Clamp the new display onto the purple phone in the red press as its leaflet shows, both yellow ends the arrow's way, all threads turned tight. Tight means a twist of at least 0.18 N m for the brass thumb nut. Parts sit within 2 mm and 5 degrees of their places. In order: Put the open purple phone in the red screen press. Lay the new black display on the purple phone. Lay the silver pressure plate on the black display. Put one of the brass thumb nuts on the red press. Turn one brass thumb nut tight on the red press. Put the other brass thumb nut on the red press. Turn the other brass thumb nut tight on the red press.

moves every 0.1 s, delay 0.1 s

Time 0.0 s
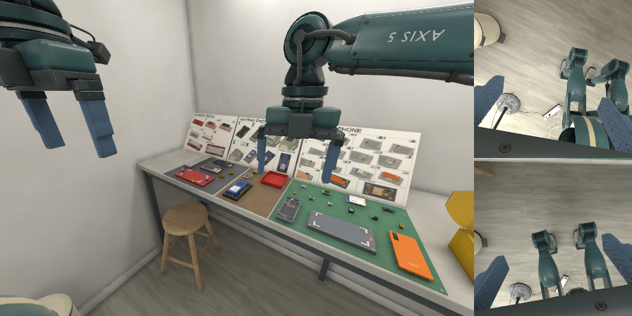C523 R525539319500600499595500470110e578496268 L438521305500600499596500470110e393490250

hold
B503501499
B509505496
B519510491
B528515487
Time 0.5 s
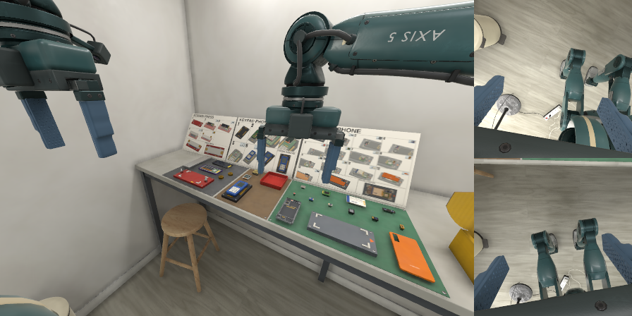C523 R525539319500600500595500470110e578497267 L438521305500600500596500470110e393490249

B537519483
B544522480
B550524477
B554526475
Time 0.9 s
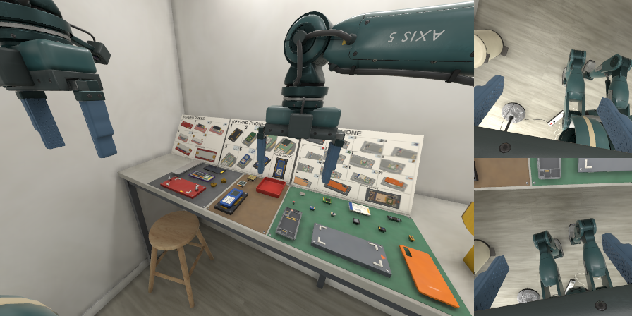C523 R525539319500600500595500470110e578496265 L438521305500600500596500470110e394490246

B557528473
B558529473
B557529473
B556528474
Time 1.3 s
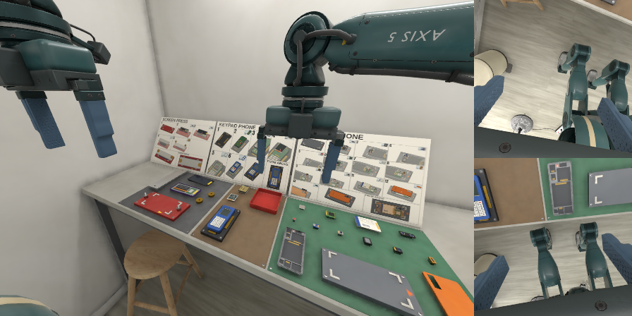C523 R525539319500600499595500470110e578496265 L438521305500600499596500470110e394490245

B554527475
B549524477
B542521480
B535518484
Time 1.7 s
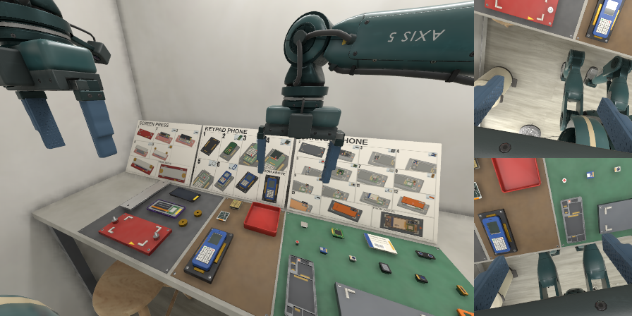C523 R525539319500600499595500470110e578496265 L438521305500600499596500470110e394490246

B527514487
B518509491
B509505496
hold
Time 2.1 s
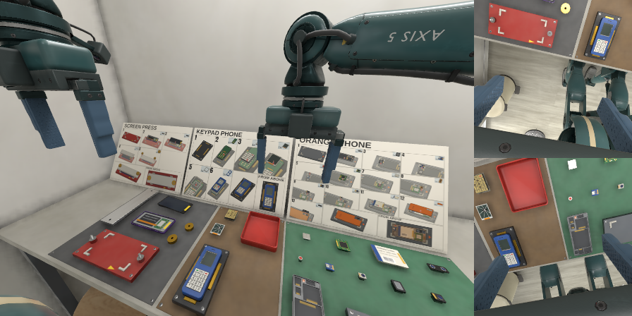C523 R525539319500600499595500470110e578496267 L438521305500600499596500470110e394490249

hold
hold
hold
hold
hold
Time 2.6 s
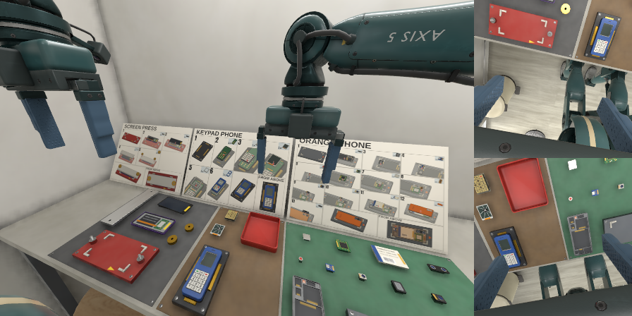C523 R525539319500600499595500470110e578496268 L438521305500600499596500470110e393490250

L500502501500499500468
L499510506500493500500e496504506
L499520513501486500500e493508512
L499530521501479499500e495507513
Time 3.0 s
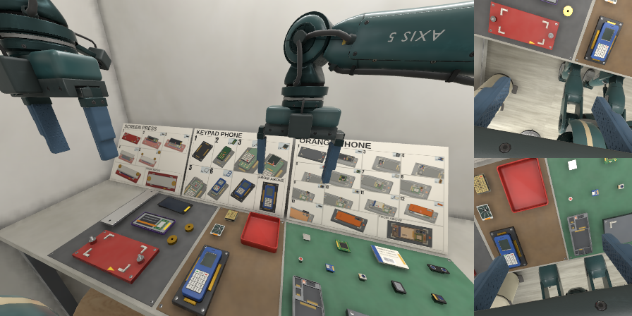C523 R525539319500600499595500470110e578496268 L437524307500600500598500478092e393491251

L498537525500473499500e494508517
L498540527500471500500e497506518
L498540527500471500500e503500515
L498541527500471500500e502502518
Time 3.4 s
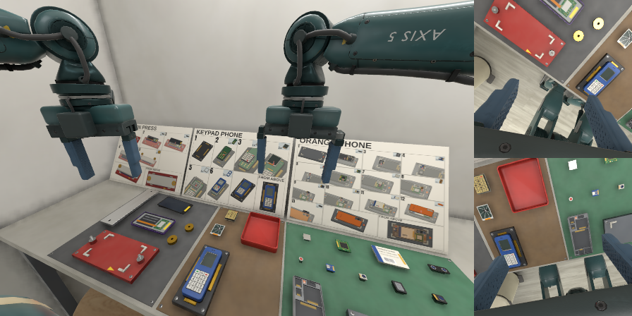C523 R525539319500600499595500470110e578496268 L436540318500600500598500518078e391494258

L498540527500471500500e500506522
L498541527500471499500e504503522
L499540527501471499500
L499540527501471500500
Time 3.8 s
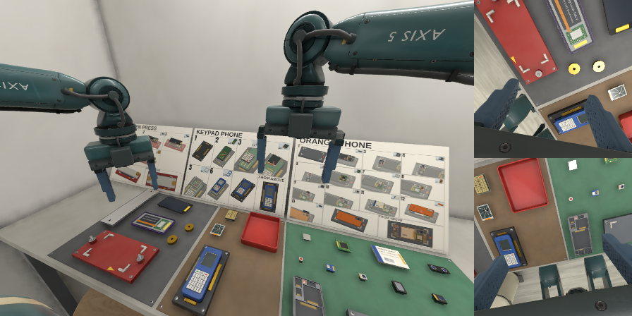C523 R525539319500600499595500470110e578496268 L435559330500600499580500559078e392495268

L498541528501471500500e507508528
L498540527501471500500e505511529
L498538525500472499500e510507527
L499529521500478499500
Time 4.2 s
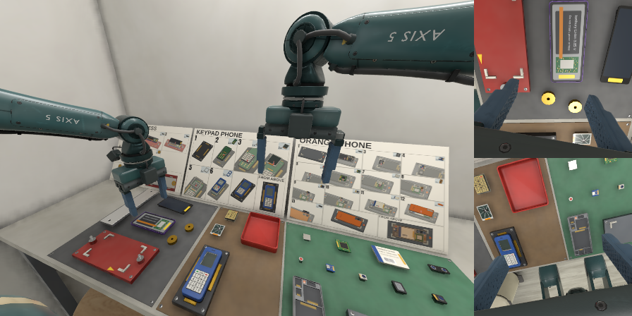C523 R525539319500600499595500470110e578497268 L434577341500600499547501588078e396497280

L499520515501485500500
L500509508501493500500
L500502502
hold
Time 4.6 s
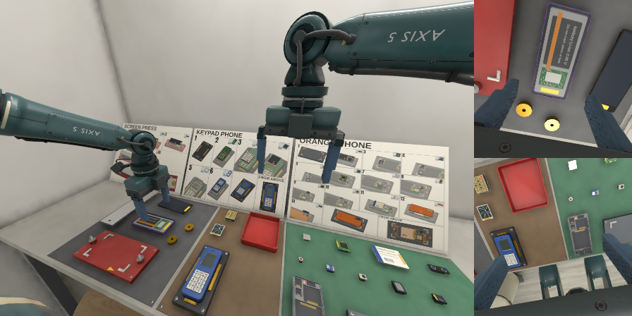C523 R525539319500600499595500470110e578496268 L434585347500600499529500596078e400498287

hold
hold
L496514502500500501494
L492527503
L492529503
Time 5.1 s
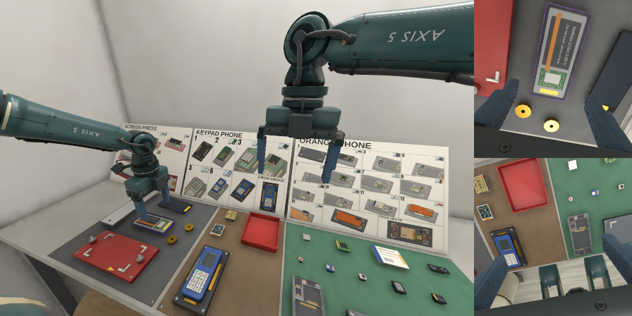C523 R525539319500600499595500470110e578496268 L433587347499600500530500596078e400499288

L495524502
L498520501
L499516501
L499509500
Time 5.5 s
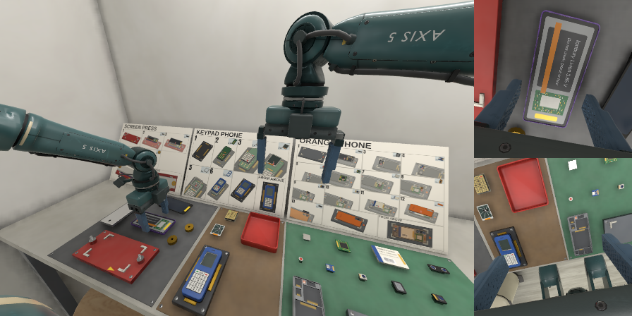C523 R525539319500600499595500470110e578496268 L430598348499600500530501596072e399503292

hold
hold
hold
L501500500500500500478
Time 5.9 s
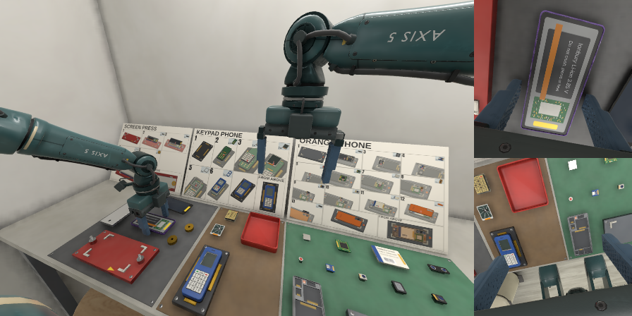C523 R525539319500600499595500470110e578496268 L430601348499600500530500596072e399504293

hold
L500500500
hold
L500498500
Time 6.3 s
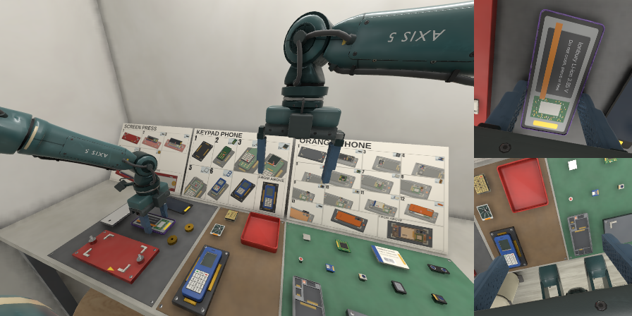C523 R525539319500600499595500470110e578496268 L430601348499600500530500596059e400504293

L500488500
L499477498
L494471486
L487472472e485487466
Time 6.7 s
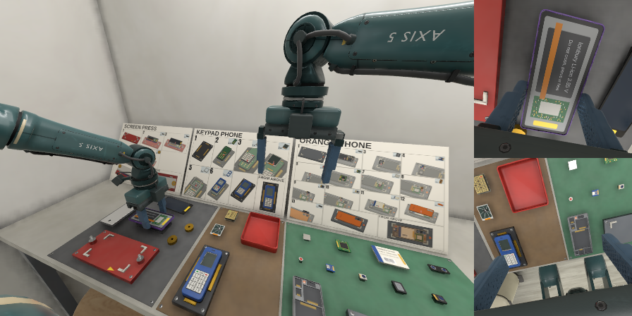C523 R525539319500600499595500470110e578496268 L430594347499600500530500596059e399503290

L481483462
L479495456
L481505458
L484511465499500501500e493496472
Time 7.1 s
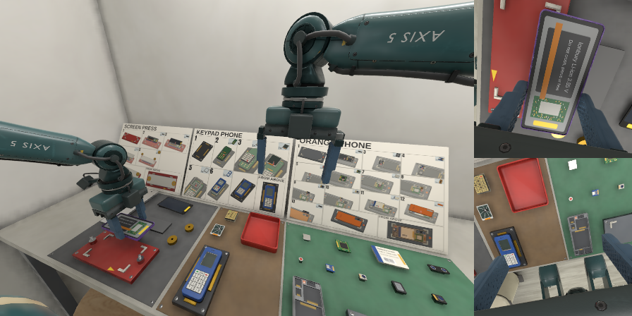C523 R525539319500600499595500470110e578497268 L422588330500600500530500596059e390499273

L490517478
L496518491
L499512497
hold
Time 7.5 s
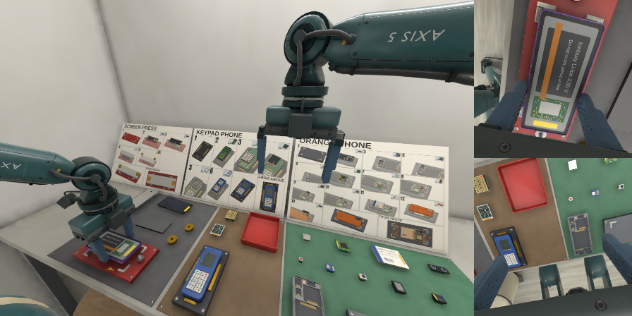C523 R525539319500600499595500470110e578496268 L419595321499600499530501596059e388499266

hold
hold
L499503501
L498507501
L499507500
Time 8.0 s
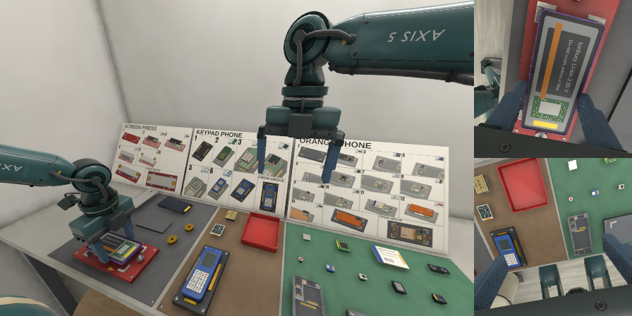C523 R525539319500600499595500470110e578496268 L419596321499600499530501596059e388499267

L500506500
L500505500
L500504500
L500503500
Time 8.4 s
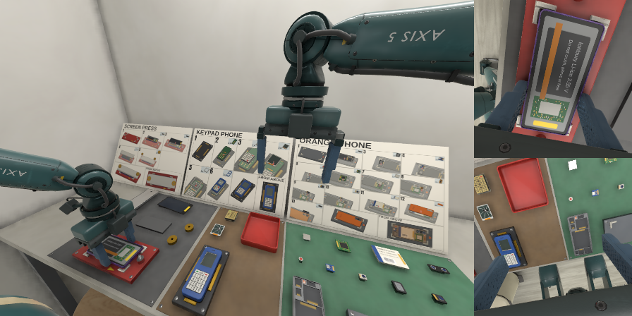C523 R525539319500600499595500470110e578496268 L418599321499600499530501595059e388500269

hold
hold
L500501500500500500515
hold
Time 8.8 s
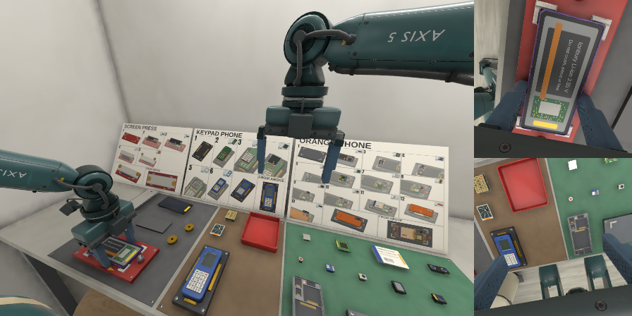C523 R525539319500600499595500470110e578496268 L418599321499600500529500596061e387501269

hold
L500500500
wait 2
L500487500
L502474503500500500503
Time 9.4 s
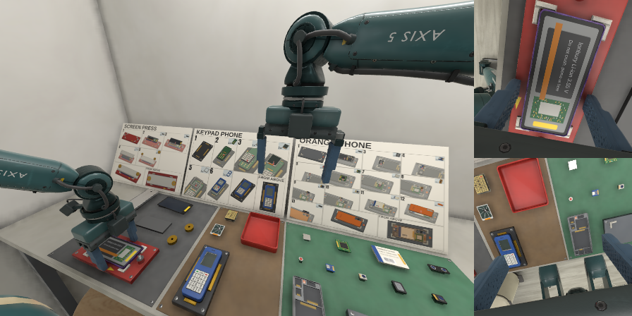C523 R525539319500600499595500470110e578496268 L418599321499600500529501596074e388501269

L509471517500501500500
L517475533500502500500e510499523
L523486543499503500500e516501538
L527494548499503500500e523503546
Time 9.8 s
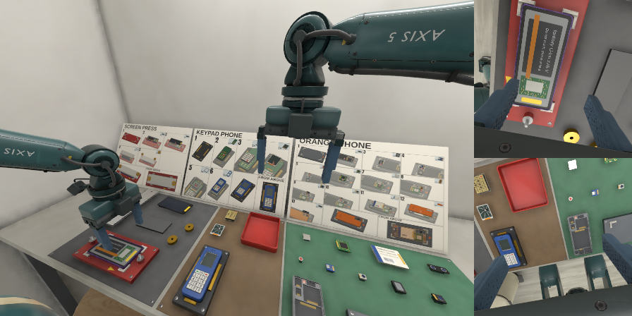C523 R525539319500600499595500470110e578496268 L422588329499600500531500595077e390499271

L528499550500503499500e528504546
L527499551501503499500e530506543
L526498550501503500500e527513541
L525499547501503500500e524519538
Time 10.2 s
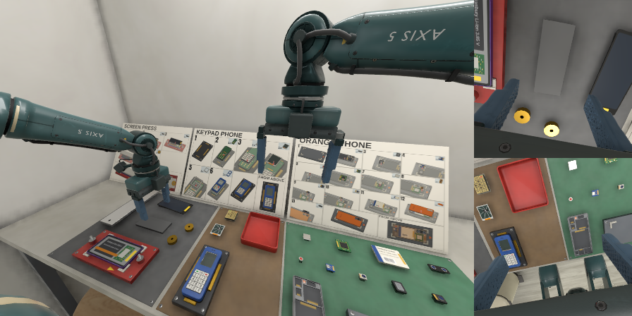C523 R525539319500600499595500470110e578496268 L434586351499600499535501594077e401501291

L520500538e518519529
L513500525501501499500
L506499513
L502499504501501500500
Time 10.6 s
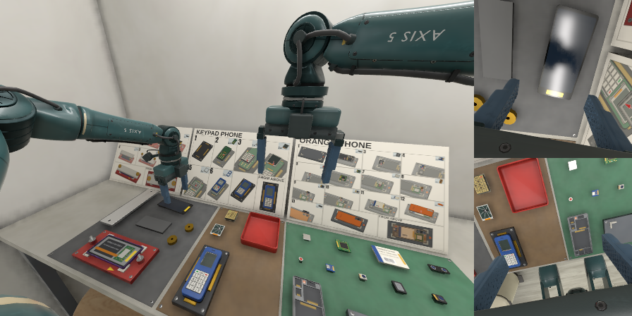C523 R525539319500600499595500470110e578496268 L442586368499600499538501592077e410508305

L500500501
hold
L499502500500500500492
L495513502
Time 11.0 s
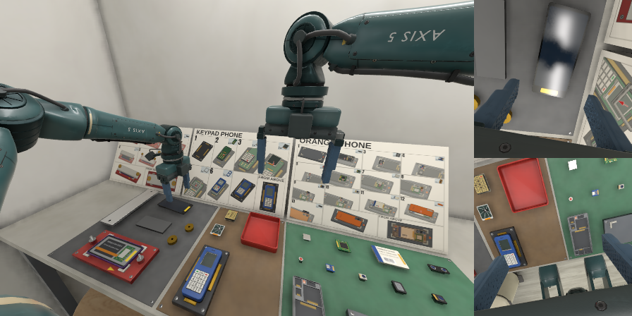C523 R525539319500600499595500470110e578496268 L443586369499600500539501592077e411508305

L491525505
L491527505
L494523503
L497519501
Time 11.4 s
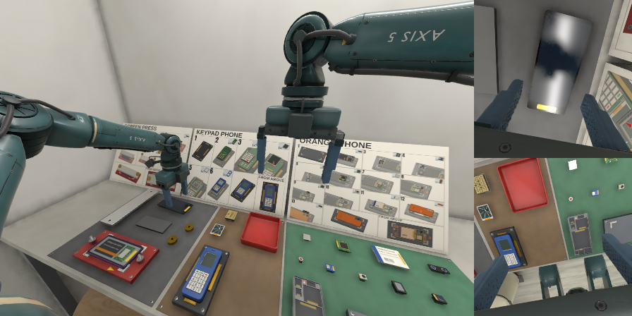C523 R525539319500600499595500470110e578496268 L440595370499600499539501592069e410512307

L499516501
L500508500
L500502500
hold
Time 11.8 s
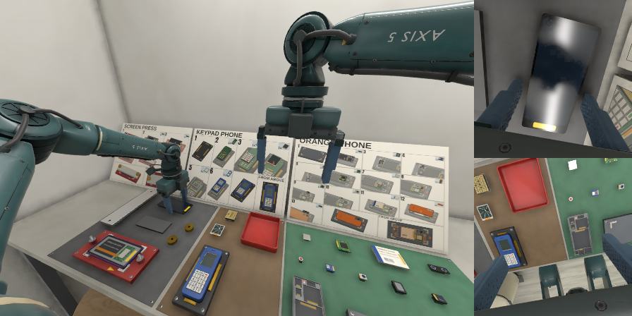C523 R525539319500600499595500470110e578496268 L439601371499600499539501592069e411515309

hold
L500500500500501500481
hold
hold
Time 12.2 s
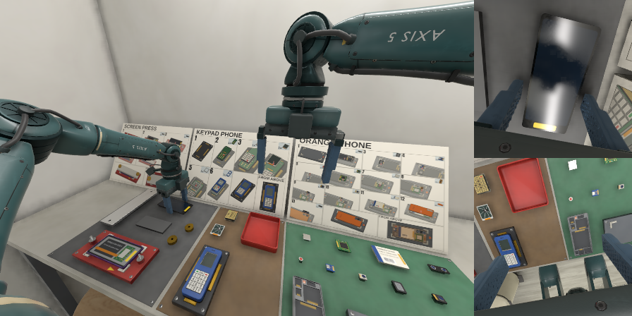C523 R525539319500600499595500470110e578496268 L439601371499600500540501592064e410515309

hold
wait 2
L500498500
L500488500500500500490
L499476497
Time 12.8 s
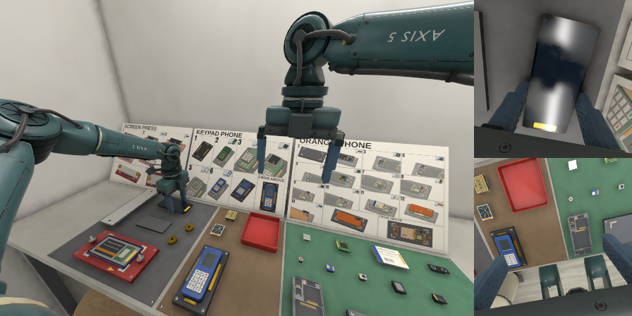C523 R525539319500600499595500470110e578496268 L439601371499600499540501592056e410515309

L494472485500499501500
L487474471500498501500
L481484460500497500500
L478494453500497500500
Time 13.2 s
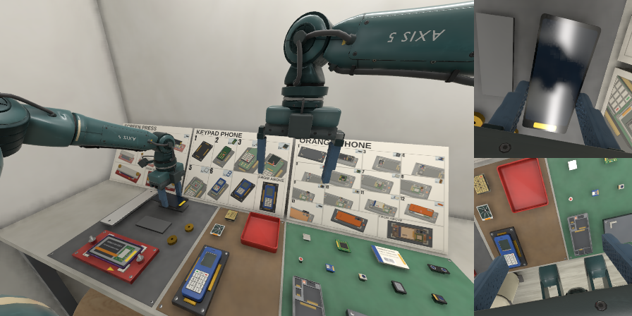C523 R525539319500600499595500470110e578496268 L436590364499600500539500592056e405509301

L477500451499497500500
L477501450499497500500
L478501451499497501500e468508457
L479501452499497501500e479500457
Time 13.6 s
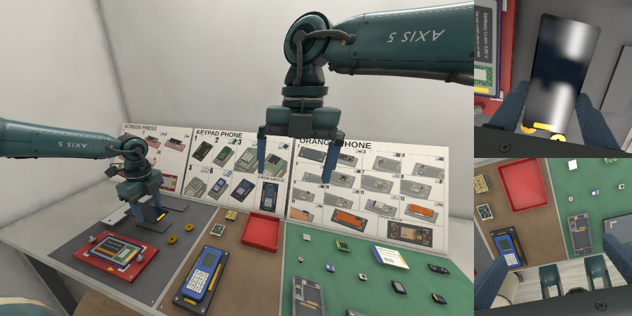C523 R525539319500600499595500470110e578497268 L427588343499600501534499594056e388510283

L481506457e486496460
L483511464499498500500e492495467
L489516477
L495519490499499501500
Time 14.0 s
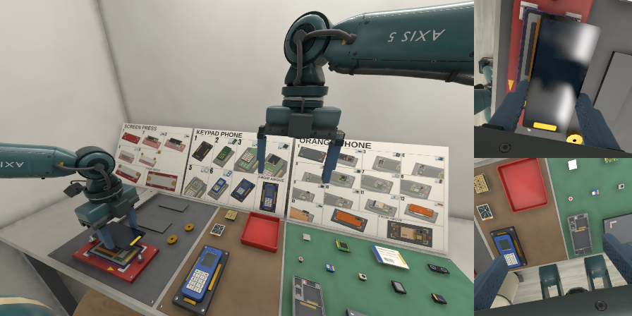C523 R525539319500600499595500470110e578496268 L419590324500600501531500595056e381509265

L498513497
L499505499
hold
hold
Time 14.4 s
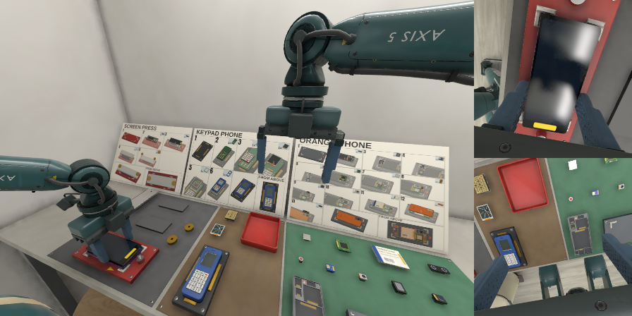C523 R525539319500600499595500470110e578496268 L418596321499600500530501595056e380510265

L501502501
L501504501
L500504500
L500503500
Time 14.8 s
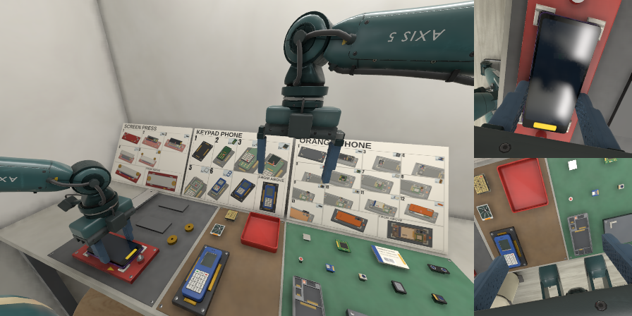C523 R525539319500600499595500470110e578496268 L418597322499600500530501595056e380510266

hold
hold
L500501500500500500515
hold
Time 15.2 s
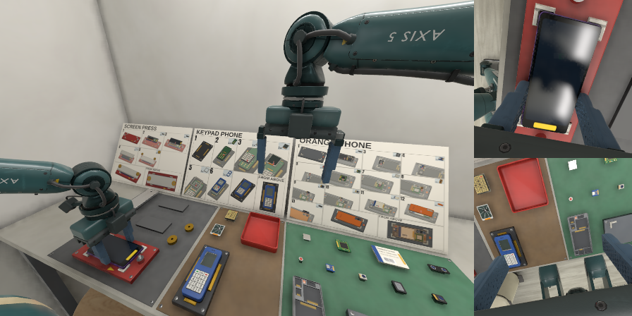C523 R525539319500600499595500470110e578496268 L418598322499600500530501595056e380510266

hold
hold
hold
hold
L500486501
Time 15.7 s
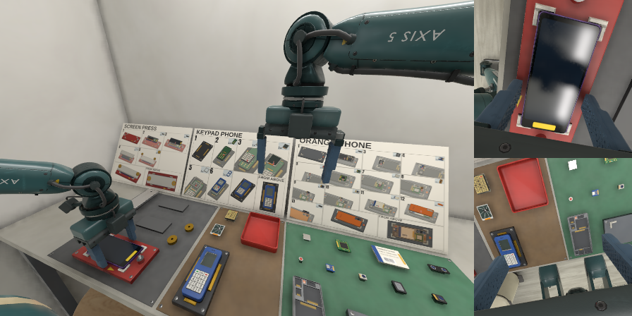C523 R525539319500600499595500470110e578496268 L418598321499600500530501595071e380511266

L499472504500497500504
L496472518500487500500
L493479532500477500500
L490487540500471499500
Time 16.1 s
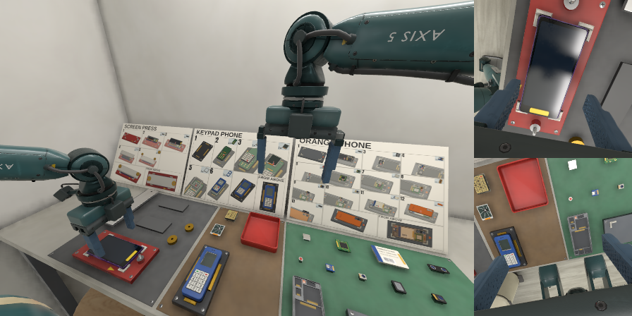C523 R525539319500600499595500470110e578496268 L417589325499600500522500598075e381508265

L489492543500468499500e513496528
L490495544500468500500
L490495544501468500500
L489495545501468500500
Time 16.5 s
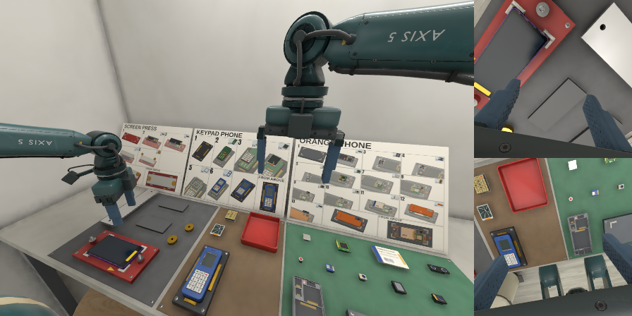C523 R525539319500600499595500470110e578496268 L413585344499600499475501597075e386507278

L489495545501468500500
L489495545501468500500
L489495544501468500500
L489495544501468500500
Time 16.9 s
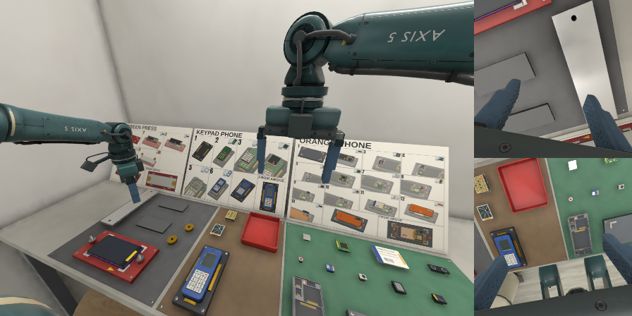C523 R525539319500600499595500470110e578496268 L407582363499600499432500573075e396507292

L490495542500470500500
L492496533500477500500
L494498523501484501500
L497499512501492501500
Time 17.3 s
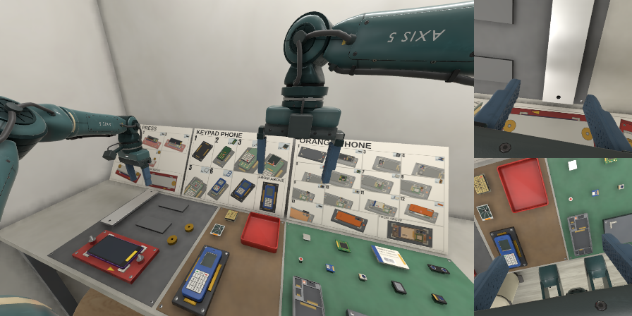C523 R525539319500600499595500470110e578496268 L403580381500600499407500537075e409513307

hold
hold
hold
hold
hold
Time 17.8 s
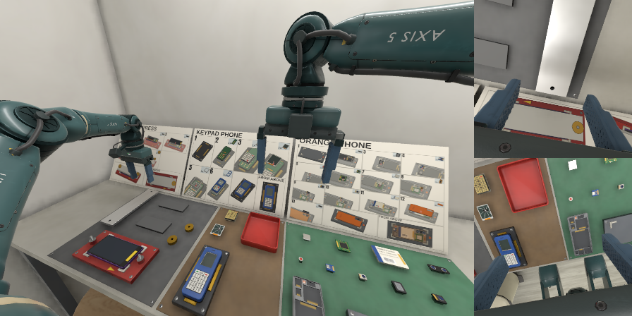C523 R525539319500600499595500470110e578496268 L402580384499600499405499530075e411515310

L497511496500499500493
L495523493
L494531491
L494532491
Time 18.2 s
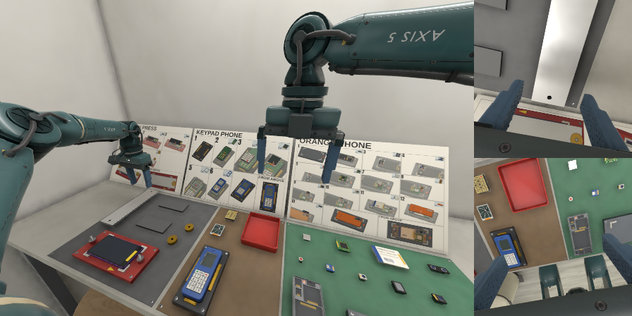C523 R525539319500600499595500470110e578496268 L401587382499600499404499529068e409516309

L495526494
L498520497
L499516499
L500513499
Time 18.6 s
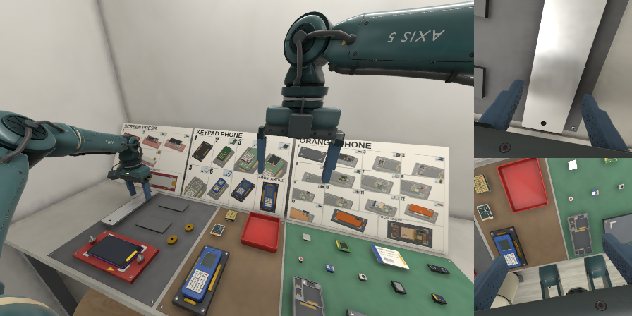C523 R525539319500600499595500470110e578496268 L399598379499600499404499529068e406519308

L500507500
hold
L500500500
hold
L500500500500500500477
hold
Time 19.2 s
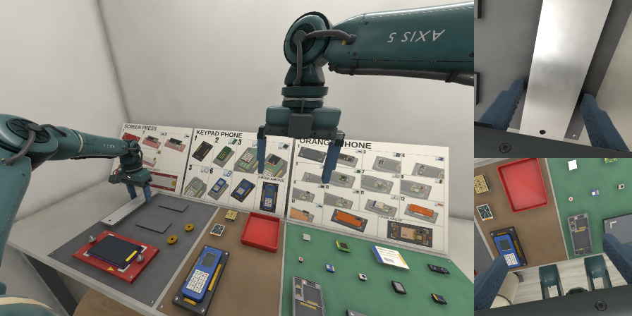C523 R525539319500600499595500470110e578496268 L399600379499600499404499530068e406520309

hold
hold
L500498500
L500487500
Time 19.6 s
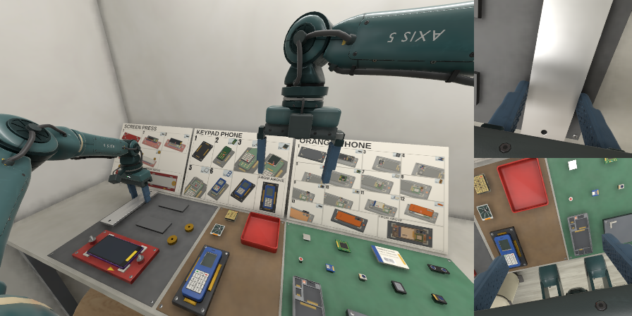C523 R525539319500600499595500470110e578496268 L399600379499600499404499530056e406520309

L501474498500499500500
L502469488500491500500
L502472477500482500500
L503483469500476500500
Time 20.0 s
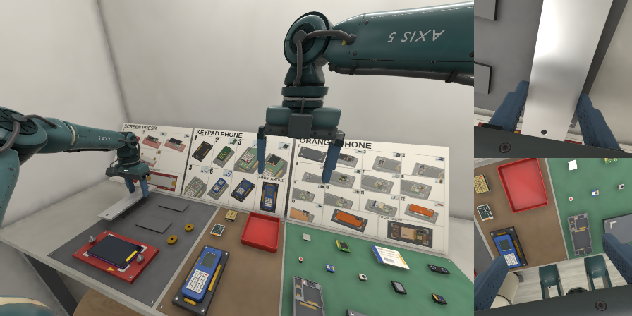C523 R525539319500600499595500470110e578496268 L399592377499600500403499524056e404514305

L503494465499472500500
L503500463499471500500
L503499463499471500500
L503498463499471500500e493483473
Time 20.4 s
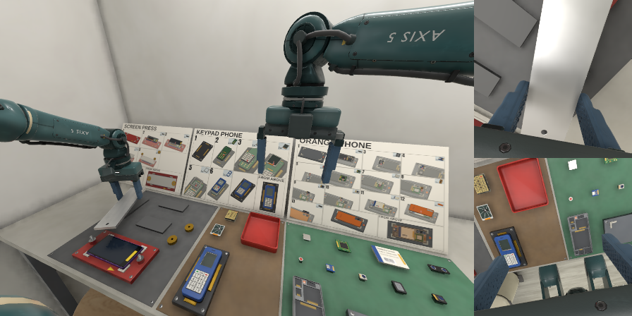C523 R525539319500600499595500470110e578496268 L401588362499600501401499483056e400503292

L503499463499471500500e489489472
L503500463499471500500e489491472
L503499464499471500500e490492472
L503499464499471500500e492492472
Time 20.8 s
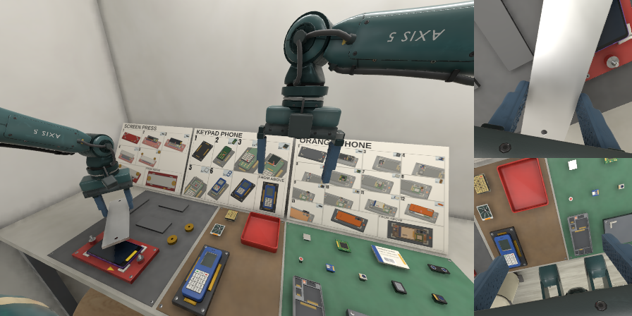C523 R525539319500600499595500470110e578496268 L403587346499600501419499442056e396497279

L503499463499470499500e490496470
L503499464499471499500e487500468
L503501467499474500500e486504471
L502507477499482500500e488508482
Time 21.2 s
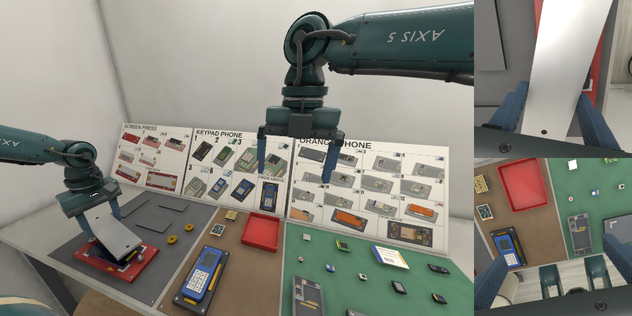C523 R525539319500600499595500470110e578496268 L404587330499600500452500412056e391495265

L501513488500490500500e493507495
L501510495
hold
hold
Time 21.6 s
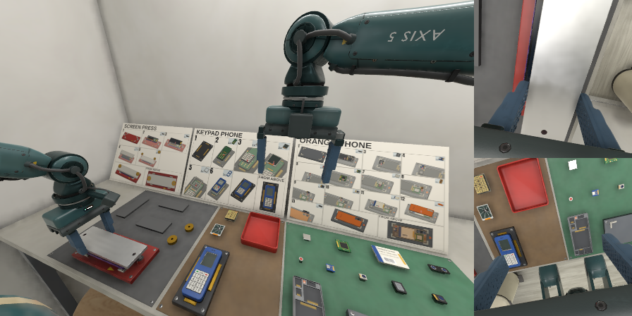C523 R525539319500600499595500470110e578496268 L405591323498600500470500405056e388497261

hold
L501500505500499499500
L502502509
L502503507
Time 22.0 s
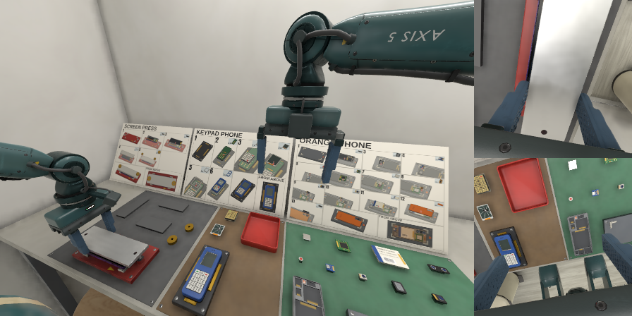C523 R525539319500600499595500470110e578496268 L405592324499600500470500405056e388497262

L501504502
L500505500
L500507500
L500508500
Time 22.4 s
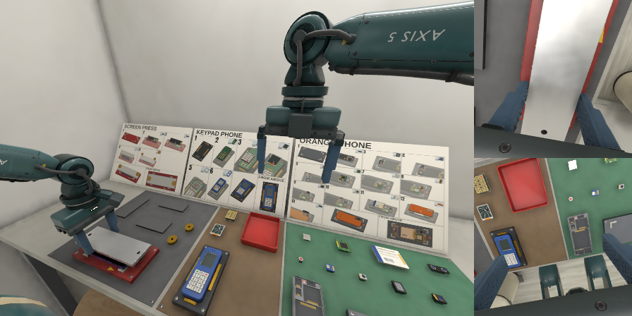C523 R525539319500600499595500470110e578496268 L405594325499600500470500405056e388499264

L500507500
L500503500
hold
hold
L500501500500500500514
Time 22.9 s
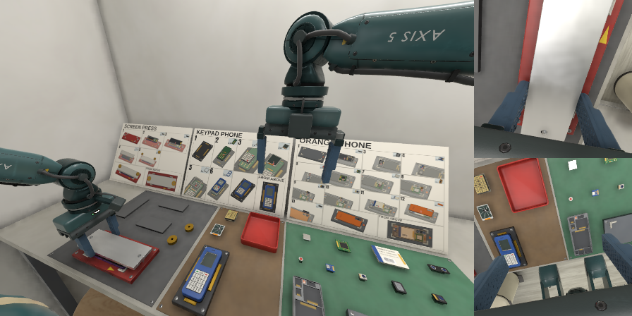C523 R525539319500600499595500470110e578496268 L405597325499600500470500405056e387499266

hold
hold
hold
hold
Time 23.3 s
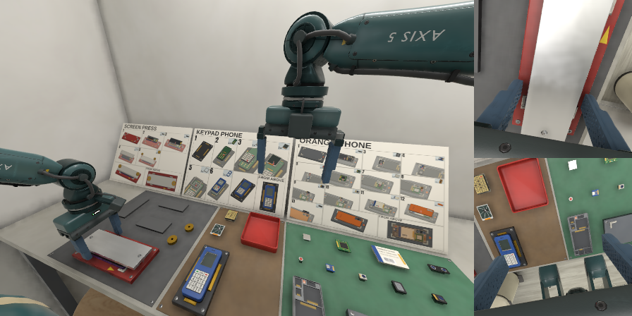C523 R525539319500600499595500470110e578496268 L405597325499600500470500405070e387500266

hold
L503486500
L508474501500498500474
L526477504500492500500
L545489506499487500500e513493519
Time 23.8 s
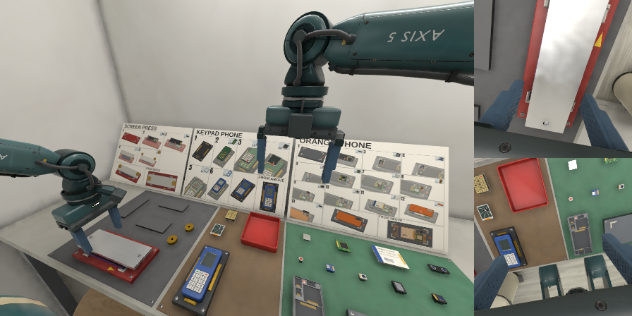C523 R525539319500600499595500470110e578496268 L408590326499600501473500404063e389497264

L554497508499485500500e513498528
L556501508500485500500e512502532
L556503508500485499500e515504535
L553503508500485499500e519503533
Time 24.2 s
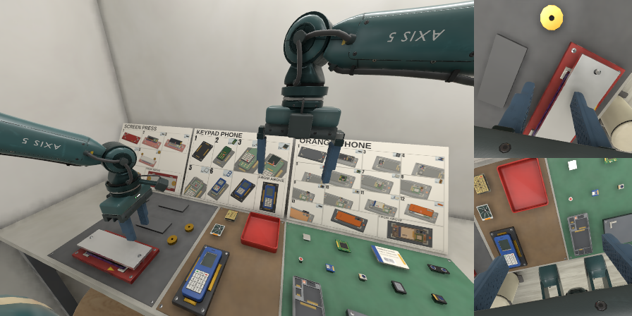C523 R525539319500600499595500470110e578497268 L432589330498600499495499400044e395496275

L542503507501488499500e517503527
L529502505501492499500e511504519
L515501503500496499500e504504510
L504500501500498499500
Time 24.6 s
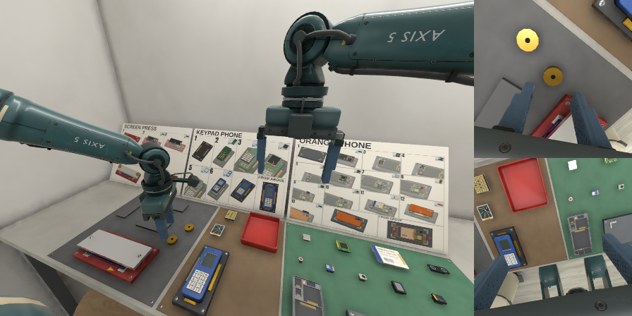C523 R525539319500600499595500470110e578496268 L448590333498600500511500401044e402497287

hold
hold
L500511500500500500496
L501520500
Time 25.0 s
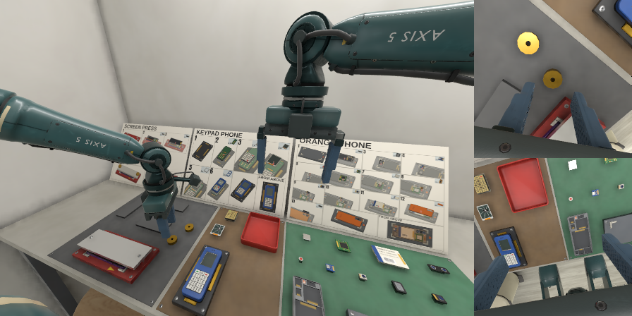C523 R525539319500600499595500470110e578496268 L449590333499600500512500401044e402497288

L500521500
L500517501
L500514501
L500512500
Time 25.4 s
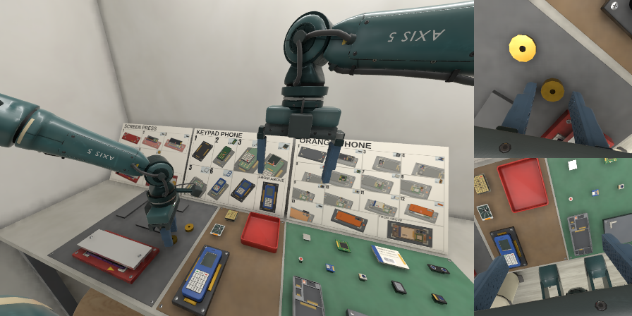C523 R525539319500600499595500470110e578496268 L449599333499600500512500401040e404499292

L500507500
L500502500
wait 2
L500500500500500500475
hold
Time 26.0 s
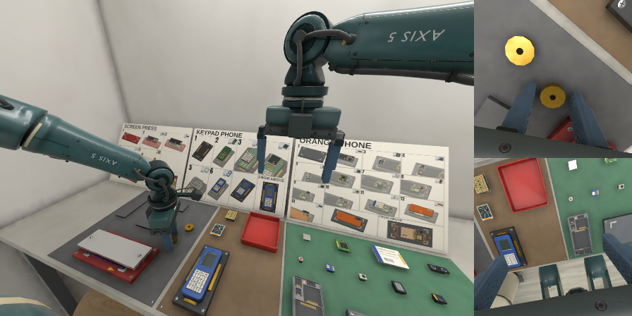C523 R525539319500600499595500470110e578496268 L449601333499600500512500401040e405500294

hold
hold
hold
hold
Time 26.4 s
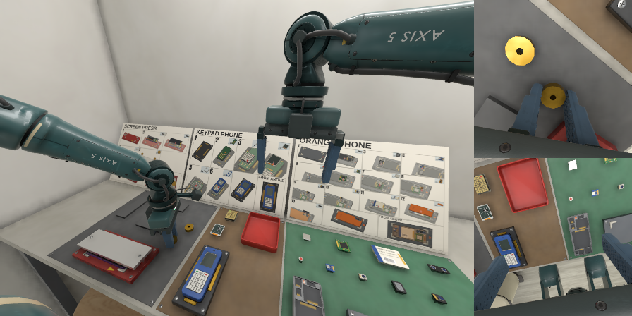C523 R525539319500600499595500470110e578496268 L449601333499600500512500401026e405500294

L500498500
L500487500
L499475498
L491469489500495500500
L482471478500489500500
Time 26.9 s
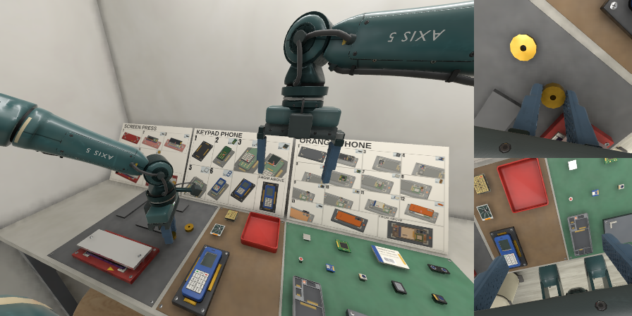C523 R525539319500600499595500470110e578496268 L449596332499600500512500401026e403498290

L475483468500485500500
L472496465499483500500
L479506474499487501500e485501474
L488510485499492501500e493502489
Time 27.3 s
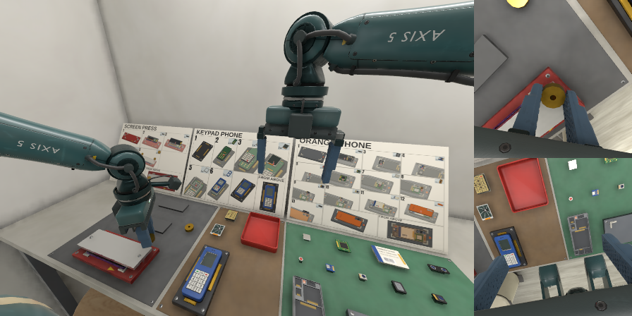C523 R525539319500600499595500470110e578496268 L439588320500600500533500405026e394495273

L495508493
hold
hold
hold
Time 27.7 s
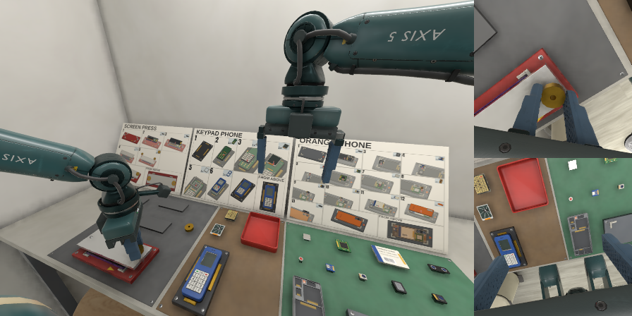C523 R525539319500600499595500470110e578496268 L436590316499600499539500408026e392496270

L500502501
L500505501
L500507501
L500507500
hold
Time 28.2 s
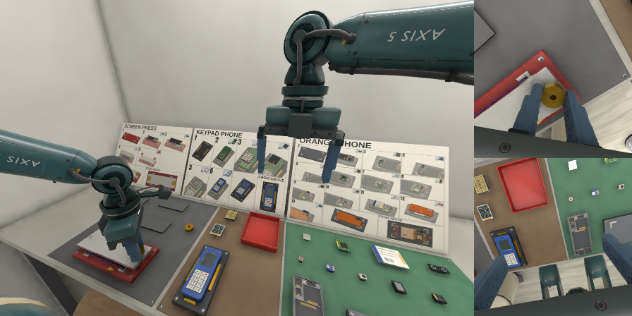C523 R525539319500600499595500470110e578496268 L436592316499600499539500408026e393496271

hold
L500503500500517500500
L499502500500536500500
L499502500500549500500
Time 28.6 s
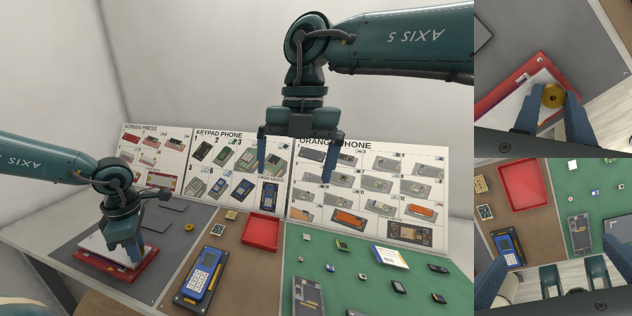C523 R525539319500600499595500470110e578496268 L436592316499600499529500404025e391497272

L499502500500556500500
L499501500500558500500
L499501500500559500500
L499501500500559500500
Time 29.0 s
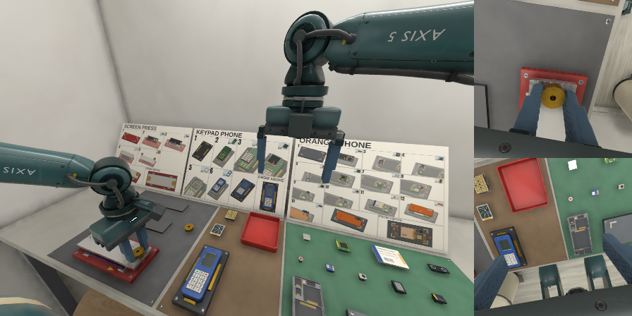C523 R525539319500600499595500470110e578496268 L436592316499600500451499413025e385506271

L499501500500559501500
L499501500500559501500
L499501500500559501500
L499501500500559501500
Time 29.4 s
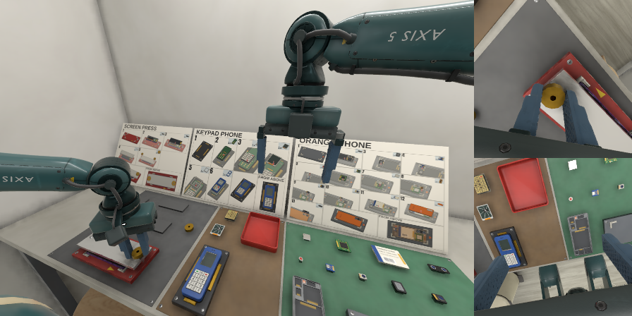C523 R525539319500600499595500470110e578496268 L436593316499600500401499483025e380515272

L499501500500558501500
L499500500500558501500e496513502
L499500500500559501500
L499500500500559501500
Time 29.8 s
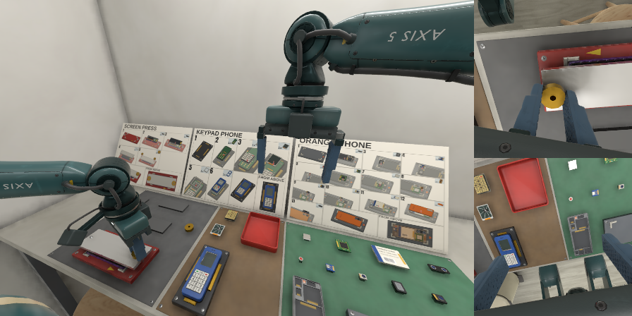C523 R525539319500600499595500470110e578496268 L436593316500600500425500567025e377522273

L499500500500558501500
L498500501500558501500
L498499501500559501500
L498499501500558501500e499508502
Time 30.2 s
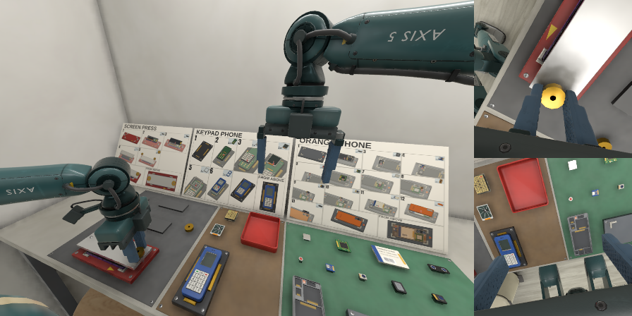C523 R525539319500600499595500470110e578496268 L436593316500600499506501600025e375529273

L498499501501558501500
L498498501501558501500
L498498501500558501500
L498497501500558501500
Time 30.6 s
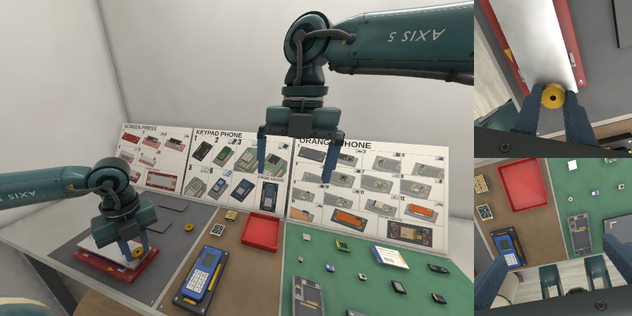C523 R525539319500600499595500470110e578496268 L436593316500600499582501558025e374534274

L498497501501557501500e500502500
L498497501501551501500e502487498
L498496501501541501500
L498496500501524501500
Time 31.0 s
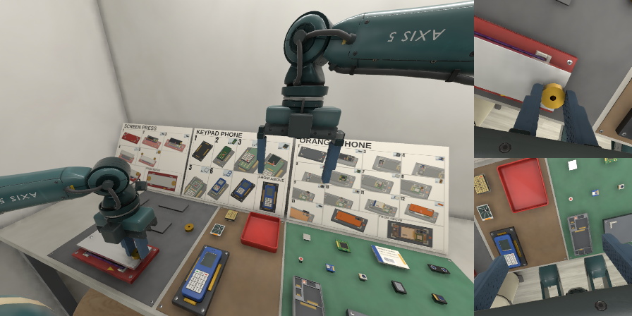C523 R525539319500600499595500470110e578496268 L436593316500600499597500477025e374535274

hold
L499496501500501501500
Le501495501
hold
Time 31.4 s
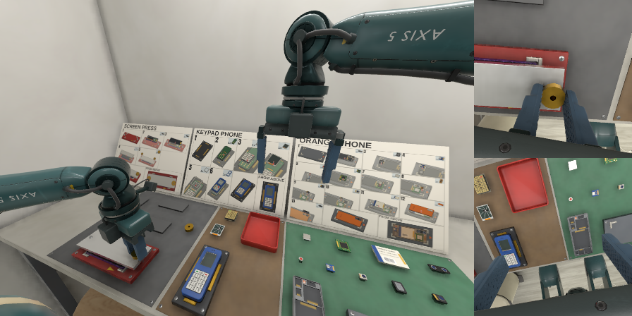C523 R525539319500600499595500470110e578496268 L436593316500600499590500456025e374535274

hold
L498496500501499501510
L498496500501499501508
L500498500
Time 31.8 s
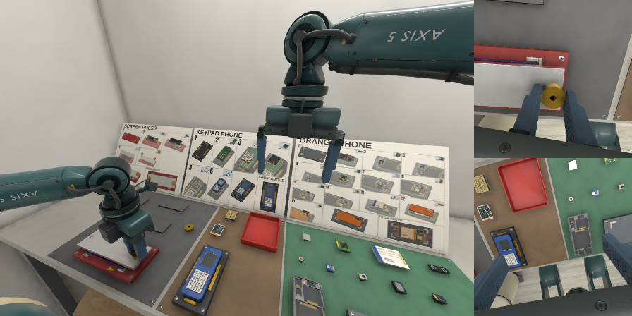C523 R525539319500600499595500470110e578496268 L436592316499600500590501456030e374534274

L500501500500500500500
L500501500500497500500
L501501500500481500500
L501503500500463500500
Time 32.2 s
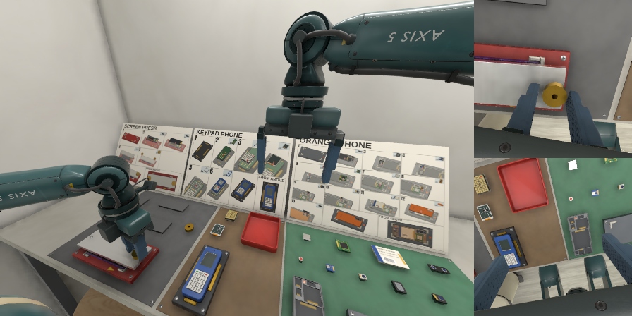C523 R525539319500600499595500470110e578496268 L436592316499600500591501458033e374534274

L501503499500451499500
L500501499500445499500
L500499500500443500500
L500500500500442500500e504484499
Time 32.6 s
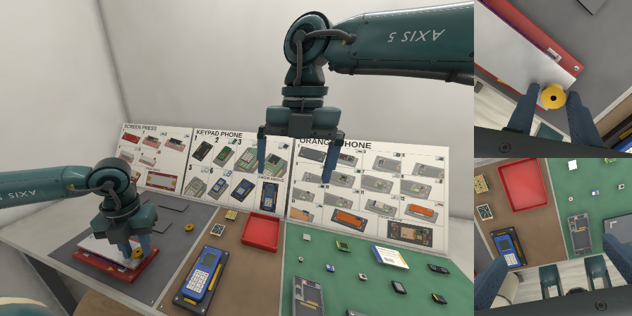C523 R525539319500600499595500470110e578496268 L436593316499600500596501526033e375531274

L501500500501441500500
L500500500501442500500
L500500500500442499500
L500500500500442499500
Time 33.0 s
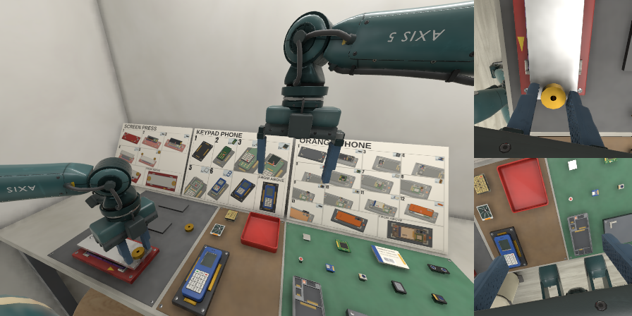C523 R525539319500600499595500470110e578496268 L436593316498600500540501592033e376524274

L500500500501442500500
L501499500501442500500
L501500500500442499500e507482498
L500500500500442499500
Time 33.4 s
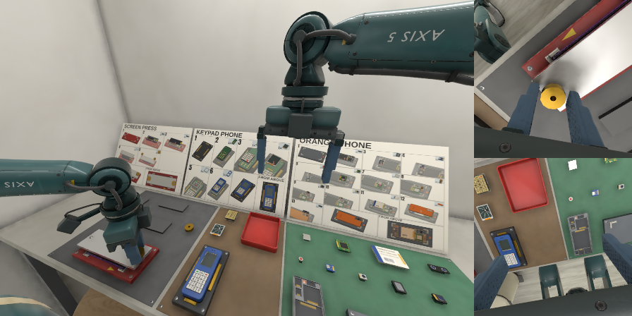C523 R525539319500600499595500470110e578496268 L436593316498600500454499589033e378518273

L500500500500441500500
L500500500501441500500
L500500500501442500500
L500500500500442500500
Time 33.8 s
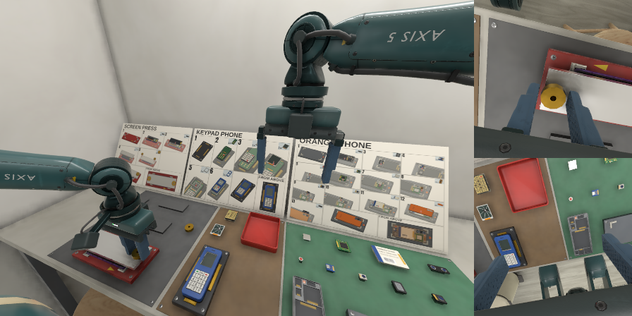C523 R525539319500600499595500470110e578496268 L436593316499600500402499519033e382510272

L500500500500441499500
L500500500500443500500e516478498
L501500500500448500500
L501500500500456500482
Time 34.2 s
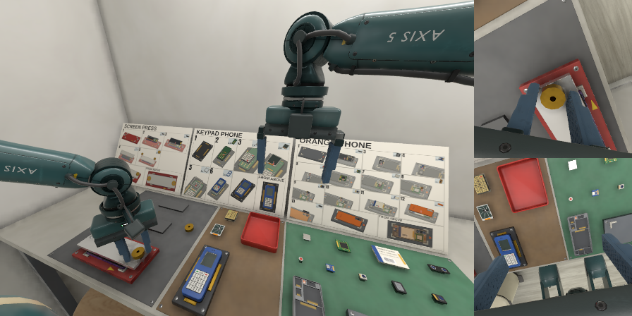C523 R525539319500600499595500470110e578496268 L436593316499600499423499436033e388501272

L500500500500474500500
hold
hold
L500500500500503500500
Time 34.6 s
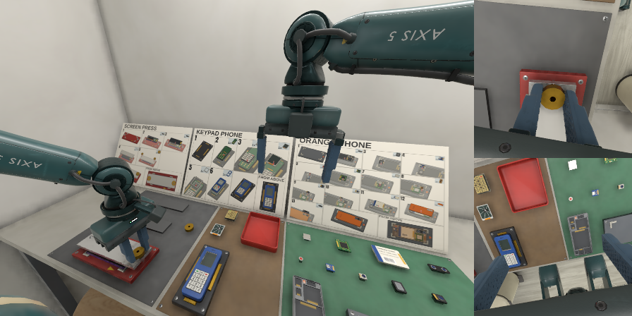C523 R525539319500600499595500470110e578496268 L436593316499600499457499410025e393496272

L500500500500515500500
L500500500500529500500
L500500500500543500500
L500500500500554500500
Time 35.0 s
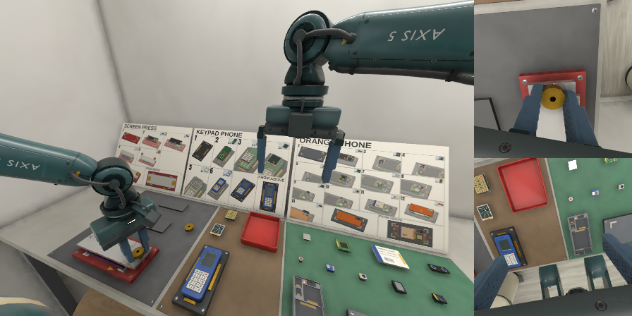C523 R525539319500600499595500470110e578496268 L436593316499600500437499422025e390499272

L500500501500557500500
L500500501500558500500
L500500501500558500500
L500500501500558500500
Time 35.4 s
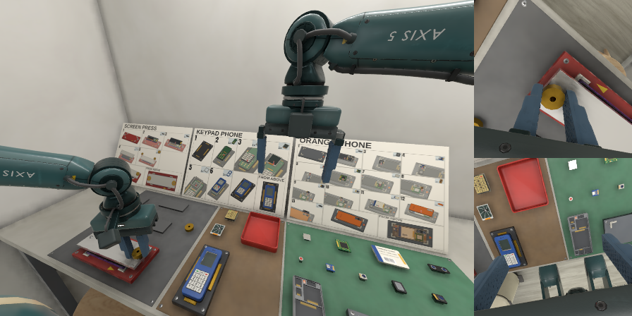C523 R525539319500600499595500470110e578496268 L436593316499600500400499496025e383508272

L500500501500558501500e493515503
L500499501500558501500
L501499501500559500500
L501499500500558500500
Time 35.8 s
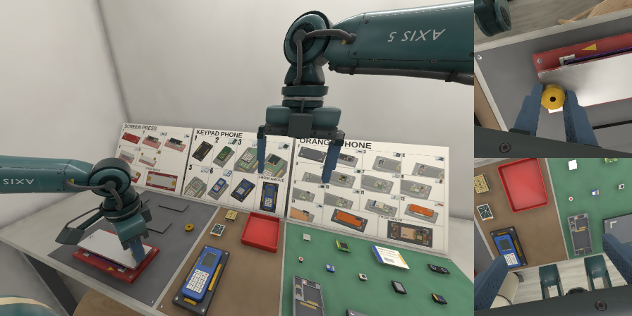C523 R525539319500600499595500470110e578496268 L436593316499600500435499576025e379516272

L501499500500558500500
L501499500500558501500e496512502
L501499500500558501500
L501499500499558500500
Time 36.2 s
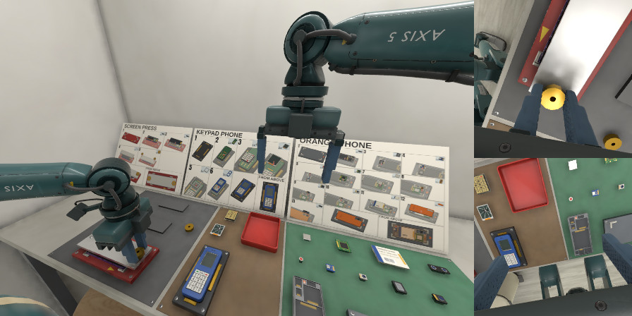C523 R525539319500600499595500470110e578496268 L436593316499600500519500598025e377524273

L501499500499558500500
L500499499499558500500
L500499499499559500500e498510501
L500499499500559501500
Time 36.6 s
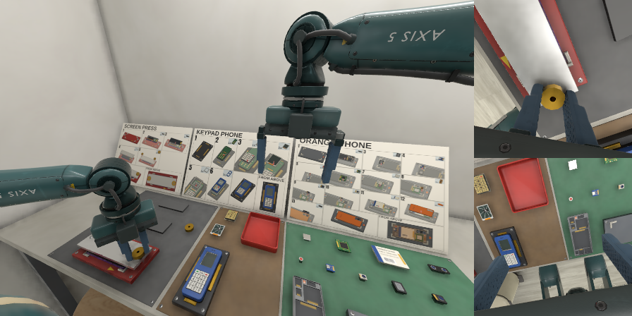C523 R525539319500600499595500470110e578496268 L436593316499600500588501547025e375530274

L500499499500559501500
L500499499499557501500
L499499499499548501500
L499499499500537501500
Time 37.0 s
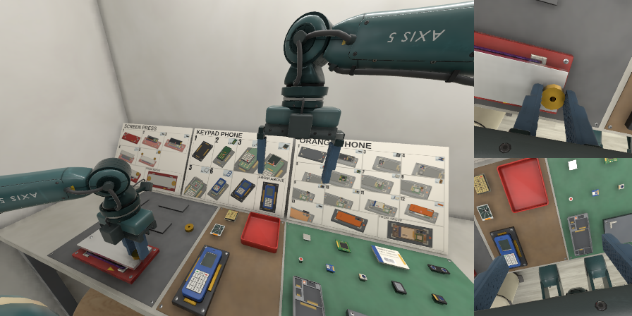C523 R525539319500600499595500470110e578496268 L436593316499600500592500461025e374535275

L499499499500520501500
L499499499500506501500e501495500
hold
hold
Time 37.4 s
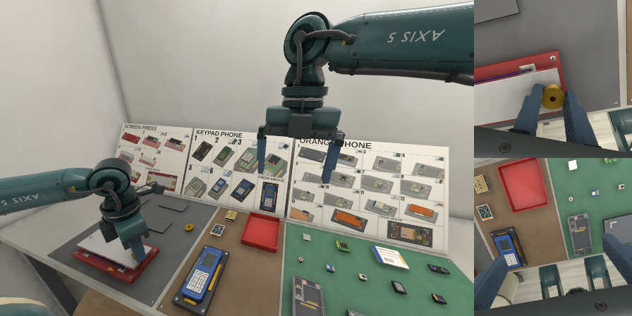C523 R525539319500600499595500470110e578496268 L436593316499600500573500432025e374537275

L499499499500500501510
L499499499500500501508
hold
hold
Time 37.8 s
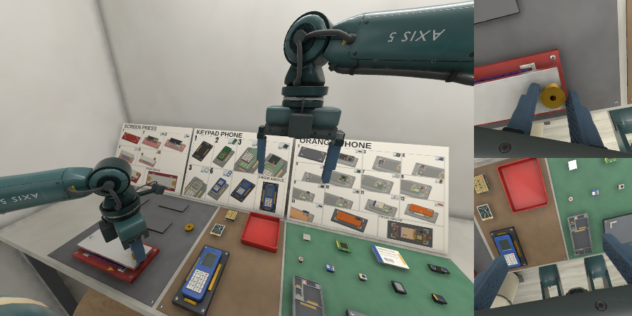C523 R525539319500600499595500470110e578496268 L436593316499600500573501432033e374536275

L500500500500497500500
L500500500500484500500
L500500501500469500500
L500500501500455499500
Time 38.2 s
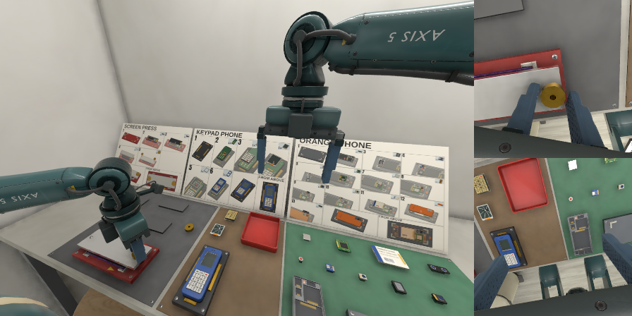C523 R525539319500600499595500470110e578496268 L436593316499600500580501440033e374535275

L500500500501446499500
L500500500501442500500
L500500500500442500500
L500500500500442499500
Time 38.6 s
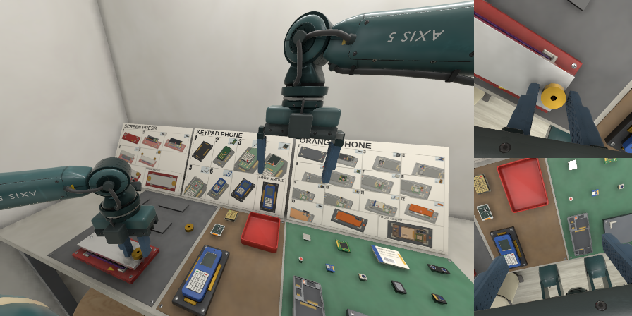C523 R525539319500600499595500470110e578496268 L436593316498600500599502514033e375532274

L500500500500442499500e504484498
L501500500501442499500
L501500500500442500500
L500500500500442500500
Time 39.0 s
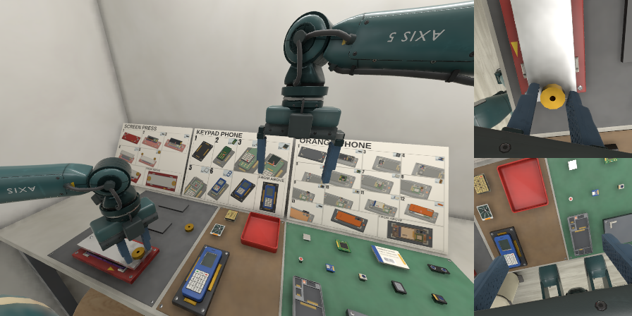C523 R525539319500600499595500470110e578496268 L436593316499600500551501586033e376526273

L500500500500441500500
L500500500501442499500
L500500500501442499500
L500500500500442500500
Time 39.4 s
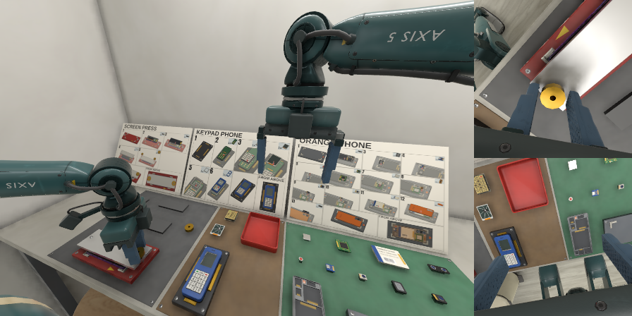C523 R525539319500600499595500470110e578496268 L436593316499600500465500594033e378520273

L500500500500442500500
L501500500501441500500e510480499
L500500500500442500500
L500500500500443499500
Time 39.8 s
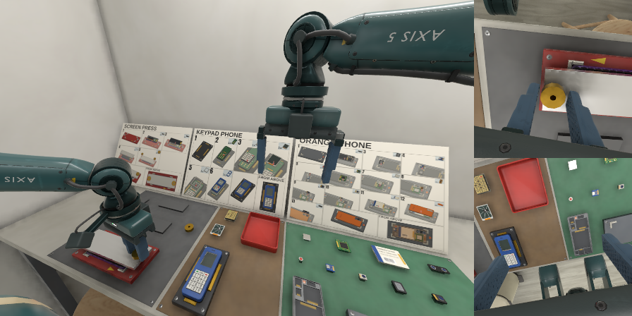C523 R525539319500600499595500470110e578496268 L436593316499600500405499531033e381512273

L500500500501442499500
L500500500500441500500
L500500500500442500500e517477499
L500500500500442500500
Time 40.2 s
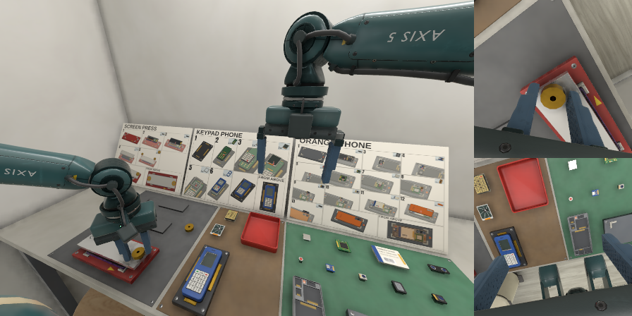C523 R525539319500600499595500470110e578496268 L436593316499600500416499445033e386504272

L501500499500443500500
L500500500500451500500e506492500
L500500500500462500482
L500500500501478500500
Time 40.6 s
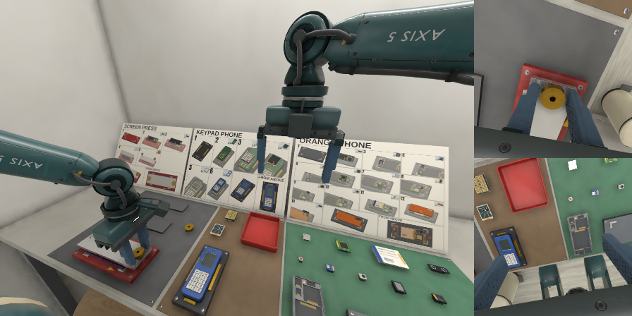C523 R525539319500600499595500470110e578496268 L436593316498600499484499401033e392496272

hold
hold
L500500500500503499500
L500499500500516500500
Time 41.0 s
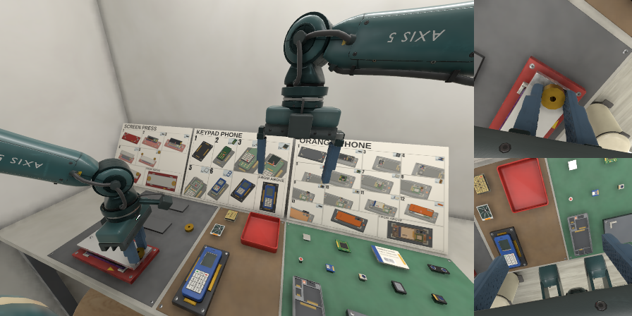C523 R525539319500600499595500470110e578496268 L436593316498600500504500400025e394495272

L500499500500532500500
L500499500500545500500
L500499500500554500500
L500499500500557500500
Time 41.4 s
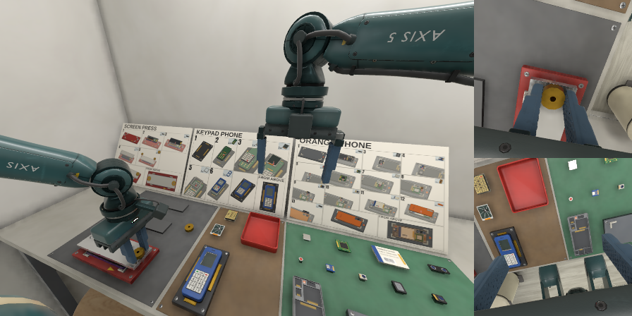C523 R525539319500600499595500470110e578496268 L436593316499600500461499408025e389500272

L500499500500558501500
L500499500500558501500
L500499501499558501500
L500499501499558501500
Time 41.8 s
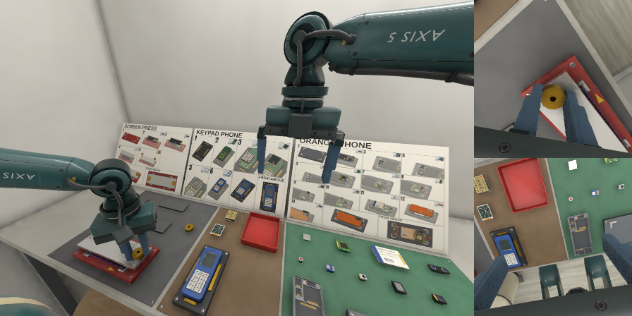C523 R525539319500600499595500470110e578496268 L436593316499600500404499472025e383509272

L500499501500559500500
L500499501500558500500
L500499501500558500500
L500499501500558500500
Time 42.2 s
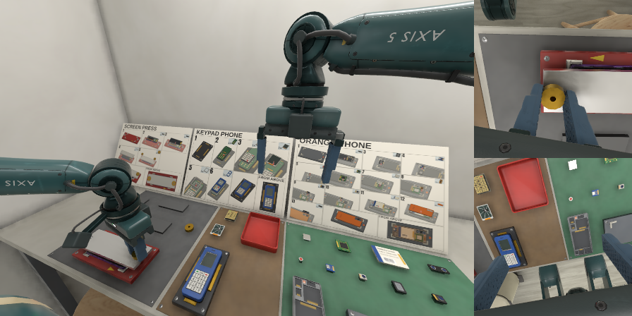C523 R525539319500600499595500470110e578496268 L436593316499600499418499558025e379518273

L500499500500558500500
L500499500500558500500e497511501
L500499500500558501500
L500499500500558501500
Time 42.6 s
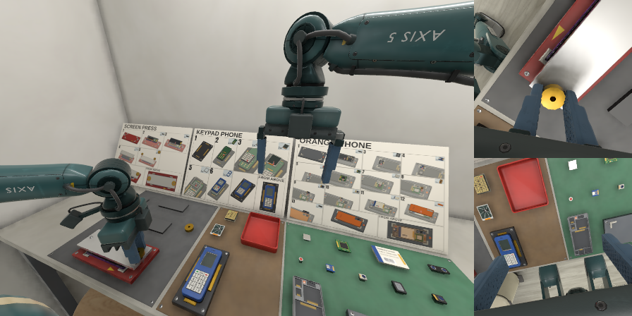C523 R525539319500600499595500470110e578496268 L436593316499600500494500600025e376525273

L500499500500558500500
L500499500500559500500
L500499500500559501500
L500499500500558501500
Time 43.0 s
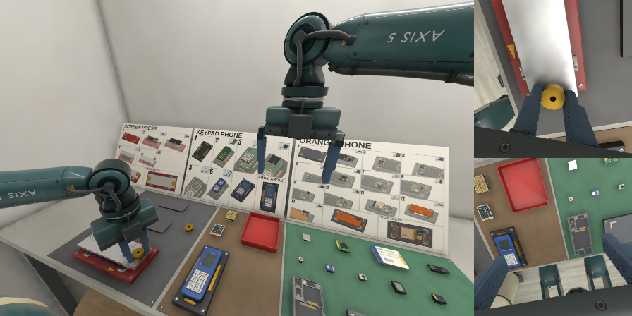C523 R525539319500600499595500470110e578496268 L436594316499600500575501567025e375531274

L500499500499558501500
L500499500499558501500e500505502
L499499500500556501500
L499499500500549501500
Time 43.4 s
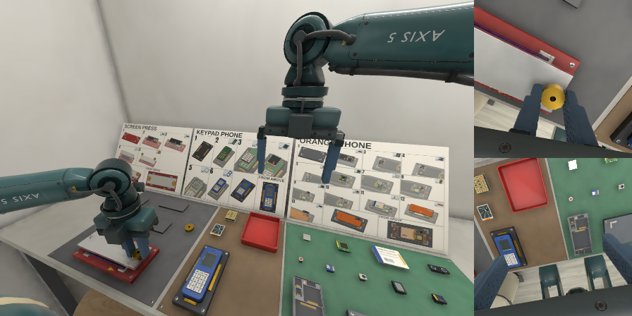C523 R525539319500600499595500470110e578496268 L436593316499600499599501484025e374535275

L499499500500539501500
L499499500500522500500
hold
L499499500500501501500
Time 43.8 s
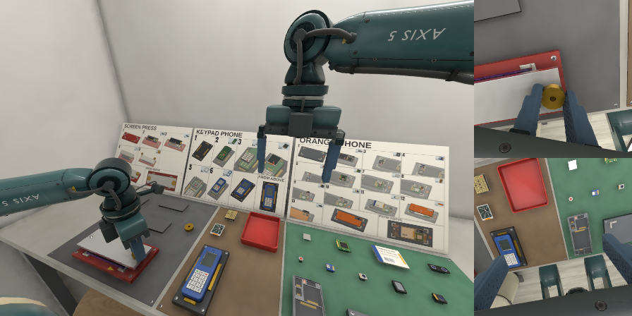C523 R525539319500600499595500470110e578496268 L436593316499600500574500433025e374538275

Le500495500
hold
hold
L499499500500499500510
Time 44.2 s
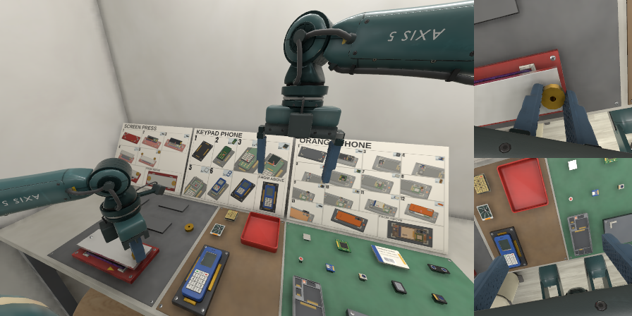C523 R525539319500600499595500470110e578496268 L436593316499600499573500432025e374538275

L499499500500499500508
hold
hold
L500500500500498500500
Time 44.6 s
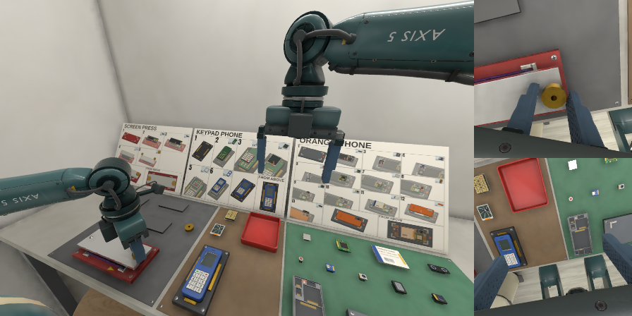C523 R525539319500600499595500470110e578496268 L436593316499600499573500432033e374538275

L500500499500485500500
L500500499500469500500
L500500500500455500500
L501500500500445500500
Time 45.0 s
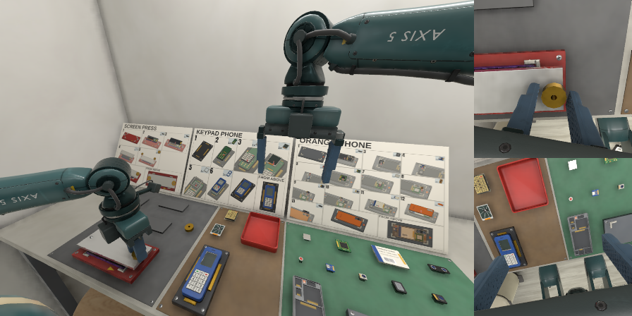C523 R525539319500600499595500470110e578496268 L436593316499600500588501452033e374537275

L501500500501442500500
L500500500501442500500
L500500500500442499500
L500500500500442499500
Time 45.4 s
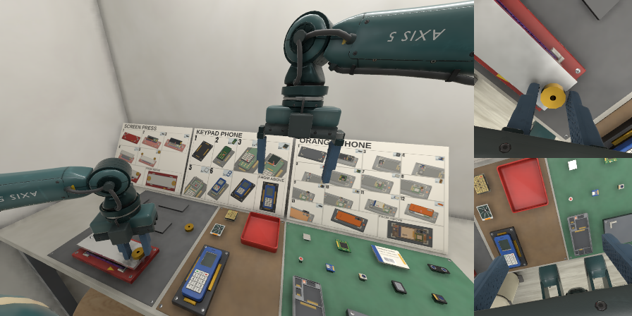C523 R525539319500600499595500470110e578496268 L436593316498600500593502536033e375532274

L500500500501442500500
L500500500500443500500
L500500500500442499500e504485498
L501500500501441499500
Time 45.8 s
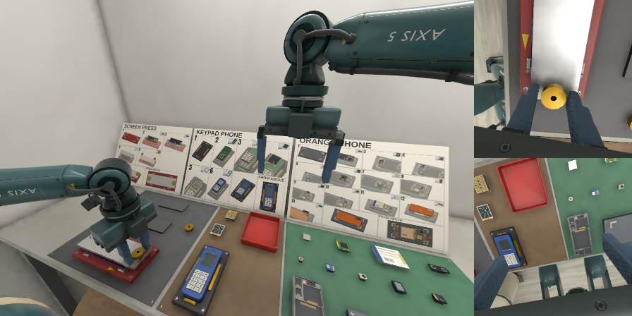C523 R525539319500600499595500470110e578496268 L436593316498600499532501595033e375528274

L501500500501441500500
L500500500500442500500
L500500500500442499500
L500500500500442499500
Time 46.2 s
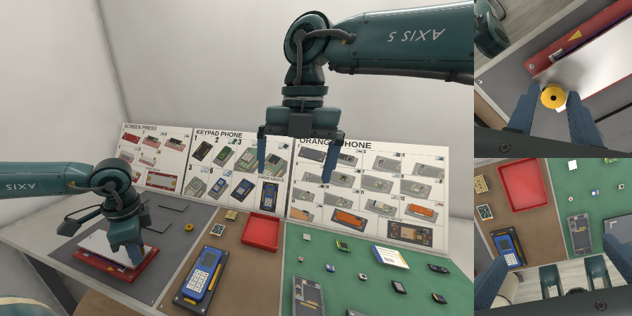C523 R525539319500600499595500470110e578496268 L436593316498600500445499584033e378521273

L500500500500442500500
L500500500500442500500
L500500500501441500500
L500500500501442500500e511479498
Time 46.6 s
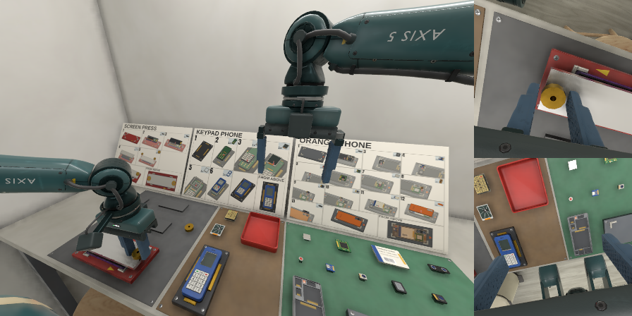C523 R525539319500600499595500470110e578496268 L436593316499600499400499509033e380514273

L501500500500442500500
L501500500500442500500
L500500500501442499500
L500500500501443499500
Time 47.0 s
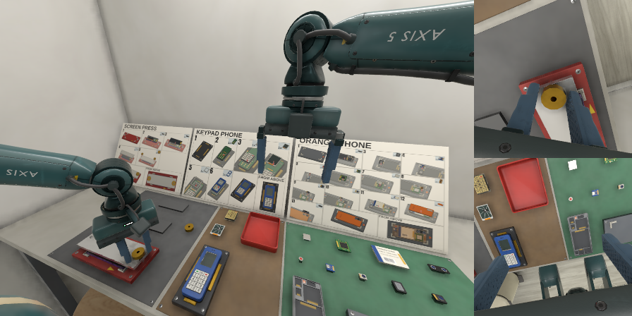C523 R525539319500600499595500470110e578496268 L436593316498600500430499428033e386505272

L500499500500451500500
L500500500499462500482
L500500500500479500500
L500500500500493500500
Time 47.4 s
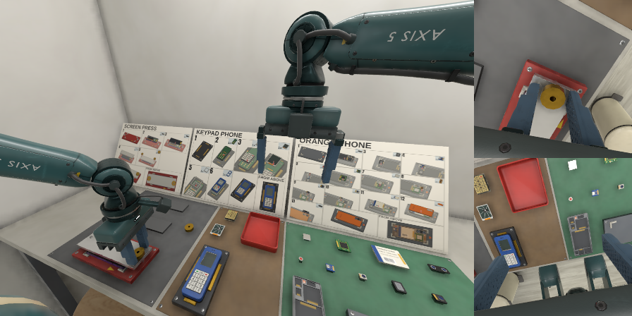C523 R525539319500600499595500470110e578496268 L436593316499600499497499400032e391497272

hold
L500500500500503500500
L500500500500516500500
L500500500500531500500
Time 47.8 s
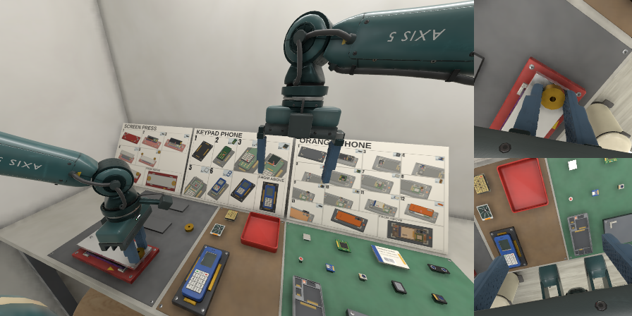C523 R525539319500600499595500470110e578496268 L436593316499600500502500400025e392497272

L500500500500545500500
L499500500500554500500
L499500500500558500500
L500500500500559501500
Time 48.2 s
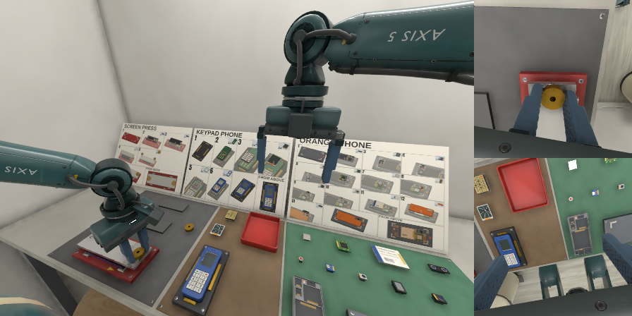C523 R525539319500600499595500470110e578496268 L436593316499600500442499418025e386504272

L500500501500558501500
L500500501499558501500
L500500501499558501500
L500500501500558500500e493514501
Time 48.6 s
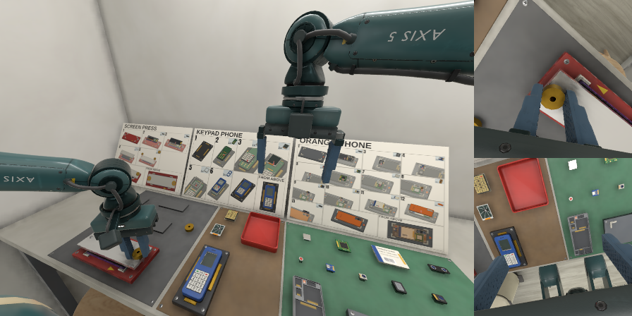C523 R525539319500600499595500470110e578496268 L436593316499600500400499495025e381513273

L500500501500558500500
L500500501500558500500
L500500501500558500500
L501500500500558500500
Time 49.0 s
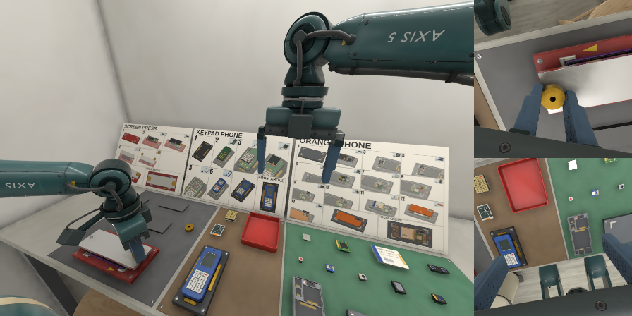C523 R525539319500600499595500470110e578496268 L436594316499600500433499575025e378520273

L501500500500558500500
L501500500500558500500
L501500500499559500500
L501500500499558501500e498510503
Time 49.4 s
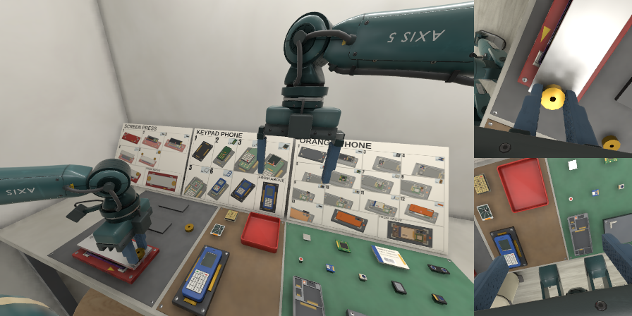C523 R525539319500600499595500470110e578496268 L436594316499600500516500599025e375527273

L500500500500558501500
L500500499499558500500
L500500499499558500500
L500500499499558501500e499507502
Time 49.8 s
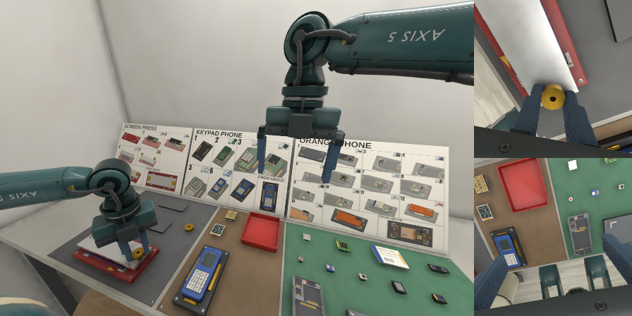C523 R525539319500600499595500470110e578496268 L436593316499600500587501549025e374533274

L500499499499559501500
L500499499500557501500
L499499499500550501500
L499499499500539501500
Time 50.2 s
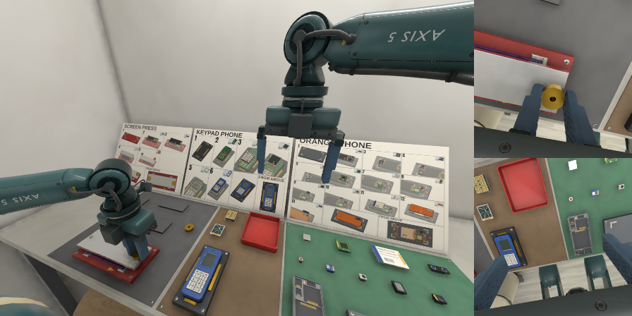C523 R525539319500600499595500470110e578496268 L436594316499600500593501463025e374537275

L499499499500521501500
L499499499500507501500
hold
hold
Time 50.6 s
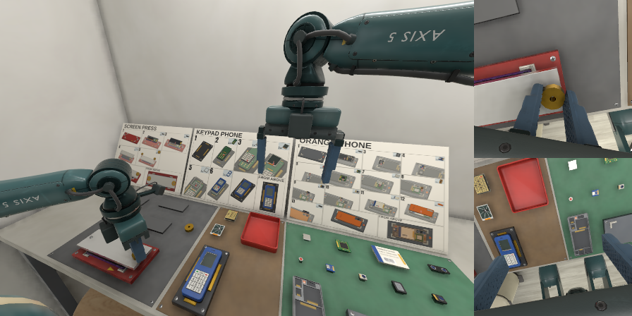C523 R525539319500600499595500470110e578496268 L436594316499600500573500432025e374539275

L499499499500499501510
L499499499500499501508
hold
L499501500500500500500
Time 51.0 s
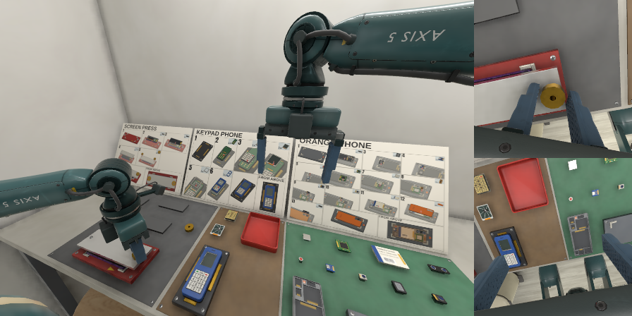C523 R525539319500600499595500470110e578496268 L436593316499600500573501432033e374539275

L499501500500497500500e500498499
L500500500500484500500e500494499
L500500500500469500500
L500500501500455500500
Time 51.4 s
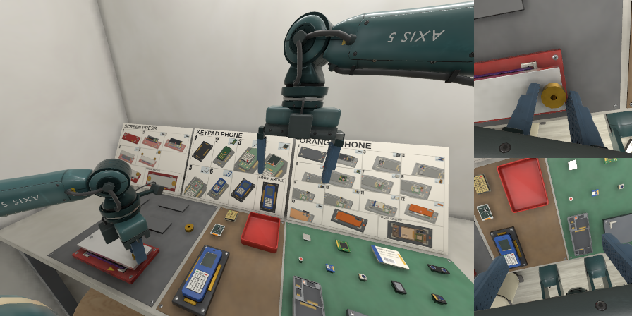C523 R525539319500600499595500470110e578496268 L436594316499600500580501440033e374538275

L501500500500446499500
L500500500501442499500
L500499500501442500500
L501500500500442500500
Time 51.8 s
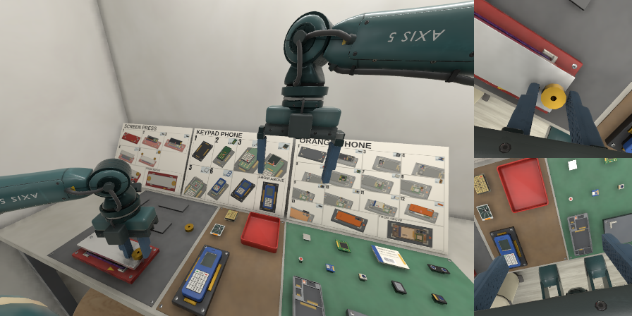C523 R525539319500600499595500470110e578496268 L436594316499600500599501514033e374534274

L500500500500441499500e502488498
L500500500500442499500
L500500500500442500500
L500500500500442500500
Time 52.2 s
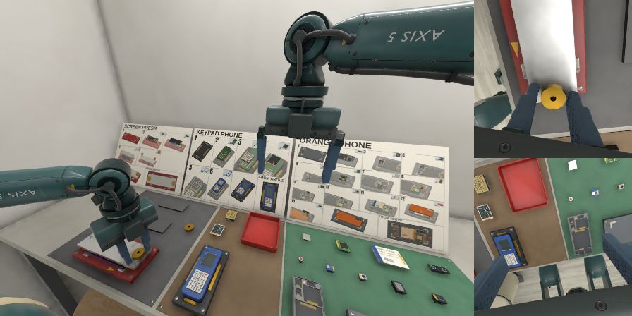C523 R525539319500600499595500470110e578496268 L436593316499600500551501586033e375529274

L500500500501442500500
L501500500501442500500
L501500500501441499500e505482497
L500500500500442499500
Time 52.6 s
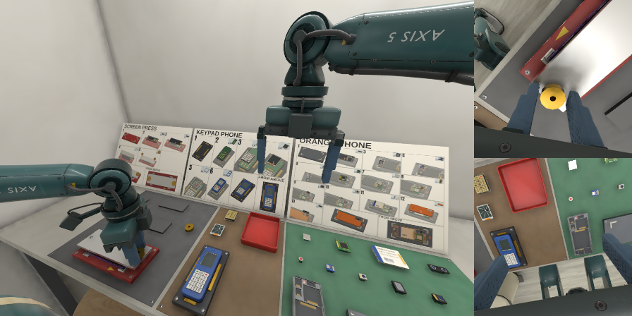C523 R525539319500600499595500470110e578496268 L436594316498600500465500594033e377524274

L500500500500442500500
L500500500500442500500
L500499500501442500500
L500500500501442500500
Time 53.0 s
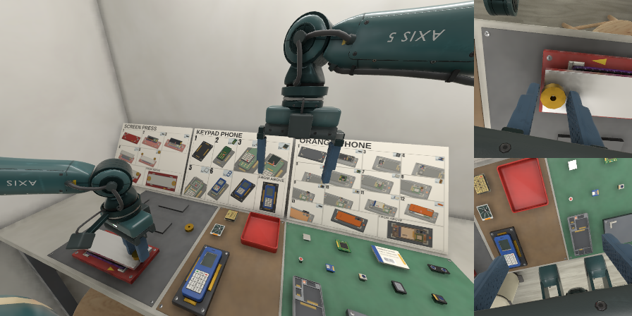C523 R525539319500600499595500470110e578496268 L436594316499600499405499531033e379516273

L500501500500442499500
L500500500500442499500
L500499500500442500500
L500500500500441500500
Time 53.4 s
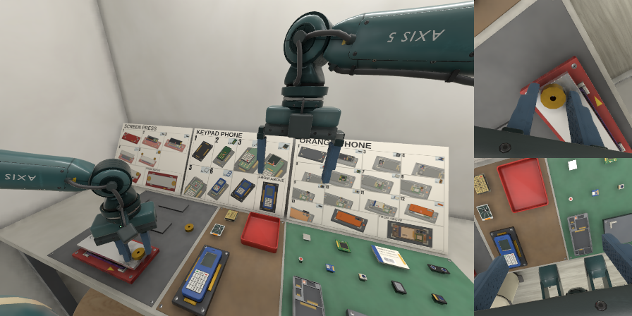C523 R525539319500600499595500470110e578496268 L436594316499600500416499446033e383509272

L500500500500444500500
L500500500500451500500
L500500500501461500482
L500500500500479500500
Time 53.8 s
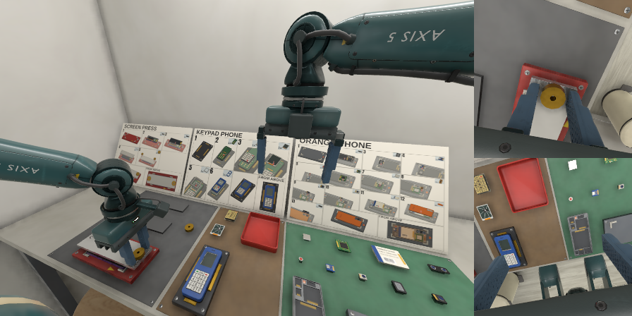C523 R525539319500600499595500470110e578496268 L436593316499600499485499401033e389500272

L500500500500494500500
hold
L501500500500503500500
L500500500500518500500
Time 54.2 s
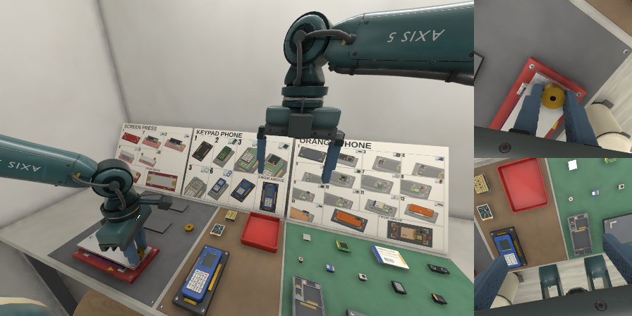C523 R525539319500600499595500470110e578496268 L436593316499600500504500400025e391498272

L500500500500535500500
L500500500500542500500
L500500500500544500500
L500500500499550500500
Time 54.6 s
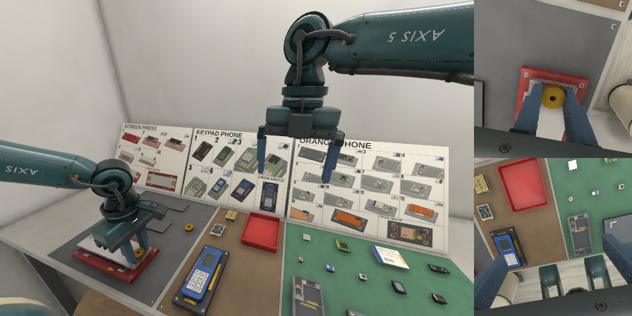C523 R525539319500600499595500470110e578496268 L436593316499600500461500408025e387503272

L500500500499555500500
L500500500500557501500
L500500500500558501500
L500500500500558500500
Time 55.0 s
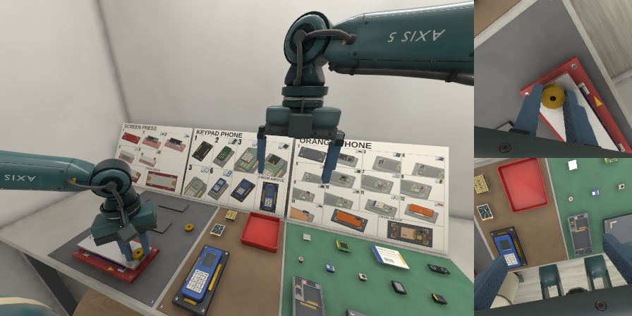C523 R525539319500600499595500470110e578496268 L436594316499600500406499466025e382511272

L500500500500558500500e495515502
L500500500500558501500
L500500500500558501500
L500500500500558501500
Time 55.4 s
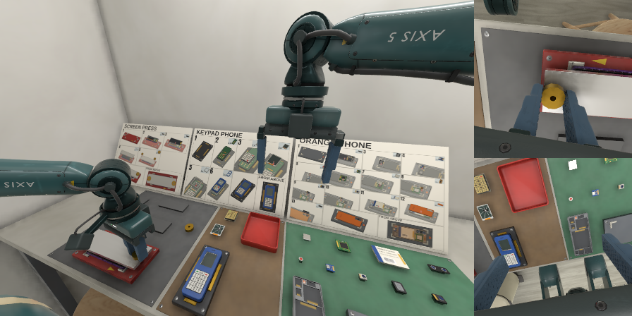C523 R525539319500600499595500470110e578496268 L436594316499600500414499552025e378519273

L500500500500558501500
L500500500500558501500
L500500500500558501500
L500500500500558501500
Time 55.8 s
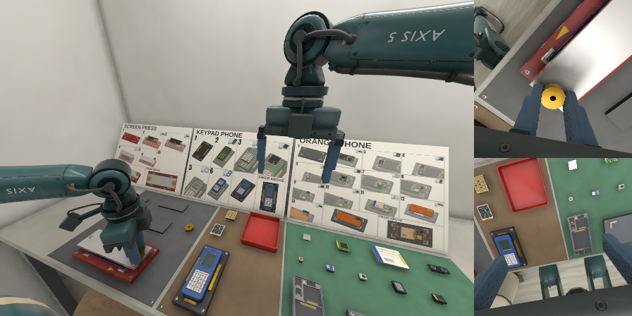C523 R525539319500600499595500470110e578496268 L436594316499600500487500599025e376526273

L500500500499558501500
L500500500499553500500e499506501
L500500500499549500500
L500500500500547501500
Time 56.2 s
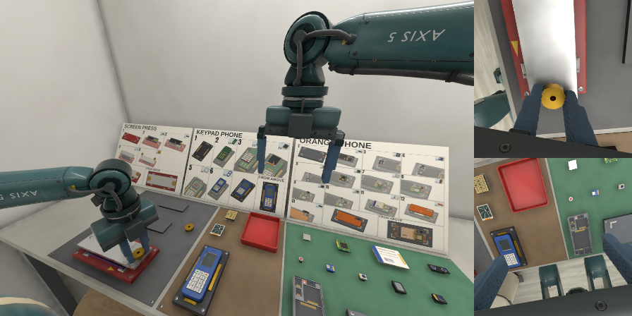C523 R525539319500600499595500470110e578496268 L436594316499600500566501575025e375530274

L500500500500547500500
L500500500500547500500
L500500500500547500500
L500500499500547501500
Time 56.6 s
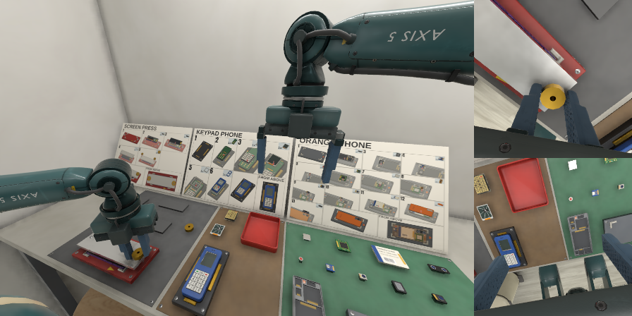C523 R525539319500600499595500470110e578496268 L436594316499600500599501515028e374534274

L500500499500543501500
L500500500500527500500
L500500500500510500500
hold
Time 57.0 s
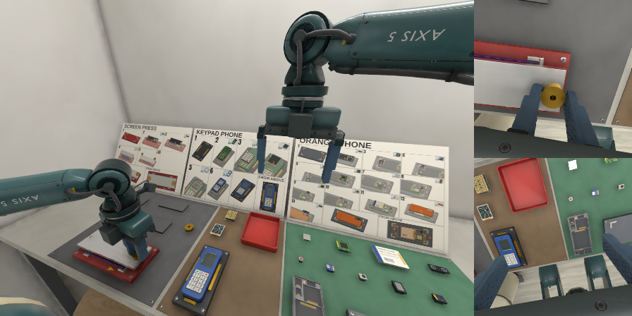C523 R525539319500600499595500470110e578496268 L436594316499600500591501459027e374538275

hold
L500500500500515500500
L500500500500528500500e501502501
L500500500500520501500
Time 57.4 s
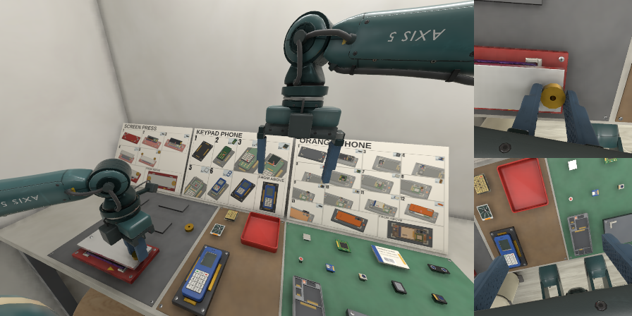C523 R525539319500600499595500470110e578496268 L436594316499600500586501450027e374538275

L500500500500507501500
hold
hold
L500500500500500500511
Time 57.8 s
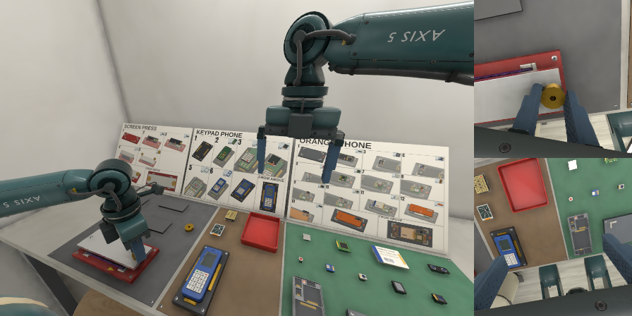C523 R525539319500600499595500470110e578496268 L436594316499600500576501435027e374539275

hold
hold
hold
hold
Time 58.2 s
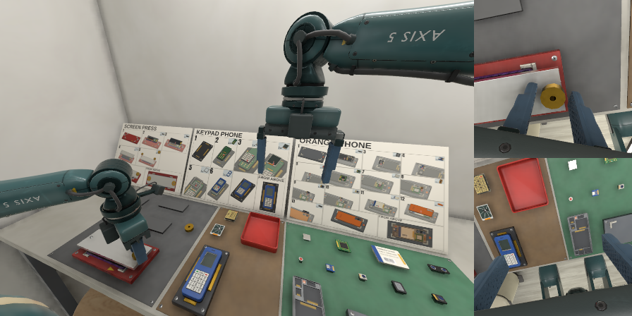C523 R525539319500600499595500470110e578496268 L436594316499600500576501435038e374539275

hold
L501488501500496500506
L503479504500489500500
L508485510500475500500
L513495516500462499500
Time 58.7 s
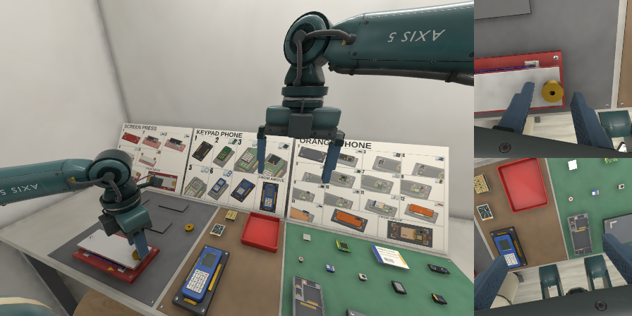C523 R525539319500600499595500470110e578496268 L437588318498600500584501446044e375534276

L516500519500457499500
L516501519500456499500
L516501519500455499500
L515502519501455499500
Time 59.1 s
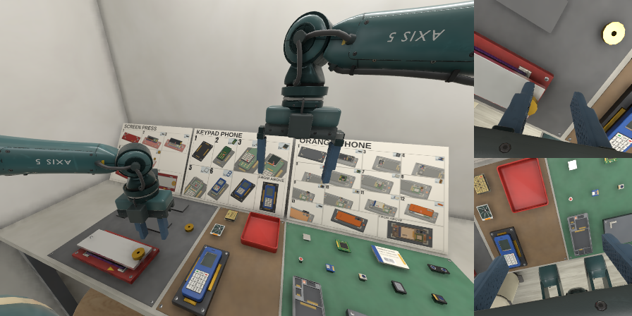C523 R525539319500600499595500470110e578496268 L444588326498600499600502508044e384515282

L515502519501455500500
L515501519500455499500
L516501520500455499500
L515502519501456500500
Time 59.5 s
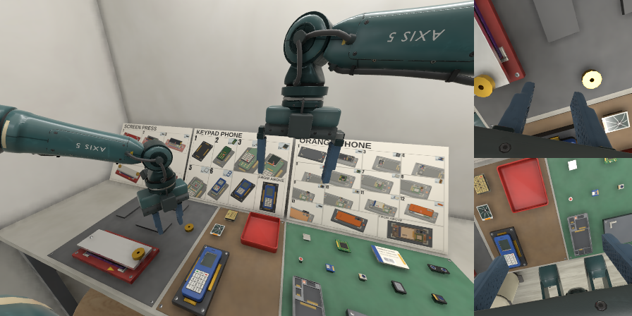C523 R525539319500600499595500470110e578496268 L450589335499600499571501571044e396505290

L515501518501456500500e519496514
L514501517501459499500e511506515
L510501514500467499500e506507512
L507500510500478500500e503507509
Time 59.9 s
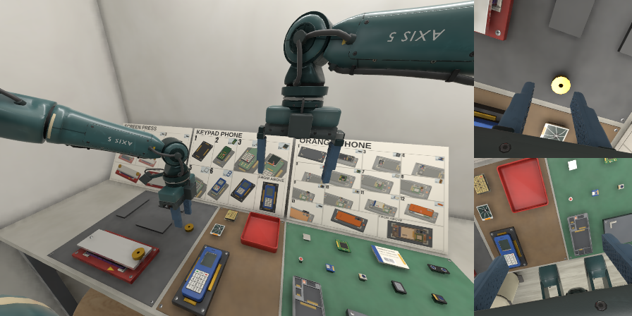C523 R525539319500600499595500470110e578496268 L457589342499600499515501599044e405503297

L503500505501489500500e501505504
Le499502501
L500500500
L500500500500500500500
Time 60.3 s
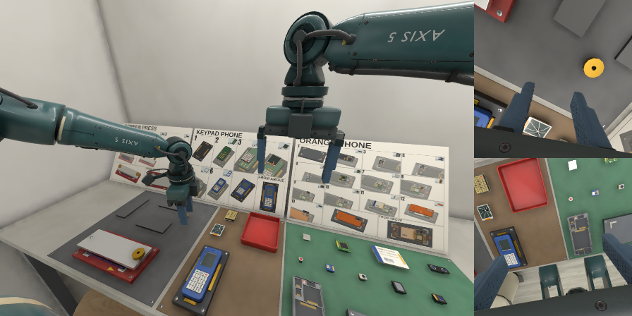C523 R525539319500600499595500470110e578497268 L458590344499600500500500600044e406505299

L500500500500498500500
L498500503500489500500
L496500507500480500500
L495501509500472500500e498505502
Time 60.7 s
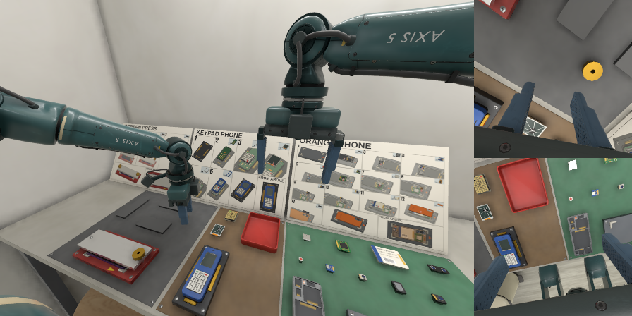C523 R525539319500600499595500470110e578497268 L457590345499600500488500599044e406505299

L494501510500467500500e498507503
L493501511500466500500
L494501511500466500500e502501502
L494501511500466500500e498505503
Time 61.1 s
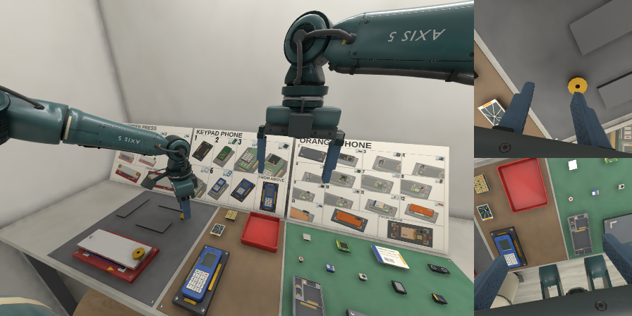C523 R525539319500600499595500470110e578496268 L455590350499600500442500582044e407505300

L493501511500466500500e501502503
L494501511500466500500e503499502
L494502510501467500496e500504503
L495506508500472500500e499506504
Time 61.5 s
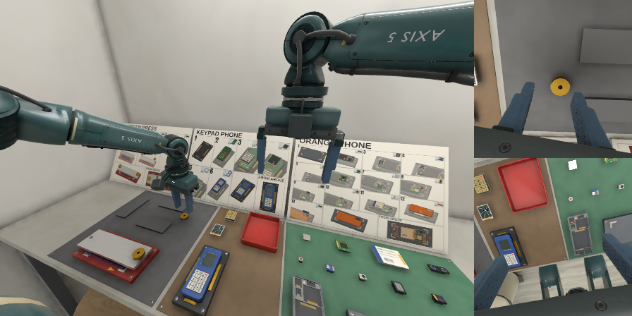C523 R525539319500600499595500470110e578496268 L452590355499600499409499541043e407506302

L496510506500479500500e502504504
L498515504500488500500
L499519502500496500500
L500520501
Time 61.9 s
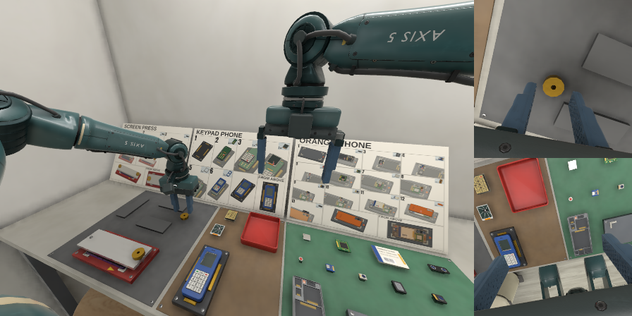C523 R525539319500600499595500470110e578496268 L450596357499600499401499515040e408509304

L500517500
L500510500
hold
L500500500
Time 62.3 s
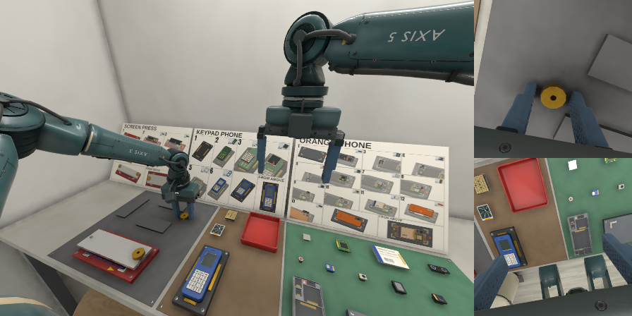C523 R525539319500600499595500470110e578496268 L450602357499600499401499516040e409511306

hold
L500500500500500500475
hold
hold
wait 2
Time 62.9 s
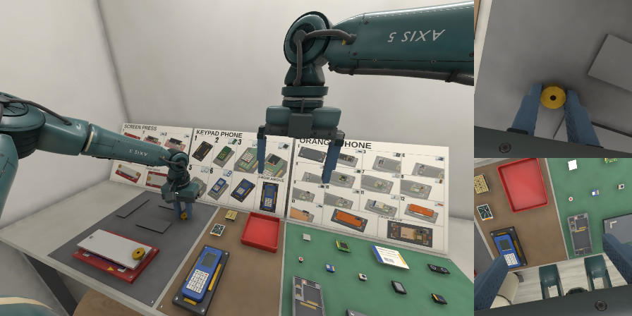C523 R525539319500600499595500470110e578496268 L450602357499600499401499516028e409511306

hold
L500498500
L500486500
L499474499500498500500
L492468495500488500500
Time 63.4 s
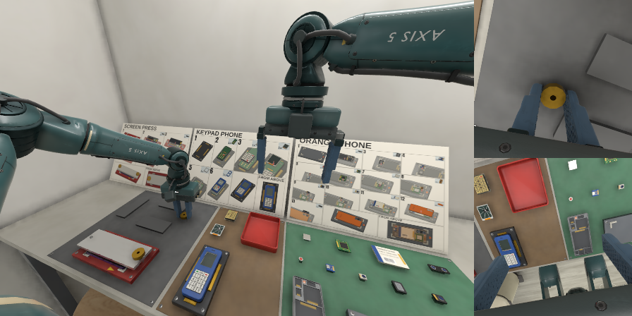C523 R525539319500600499595500470110e578496268 L450599357499600499401499516027e408510305

L484470492500476500500
L477482489500467500500
L473495487500462500500e483495481
L472500487500459500500e483497481
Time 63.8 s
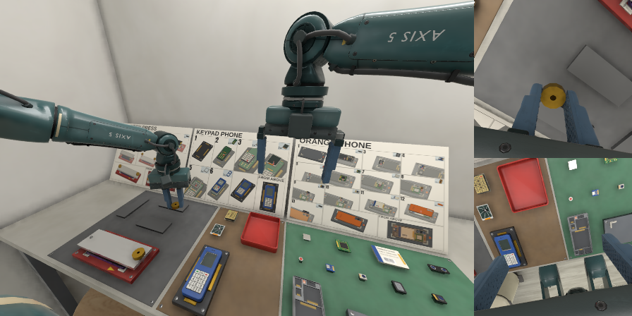C523 R525539319500600499595500470110e578496268 L444588354499600500402499482027e403504297

L472500487500459501500
L471500487500458501500
L472500487499459500500
L471500486499458500500
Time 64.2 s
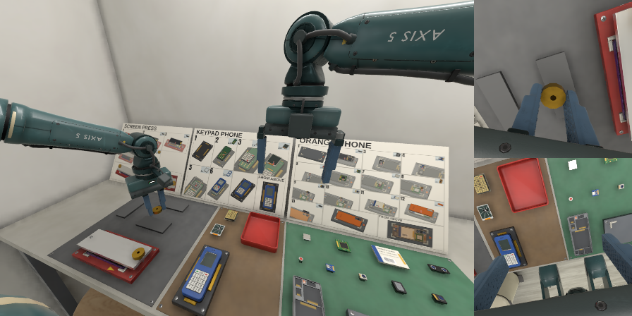C523 R525539319500600499595500470110e578496268 L431587348499600500431499427027e397502288

L472500486500458500500
L472499487500459500500
L472499487500459500500
L471500487500459501500
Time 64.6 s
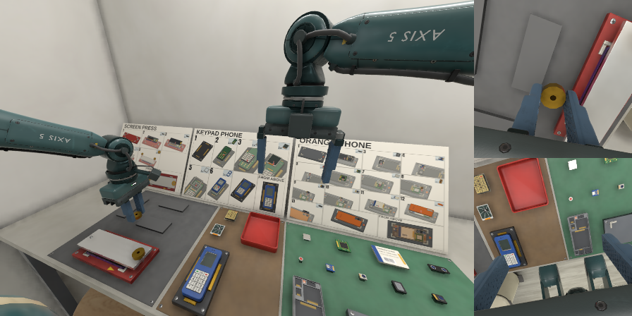C523 R525539319500600499595500470110e578496268 L419587341499600500489500401027e394499279

L471500487500459500500e495496482
L472499487500459500500e494498483
L472500486499459500500e501492486
L473500487499460500500e506489489
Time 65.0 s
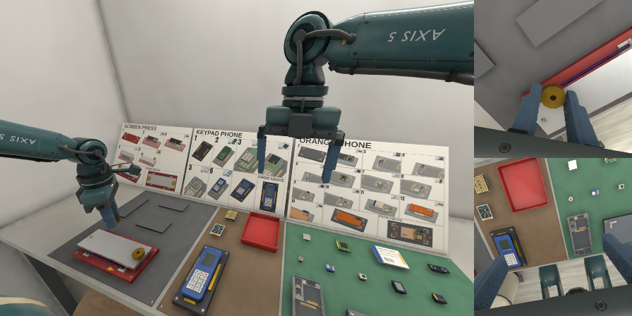C523 R525539319500600499595500470110e578496268 L406587335499600500551501414027e392496270

L474501488500462500500e507490491
L481505491500472500500e505494496
L489509495500484501500e502499502
L495507498500493501500e501500503
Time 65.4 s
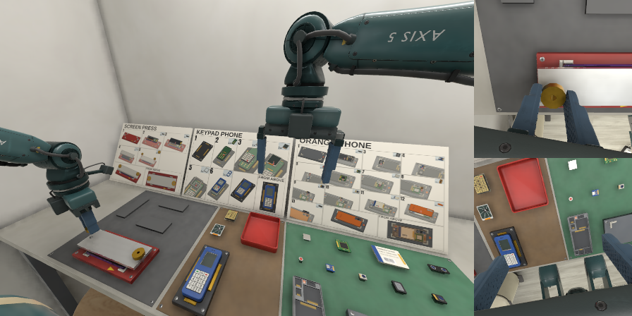C523 R525539319500600499595500470110e578496268 L395588330500600500588500453027e395492267

L499503499
hold
hold
L500503500
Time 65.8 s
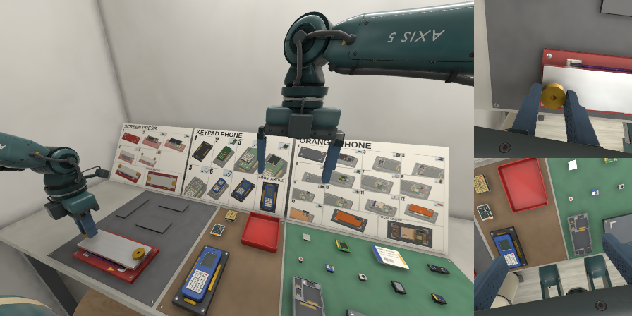C523 R525539319500600499595500470110e578496268 L394590329499600500591501459027e395492267

L499507500
L499508499
L500507500
L500504500
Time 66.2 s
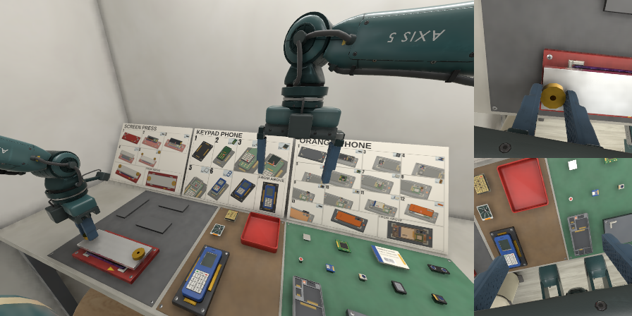C523 R525539319500600499595500470110e578497268 L394593329499600500591501459027e395493268

hold
hold
L500503500500517500500
L500501501500535500500
L500501501500547500500
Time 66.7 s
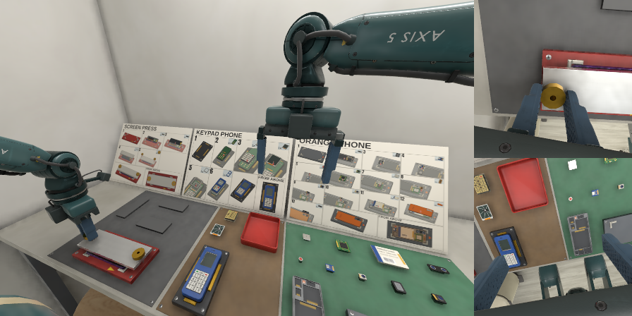C523 R525539319500600499595500470110e578497268 L393593329499600500586501449027e393494268

L500501501500555500500
L500501501500559500500
L500501501500559501500
L500500501500559501500
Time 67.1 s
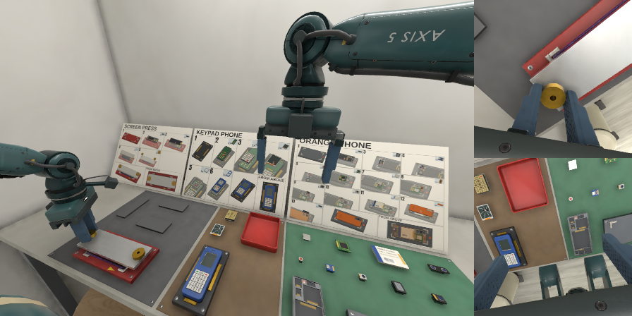C523 R525539319500600499595500470110e578497268 L394593329499600500525500403027e386501264

L500500501500559500500
L500500501500559500500
L500500501500558501500
L499500501500558501500
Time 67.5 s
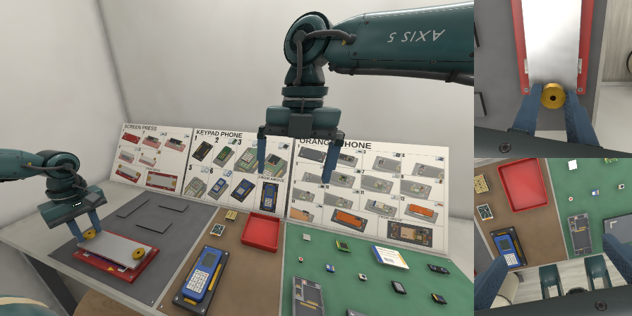C523 R525539319500600499595500470110e578496268 L394593329499600500439499421027e380509261

L499500501500558501500
L499499501500558501500
L500499501500559501500
L500499501500558501500
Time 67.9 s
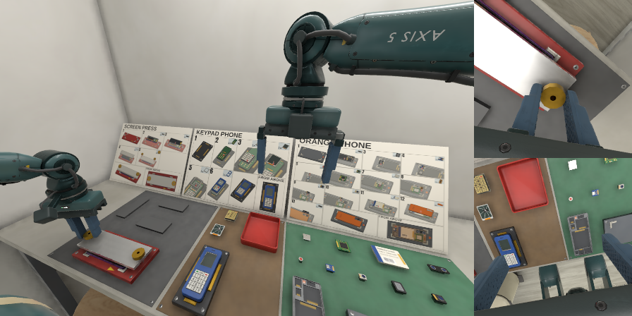C523 R525539319500600499595500470110e578496268 L394593329499600500400499498027e377515260

L499499501500558501500
L499499501500558501500
L499498501500558501500
L499498501501558501500
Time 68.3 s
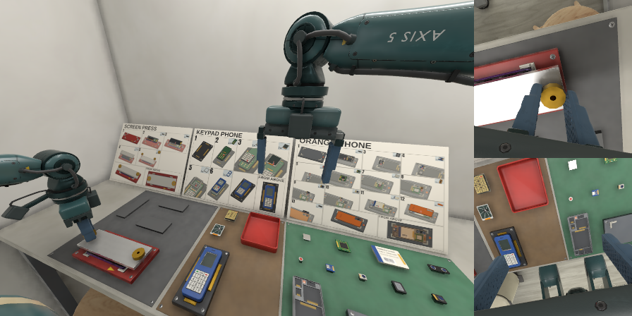C523 R525539319500600499595500470110e578496268 L394593329499600499436500577027e374519259

L499497501501558500500
L499497501500558501500
L499497501500558501500
L499496501500558501500
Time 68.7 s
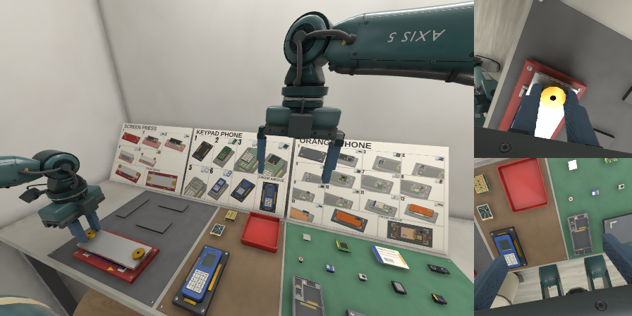C523 R525539319500600499595500470110e578496268 L394593329499600499520501598027e373523259

L499496500500557501500
L499495500500549500500
L499495501500540500500
L499495501501523501500
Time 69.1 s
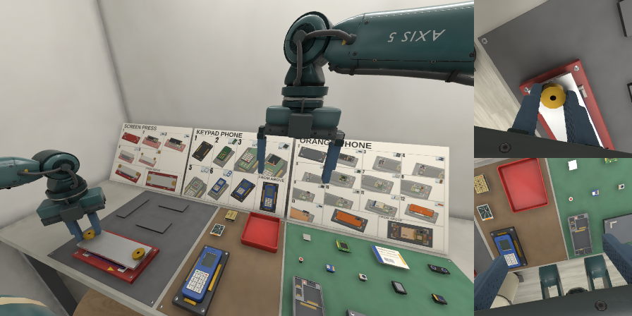C523 R525539319500600499595500470110e578496268 L394593328499600499586501551027e373525258

hold
hold
L499495501501500500510
L499495501501500500506
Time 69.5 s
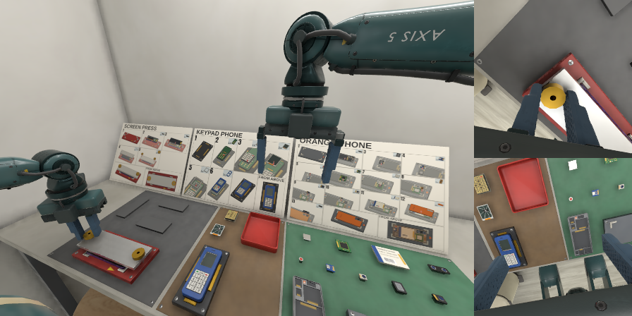C523 R525539319500600499595500470110e578496268 L394593329499600499595501532027e372525258

hold
hold
L500502499500496500500
L501502499500480500500
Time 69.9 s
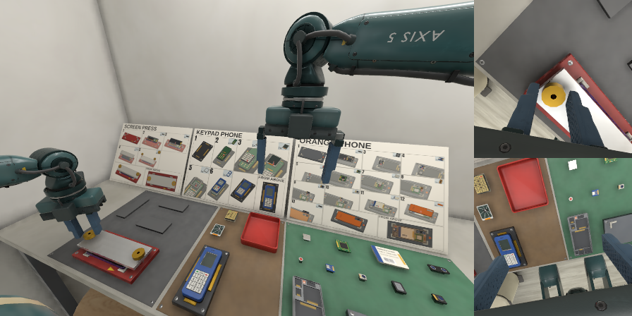C523 R525539319500600499595500470110e578496268 L394592329499600500595501532033e372525258

L501503500500463500500
L500502501500451500500
L500501500500445499500e501498501
L500500500500443499500
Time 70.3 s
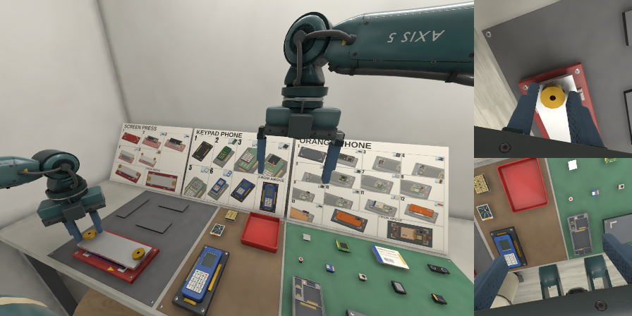C523 R525539319500600499595500470110e578496268 L394593329499600500568501573033e373524258

L500500500500442500500
L500500500500442500500
L500500500501442500500
L500500500501441500500
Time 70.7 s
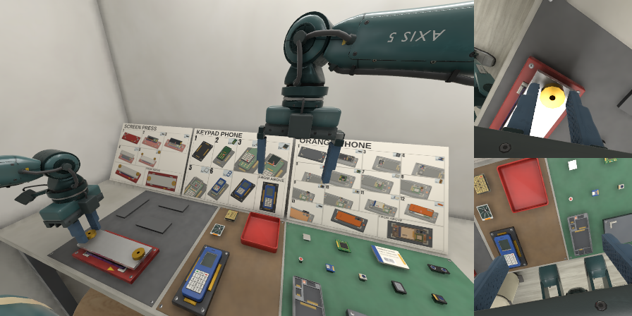C523 R525539319500600499595500470110e578496268 L394593329499600499486500599033e374522259

L501500500501442499500
L500499500500442499500
L500500500500442499500
L500500500500442500500
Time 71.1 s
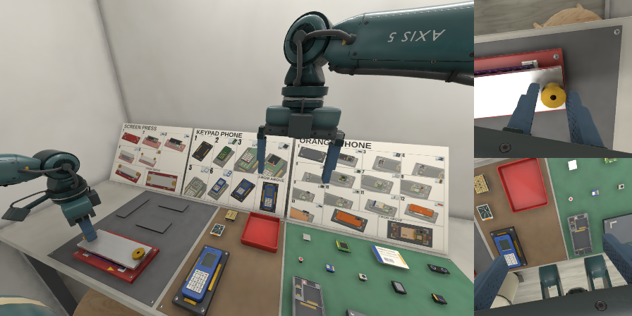C523 R525539319500600499595500470110e578496268 L394593329499600500414499551033e375518259

L501500500500442500500
L500500500501441500500
L500500500501442500500e505490501
L500500500500442499500
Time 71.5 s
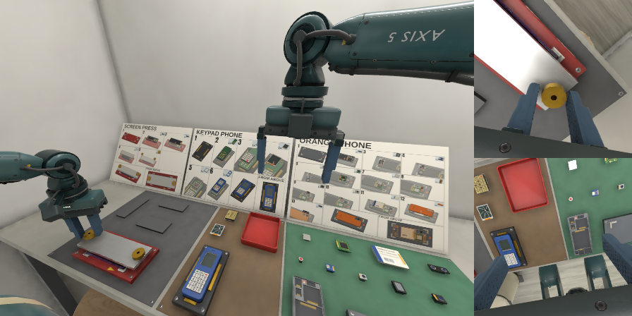C523 R525539319500600499595500470110e578496268 L394593329499600500407499464033e378512260

L500500500500442499500
L500500501500442500500
L500500500500443500500
L500500500500448500500
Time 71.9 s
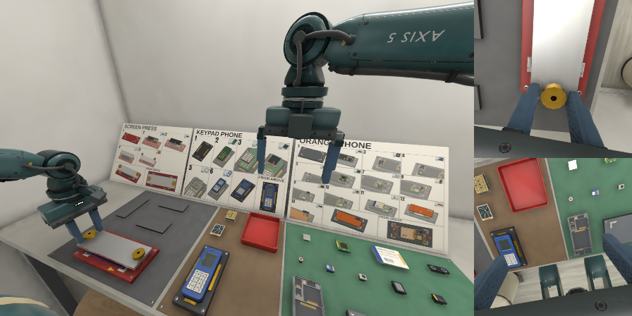C523 R525539319500600499595500470110e578496268 L394593329499600499470499405033e381507262

L500500500500456500482
L500500500500475500500
L500500500501492500500
hold
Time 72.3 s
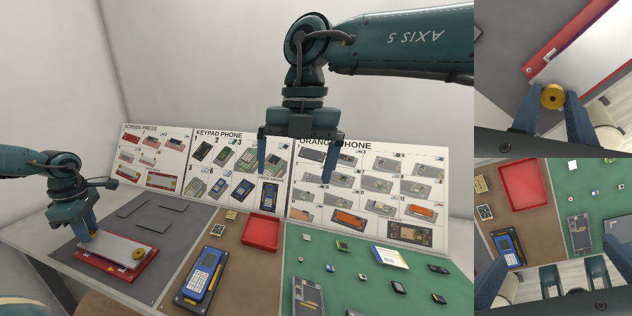C523 R525539319500600499595500470110e578496268 L394593329498600499531500405028e386501264

L500500500500503500500
L500500500500518500500
L500500500500535500500
L500500501500547500500
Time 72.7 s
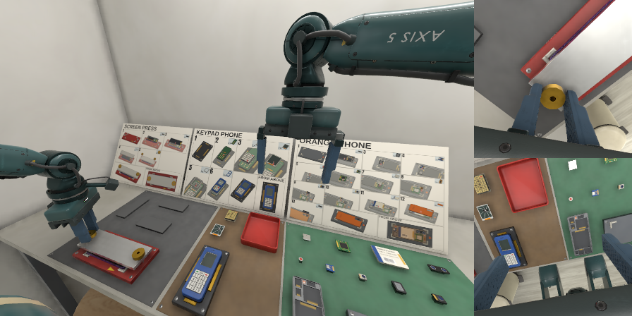C523 R525539319500600499595500470110e578496268 L394593329499600499521500402027e385502264

L500500501500554500500
L500499501500557500500
L500499501500559500500
L500499501500558500500
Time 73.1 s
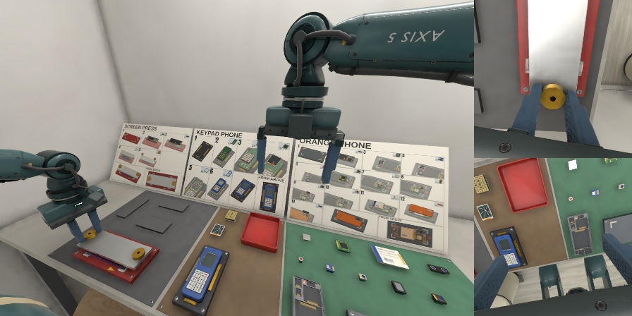C523 R525539319500600499595500470110e578497268 L394593329499600500445499417027e380509261

L500499501500558501500
L500499501500559501500
L500499501500559500500
L500499501500558500500
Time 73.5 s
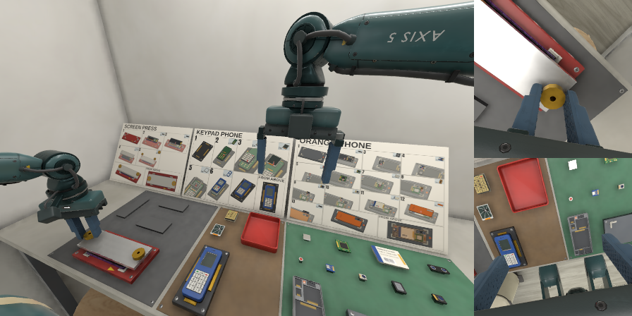C523 R525539319500600499595500470110e578496268 L394593329499600499400499492027e376515260

L500499501500557500500
L500499501500558500500
L500499501501558500500
L501499501501559500500
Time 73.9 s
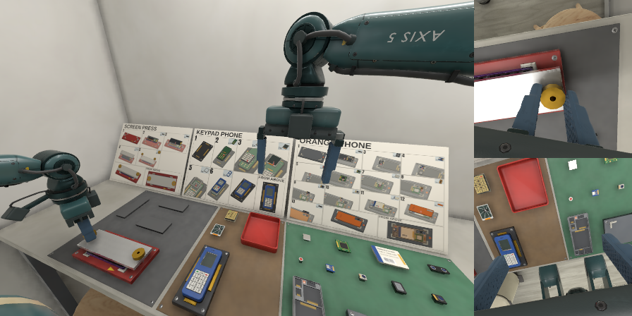C523 R525539319500600499595500470110e578496268 L394593329499600499431500572027e374519259

L501499501500558501500
L501499501500558501500
L501499501500558500500
L500499500500559500500
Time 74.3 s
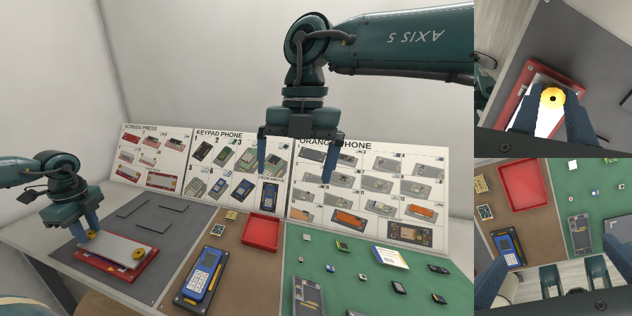C523 R525539319500600499595500470110e578496268 L394593329498600499513501599027e373523259

L500499500500559500500
L500499500500559500500
L500499500500557501500
L500499500500550501500
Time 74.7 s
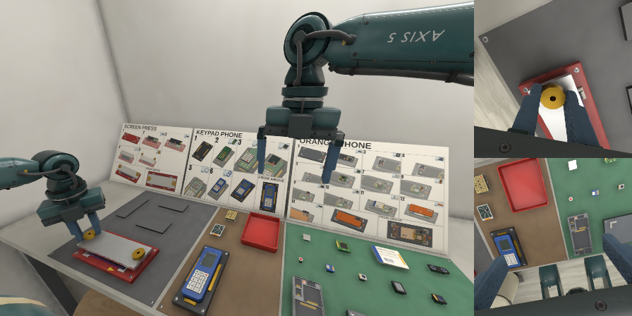C523 R525539319500600499595500470110e578496268 L394593329499600500586501551027e372525258

L500499500500541501500
L500499500500524501500
hold
hold
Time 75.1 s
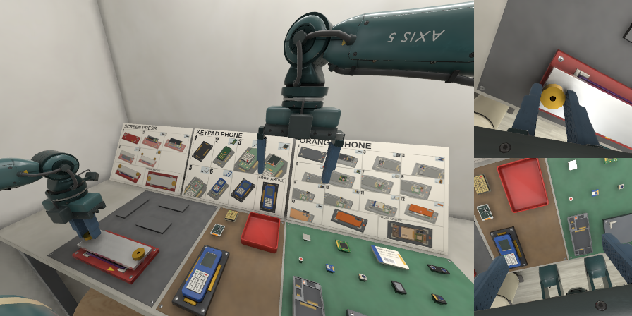C523 R525539319500600499595500470110e578496268 L394593329499600500600501494027e372526258

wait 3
L500498500
hold
hold
L500498499500501500510
L500498499500501500506
hold
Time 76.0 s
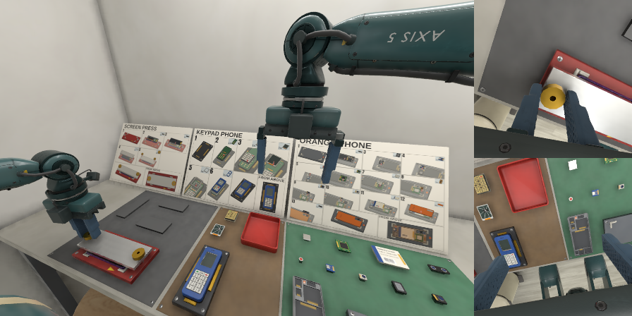C523 R525539319500600499595500470110e578496268 L394593329499600500600501492032e372526258

hold
L500501500500491500500
L500500500500476500500
L500500500500461500500
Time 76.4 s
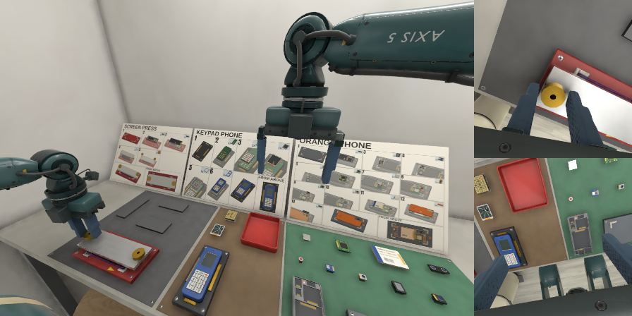C523 R525539319500600499595500470110e578496268 L394593329499600500600501498033e372526258

L500500500500450500500
L500500500500444499500e501499501
L500500500500442499500
L500500500500442499500
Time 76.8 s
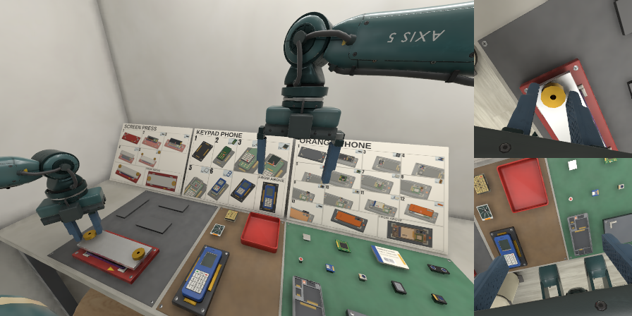C523 R525539319500600499595500470110e578496268 L394593329499600500577501564033e372524258

L500500500500442500500
L500500500500441500500
L500500500501442500500
L500500500501442500500
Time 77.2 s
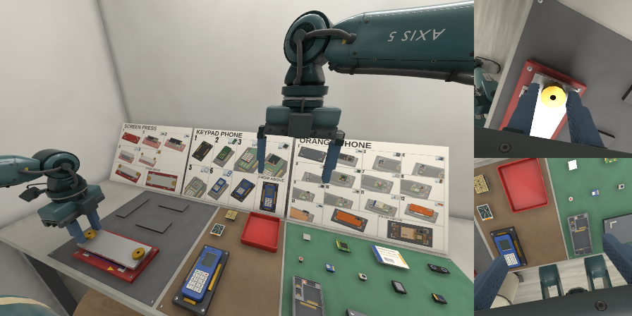C523 R525539319500600499595500470110e578496268 L394592329499600499498501600033e373522259

L501500500500442499500
L500500500500442499500
L500500500501442500500
L500500500501442500500e503493500
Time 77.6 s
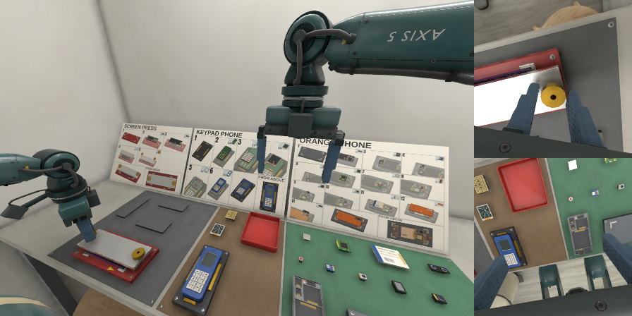C523 R525539319500600499595500470110e578496268 L394593329499600499421500561033e375518259

L500500500500441499500
L500500500500441499500
L500500500500442500500
L501500500500443500500
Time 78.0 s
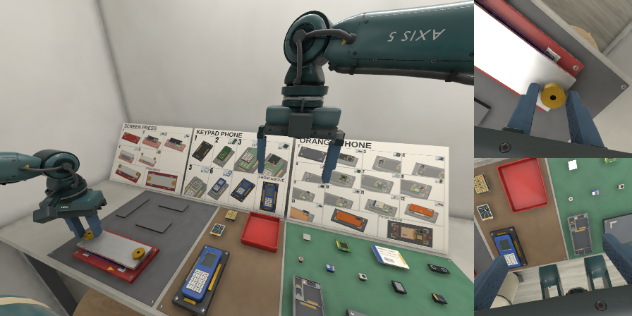C523 R525539319500600499595500470110e578496268 L394593329499600500403499475033e377514260

L500500500500442500500
L500500500501442500500
L500500500501442500500
L500500500500441499500
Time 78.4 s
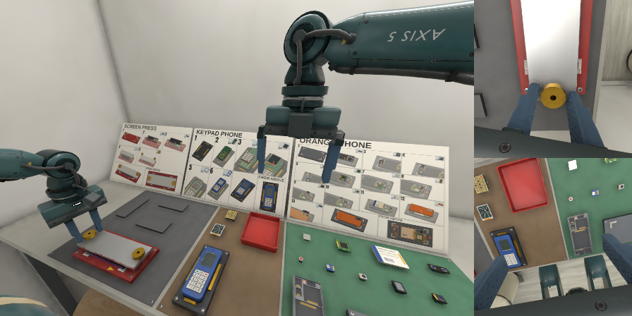C523 R525539319500600499595500470110e578496268 L394593329499600500458499409033e381507261

L500500500500442499500
L500500500500447500500
L501500500500456500500
L500500500500470500482
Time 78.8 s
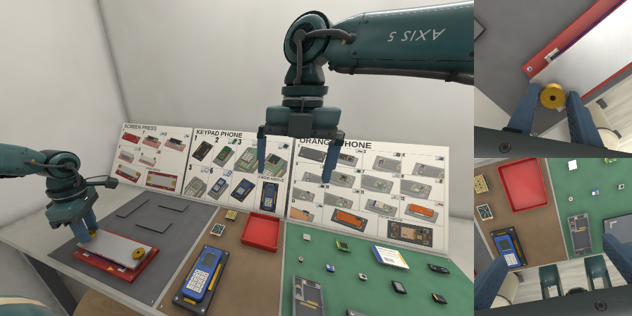C523 R525539319500600499595500470110e578496268 L394592329499600499542500409033e387500264

L500500500500486500500
hold
hold
L500500499500509499500
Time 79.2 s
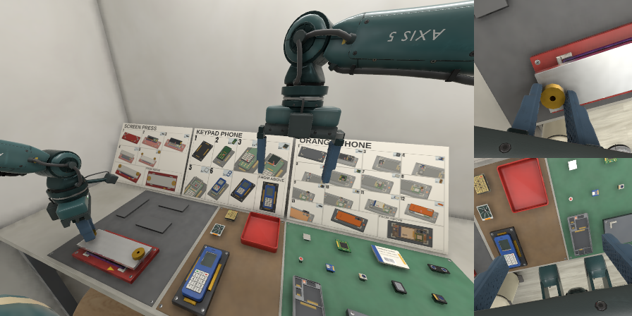C523 R525539319500600499595500470110e578496268 L394592329498600500566501425027e389497266

L500500499500524500500
L500500499500539500500
L500500500500550500500
L500500500500557500500
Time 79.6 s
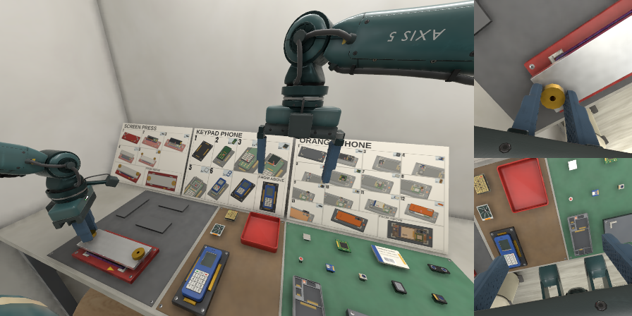C523 R525539319500600499595500470110e578496268 L394592329499600500537500407027e386500264

L500500500500559501500
L500500500500558501500
L500500500500558500500
L500500500500558500500
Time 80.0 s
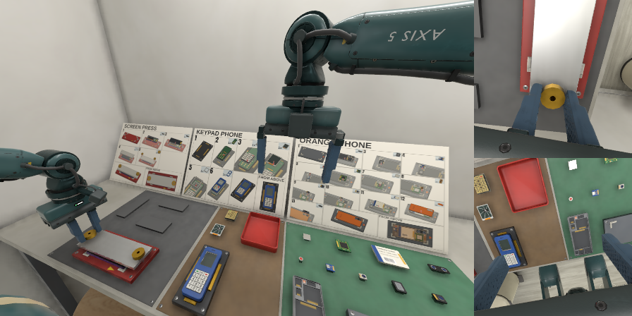C523 R525539319500600499595500470110e578496268 L394593329499600500451499413027e380508261

L500500501500558501500
L500500501500558501500
L500500501500558501500
L500500501500558501500
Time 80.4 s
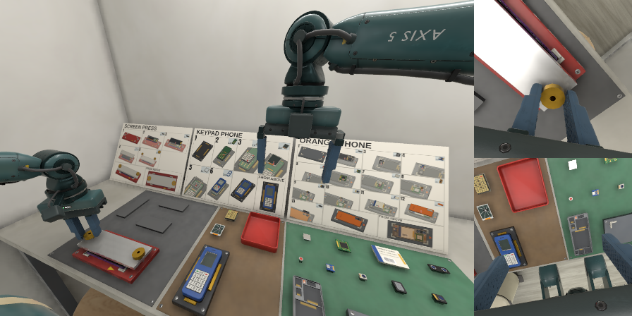C523 R525539319500600499595500470110e578496268 L394593329499600500401499483027e377514260

L500500501500558501500
L501500501500558500500
L501499501500558500500
L501499501500558500500
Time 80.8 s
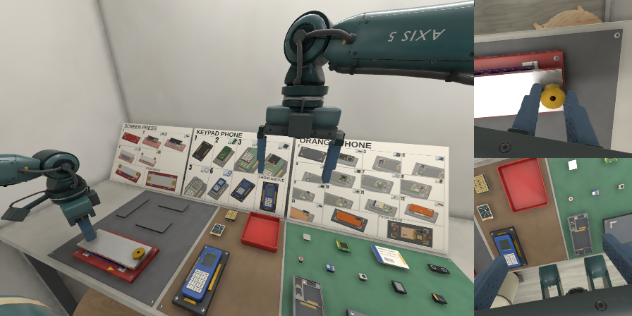C523 R525539319500600499595500470110e578496268 L394593329499600499426499567027e375519259

L501499500500558500500
L501499500500558500500
L501499500500558500500
L501499500500558500500
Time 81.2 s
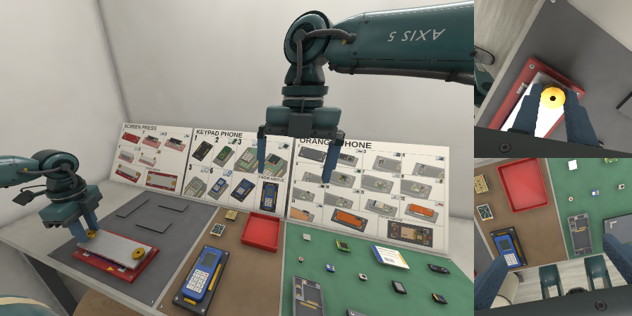C523 R525539319500600499595500470110e578496268 L394593329499600500506500600027e373522258

L501499500500558501500
L501499499500558501500
L501499499499559500500
L501499499499554501500
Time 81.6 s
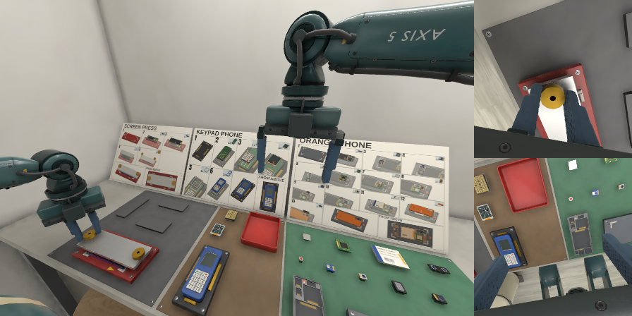C523 R525539319500600499595500470110e578496268 L394593329499600501581501558027e372525258

L500499499499545501500
L500499499499530501500
L500499499500513500500
hold
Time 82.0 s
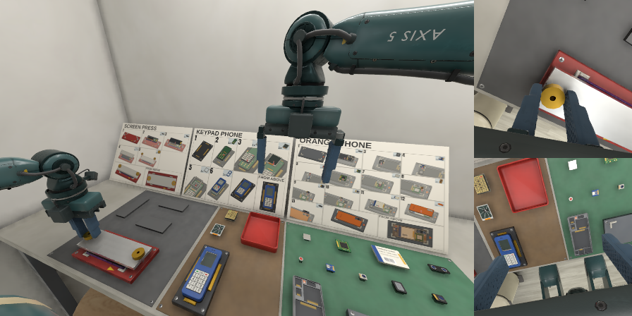C523 R525539319500600499595500470110e578496268 L394593329499600500600501495027e372526258

hold
L500499499499500500510
L500499499499500500506
hold
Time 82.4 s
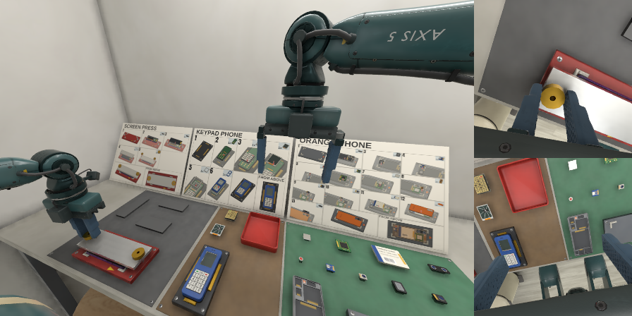C523 R525539319500600499595500470110e578496268 L394593329499600500600501492029e372526258

hold
L500501500500497500500
L500500500500484500500
L500500500500468500500
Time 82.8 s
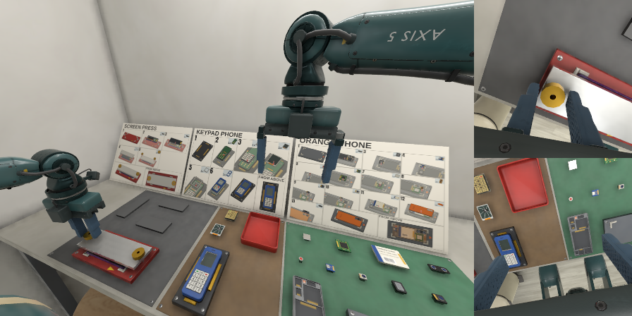C523 R525539319500600499595500470110e578496268 L394593329499600500600501493033e372526258

L500500500500455500500
L500500500500446500500
L500500500501443500500e501497500
L500500500501441500500
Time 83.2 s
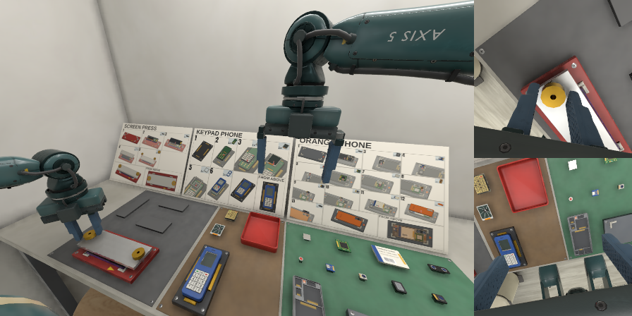C523 R525539319500600499595500470110e578496268 L394593329499600499584502555033e373525259

L500500500500442499500
L500500500500442499500
L500500500501441500500
L500500500501442500500
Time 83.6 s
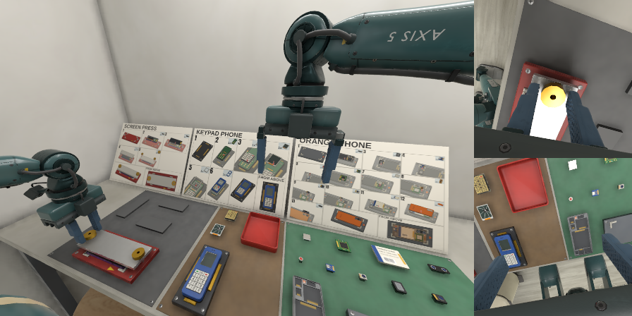C523 R525539319500600499595500470110e578496268 L394593329499600499509501600033e373523259

L500500500500442499500
L500500500500442499500
L500500500501442500500
L501500500501442500500e503494501
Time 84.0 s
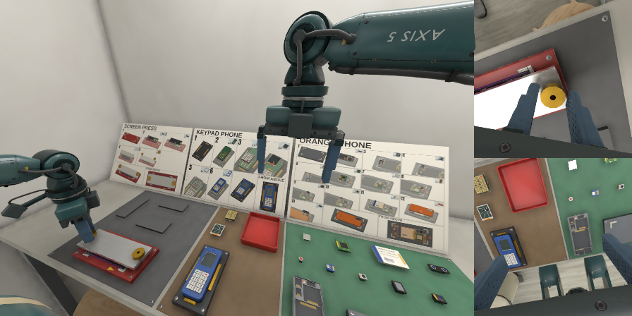C523 R525539319500600499595500470110e578496268 L394593329499600499428500569033e375519259

L500500500500442499500
L500500500500442499500
L500500500500442500500
L500500500500442500500
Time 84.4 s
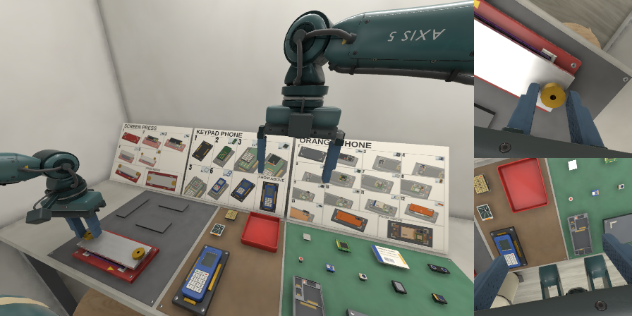C523 R525539319500600499595500470110e578496268 L394593329499600500401499487033e376515259

L500500500500442500500
L500500500500442500500
L501500500501442499500
L500500500501441500500
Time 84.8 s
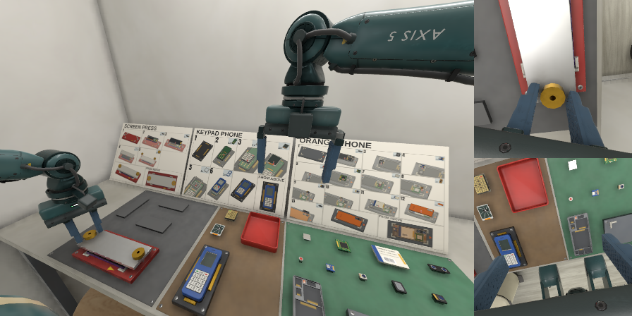C523 R525539319500600499595500470110e578496268 L394593329499600499448499415033e380509261

L500500500500442500500
L500500500500444499500
L500500500500451499500e510488505
L500500500500461500482
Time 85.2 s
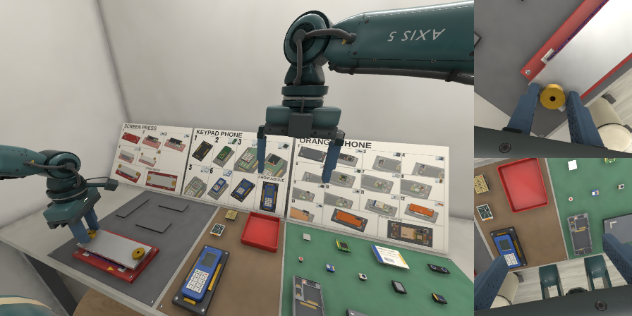C523 R525539319500600499595500470110e578496268 L394593329499600500533500406033e385501263

L500500500500478500500
hold
hold
L500500500500503500500
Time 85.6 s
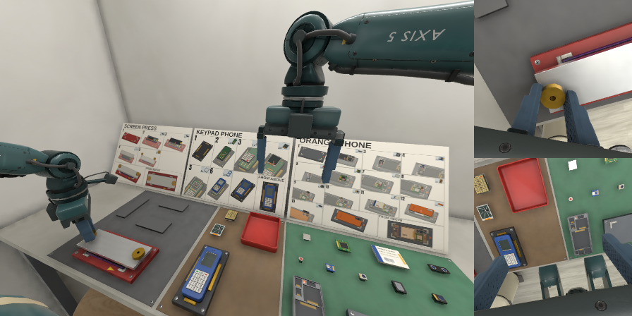C523 R525539319500600499595500470110e578496268 L394593329499600500565501424027e388499265

L500500500500516500500
L500500500500532500500
L500500500500545500500
L500500500500554500500
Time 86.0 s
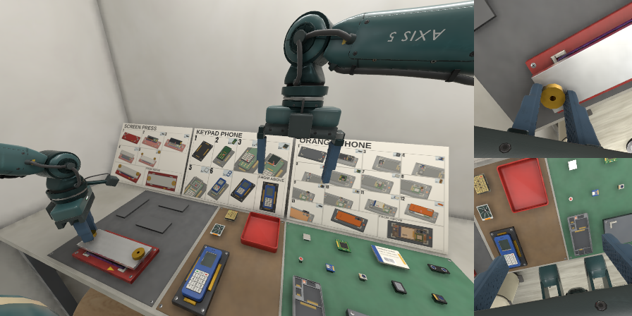C523 R525539319500600499595500470110e578496268 L394593329499600500544500410027e386501264

L500500500500557501500
L500500500500558501500
L500500500500558500500
L500500500499559500500
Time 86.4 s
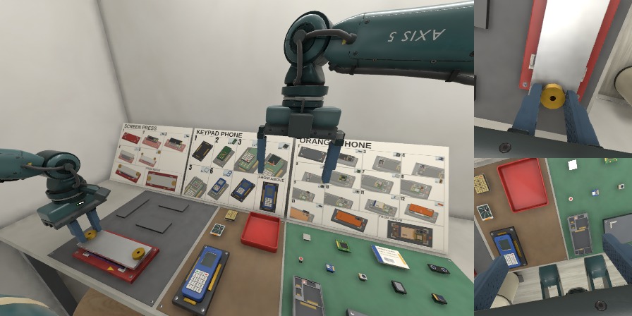C523 R525539319500600499595500470110e578496268 L394593329499600500462500408027e380508261

L500500501500558501500
L500500501500558501500
L500500501500558501500
L500500501500558500500
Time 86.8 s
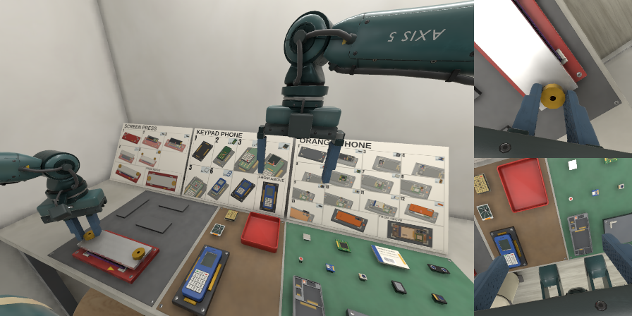C523 R525539319500600499595500470110e578496268 L394593329499600500404499473027e377515260

L500500501500558500500
L500500501500558501500
L500499501500558501500
L501499501500559500500
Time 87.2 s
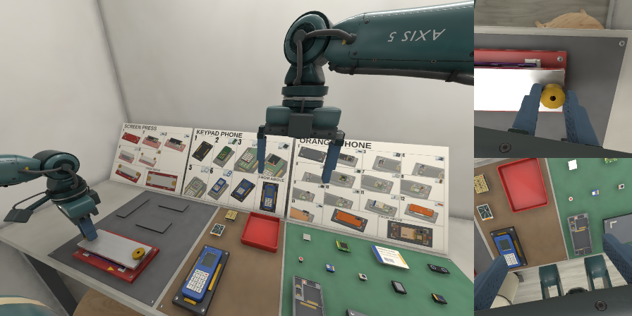C523 R525539319500600499595500470110e578496268 L394593329499600499418499558027e375519259

L501499501500559500500
L501499500500558500500
L501499500500558500500
L501499500500558500500
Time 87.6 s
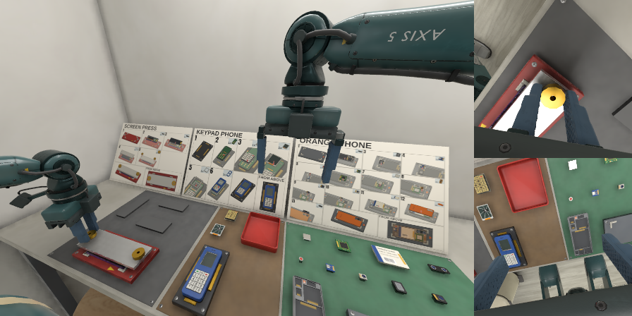C523 R525539319500600499595500470110e578496268 L394593329499600499495500600027e373522259

L501499500500558500500
L501499500500558500500
L501499500500558501500
L501499499500557501500
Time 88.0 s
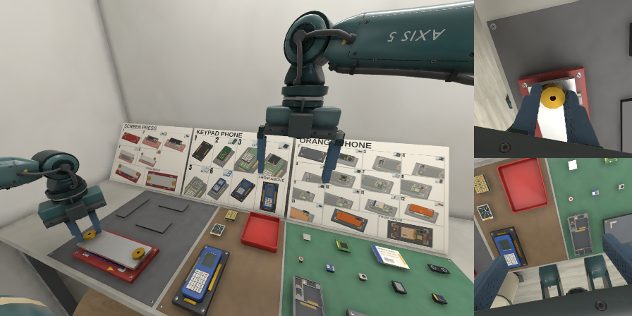C523 R525539319500600499595500470110e578496268 L394593329499600500574501567027e372525258

L500499499499549501500
L500499499499539501500
L500499499499522501500
L500499499500507501500
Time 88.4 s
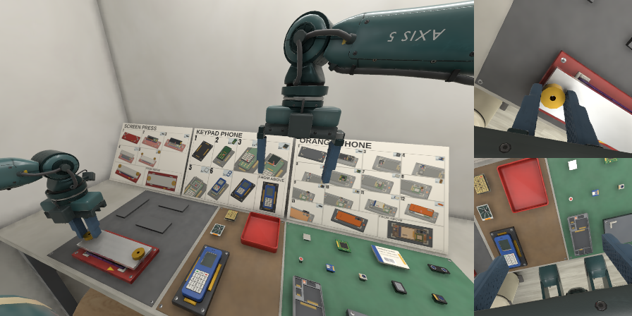C523 R525539319500600499595500470110e578496268 L394593329499600500600501499027e372526258

L500499499500501500500
hold
hold
L500499499499500500510
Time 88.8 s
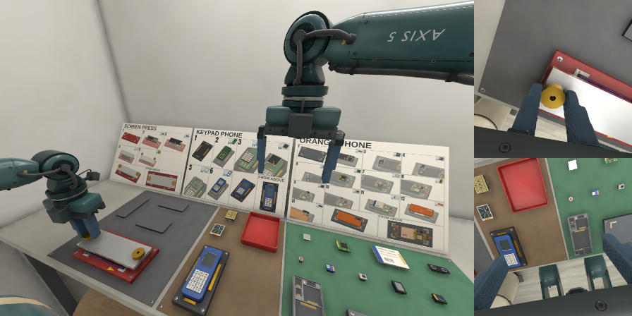C523 R525539319500600499595500470110e578496268 L394593329499600500600501492027e372526258

L500499499499500500506
hold
hold
L500501500500497500500
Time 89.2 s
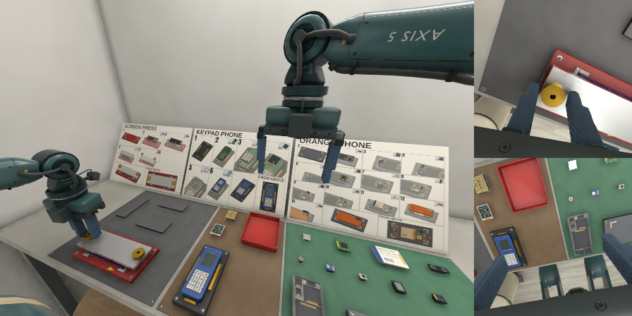C523 R525539319500600499595500470110e578496268 L394593329499600499600501492033e372527258

L500500500500484500500
L500500500500468500500
L500500500501455500500
L500500500501446500500e500498499
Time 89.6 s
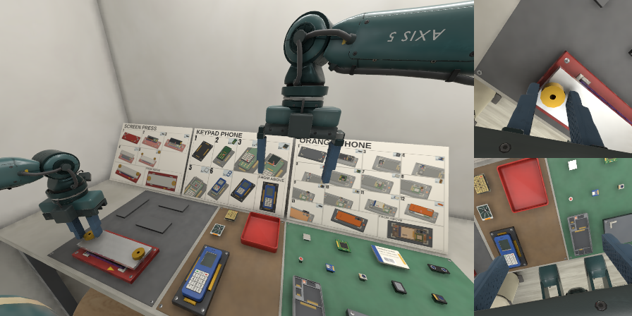C523 R525539319500600499595500470110e578496268 L394593329499600499596501526033e372526258

L500500500500443499500
L500501500500442499500
L500500500500441500500
L500499500500442500500
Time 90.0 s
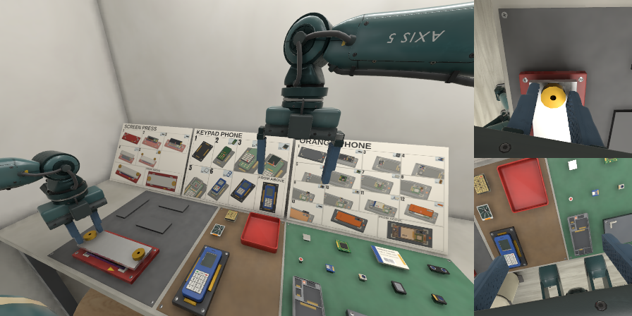C523 R525539319500600499595500470110e578497268 L394594329499600499541501591033e372525258

L500500500501442499500
L500500500501441499500
L500500500500442500500
L500500500500443500500
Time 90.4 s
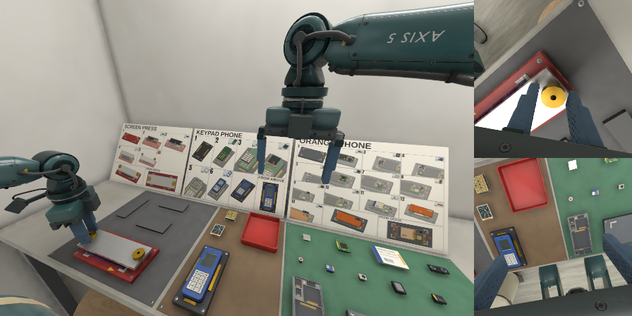C523 R525539319500600499595500470110e578497268 L394593329499600500455500589033e374522259

L500500500500442500500
L500500500501442500500
L500500501501442499500
L500500500500442499500
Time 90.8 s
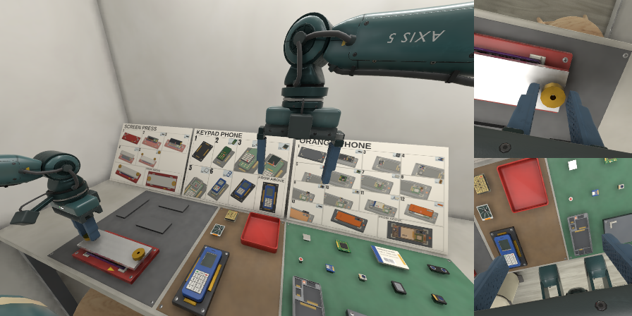C523 R525539319500600499595500470110e578497268 L394593329499600500402499521033e375518259

L500500500500442500500
L501500500500441500500e505491501
L500500500501442500500
L500500500501442499500
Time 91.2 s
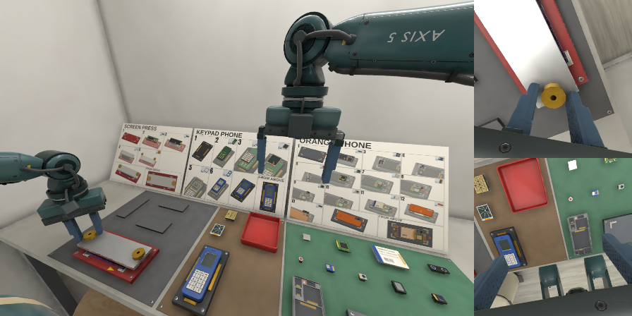C523 R525539319500600499595500470110e578496268 L394593329499600499423499436033e377513260

L500499500500441499500
L500500500500442500500
L500500500500442500500
L501500500500444499500
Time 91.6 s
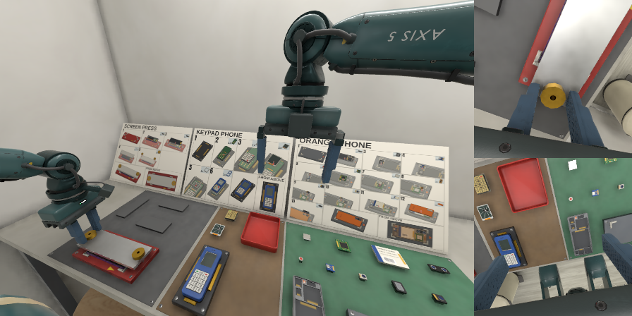C523 R525539319500600499595500470110e578496268 L394593329498600500502500400033e381506262

L500500500500451499500
L500500500500461500482
L500500500500479500500
L500500500500494500500
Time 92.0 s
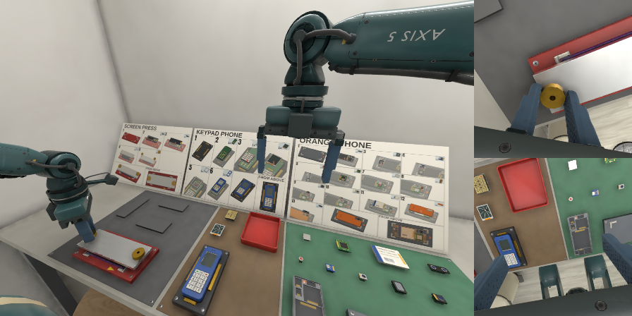C523 R525539319500600499595500470110e578496268 L394593329499600500563501423028e387500264

L500500500500499500500
L500500500500503500500
L500500500500517500500
L500500499500533500500
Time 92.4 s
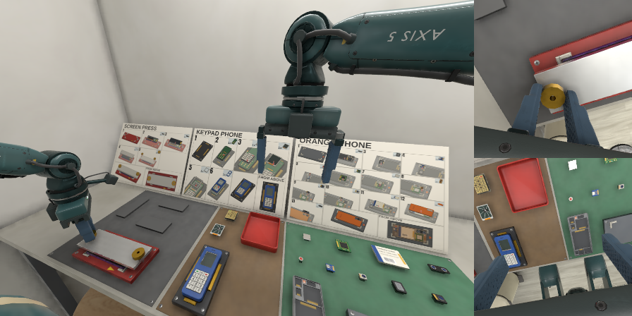C523 R525539319500600499595500470110e578496268 L394593329499600500561501421027e387499265

L500500500500539500500
L500500500500541500500
L500500500500548500500
L500500500500554501500
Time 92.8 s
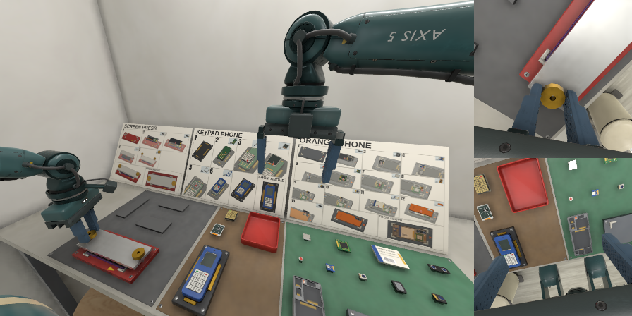C523 R525539319500600499595500470110e578496268 L394593329499600500504500400027e383504262

L500500500500558501500
L500500500500558500500
L500500500499558500500
L500500500500558501500
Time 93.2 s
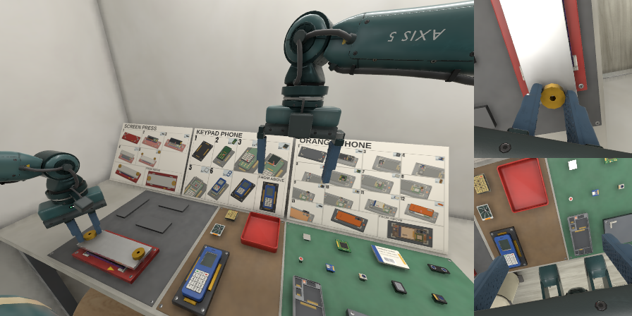C523 R525539319500600499595500470110e578496268 L394593329499600500426499433027e378511260

L500500501500559501500
L500500501500558501500
L500500501500558500500
L500500501500559500500
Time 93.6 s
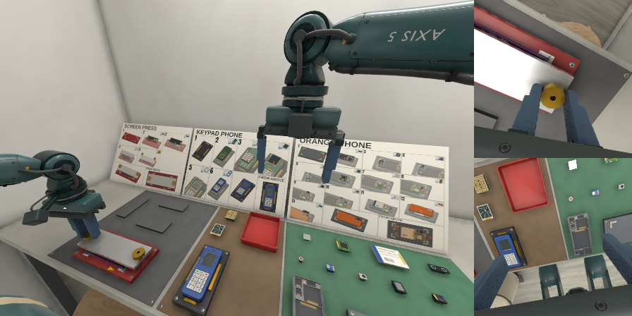C523 R525539319500600499595500470110e578496268 L394593329499600500401499517027e376517259

L500500501500558501500
L500500501500558501500
L501500500500558500500
L501500500500558500500
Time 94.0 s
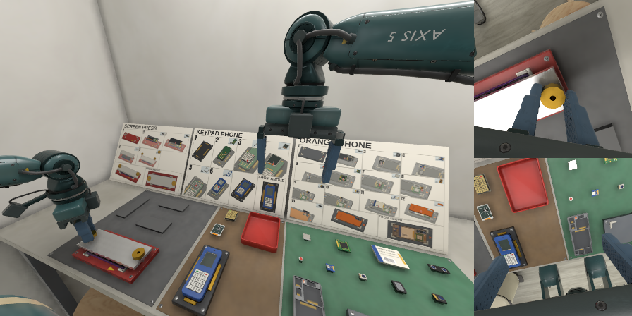C523 R525539319500600499595500470110e578496268 L394593329499600499451500587027e374521259

L501500500500553500500
L501500500500548500500
L500500500500546500500
L499500500500546501500
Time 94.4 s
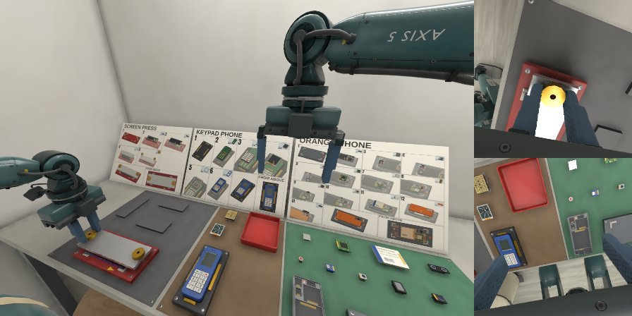C523 R525539319500600499595500470110e578496268 L394593329499600500528500596026e373523258

L499500500500546501500
L500500500500546501500
L500500500500547501500
L500500500499544500500
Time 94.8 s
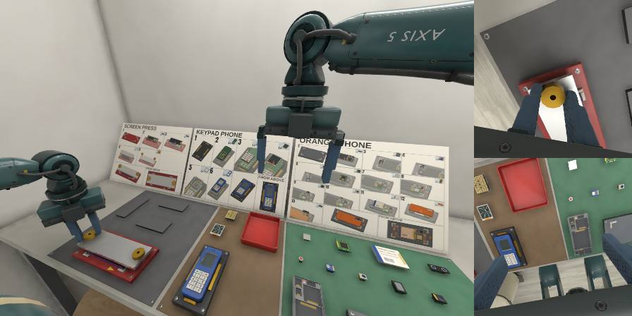C523 R525539319500600499595500470110e578496268 L394593329499600500583501556027e372525258

L500500500499527500500
L500500500500510500500
hold
hold
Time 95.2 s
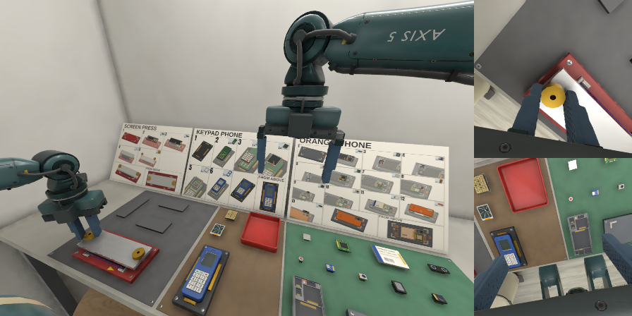C523 R525539319500600499595500470110e578496268 L394593329499600500596501527027e372526258

hold
hold
hold
L500501500
hold
hold
L500501500500500500514
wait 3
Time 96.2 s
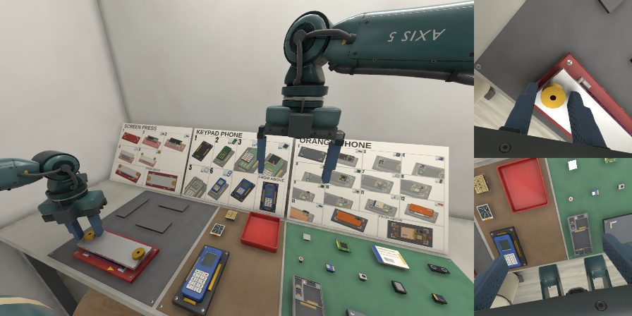C523 R525539319500600499595500470110e578496268 L394593329499600500596501526040e372526258

L500491500500500500519
L500477500
L500461499
L501449499
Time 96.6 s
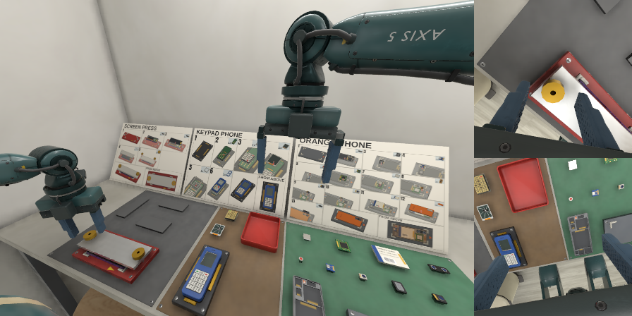C523 R525539319500600499595500470110e578496268 L394589329499600500596501526058e372525258

L501450500e500501503
L500462500e500503507
L500477500e500502505
L500491499
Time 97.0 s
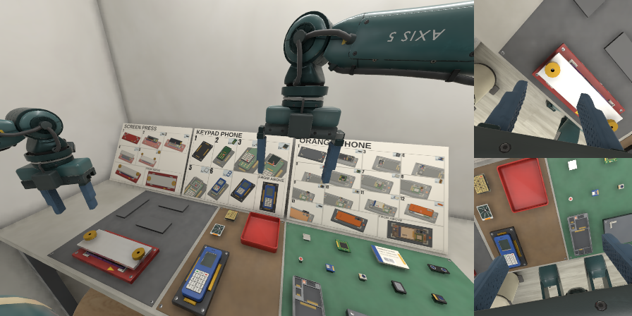C523 R525539319500600499595500470110e578496268 L394568329499600500596501526060e372525258

hold
hold
hold
hold
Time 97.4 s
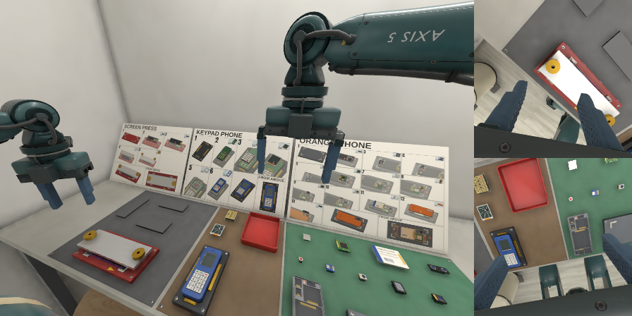C523 R525539319500600499595500470110e578496268 L394566329499600500596501526060e372525258

hold
hold
hold
hold
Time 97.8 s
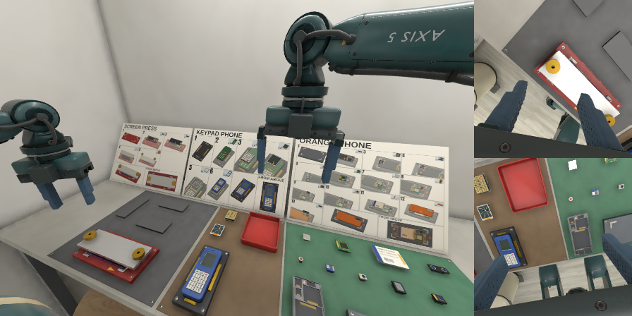C523 R525539319500600499595500470110e578496268 L394566329499600500596501526060e372525258

hold
hold
hold
hold
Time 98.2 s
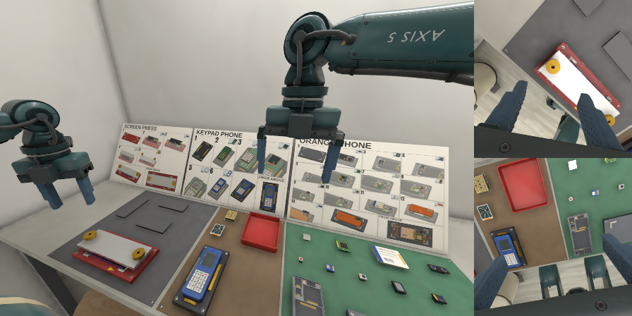C523 R525539319500600499595500470110e578496268 L394566329499600500596501526060e372525258

done
